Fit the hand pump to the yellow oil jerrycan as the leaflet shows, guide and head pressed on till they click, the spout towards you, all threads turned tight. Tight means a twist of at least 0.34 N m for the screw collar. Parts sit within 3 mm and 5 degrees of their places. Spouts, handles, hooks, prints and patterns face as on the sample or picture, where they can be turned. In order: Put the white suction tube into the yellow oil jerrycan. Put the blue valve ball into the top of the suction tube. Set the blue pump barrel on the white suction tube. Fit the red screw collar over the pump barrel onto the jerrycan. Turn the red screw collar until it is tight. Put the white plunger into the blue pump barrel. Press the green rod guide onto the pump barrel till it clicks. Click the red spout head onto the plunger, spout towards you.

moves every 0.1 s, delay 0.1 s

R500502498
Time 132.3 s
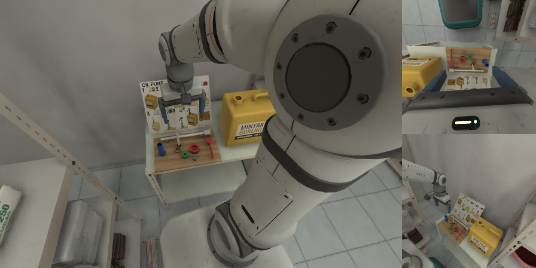C553 R484612349500600499405500469110e526515263

R501502501500503500500
R503507505500506500494
R506513511500511500500
R508517516500515500495
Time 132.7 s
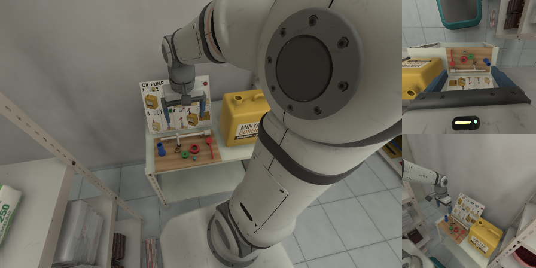C553 R485615352500600499403499478104e524515266

R509520518501518500500
R510522520501519500496
R511522520500519500500
R511522520500520500496
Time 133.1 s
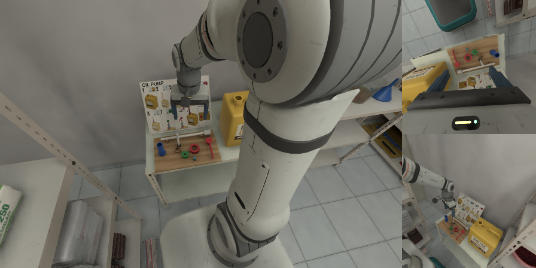C553 R489625361499600499400499505095e521516277

R511523520501520500500
R511523520501519500495
R511522521501519500500
R510522521500519499496
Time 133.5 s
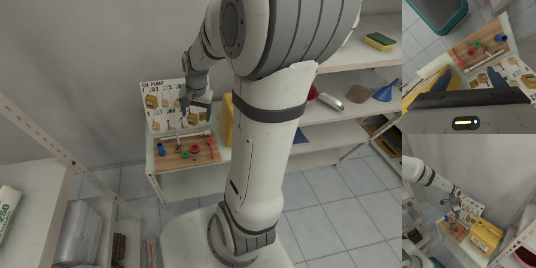C553 R494635370499600500406499534086e518519289

R510522520500519499500
R511523520501519500496
R511522520501520500500
R511522520501520500495
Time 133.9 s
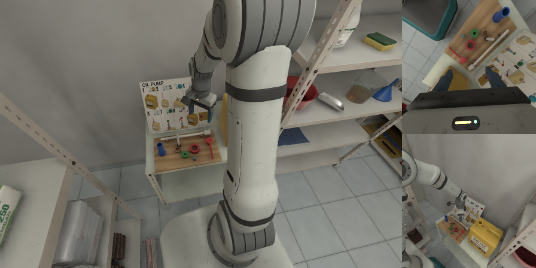C553 R498643378500600500417500556078e517522298

R510523521501519500500
R511523520500519500496
R511523520500519500500
R511523519501519500496
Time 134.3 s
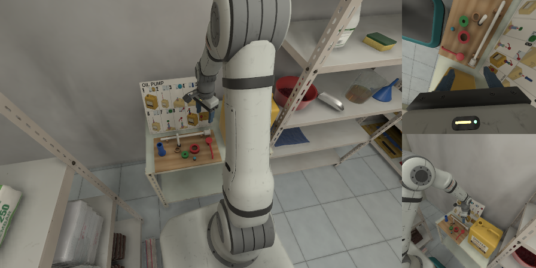C553 R502653388500600499437500577069e517527310

R512524516501519500500
R513525512501519500495
R514527508500520500500
R514528505500520500500
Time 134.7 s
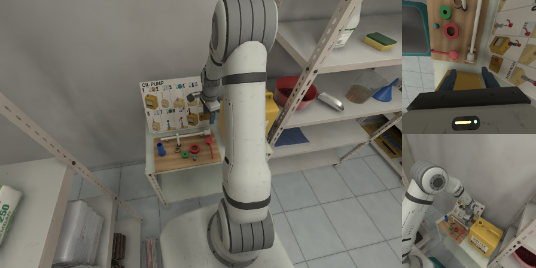C553 R507664394500600500461500592060e518534321

R512533502500515500500
R508539500501509500500
R503538499501504500500
R500530499
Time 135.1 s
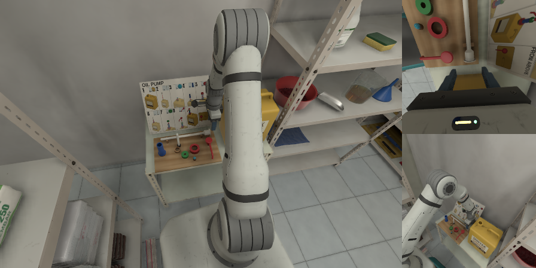C553 R512679396500600500480500598060e520542331

R500518499
hold
hold
hold
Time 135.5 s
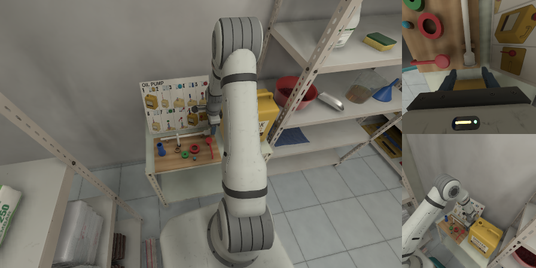C553 R512685396500600500480500598060e519547336

hold
R500500498
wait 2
R500501498500500500494
R499506499
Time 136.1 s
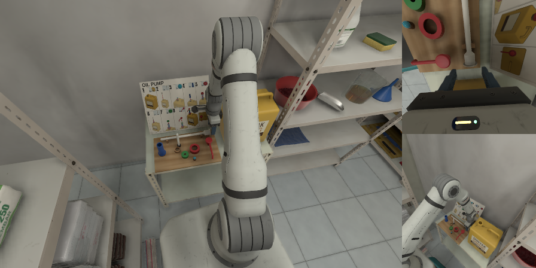C553 R512685396500600500480500598060e519546336

R499513500500500500489
R499519501
R499522501
R499519500
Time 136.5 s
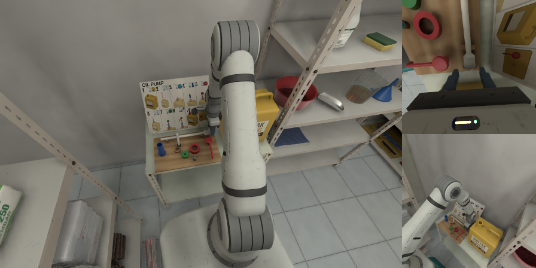C553 R511691396500600500480500598049e518551340

R499514499
R500507499
hold
hold
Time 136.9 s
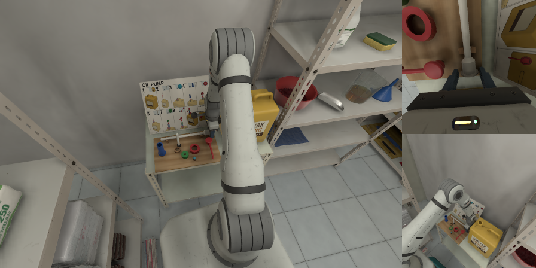C553 R511696397500600500480500598049e518554342

R500500498
R500500498501500500485
hold
R500500499
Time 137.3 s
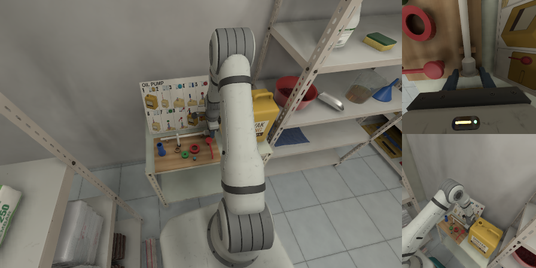C553 R511696396500600501480499598046e518554342

hold
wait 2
R500499499500500500495
R500492499501500497500
R499483499502500493500
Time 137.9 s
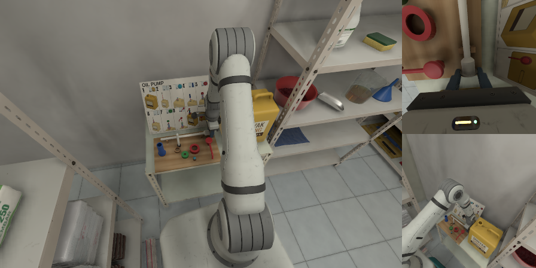C553 R511695396502600501480499598038e517553341

R497473499504500488500
R496466498505500485500
R494462497506500483500
R493462497506499482500
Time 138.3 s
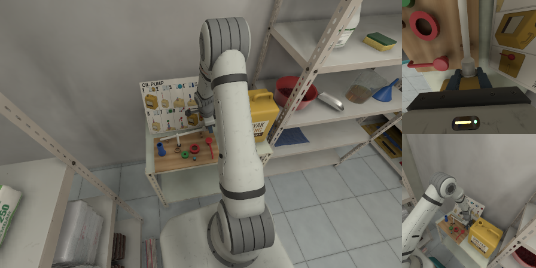C553 R510683396519598507480497598038e513547335

R489463497507499482500
R486465497508499483500
R484466496509498483500
R482467496508497483500
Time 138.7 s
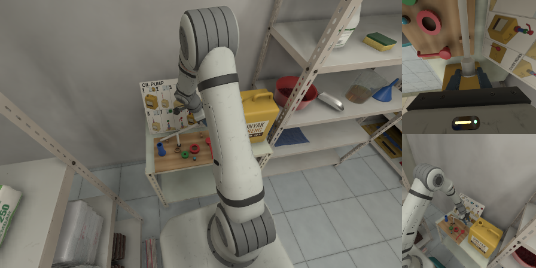C553 R504666395546587520476491597038e502538323

R478467495508497483500
R476467495508497483500
R473469494508497483500
R471471493507496483500
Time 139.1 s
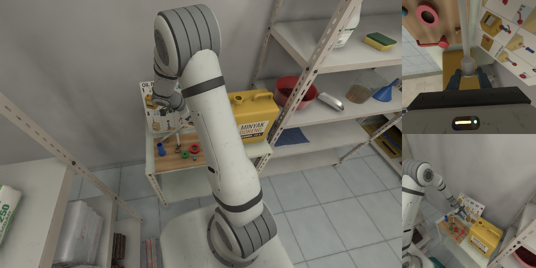C553 R494652394564570532468486594038e492537316

R469473492506496482500
R468473492506497482500
R466475493506498482500
R464477492505498482500
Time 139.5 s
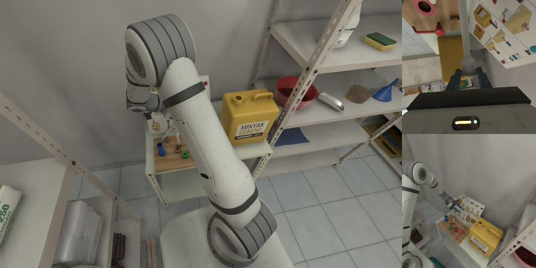C553 R482641391576551540461487591038e483539313

R462476491505498481500
R463472491504499482500
R474461493503499484500
R489450496503499487500
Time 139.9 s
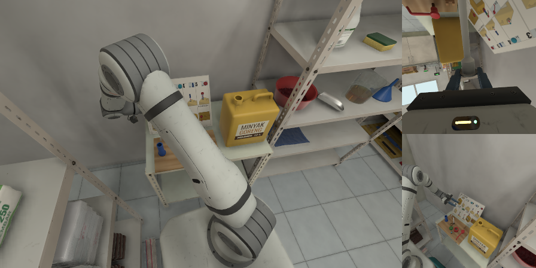C553 R466627388586524544456493589038e470547310

R502444497503500490500
R509444498502500492500
R516447500501500494500
R522449501501500495500
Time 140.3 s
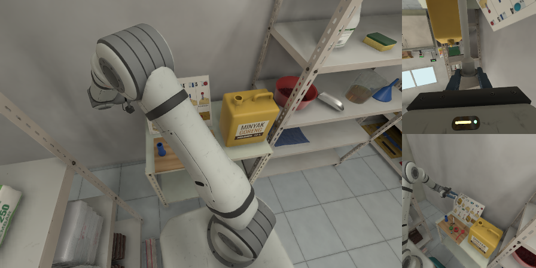C553 R469604388588513545455496589038e477538305

R528452502501500496500
R532455502501500496500
R536458502501500497500
R538461503501500497500
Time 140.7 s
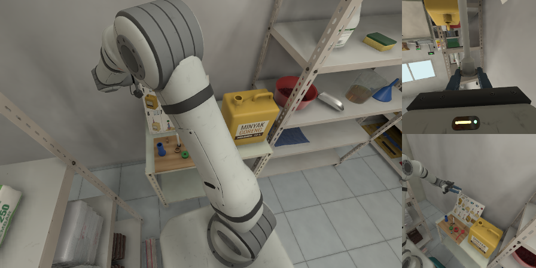C553 R483584390589507545455498589038e490529299

R540464503
R541465503501500498500
R542465503501500498500
R542466504501500498500
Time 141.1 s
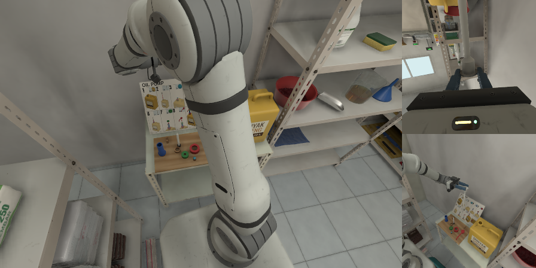C553 R500569392589504545455498589038e503522292

R543468504500500498500
R545470503500500498500
R548475504
R550482504501500498500
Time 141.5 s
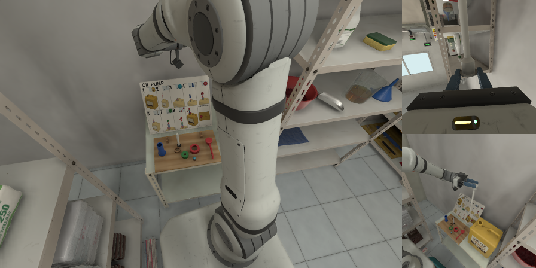C553 R520557395589502545455499589038e514518284

R549491505
R544499504
R533504502500500499500
R521507501
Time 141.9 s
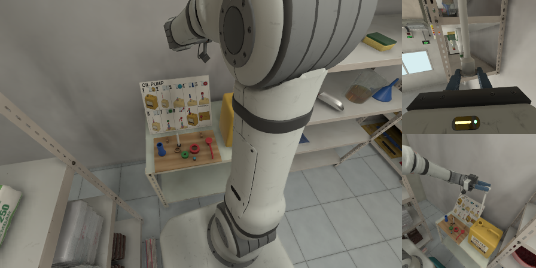C553 R539556397589500545455500589038e519517281

R509505500
hold
hold
hold
hold
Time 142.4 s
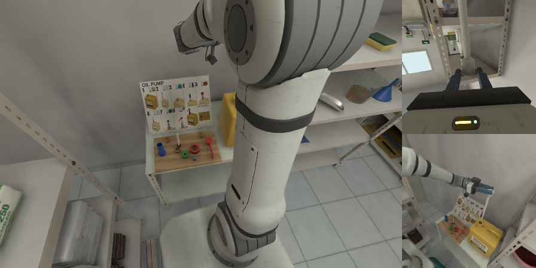C553 R541557398589500545455500589038e520517281

hold
R499499497
hold
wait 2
R500506499
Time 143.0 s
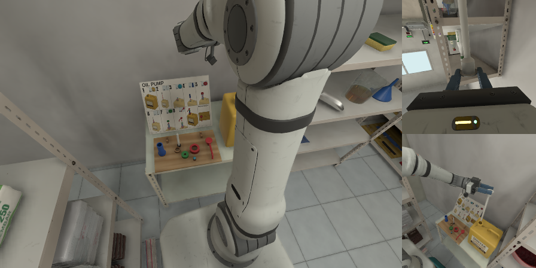C553 R541557398589500545455500589038e520517281

R499514500
R499517500
R500514499
R500511497
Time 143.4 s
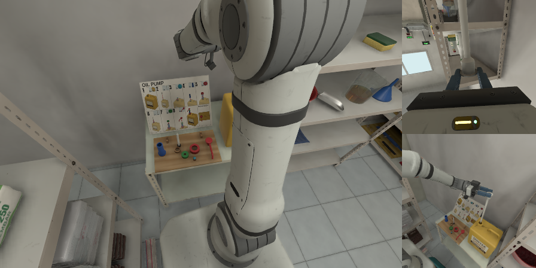C553 R541563398589499545455500589038e519518285

R500511498499500500500
hold
R500502498
hold
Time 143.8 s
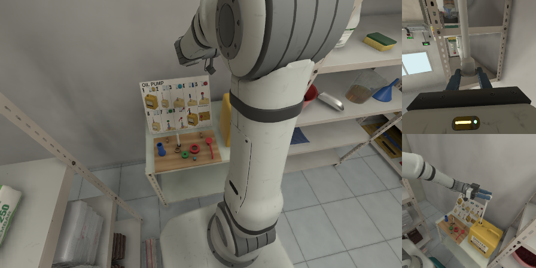C553 R541566398589500545455501589038e518518286

hold
R500509499
R500522498
R500536498
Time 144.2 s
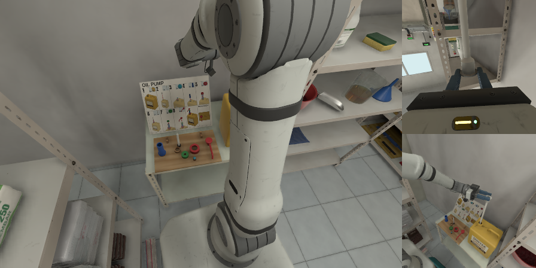C553 R541571398589500545455500589038e517519288

R500545498
R500551498
R500553498
R500554498
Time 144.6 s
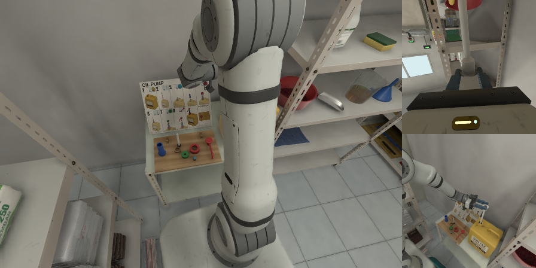C553 R541589398589499545455500589038e514522297

R500553498
R500551498
R500546498
R500535498
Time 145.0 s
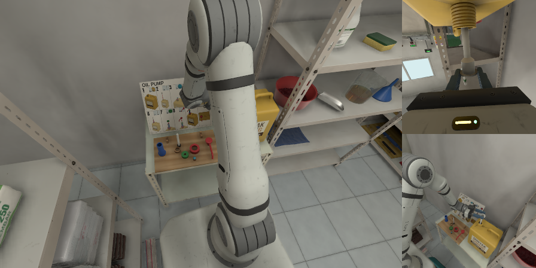C553 R541613398589499545455501589038e508532316

R500524498
R500512498
hold
hold
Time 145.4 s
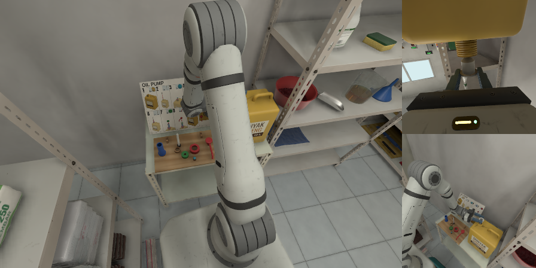C553 R541620398589499545455501589038e506536321

hold
R500505499
R500511499
R500514499
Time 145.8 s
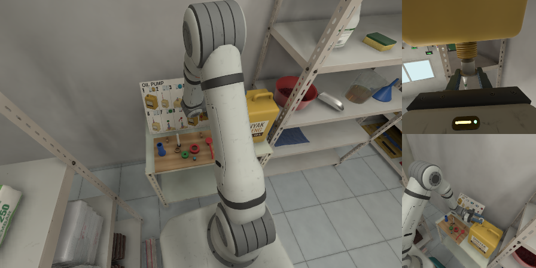C553 R541622398589499545455500589038e505537323

R500514499
R500514499500500501500
R500512498500500501513
R500507498
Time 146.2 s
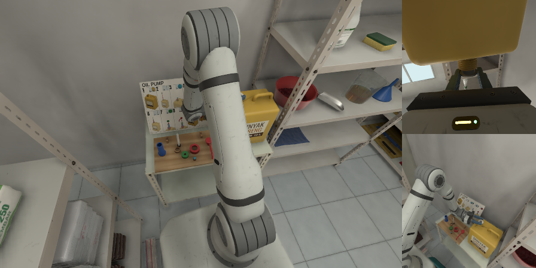C553 R541628398589500545455500589041e504541326

R500503499
hold
hold
hold
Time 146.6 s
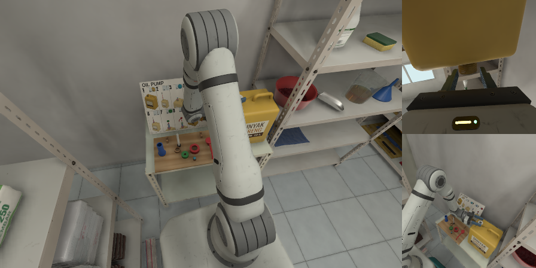C553 R541628399589500545455500589051e504541327

hold
hold
R500501498
hold
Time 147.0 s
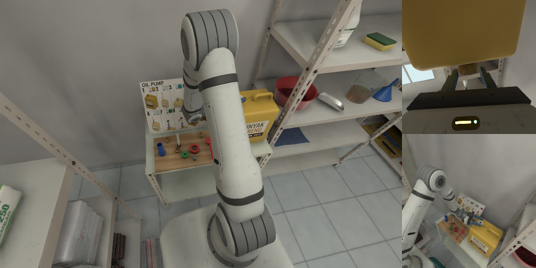C553 R541628399589500545455500589051e504541327

hold
R500500499
hold
hold
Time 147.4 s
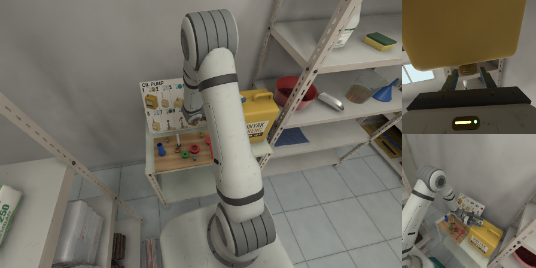C553 R541628399589500545455500589051e504541327

hold
hold
hold
R490500493
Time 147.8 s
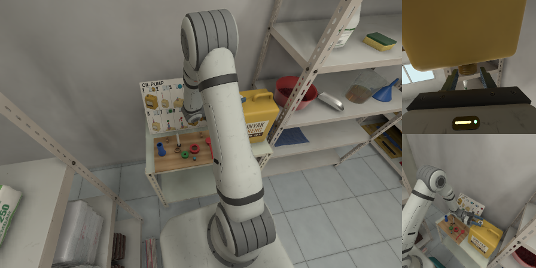C553 R541628399589500545455500589051e504541327

R479501488498500500500
R470501483493498501500
R469502480488497502500
R474503480484498503500
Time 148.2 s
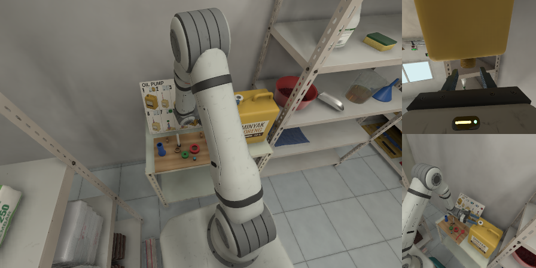C553 R530629393588506547452508588051e498539321

R480504483482499504497
R485505486482500506500
R487506486483500506500
R488508487483500506500
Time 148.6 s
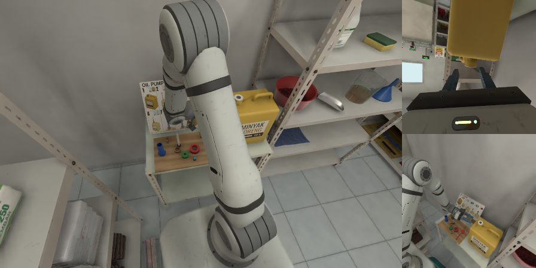C553 R523631387586524544450527582048e498533313

R489511488483499507500
R490512489483499507500
R491513489483498507500
R491515489483498507497
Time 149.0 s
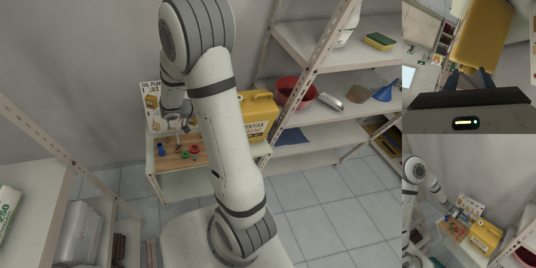C553 R519636382582543537446542572048e499530309

R491516489483497508500
R491517490483497508500
R491517490484496509496
R490518490485496509500
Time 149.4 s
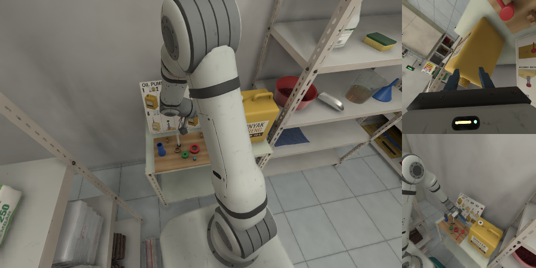C553 R515643378575560528437552557044e501529307

R490518490485495509500
R490518490485494510500
R490518490486494511500
R490518489487494511500
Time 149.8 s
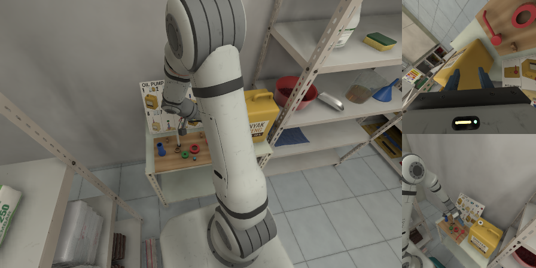C553 R511651375563575518425553540044e502529308

R490518490487493511497
R489518490488492511500
R489519489489492512496
R489520488490491512500
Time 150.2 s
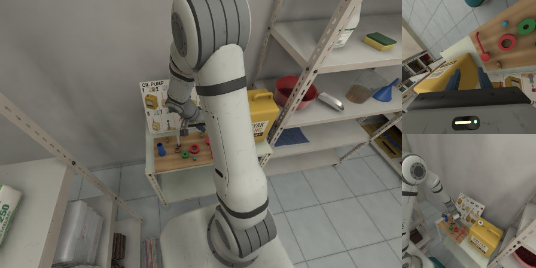C553 R507658371550586510415547524039e504529309

R488520489490490513500
R488520488491490513500
R488520488492490513500
R487521488493489513500
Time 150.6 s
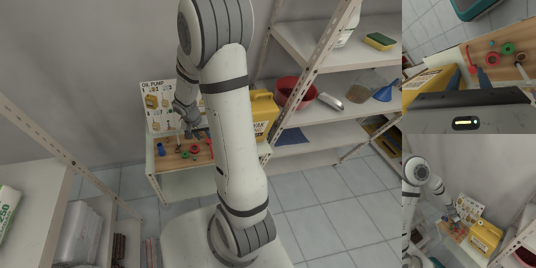C553 R502667367532595503405532505039e505530311

R486522488494488513496
R486524488496487513500
R486524488498486512495
R487524488499486511500
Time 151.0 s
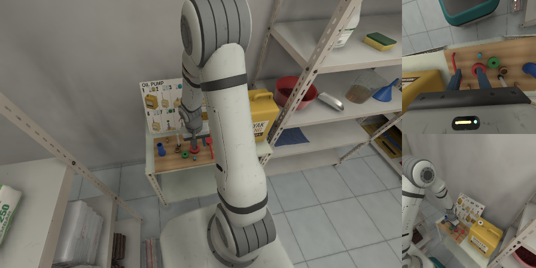C553 R495678361511599499402511483034e506533317

R488522489500487509500
R490517491501490506500
R493512493501493504500
R496506496501496502500
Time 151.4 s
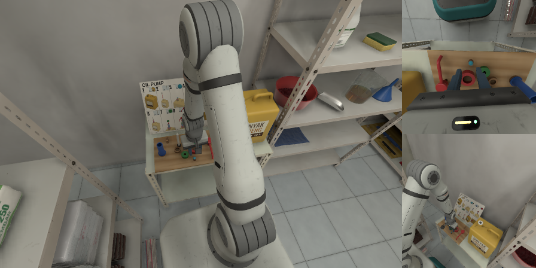C553 R491685358501600500405501468034e504536321

hold
R500501498
hold
R501502498500500500493
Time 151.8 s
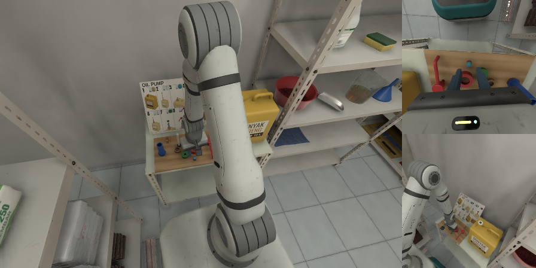C553 R490686358500600501406500467034e504537321

R500511497
R500521497
R500525498
R501521498
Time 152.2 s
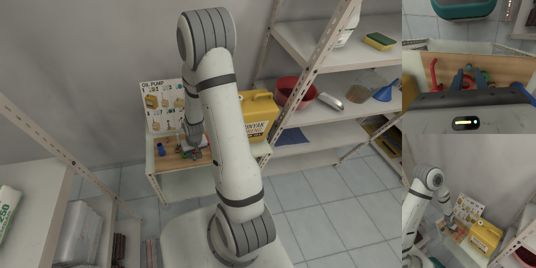C553 R491693357500600500406500467027e502542327

R501512498
R500505499
hold
hold
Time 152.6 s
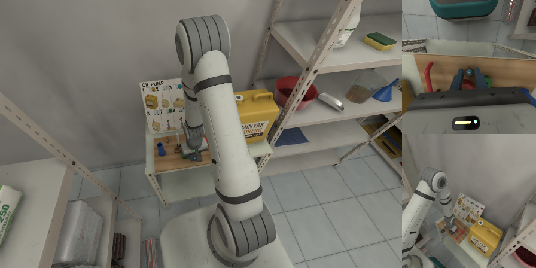C553 R491696357500600500406500467027e501544329

R500500499500500500487
hold
hold
hold
hold
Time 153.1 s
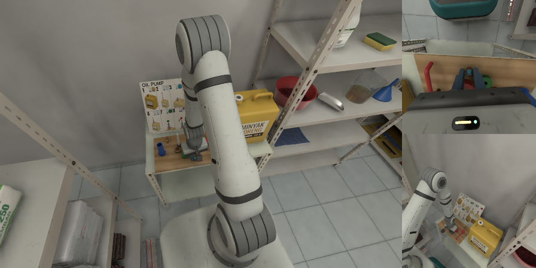C553 R491696357500600500406500467014e501544329

R500501499500500500497
hold
hold
R500499499
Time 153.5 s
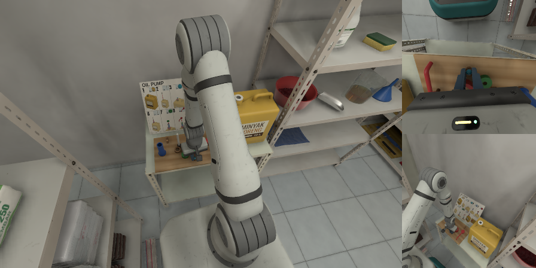C553 R491696357500600500406500467013e501544329

R500490499
R501479499
R507467504
R515460510500501500500
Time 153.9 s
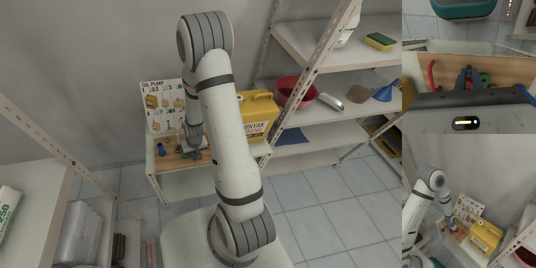C553 R491691357500600500406500467013e503541326

R521458516500502500500
R525458519500502500500
R526458521500502499500
R526458520500503499500
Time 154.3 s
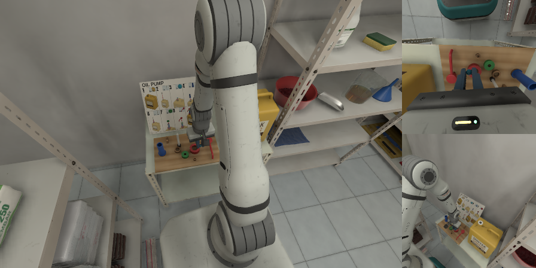C553 R500672365499600500405499469013e515528311

R526458520
R526458520500502500500
R526458520500502500500
R526458520500502500500
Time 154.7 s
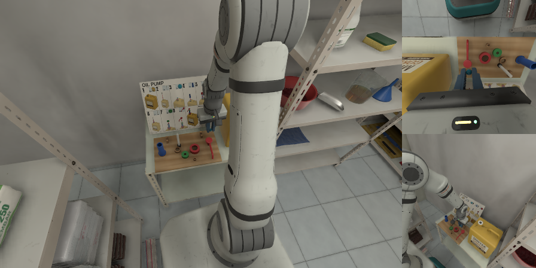C553 R510656373500600500404500472013e521524304

R527458521500502500500
R527458521500503499500
R528459521
R529463522500502500500
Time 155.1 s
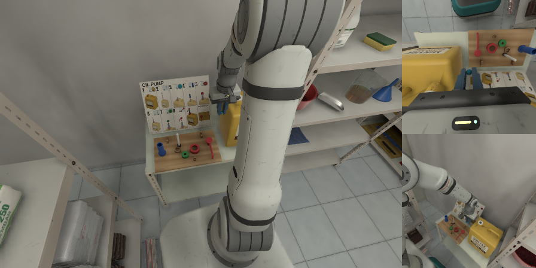C553 R521637382500600500403500475013e525521298

R531472524500502500500
R532482524500502500500
R526491519
R519497513501501500500
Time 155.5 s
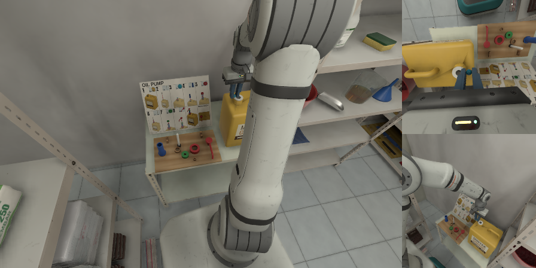C553 R535624394499600500402499478013e530523302

R510500506
hold
hold
hold
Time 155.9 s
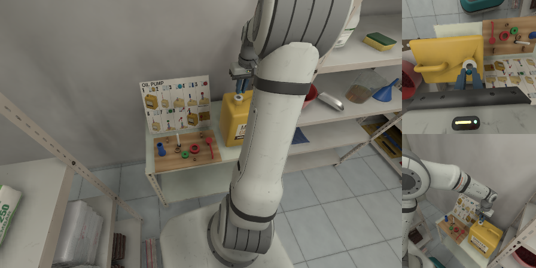C553 R538624397500600500402500479013e531524303

hold
R500506498
R499513498
R499516498
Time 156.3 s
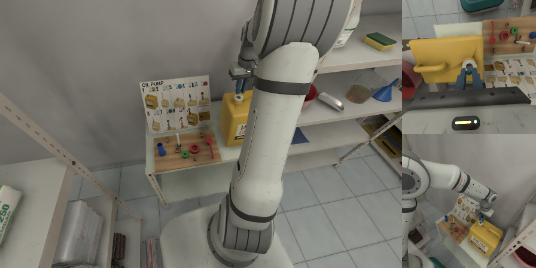C553 R538626397500600500402500479013e531524304

R500513498500500500509
R500507498
hold
hold
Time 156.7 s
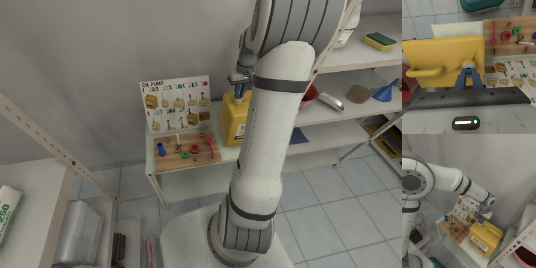C553 R538631397500600500402500479014e531525306

hold
hold
hold
hold
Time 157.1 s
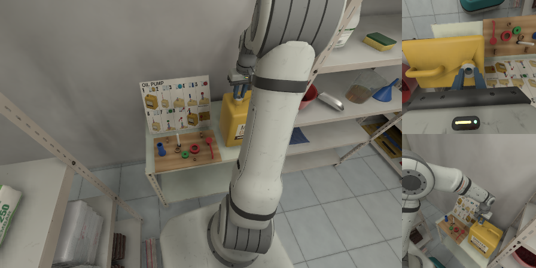C553 R538631397500600500402500479022e531525306

R502499498
hold
hold
R500500499
hold
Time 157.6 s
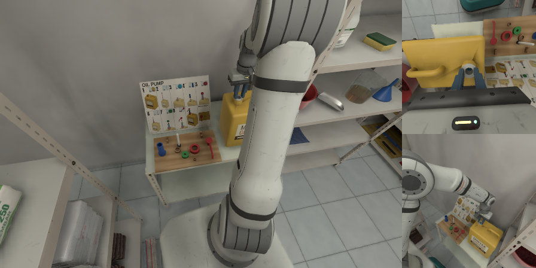C553 R538630397500600500402500479022e531525306

R500498499
R499489498
R495481496500500500503
R479484491
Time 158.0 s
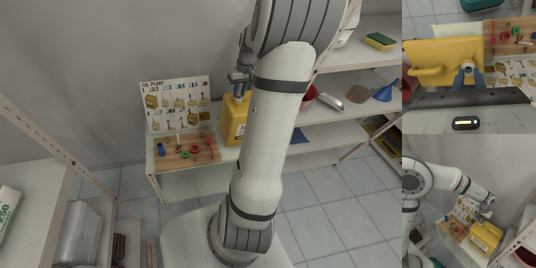C553 R537628396500600500402500479022e531524305

R463495485500500500506
R454509483
R453519482
R454525483
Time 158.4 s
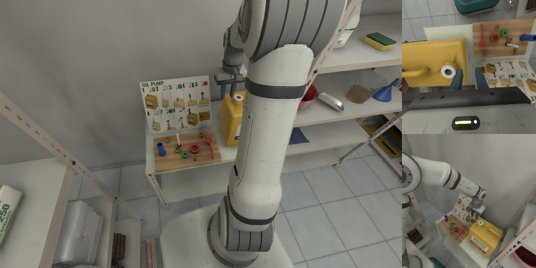C553 R522628391500600500402500479028e526522300

R455527483500500501505
R456528483
R456528483500500500503
R456528483
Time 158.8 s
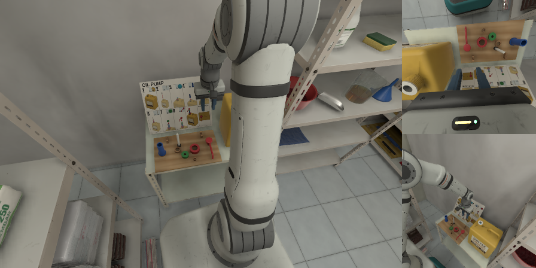C553 R500641383501600500402501479036e518523302

R456528484500500501500
R456529484
R456529483500500501505
R455529483
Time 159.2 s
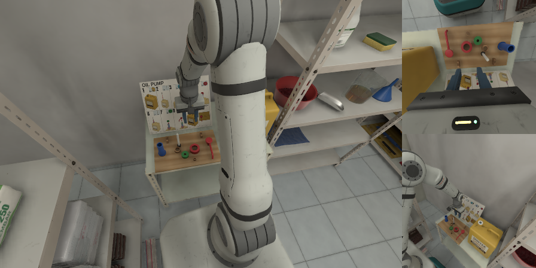C553 R482653377500600500402500479041e509527306

R456528484500500500503
R456528484
R456528484
R458527484
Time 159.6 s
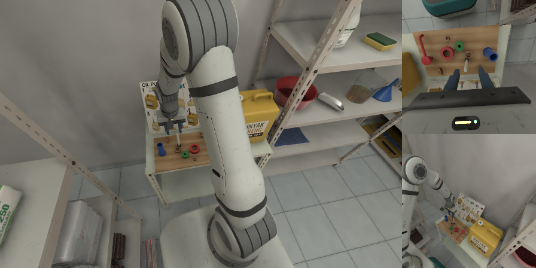C553 R465664371501600500402501479044e500531310

R462524485500500501503
R471519489
R480513492
R489507495
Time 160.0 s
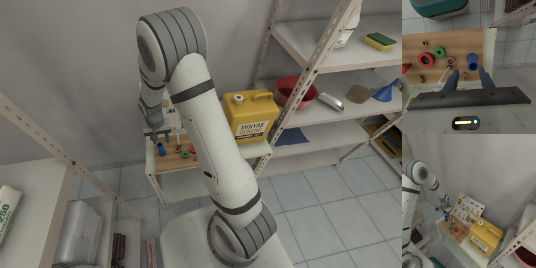C553 R450674365500600500402500479047e487538314

hold
hold
hold
R501510498501500500494
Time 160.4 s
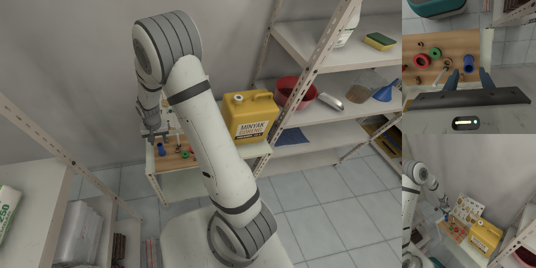C553 R449675365500600500402500479047e486538314

R501521497
R500524498
R500520499
R500512498
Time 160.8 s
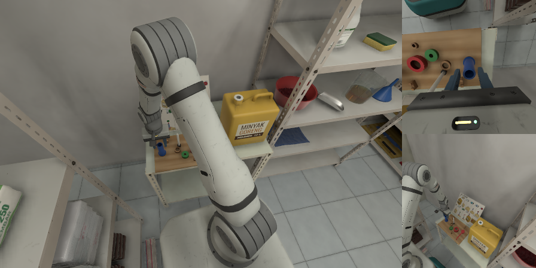C553 R449682365500600500402500479041e484542317

hold
hold
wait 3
R499501499
hold
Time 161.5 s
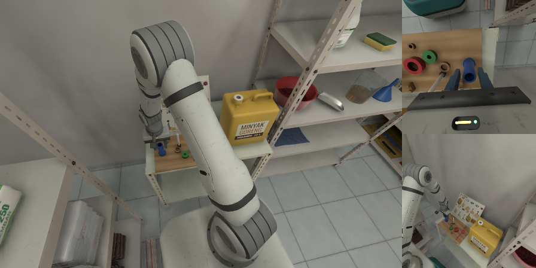C553 R449684365500600500402500479041e483544318

hold
hold
R500500499500500500486
hold
hold
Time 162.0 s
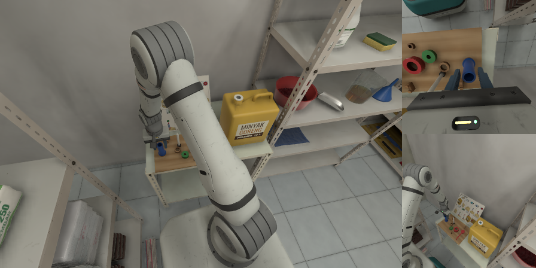C553 R449684365500600500402500479040e483544318

hold
hold
hold
R499498499
R499489499
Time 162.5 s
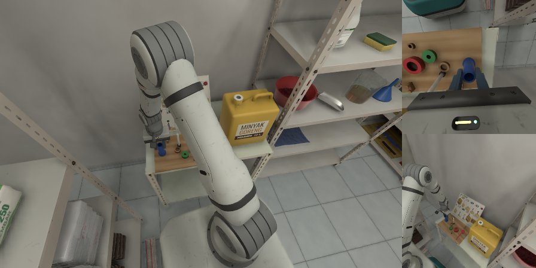C553 R449684365500600500402500479029e483544318

R500477499
R504463499
R508454501
R518453505
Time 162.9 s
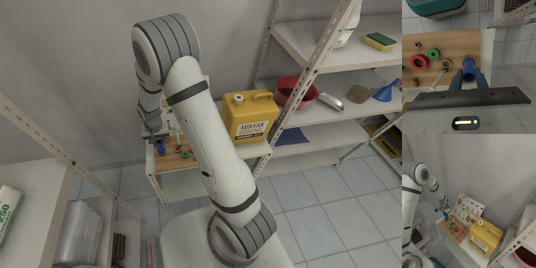C553 R450675365500600500402500479029e487538314

R529457509
R538461512
R541465513
R542467513
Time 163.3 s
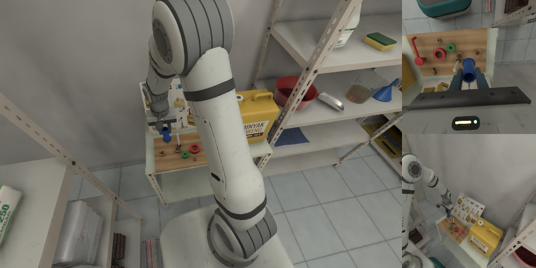C553 R461656369499600500402499479029e499529305

R542467514
R543467514
R543467514
R543467514
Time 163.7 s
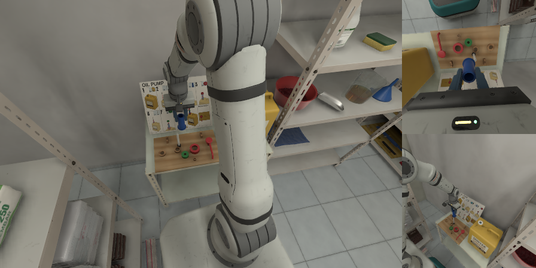C553 R481641376499600500402499479029e513522298

R543467514
R543467514
R543467514
R544468514
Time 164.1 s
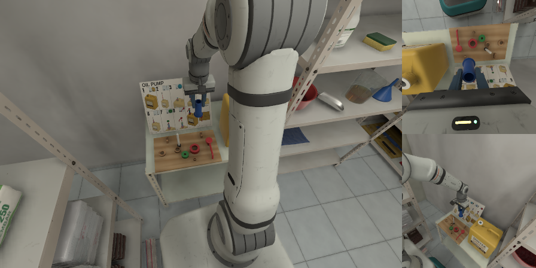C553 R499626383499600500402499479029e520520293

R545470514
R547475515
R549481516
R549490515
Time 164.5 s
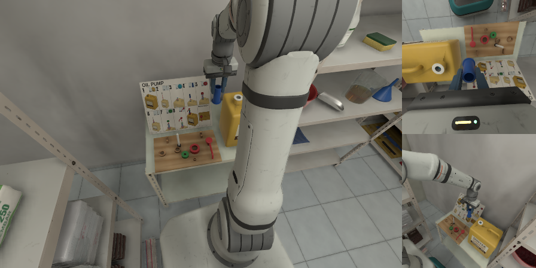C553 R516616389499600500402499479029e524520293

R546496514
R536499511
R525500507
R513500502501500499500
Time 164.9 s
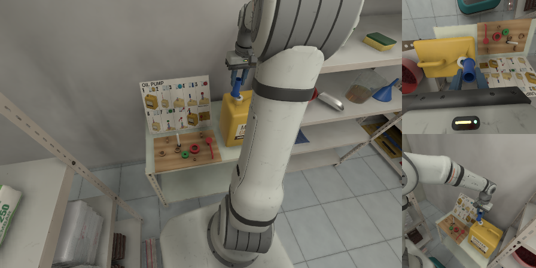C553 R534613396499600500402499479029e529521298

hold
hold
hold
R500506499
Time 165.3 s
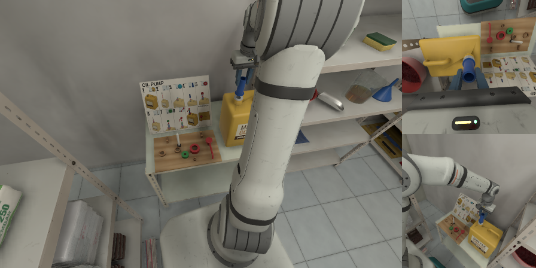C553 R538613397500600501402500479029e531522299

R500512499
R500514499
R501511498500500500512
R501506497
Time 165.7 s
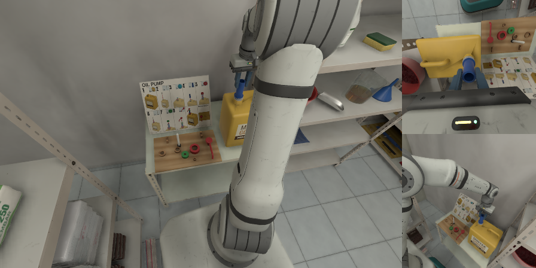C553 R538617397500600501402500479029e531522300

hold
hold
hold
hold
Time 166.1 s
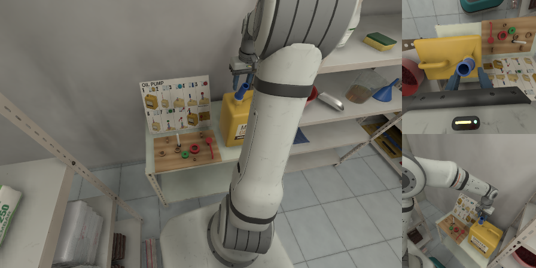C553 R538619397500600501402500479041e531523301

R501500499
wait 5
R501499498
hold
hold
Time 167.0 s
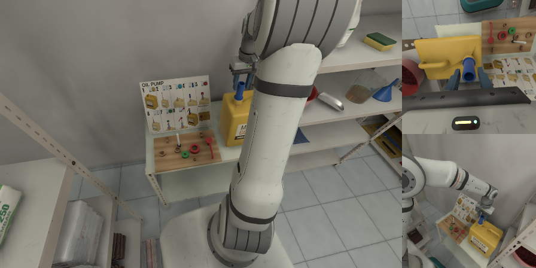C553 R538619397500600501402500479041e531523301

hold
R501489498
R500477498
R496465496500498500500
R489462492500495500504
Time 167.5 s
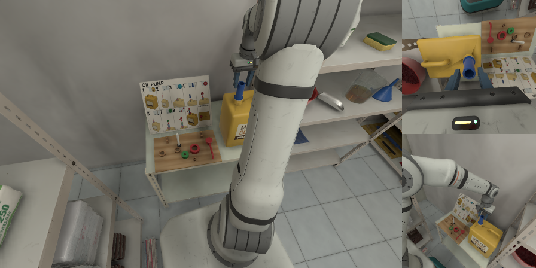C553 R537612397500600501402500479041e530521298

R479476486500489500500
R470496482500484500507
R469516483500482500500
R473527484500481500503
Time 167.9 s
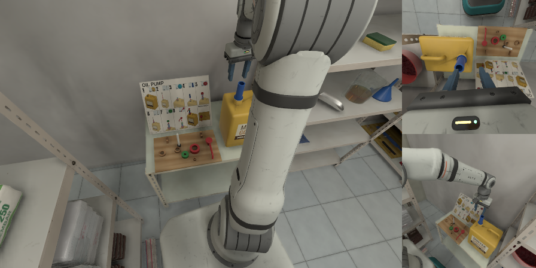C553 R529605392500600501406500465048e528519292

R477534486500481500500
R478537487500482500503
R478539487500482500500
R479540487500481501503
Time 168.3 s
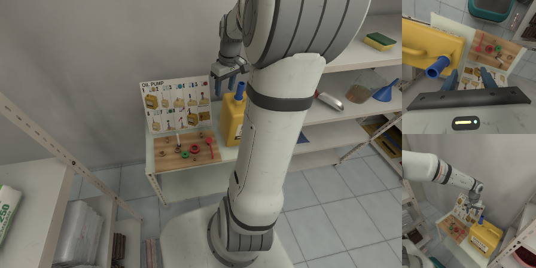C553 R517621386500600501421501438054e524519292

R480540487500481501500
R480539487500482500503
R479539487500482500500
R479539487500482500504
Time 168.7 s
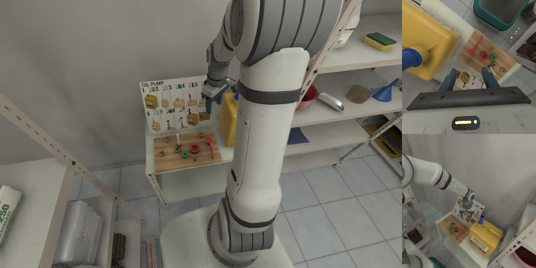C553 R509638381500600500441500419060e521522298

R479540487500481500500
R479539488500481500503
R479539488500482500500
R479540487500482500500
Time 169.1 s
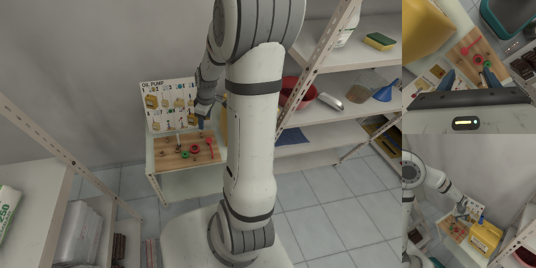C553 R500655376500600500466500406067e516526307

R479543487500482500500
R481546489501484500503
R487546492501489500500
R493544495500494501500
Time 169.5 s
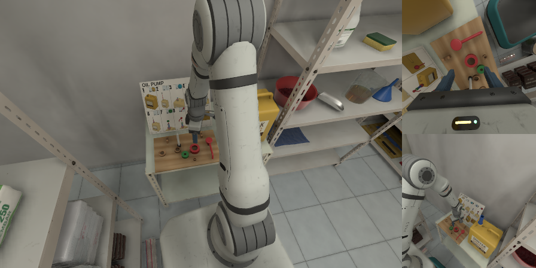C553 R492671372500600500488500401070e510532316

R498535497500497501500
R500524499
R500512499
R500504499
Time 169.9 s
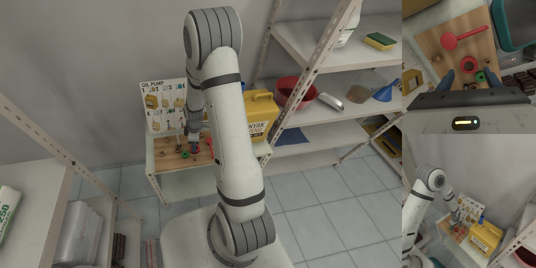C553 R490687371500600500494500400070e505541327

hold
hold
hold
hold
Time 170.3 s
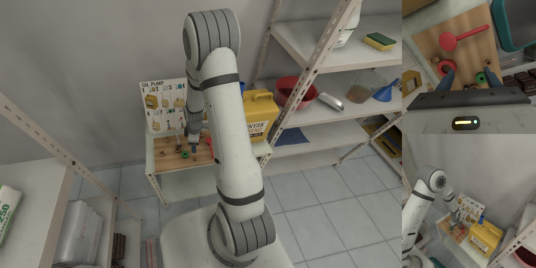C553 R490687371500600500494500400070e505541327

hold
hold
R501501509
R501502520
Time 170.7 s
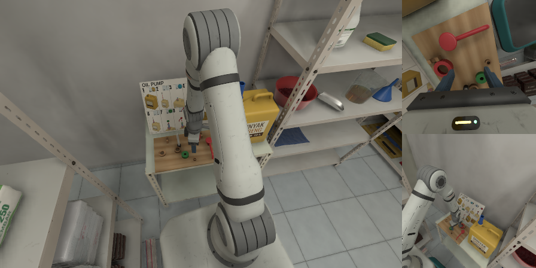C553 R490687371500600500494500400070e505541328

R501503532
R502505537
R502512531
R501519519
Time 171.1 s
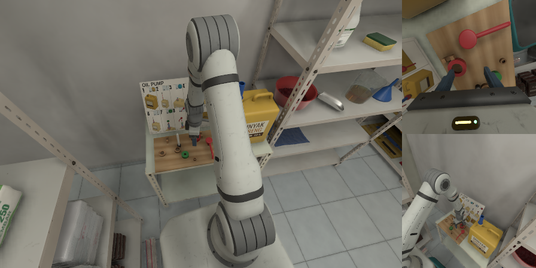C553 R491689385500600500494500400070e506548334

R500521508
R500519502
R500511499
hold
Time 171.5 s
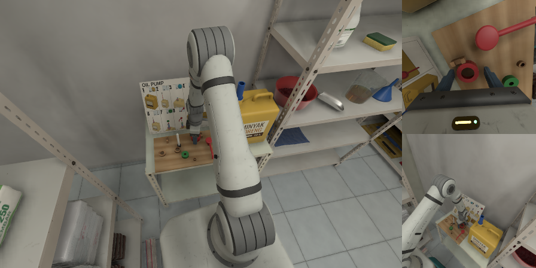C553 R491697389500600500494500400070e505554339

R500500499
hold
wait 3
R499500499
hold
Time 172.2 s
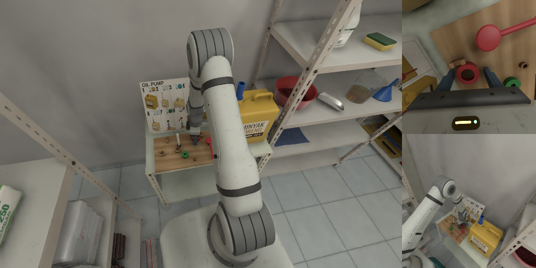C553 R491698389500600500494500400070e505553339

hold
hold
R500500501500500500494
R500499502
hold
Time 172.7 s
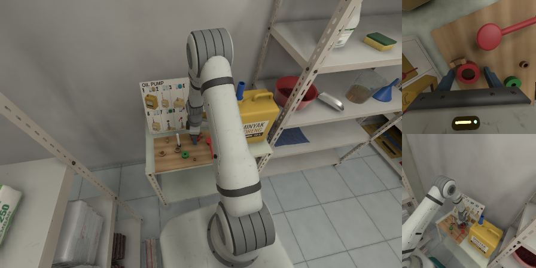C553 R491697390500600500494500400070e505554339

R500500499
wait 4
R500500499500500500485
hold
hold
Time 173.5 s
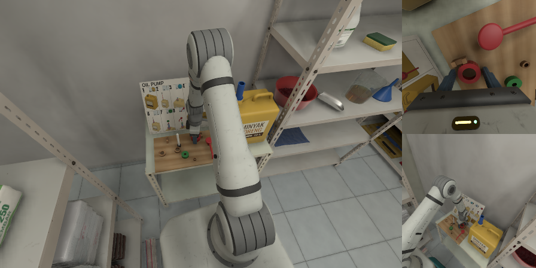C553 R491697390500600500494500400060e505554339

hold
hold
hold
R500495498
R500484498
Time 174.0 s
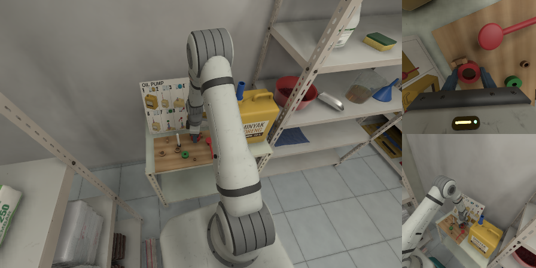C553 R491697390500600500494500400051e505554339

R501470499
R503458500500498499500
R507451500500493499500
R512449500500488498500
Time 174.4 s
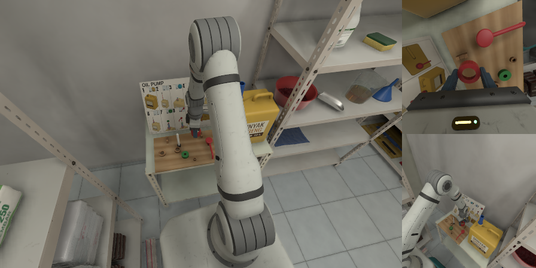C553 R491683390500600500496500400051e507546333

R517450501500484498500
R520453501500482498500
R521456501501482498500
R521457501501482497500
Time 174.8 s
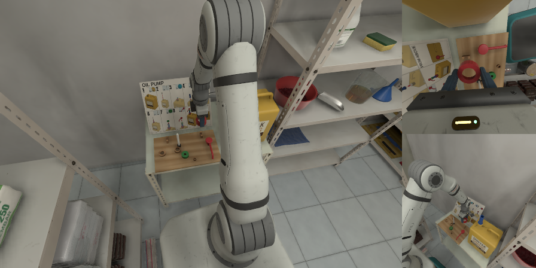C553 R499662391503600501520500402051e513534320

R520456502501481497500
R520456502501481497500
R521456502501481497500
R521457502501482498500
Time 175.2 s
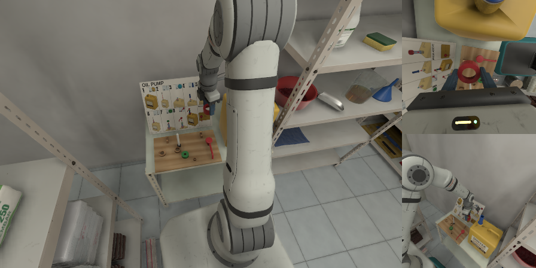C553 R507643392506600504546500411051e518527309

R520457502501482498500
R520456502501481498500
R520456502502481498500
R521456502502482498500
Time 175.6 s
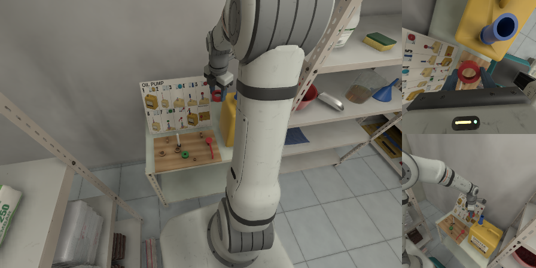C553 R517623394507599508571500430051e523521296

R522458501502482498500
R524462502502481498500
R529470502502481498500
R535481503502482498500
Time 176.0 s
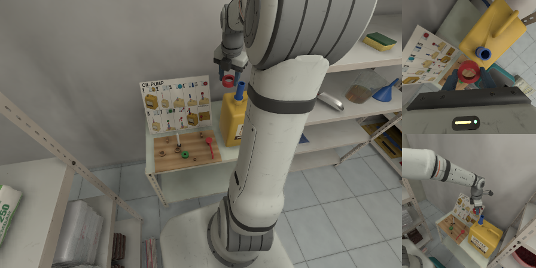C553 R527607395507599513588500452051e526518289

R533496503502485499500
R524512501501490500500
R513521500500494499500
R505522499
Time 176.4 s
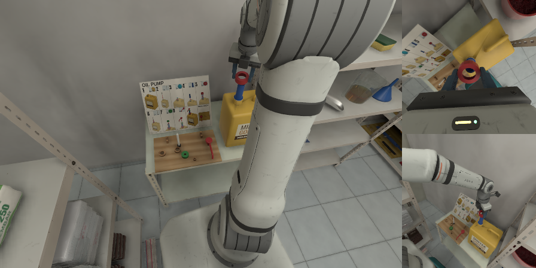C553 R537608396505599515594500466051e528518289

R501516498
hold
hold
hold
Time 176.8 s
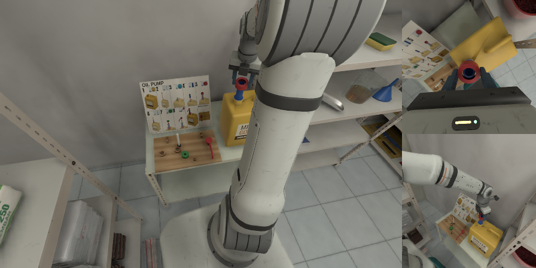C553 R538614396506599515595500467051e529519292

hold
hold
R502499498
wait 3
R501501498501500501500
R501502498
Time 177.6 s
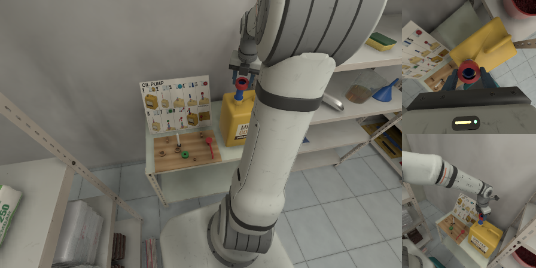C553 R538614396506599515595500467051e529519291

R501503498
R501503499
R501502500
R501501500
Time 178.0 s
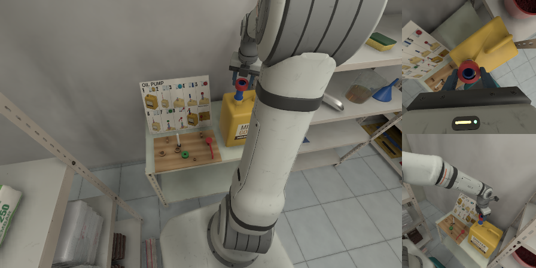C553 R538615396505599516595501467051e529519292

R501502499
R501503498499500500500
R501502497495500502500
R500501497491500503500
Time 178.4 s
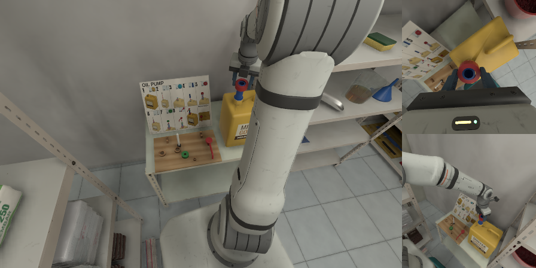C553 R538616397505599515595500467051e529520294

R501500498489500504500
R500500497490500504500
R500499497494500502500
hold
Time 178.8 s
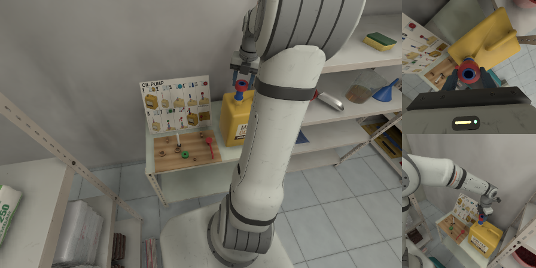C553 R538616396500600501594500467051e531522299

hold
hold
R501510499
R501521498
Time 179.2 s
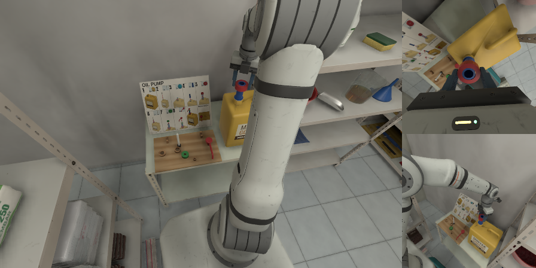C553 R538616396500600499594500467051e531522300

R501528498
R501529498
R501524499
R500517499500502500500
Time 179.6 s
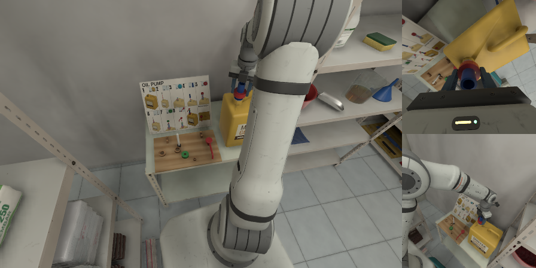C553 R538627396500600500594500467051e531524304

R500508498500513500500
R500504498500527500500
R501504498500542500500
R502504498500551500500
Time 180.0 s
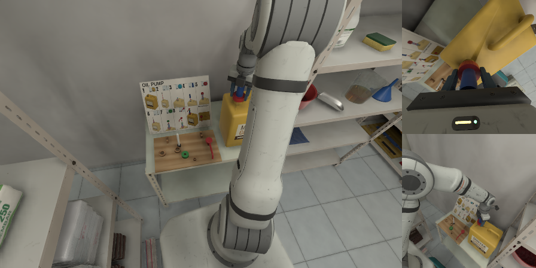C553 R538631396500600500583500444051e531525306

R502503498500555500500
R502503498499556500497
R502502498499557500500
R502502498499557500500
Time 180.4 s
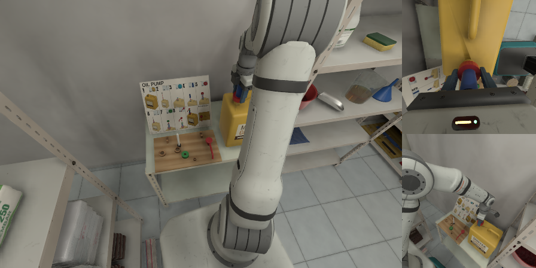C553 R538631396500600501518501402051e531525306

R503502498499557500500
R501500497499556501500
R501499496500556500500
R501499496500556500500
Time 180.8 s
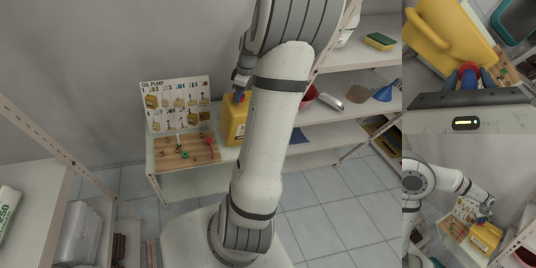C553 R538632396500600500440500420051e531525306

R501499496499555501500
R501499496499555501500
R501499497500556500500
R501499497500556500500
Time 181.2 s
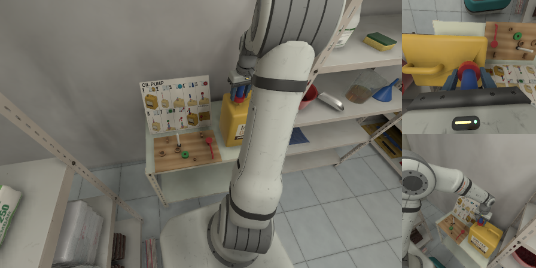C553 R538632396500600500402500479051e531525306

R501499497500556501500
R501499497500556501500
R501499497500556501500
R501499497500555501500
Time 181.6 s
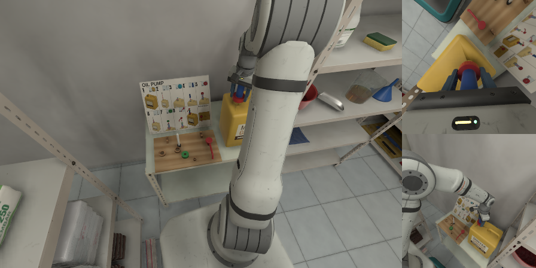C553 R538632396500600500418500557051e531525306

R501499497500555501500
R501499497500556501500
R501499496500556501500
R501499496500556501500
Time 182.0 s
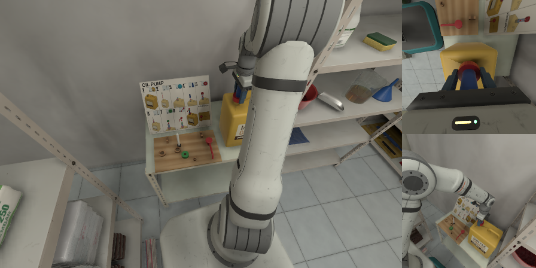C553 R538632396500600500485500599051e531525306

R501499496500556500500
R501499496500556500500
R501499496500556500500
R501499496500554500500
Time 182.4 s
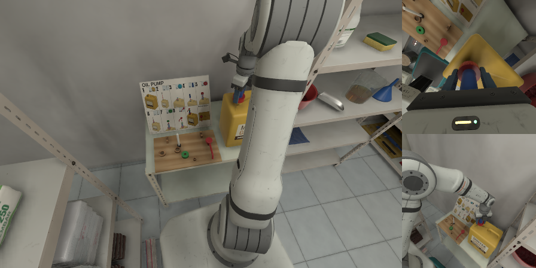C553 R538632396500600500570500571050e531525306

R501499496500546501500
R501499496500536500511
R501499496500521500500
hold
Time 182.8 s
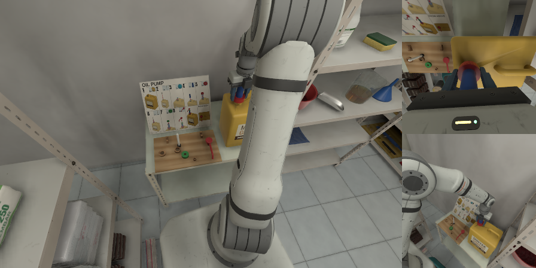C553 R538632396500600500598500522050e531525306

hold
hold
hold
hold
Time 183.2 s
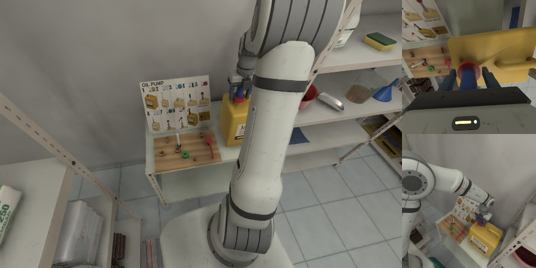C553 R538632396500600500599500516061e531525306

R501500499500487500500
R501500499500473500500
R500499499500460500500
R500499499500451500500
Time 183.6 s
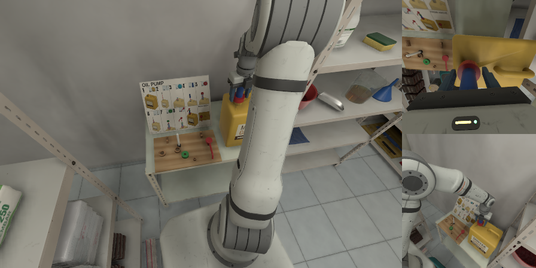C553 R538632396500600500587500549061e531525306

R500500499500447500500
R501500498500447500500
R501499498500447500500
R501499499500446500500
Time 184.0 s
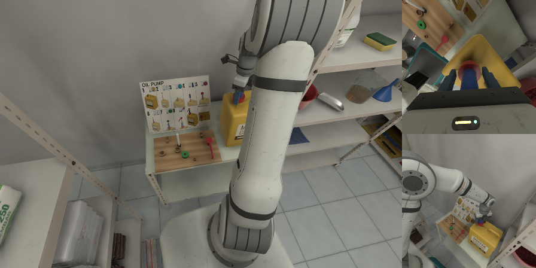C553 R538632396500600500528500596061e531525306

R501500499500446500500
R500500499500447500500
R500500498500447500500
R500500499500446500500
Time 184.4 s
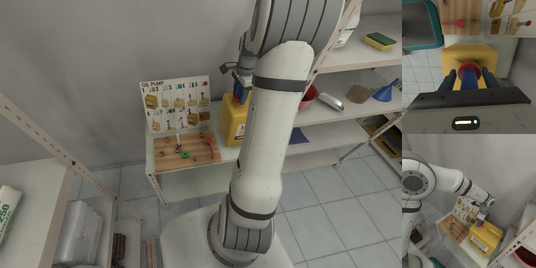C553 R538632396500600500452500588061e531525307

R501500499500446500500
R501499499500447500500
R501499498500447500500
R500499499500447500500
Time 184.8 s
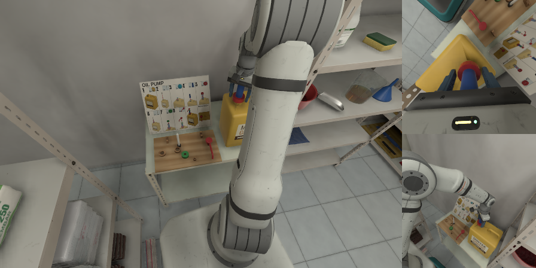C553 R538632396500600500404500527061e531525307

R500500499500446500500
R501500499500448500500
R501500498500455500500
R501499498500465500500
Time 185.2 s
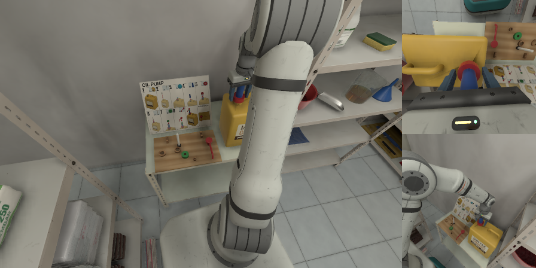C553 R538632397500600499410499456061e531525307

R500499499501480500500
hold
R501500498
R501500498500500500488
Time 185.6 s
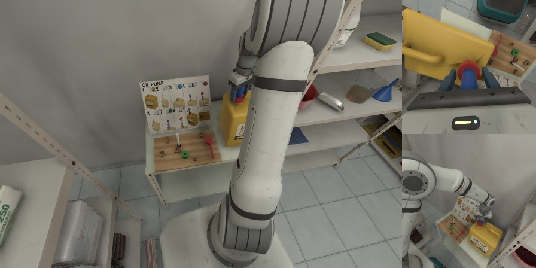C553 R538632397500600500420500440061e531525307

hold
hold
hold
hold
R501500499500500500497
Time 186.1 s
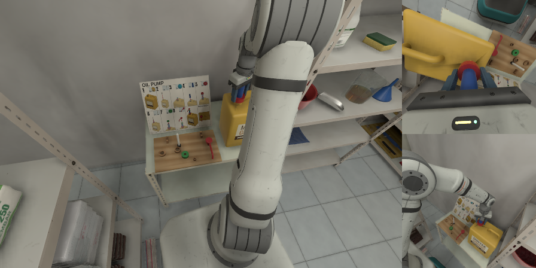C553 R538632397500600500420500440051e531525307

R501500499500503500500
R501500499500513500500
R501500498500526500500
R501500498500540500500
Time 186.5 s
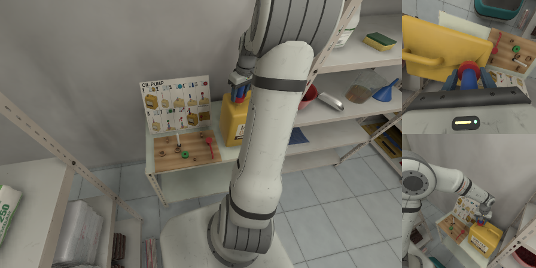C553 R538632397500600500410500457051e531525307

R501500498500549501500
R500500498500553501500
R500500499500553500500
R500500499500553501500
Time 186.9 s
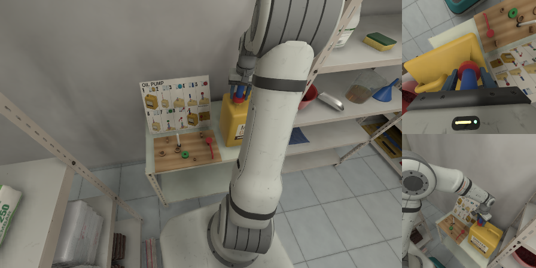C553 R538632397500600500404500529051e531525307

R500500499500554501500
R500500499500554500500
R500500499500553501500
R500500499500553501500
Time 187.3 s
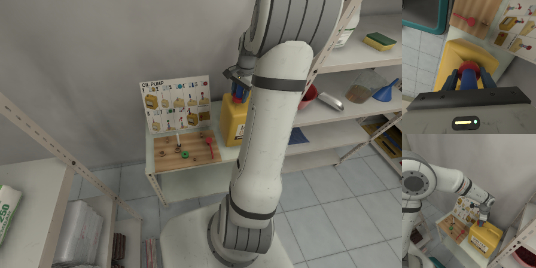C553 R538632397500600499453500588051e531525307

R500500499500554500500
R500500499501554500500
R500500499501554500500
R500500499500554500500
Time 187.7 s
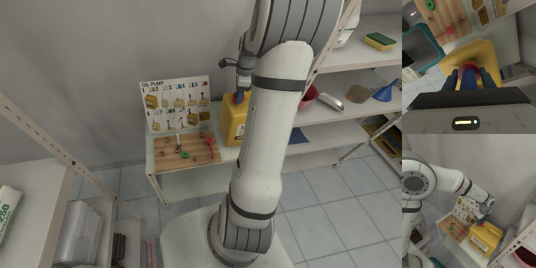C553 R538632397500600500521501598051e531525307

R500500499500553500500
R500500499501553500500
R500500499501552500500
R500500499501545500500
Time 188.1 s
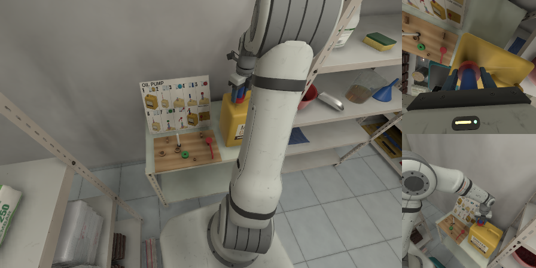C553 R538633397500600499588500547051e531525307

R500500499501535500510
R500500499500520500500
hold
hold
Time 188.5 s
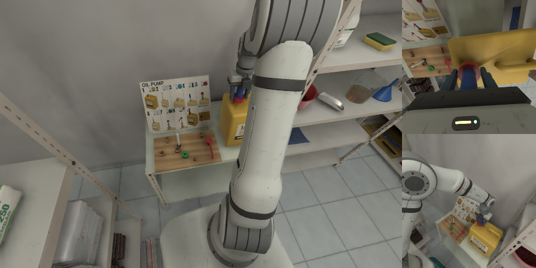C553 R538633397500600499599500515058e531526307

hold
hold
hold
R501500498501487500500
R501499498501472500500
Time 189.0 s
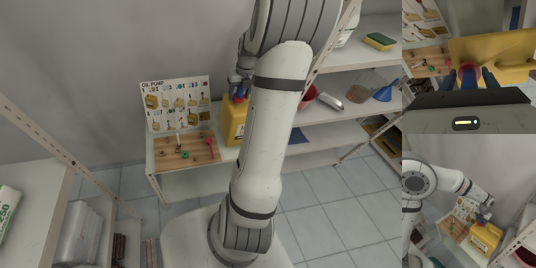C553 R538633397500600499598500518061e531525307

R501499498500458500500
R501500499500450500500
R501500499500446500500
R501500498500446500500
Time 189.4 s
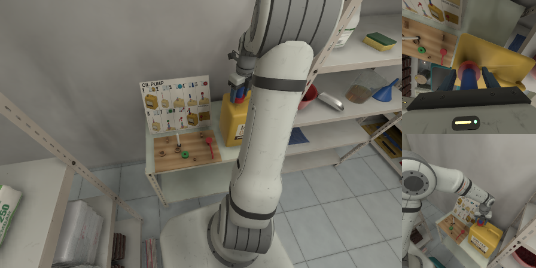C553 R538633397500600500575500566061e531525307

R501500498500445500500
R500500498500445500500
R500500498500445500500
R500499498500446500500
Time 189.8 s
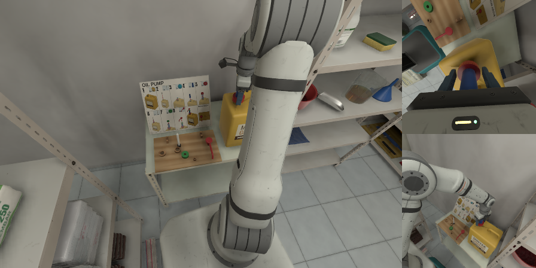C553 R538633396500600500495500600061e531525307

R501499499500446500500
R501500499500445500500
R501500498500445500500
R501500498500445500500
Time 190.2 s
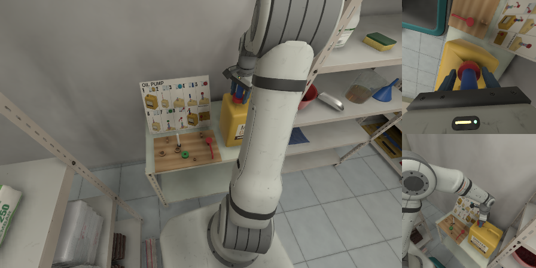C553 R538633397500600500425500566061e531525307

R501499498500445500500
R500500499500445500500
R500500499500445500500
R500500498500446500500
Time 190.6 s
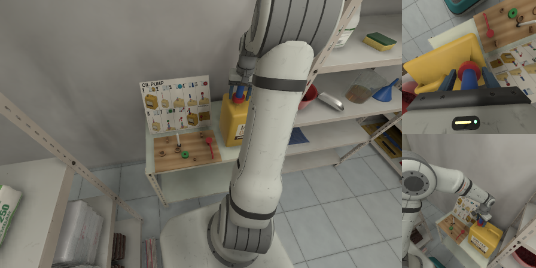C553 R538633397499600500400499491061e531525307

R501499498501446500500
R501499498501447500500
R501500498500454500500
R501500499500464500500
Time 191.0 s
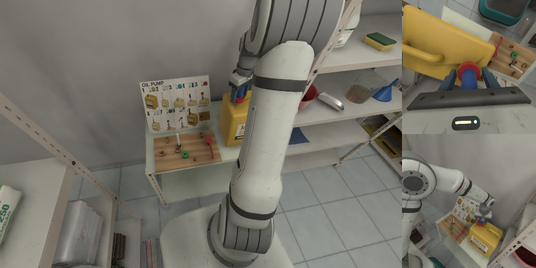C553 R538633396499600500436500424061e531525307

R500500499500480500500
R500499498500493500500
hold
R501500499500500500488
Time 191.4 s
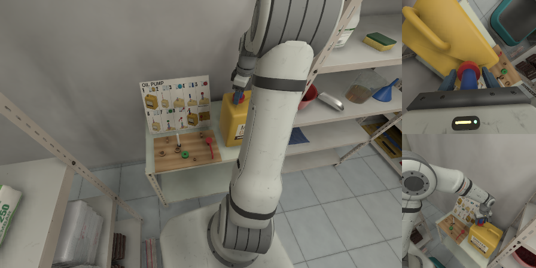C553 R538633396499600499457499410061e531525307

hold
hold
hold
R501499498501502500500
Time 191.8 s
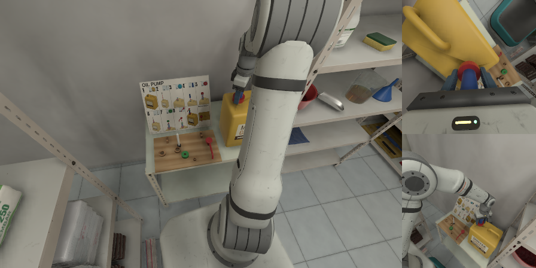C553 R538633397499600499457499410052e532525307

R501499498501513500500
R501499498500527500497
R501499498500540500500
R501499498500548500500
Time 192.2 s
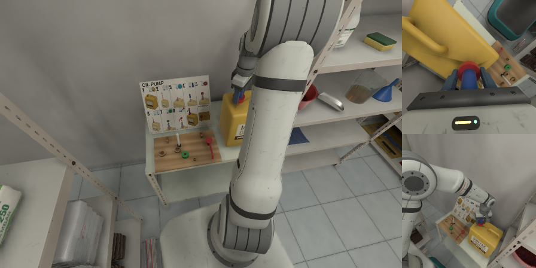C553 R538633396499600499434499424051e532525307

R501499498500552500500
R501499498500554500500
R501499498500554500500
R501499498500554500500
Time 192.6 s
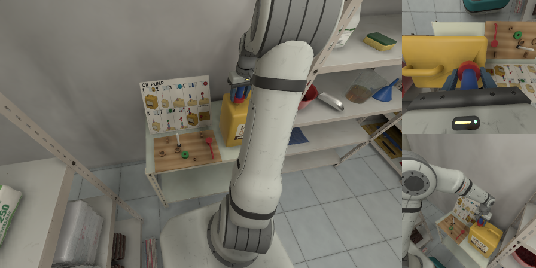C553 R538633396500600500400500491051e532525307

R501499498500553500500
R501499498500553500500
R501499498500554500500
R501499498500554500500
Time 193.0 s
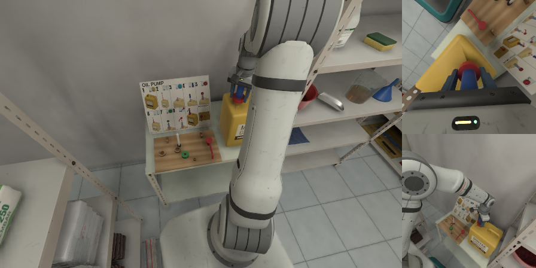C553 R538633396500600500423500564051e531525307

R501499498500553500500
R501499498500553500500
R501499498500554501500
R501499498500554501500
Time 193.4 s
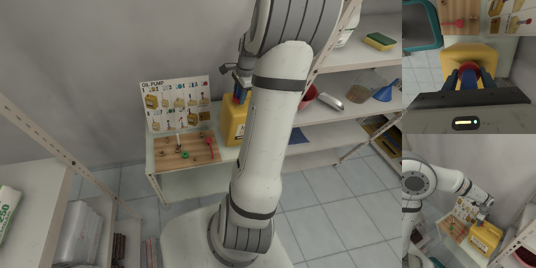C553 R538633396500600500491500600051e532525307

R501499498500553500500
R501499498500552500500
R501499498500545500500
R501499498500535500500
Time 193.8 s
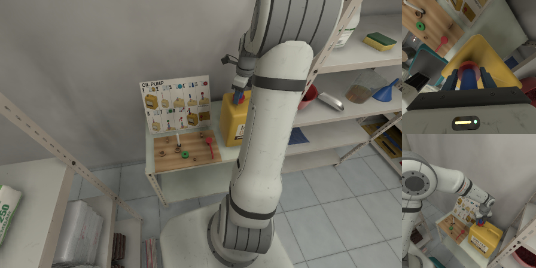C553 R538633396500600500563500578051e532525307

R501499498500520500500
hold
hold
hold
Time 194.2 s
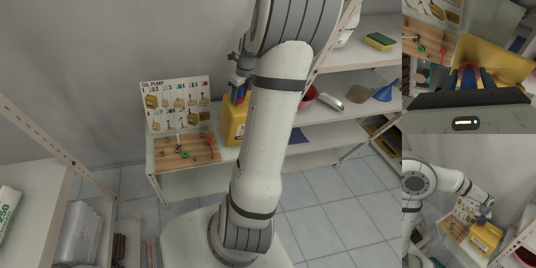C553 R538633396500600500580500560051e531525307

R501499498500506500495
R501499498500512500500
R501499498500515500500
R501499498500515500500
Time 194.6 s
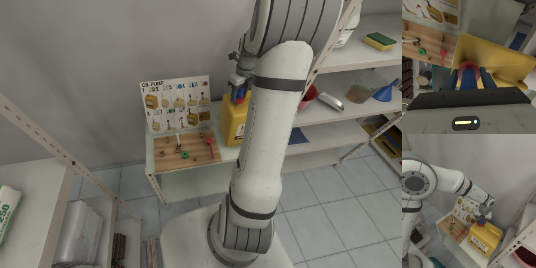C553 R538633396500600500586500551051e531525307

R501499498500509500500
R501499498500503500500
hold
hold
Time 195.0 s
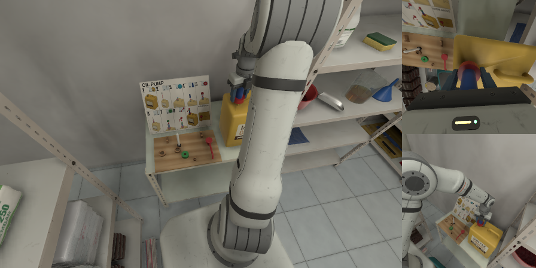C553 R538633396500600500591500541051e531525307

R501499498500506500504
R501499498500513500500
R501499498500515500500
R501499498500514500500
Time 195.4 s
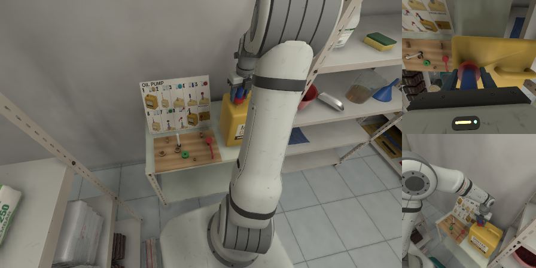C553 R538633396500600500596500527051e531526307

R501499498500509500500
hold
hold
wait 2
R501499498500500500510
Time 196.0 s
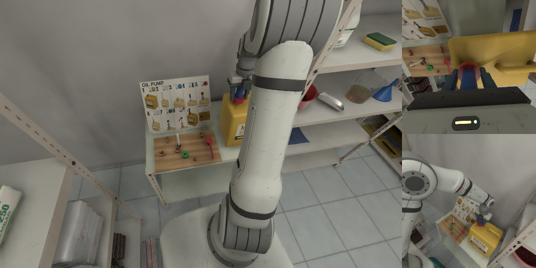C553 R538633396500600500598500519051e531526307

hold
hold
hold
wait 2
R500499498500487500500
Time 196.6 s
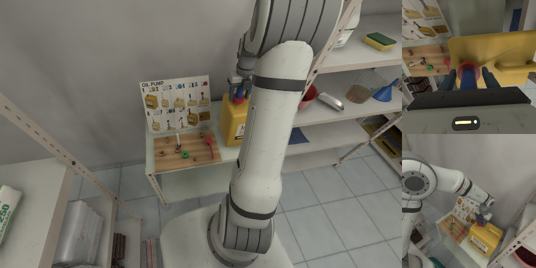C553 R538633396500600500598500519061e531525307

R500499498500472500500
R500499499500459500500
R501500499500450500500
R501500498500446500500
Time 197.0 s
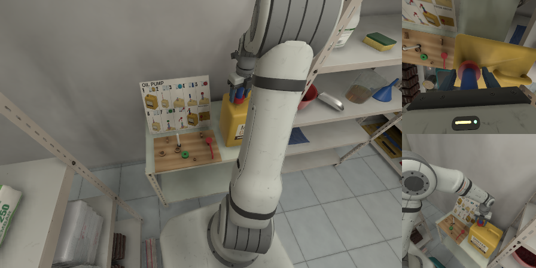C553 R538633396500600500585500553061e531525307

R501499498500445501500
R501499499500445501500
R501500499500445500500
R500499498500445500500
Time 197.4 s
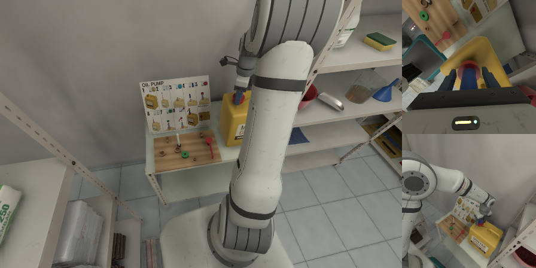C553 R538633397499600499521501598061e532525307

R500499498500446500500
R501499499501446500500
R501500499501445500500
R500499498500445500500
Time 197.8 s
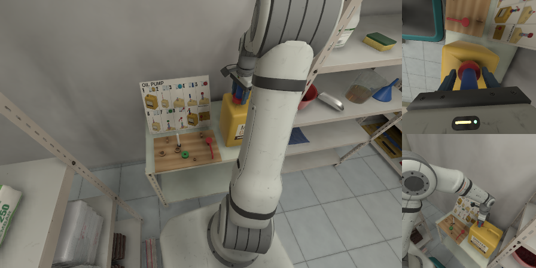C553 R538633397500600500437500577061e531525307

R500499498500445500500
R501500499500445500500
R501500498500445500500
R501499498500445500500
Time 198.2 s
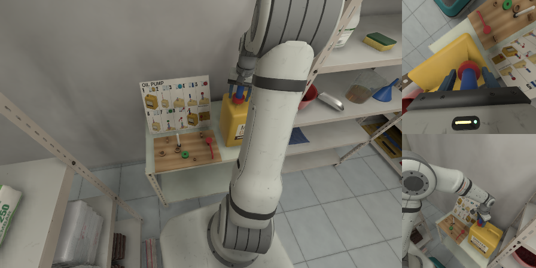C553 R538633397499600500400499507061e532525307

R500499498500445500500
R500499499500446500500
R500500499501446500500
R501499498501445500500
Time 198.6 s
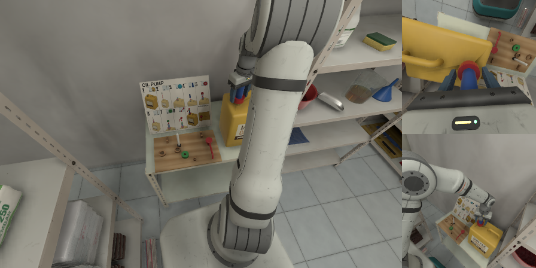C553 R538633396499600499419499441061e531525307

R501499498500445499500
R501499499500445499500
R500500499500447500500
R501499498500454500500
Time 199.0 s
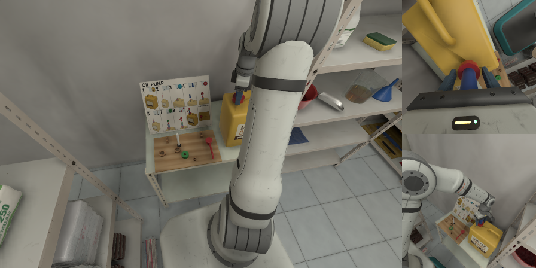C553 R538632397500600500497500400061e531525307

R501499498500464500500
R501500498501480497500
R501500499503493494500
R500499499505499490500
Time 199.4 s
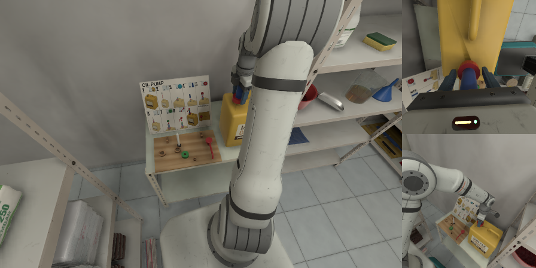C553 R538632396503600501539499408061e530525306

R500499498506500487500
R500499498506500485500
R500500498506500484500
R500500499507500484500
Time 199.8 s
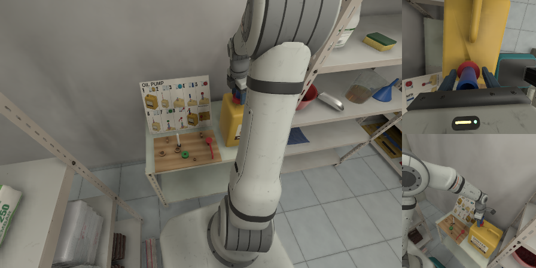C553 R538632396522597509539499408061e526523303

R500499499507500485500
R501499499506500486500
R501500499506500487500
R502502499505500490500
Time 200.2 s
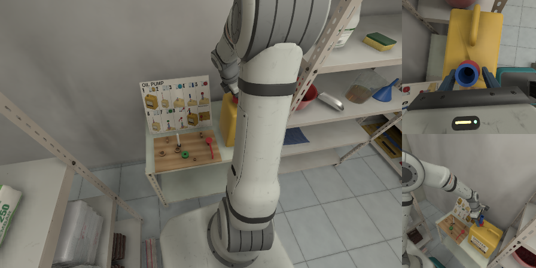C553 R538632397540590517539500408061e523523302

R503503499503500494500
R502502499501500497500
R501501499
hold
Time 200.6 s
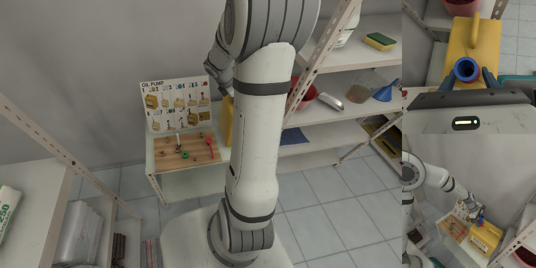C553 R539633397550584521539500408061e521523303

hold
R501499498500501500487
hold
hold
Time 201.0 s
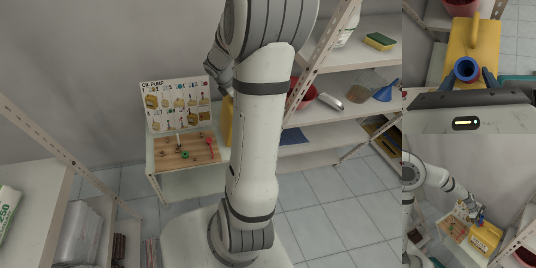C553 R539633397550584521539500408053e521523303

hold
hold
R501500498500504500500
R501500498500508500497
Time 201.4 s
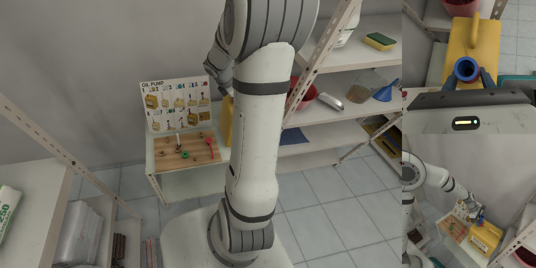C553 R539633397550584520537500407050e521524303

R501500498500513500500
R501500498500516500500
R501500498500517500500
R501500498500517500500
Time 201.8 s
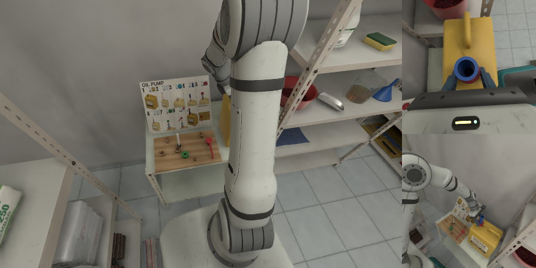C553 R539633397553584509516500401050e520526308

R501500498500517500500
R501500498500516499500
R502500498500514499500
R502500498500511500500
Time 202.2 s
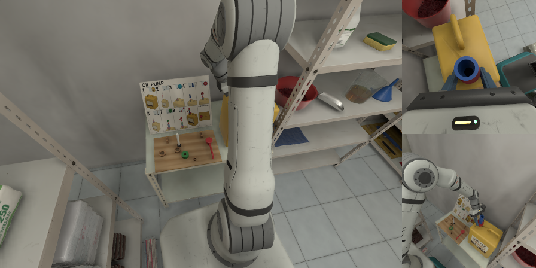C553 R539633396554584496493500400050e520529313

R501500498500506500500
hold
R502500498500501500500
hold
R502500498500501500493
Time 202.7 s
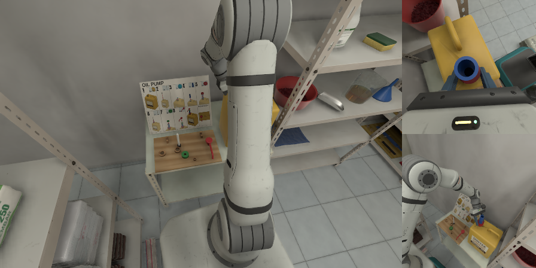C553 R539633396554584493487500401050e520529314

R502500498500503500500
R502500498500506500500
R502500498500510500504
R502500497500512500500
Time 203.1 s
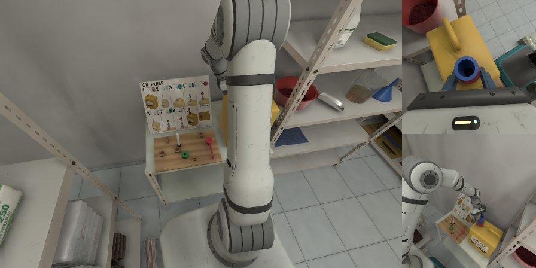C553 R539633396553584489480500402050e520530316

R502500497500512500500
R502500497500510500500
R502500497500507500500
hold
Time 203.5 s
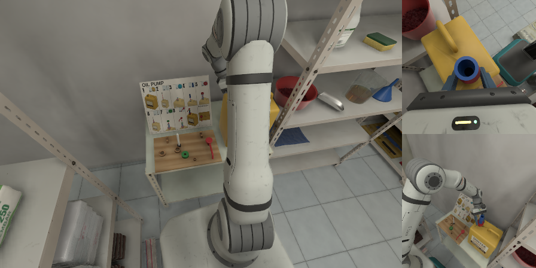C553 R539633396552584484471500404050e520532318

hold
R502500497500504500511
hold
hold
hold
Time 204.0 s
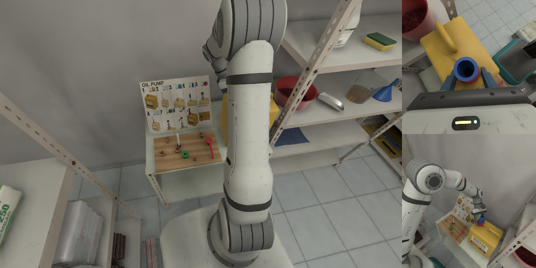C553 R539633396551584483469500405060e520532318

hold
hold
R500499499
hold
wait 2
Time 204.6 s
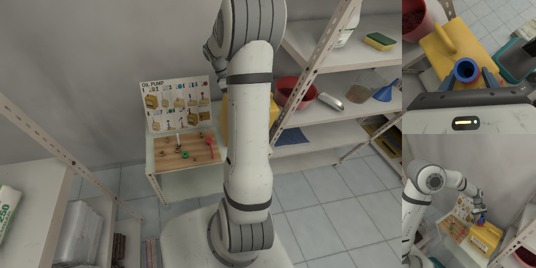C553 R539633396551584482467500405061e520532319

hold
hold
R500500499
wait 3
R495491501
R489481503
R483471505
R478468505500501500496
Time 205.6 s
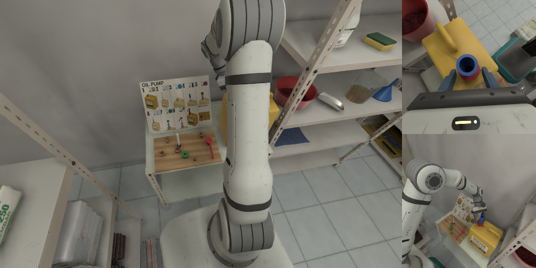C553 R536630397551584482468500405061e519532318

R470485499501504503500
R462507491503507507492
R460523485504509509500
R460529484505510510495
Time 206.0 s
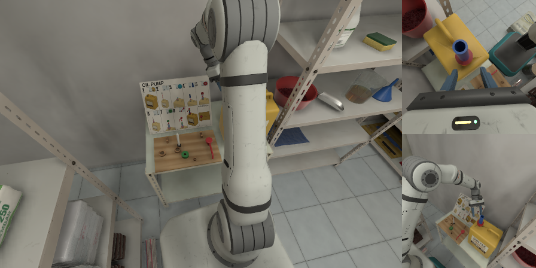C553 R522625396544588481461500408053e515531315

R460533483505510510500
R460533484506510510496
R460533484506510510500
R460532484506510510495
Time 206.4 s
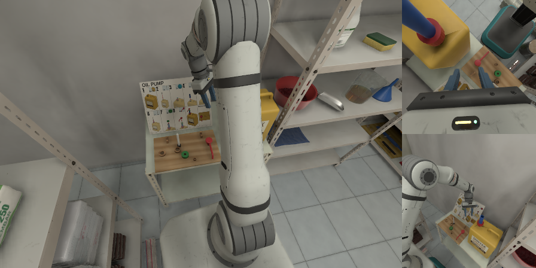C553 R505639390529594483448500415044e511531315

R460532484506510509500
R460532484507510509496
R460532484507509509500
R461532484507509509496
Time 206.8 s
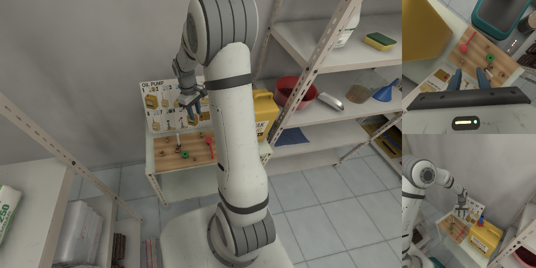C553 R490651384516598488437500422035e508532315

R463530486507509508500
R467526488507508507500
R475520490506506505500
R483514492504505504500
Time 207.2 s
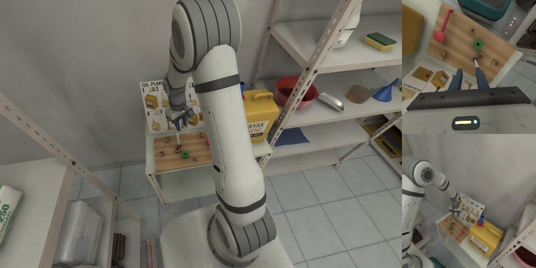C553 R473665378503600497427500432031e500534316

R491506496
R497501498
hold
hold
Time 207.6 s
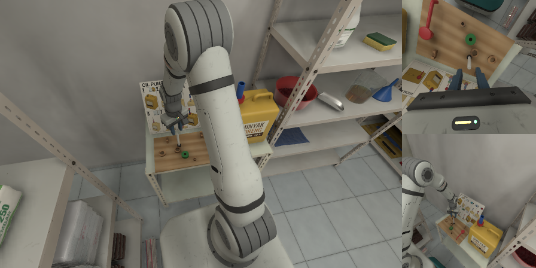C553 R469668377500600500425500434031e499534316

R500511498500500500492
R500521497
R500524498
R500519498
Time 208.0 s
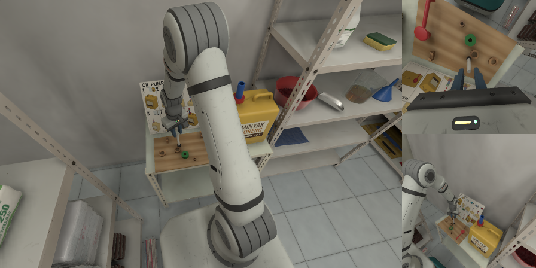C553 R470673376500600499425499434023e498537318

R501512498
hold
hold
hold
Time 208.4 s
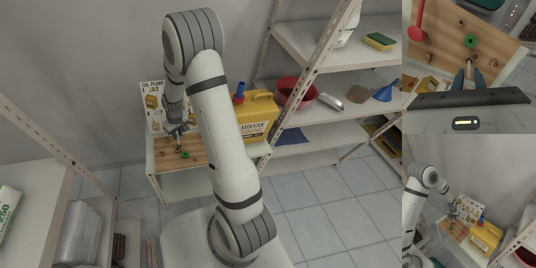C553 R470678376500600500425500434023e497539322

R499500499501500500487
hold
hold
hold
R500494499500500500497
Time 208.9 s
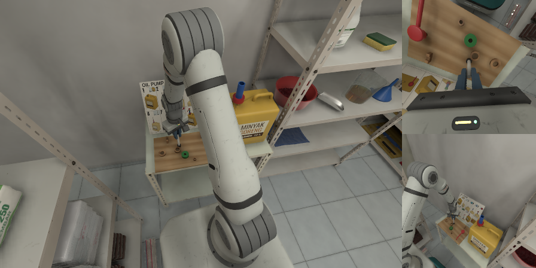C553 R469678377500600500425500434011e496539321

R500483499
R503470499
R508459501500502500500
R515454503500504499500
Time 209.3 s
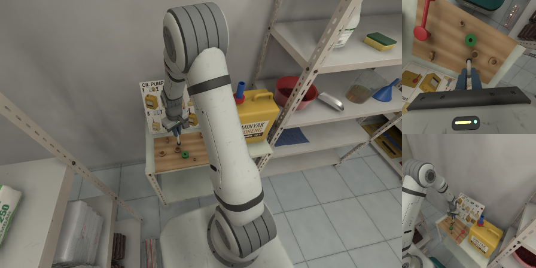C553 R470669377500600500425500434010e501533315

R523454506500505499500
R528455507500506500500
R531455508500507500500
R531455507500507500500
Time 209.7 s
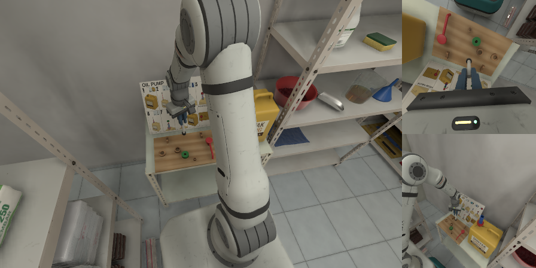C553 R479652379500600500420500439010e508527307

R530455507500507500500
R530455507500507500500
R530455508500507499500
R531455508500507499500
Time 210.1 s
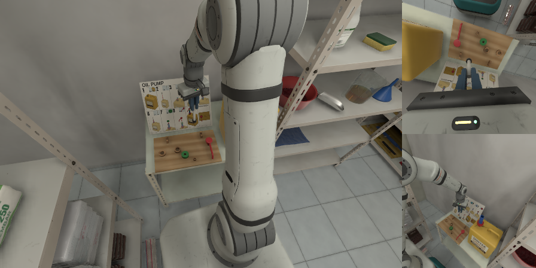C553 R492632383499600500414499448010e516522297

R531456508500507500500
R531456507500507500500
R530455507500507500500
R530455507500507500500
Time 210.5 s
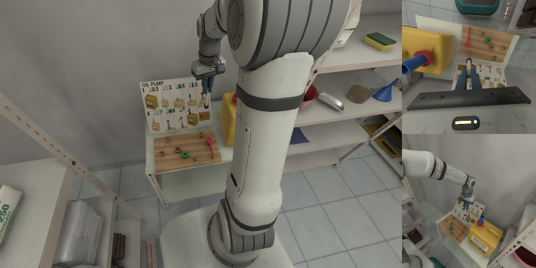C553 R506611387499600500409499459010e523519290

R531455507500507499500
R533457507500507499500
R535459508500508500500
R538469509500508500500
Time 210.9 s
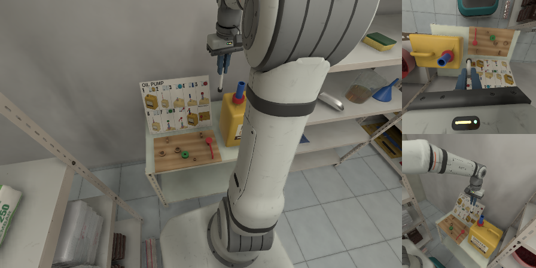C553 R518594390500600500406500467010e525518288

R541485510499507500500
R537500509499506500500
R528507506500504500500
R517507502501502499500
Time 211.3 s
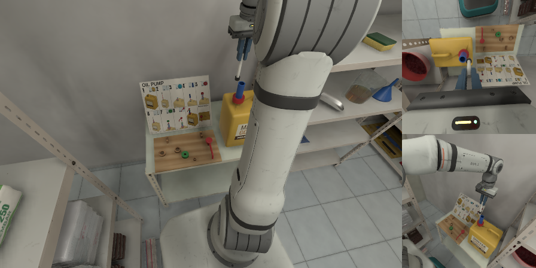C553 R534586395499600499403499477010e529520293

hold
hold
R500500498500500500500
hold
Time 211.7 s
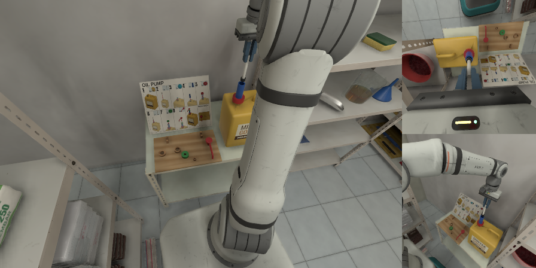C553 R538588396500600500402500479010e530520294

R501502498
R500508498501500500500
R500511498
R500510498
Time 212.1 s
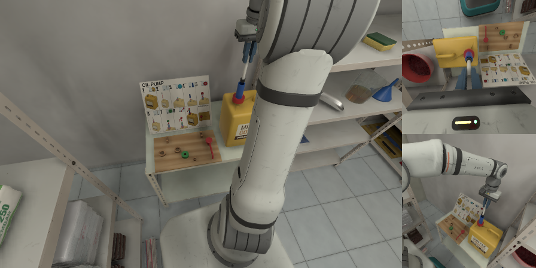C553 R538590396500600500402500479010e530520294

R500507498
hold
hold
hold
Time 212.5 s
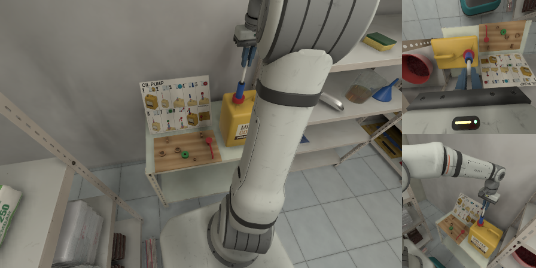C553 R538593396500600500402500479010e530520294

R501508498500500501495
R501516498
R501523498
R500526498500500500500
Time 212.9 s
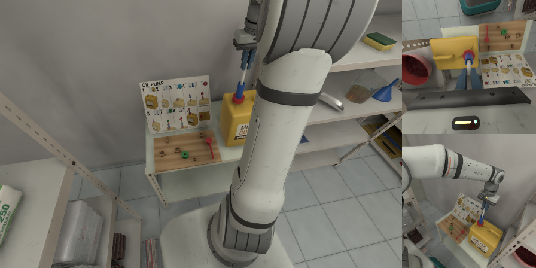C553 R538597396499600500402499479009e530520295

R500527498
R500526498
R500523498
R500517498
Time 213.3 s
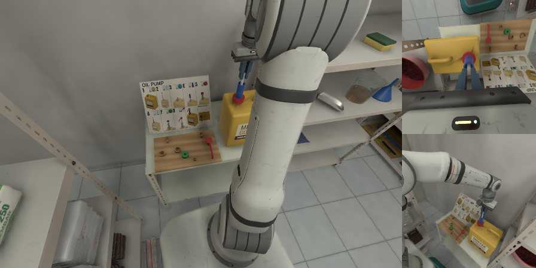C553 R538607396500600500402500480009e530521297

hold
R501501498500500501515
R501500499
hold
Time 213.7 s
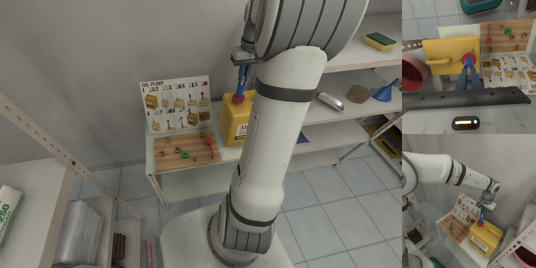C553 R538609396499600500402500480011e530521298

R500500498
hold
hold
hold
R501488498
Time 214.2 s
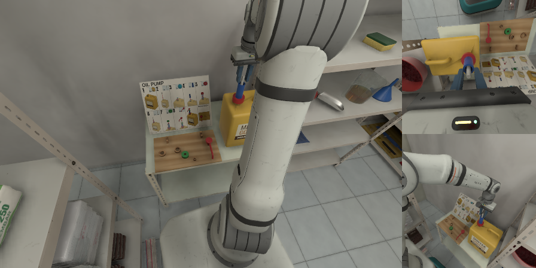C553 R537609396499600500402499480024e530521298

R500477498
R494466494
R485465490500499500504
R473479483
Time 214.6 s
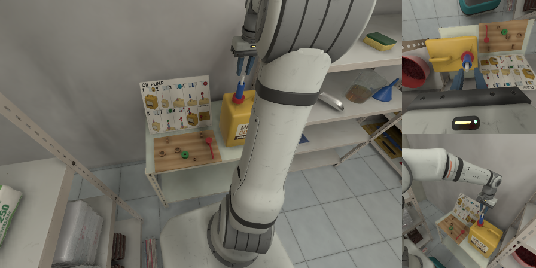C553 R535599395499600500402499479024e530520295

R465500478500498500508
R465521479
R470536482500498500500
R474544484
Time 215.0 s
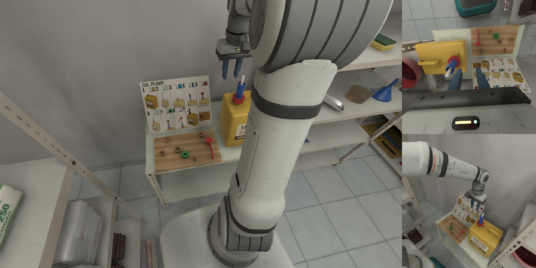C553 R520604387500600501403500477032e526518287

R476546485500498500505
R477546485
R477546485500498501503
R477546485
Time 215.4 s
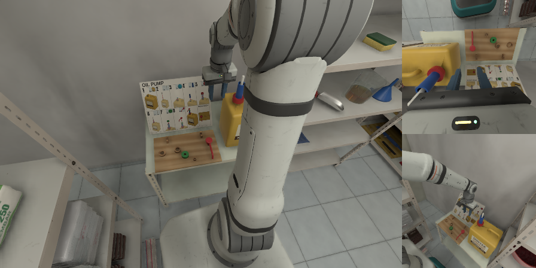C553 R512622382500600500403500475040e524518289

R477546485500498500503
R477545486
R476545486500498500503
R476546485
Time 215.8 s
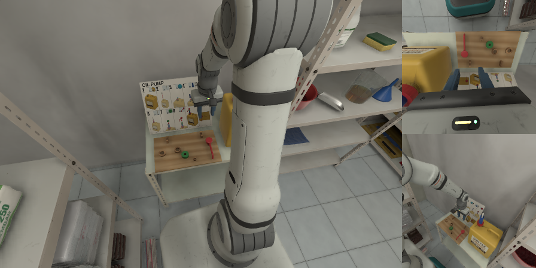C553 R500644375500600500404500472046e518522298

R477546485500499501503
R477546486500498501500
R477546486500498500503
R476546485
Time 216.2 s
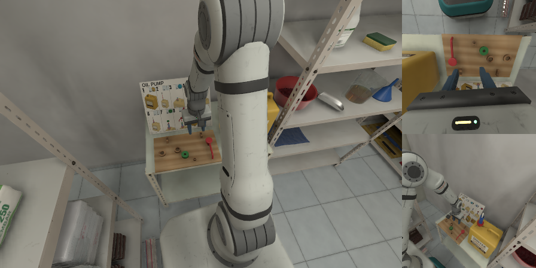C553 R492662370500600500405500470052e513526306

R476545486501499500500
R478543486501498501500
R481539487500498501503
R485530491500499500500
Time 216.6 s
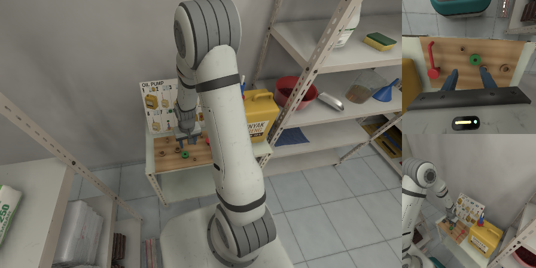C553 R482680365500600500405500468055e503535318

R489521494
R495511496
hold
hold
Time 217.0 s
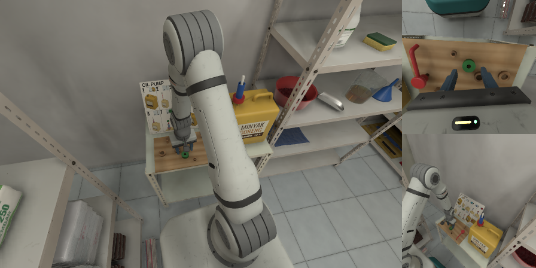C553 R478688363500600500406500467055e497541323

hold
R500511499500500500494
R500521499
R501525499
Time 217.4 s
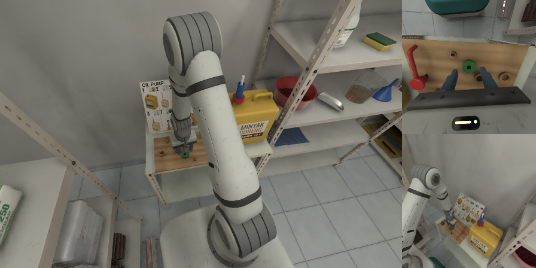C553 R478691363500600500406500467050e496542325

R501520498
R500512498
hold
hold
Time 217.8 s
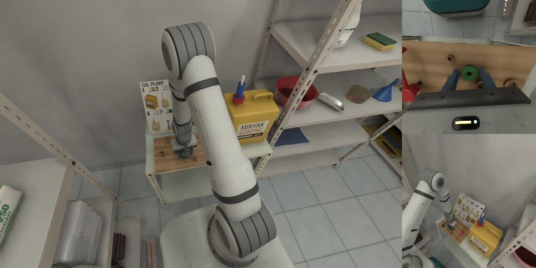C553 R478698363500600500406500467049e494548330

hold
R500500499500500500486
hold
hold
hold
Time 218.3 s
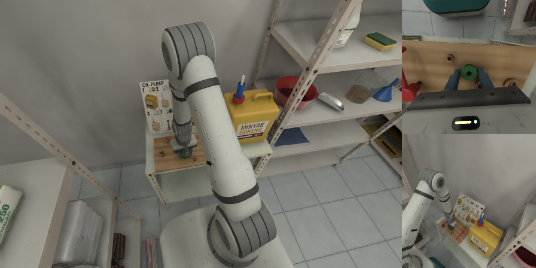C553 R478698363500600500406500467037e494548330

R500495499
R500484499
R504471501
R511461505
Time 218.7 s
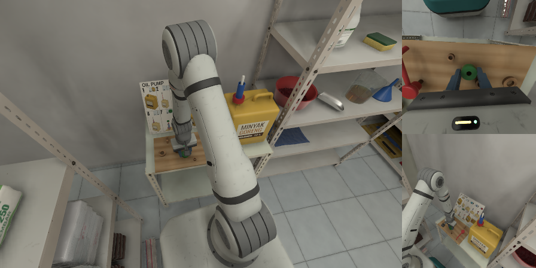C553 R479695363500600499406500467037e495545328

R518455510500501500500
R522453513500502500500
R523453515500502500500
R524454515500502499500
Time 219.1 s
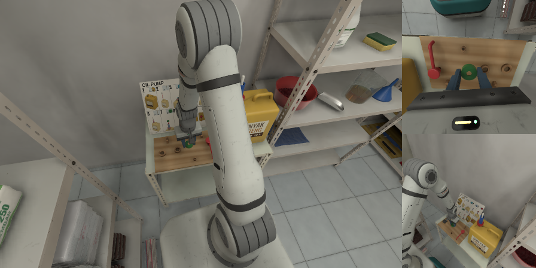C553 R486674368499600500405499469037e508531314

R525454515500502499500
R525453515500502500500
R524453514500502500500
R524454515500502499500
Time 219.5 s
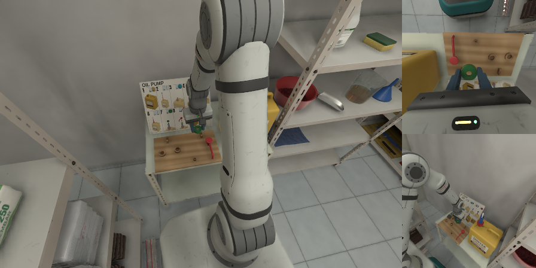C553 R497654375499600500404499472037e516524303

R525454515500502499500
R525453515500502500500
R525453514500502500500
R524454514500502500500
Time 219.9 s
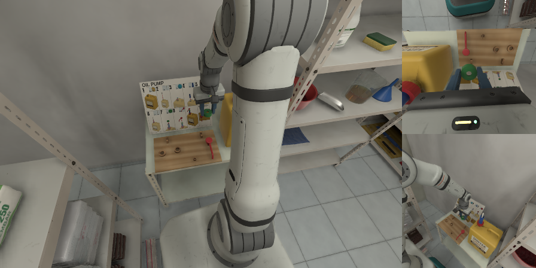C553 R506636381499600500403499474037e521521297

R525454515500502500500
R525453515500502500500
R524454514500502499500
R523457513500502499500
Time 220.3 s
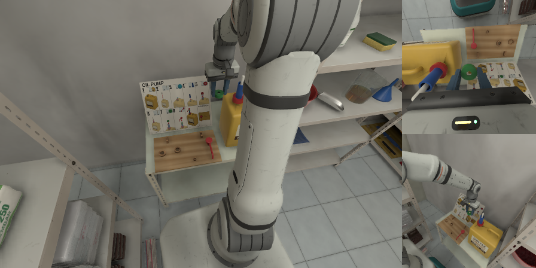C553 R517614388499600499403499477037e525519292

R519465511
R515474507500501500500
R509484503
R504493501
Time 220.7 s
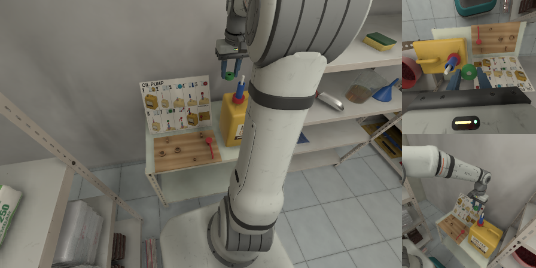C553 R524601393500600499402499479037e526519292

hold
hold
hold
R511501500
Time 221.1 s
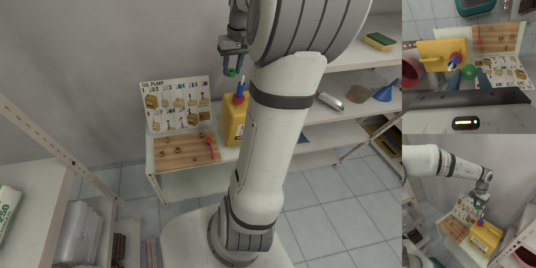C553 R525599393500600499402500479037e527519293

R522502502
R529502504
R529503504
R520509502
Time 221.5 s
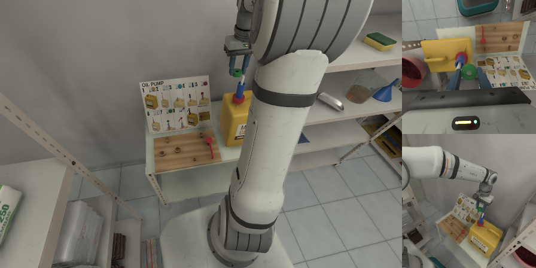C553 R532600395500600499402499479037e528520294

R510516500
R504517499499500500500
R502514499497500500500
R501511500495500499500
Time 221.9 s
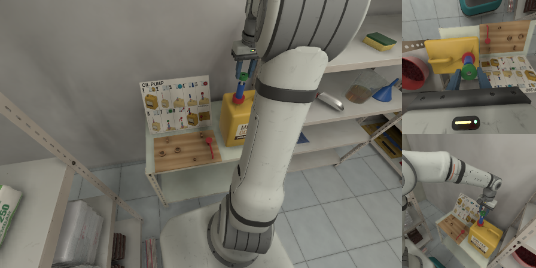C553 R538606396499600498402499479037e530522299

R500510500492500498500
R500509499493500498500
R500508498496500499500
R501504496
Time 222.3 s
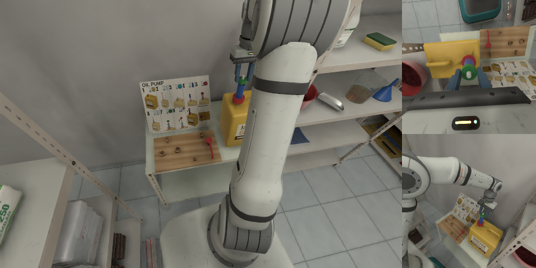C553 R538611397502599489402499479037e530524304

R501502496
R501502497
R501503498
R501504498503500501500
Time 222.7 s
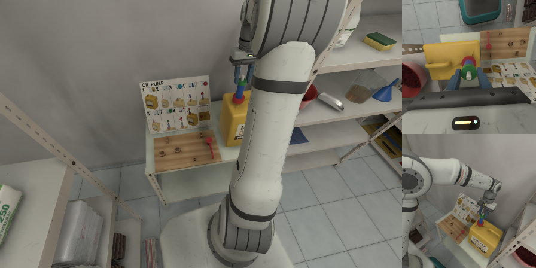C553 R538611396502599488402500479037e530524305

R501504498507500502500
R501500498508500502500
R501498498507500501500
R500500499504500501500
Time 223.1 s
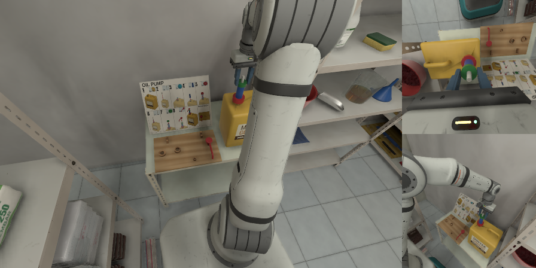C553 R538612396500600497402499479037e530522300

hold
hold
R501498498497500500500
R501497498492500499500
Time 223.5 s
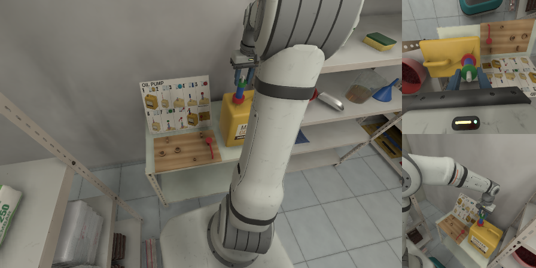C553 R538613396499600499402499479037e531522300

R501497499488500498500
R500497499486500498500
R500496498487500498500
R501497498491500499500
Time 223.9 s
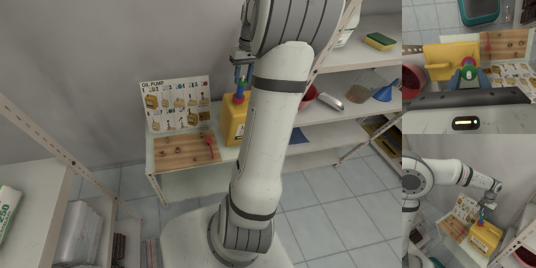C553 R538611396502598481402498480037e531526309

R501498498495500500500
hold
hold
hold
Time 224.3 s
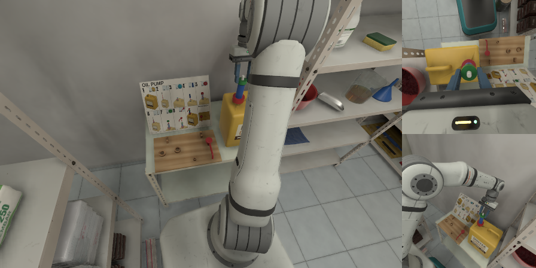C553 R538610396503597475402497480037e531528312

R500501499
R500503499
R500502498
R501501497
R501501497
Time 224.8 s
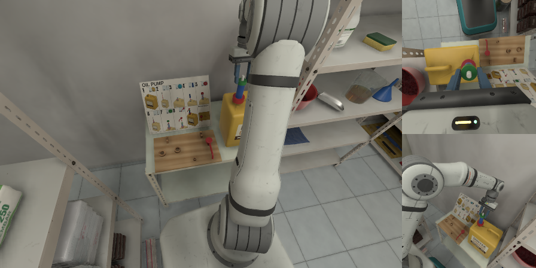C553 R538611396503597475402497480037e531528312

R501503497501500500500
R501503497504500501500
R501501498507500501500
R500500498508500502500
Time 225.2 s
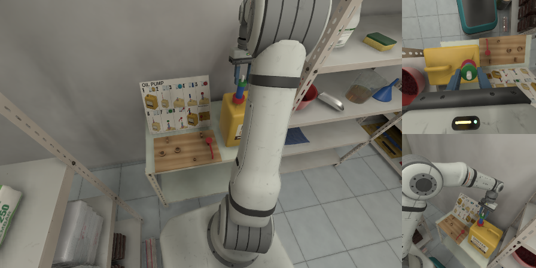C553 R538612396502598479402498480037e531526309

R500500498507500502500
R501499498505500501500
hold
hold
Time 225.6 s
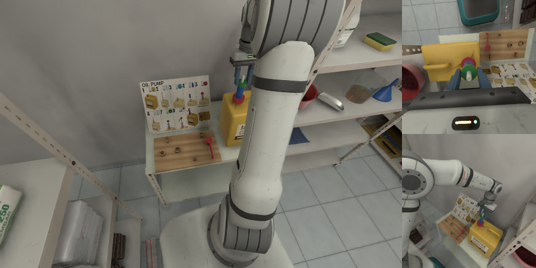C553 R538612396500599487402498479037e531525305

hold
R500505498500500500490
R500511498500500500490
R500513498500500500490
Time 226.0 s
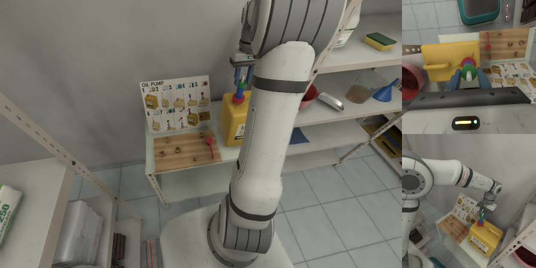C553 R538614396500599487402498479037e531525305

R500513498
R500517498
R500521498
R500522498
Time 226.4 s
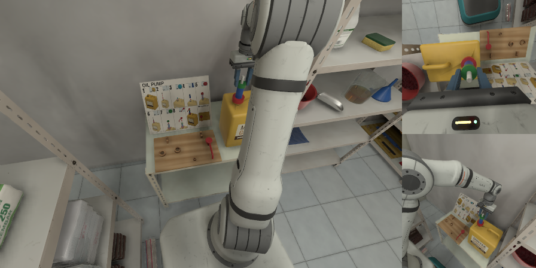C553 R538614397501599488402498479036e531525307

hold
R500522498498500501500
hold
hold
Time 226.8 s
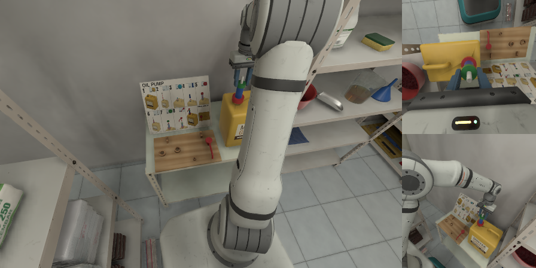C553 R537614398500599488402498479036e530525308

R500515498
R500509498
R500503498
R500498497
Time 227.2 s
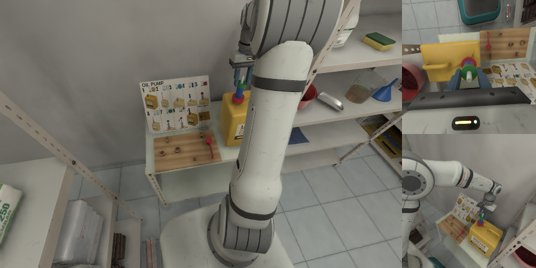C553 R538614397501599487402498479036e531525307

R500497498
hold
hold
R500497498500500500512
hold
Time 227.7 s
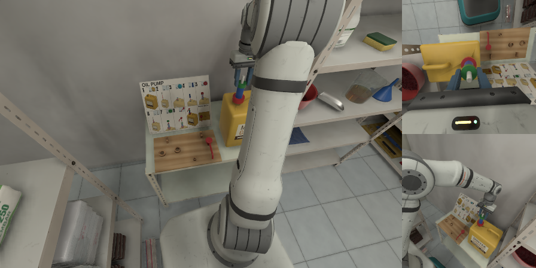C553 R538614396501599487402498479036e531525306

hold
hold
hold
hold
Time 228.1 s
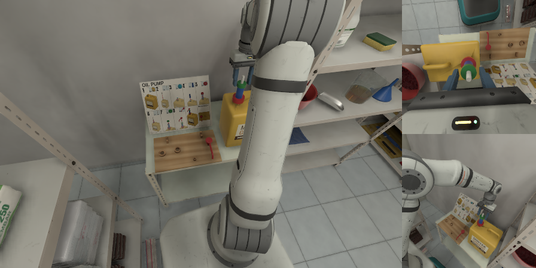C553 R538614396501599487402498479048e531525306

hold
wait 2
R501488498
R500476498
R496464495
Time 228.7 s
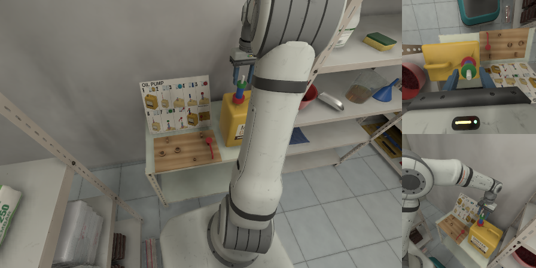C553 R538610396501599487402498479048e531525305

R488461491
R473474482501501501500
R460494475502500501503
R459517475502500500500
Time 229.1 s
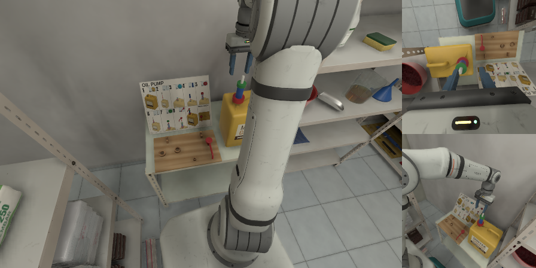C553 R527599390500599489402498480048e527520295

R466533479502500500500
R477546486502500500500
R486552490503500501500
R492555493
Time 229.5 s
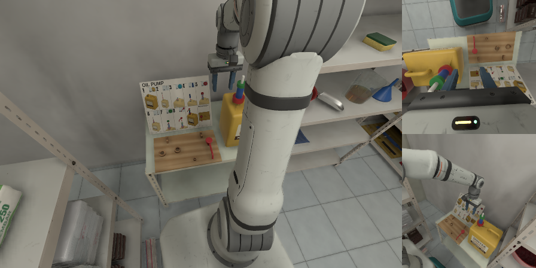C553 R516616384500600492402499480051e524520293

R494555494502500500500
R493555495502500500500
R493555495503500500500
R494555495
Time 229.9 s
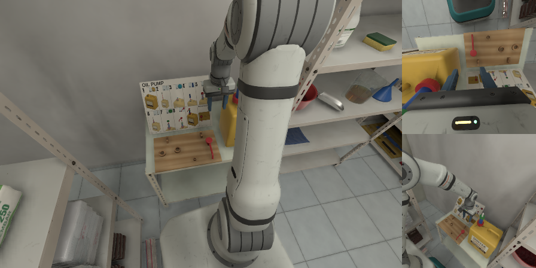C553 R513640382500600495402499480051e523523302

R494555495502500500503
R493556495503500501500
R493555495
R494552495502500500500
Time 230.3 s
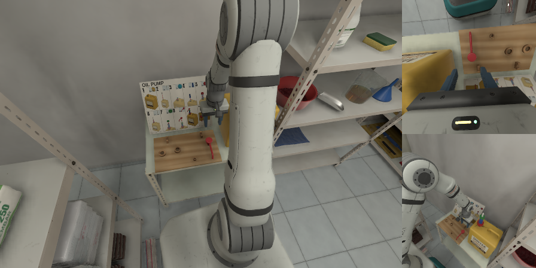C553 R511661380500600497402499480054e521528312

R495548496502500500500
R496537496502500500500
R497525497
R498512498
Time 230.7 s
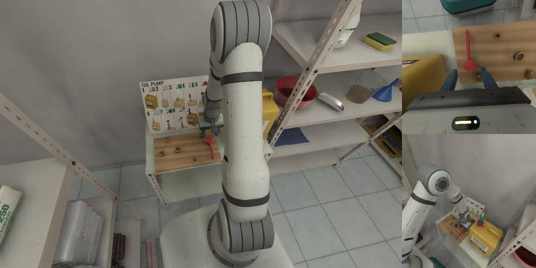C553 R509680379500600499402500480054e518537325

hold
R500500499
hold
R500502499501500500494
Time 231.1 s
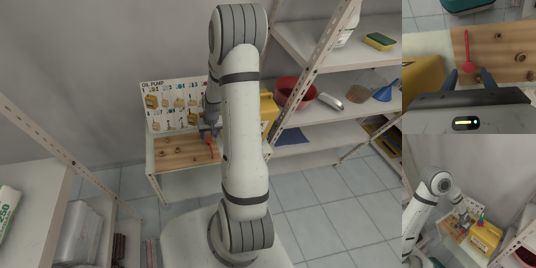C553 R508682379500600500402500480054e517539327

R500510499
R500520499500501500500
R501524499
R501520499
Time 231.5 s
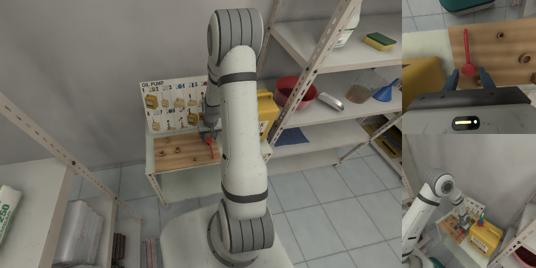C553 R508689379500600500402500481048e516543332

R500511499
R500504499
hold
R500500498
R500500499500500501485
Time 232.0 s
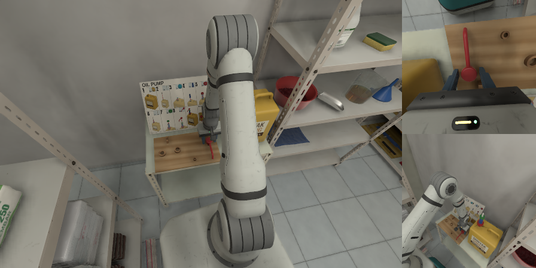C553 R508691379500600500402500481048e516545334

hold
hold
hold
R500499498
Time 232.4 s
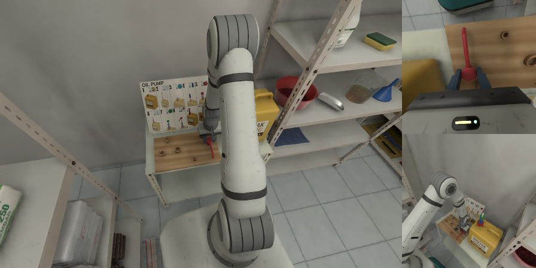C553 R508691379500600500402500481035e516545334

R500490498
R500477499
R500463499
R501454499
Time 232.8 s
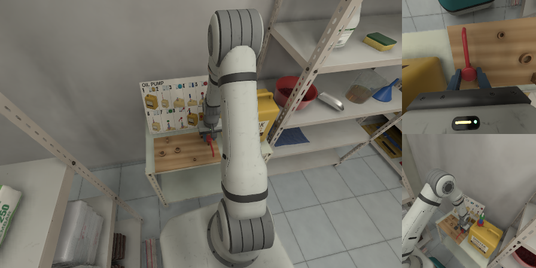C553 R508682379500600500402500481035e517539327

R503448501
R506446503
R509447504
R512447505499500499500
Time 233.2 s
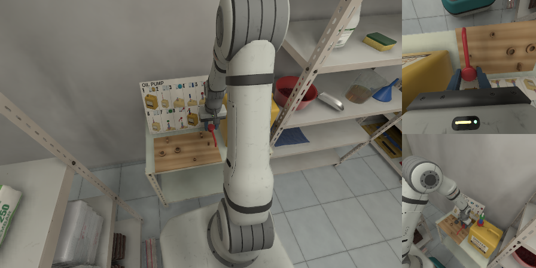C553 R510663380499600500402499481035e520530316

R513447506
R513447507
R514448506
R514448506499500500500
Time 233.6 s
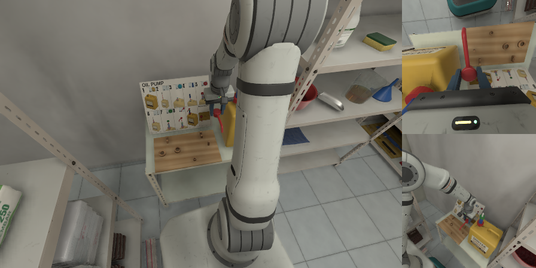C553 R516637384500600499402500481035e524522299

R514448506
R514448506
R514448506499500500500
R515448507
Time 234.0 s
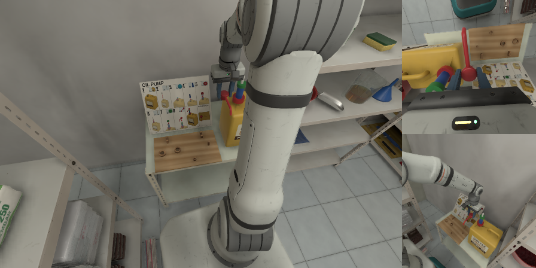C553 R521618386500600498402500481035e525520293

R518449508
R521453510499501499500
R528467514
R533484517499500500500
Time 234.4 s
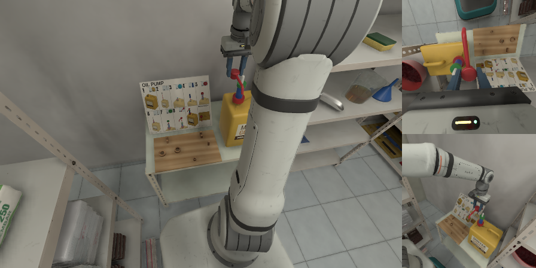C553 R531596392501600497402500481035e528519292

R526501513
R514511506
R505510501
hold
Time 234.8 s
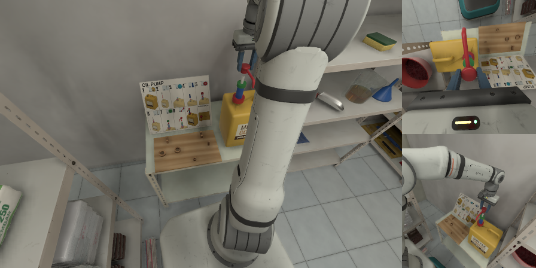C553 R538597396500600496402500481035e530521297

hold
hold
R501505498500501500500
R501510498500503500500
R501511498
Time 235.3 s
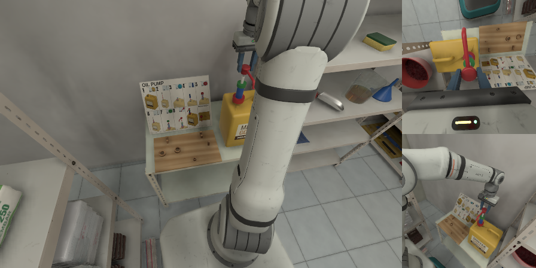C553 R538599396500600496402500482035e530521298

R500508499
R500504498
R501502498
hold
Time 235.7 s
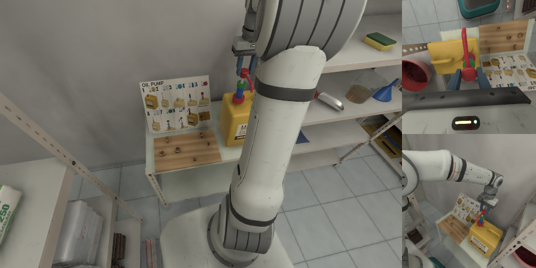C553 R538602396500600496401500484035e530521298

hold
R501507498500500500490
R501512498500500500490
R500515498500500500490
R500516499
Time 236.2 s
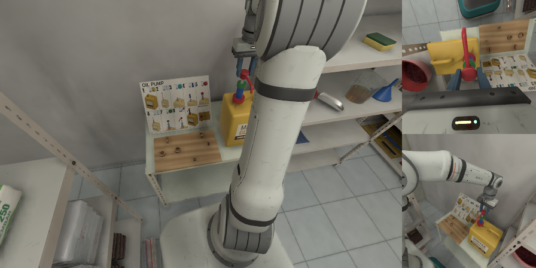C553 R538603396501600497401500484035e530521298

R501519499499500500490
R501521499499500500490
R500519498499500500490
hold
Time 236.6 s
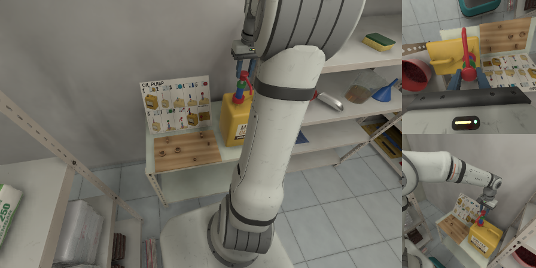C553 R538604397501600499401501484034e530521299

hold
R500514498
R500510498
R501505498
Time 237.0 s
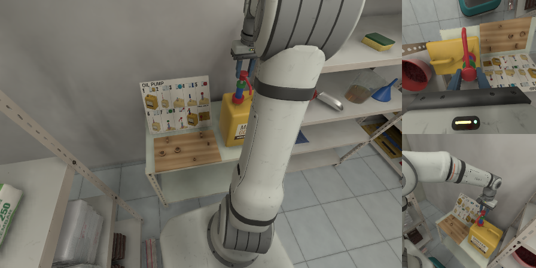C553 R537604397501600498401501484034e530522299

R501502497499500501514
R501501497
hold
hold
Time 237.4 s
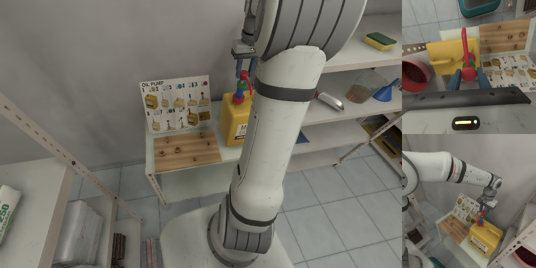C553 R538604396501600497401500484041e530521298

hold
hold
R501491499
R501481499
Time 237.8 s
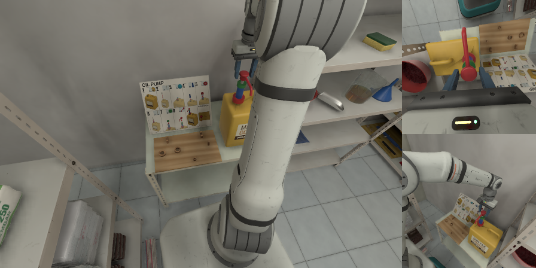C553 R538603396501600497401500484048e530521298

R501473498500500500500
R501471498
R501474498
R501481498
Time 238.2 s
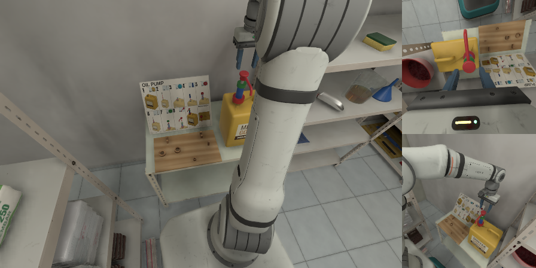C553 R538592396501600497401500484048e530521296

R501490498
hold
hold
hold
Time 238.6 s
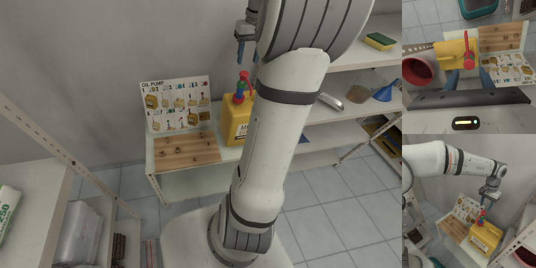C553 R538590396501600497401500484048e530521296

hold
hold
hold
hold
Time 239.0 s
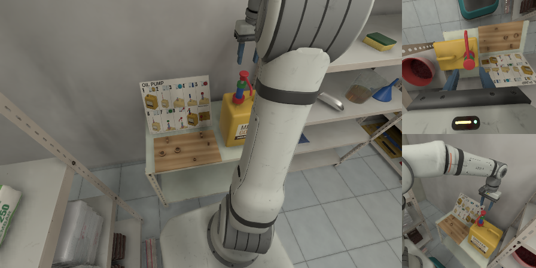C553 R538590396501600497401500484048e530521296

hold
hold
hold
hold
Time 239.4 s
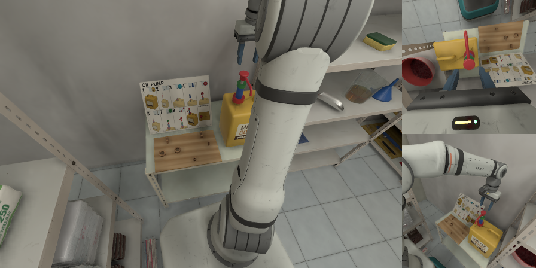C553 R538590396501600497401500484048e530521296

done
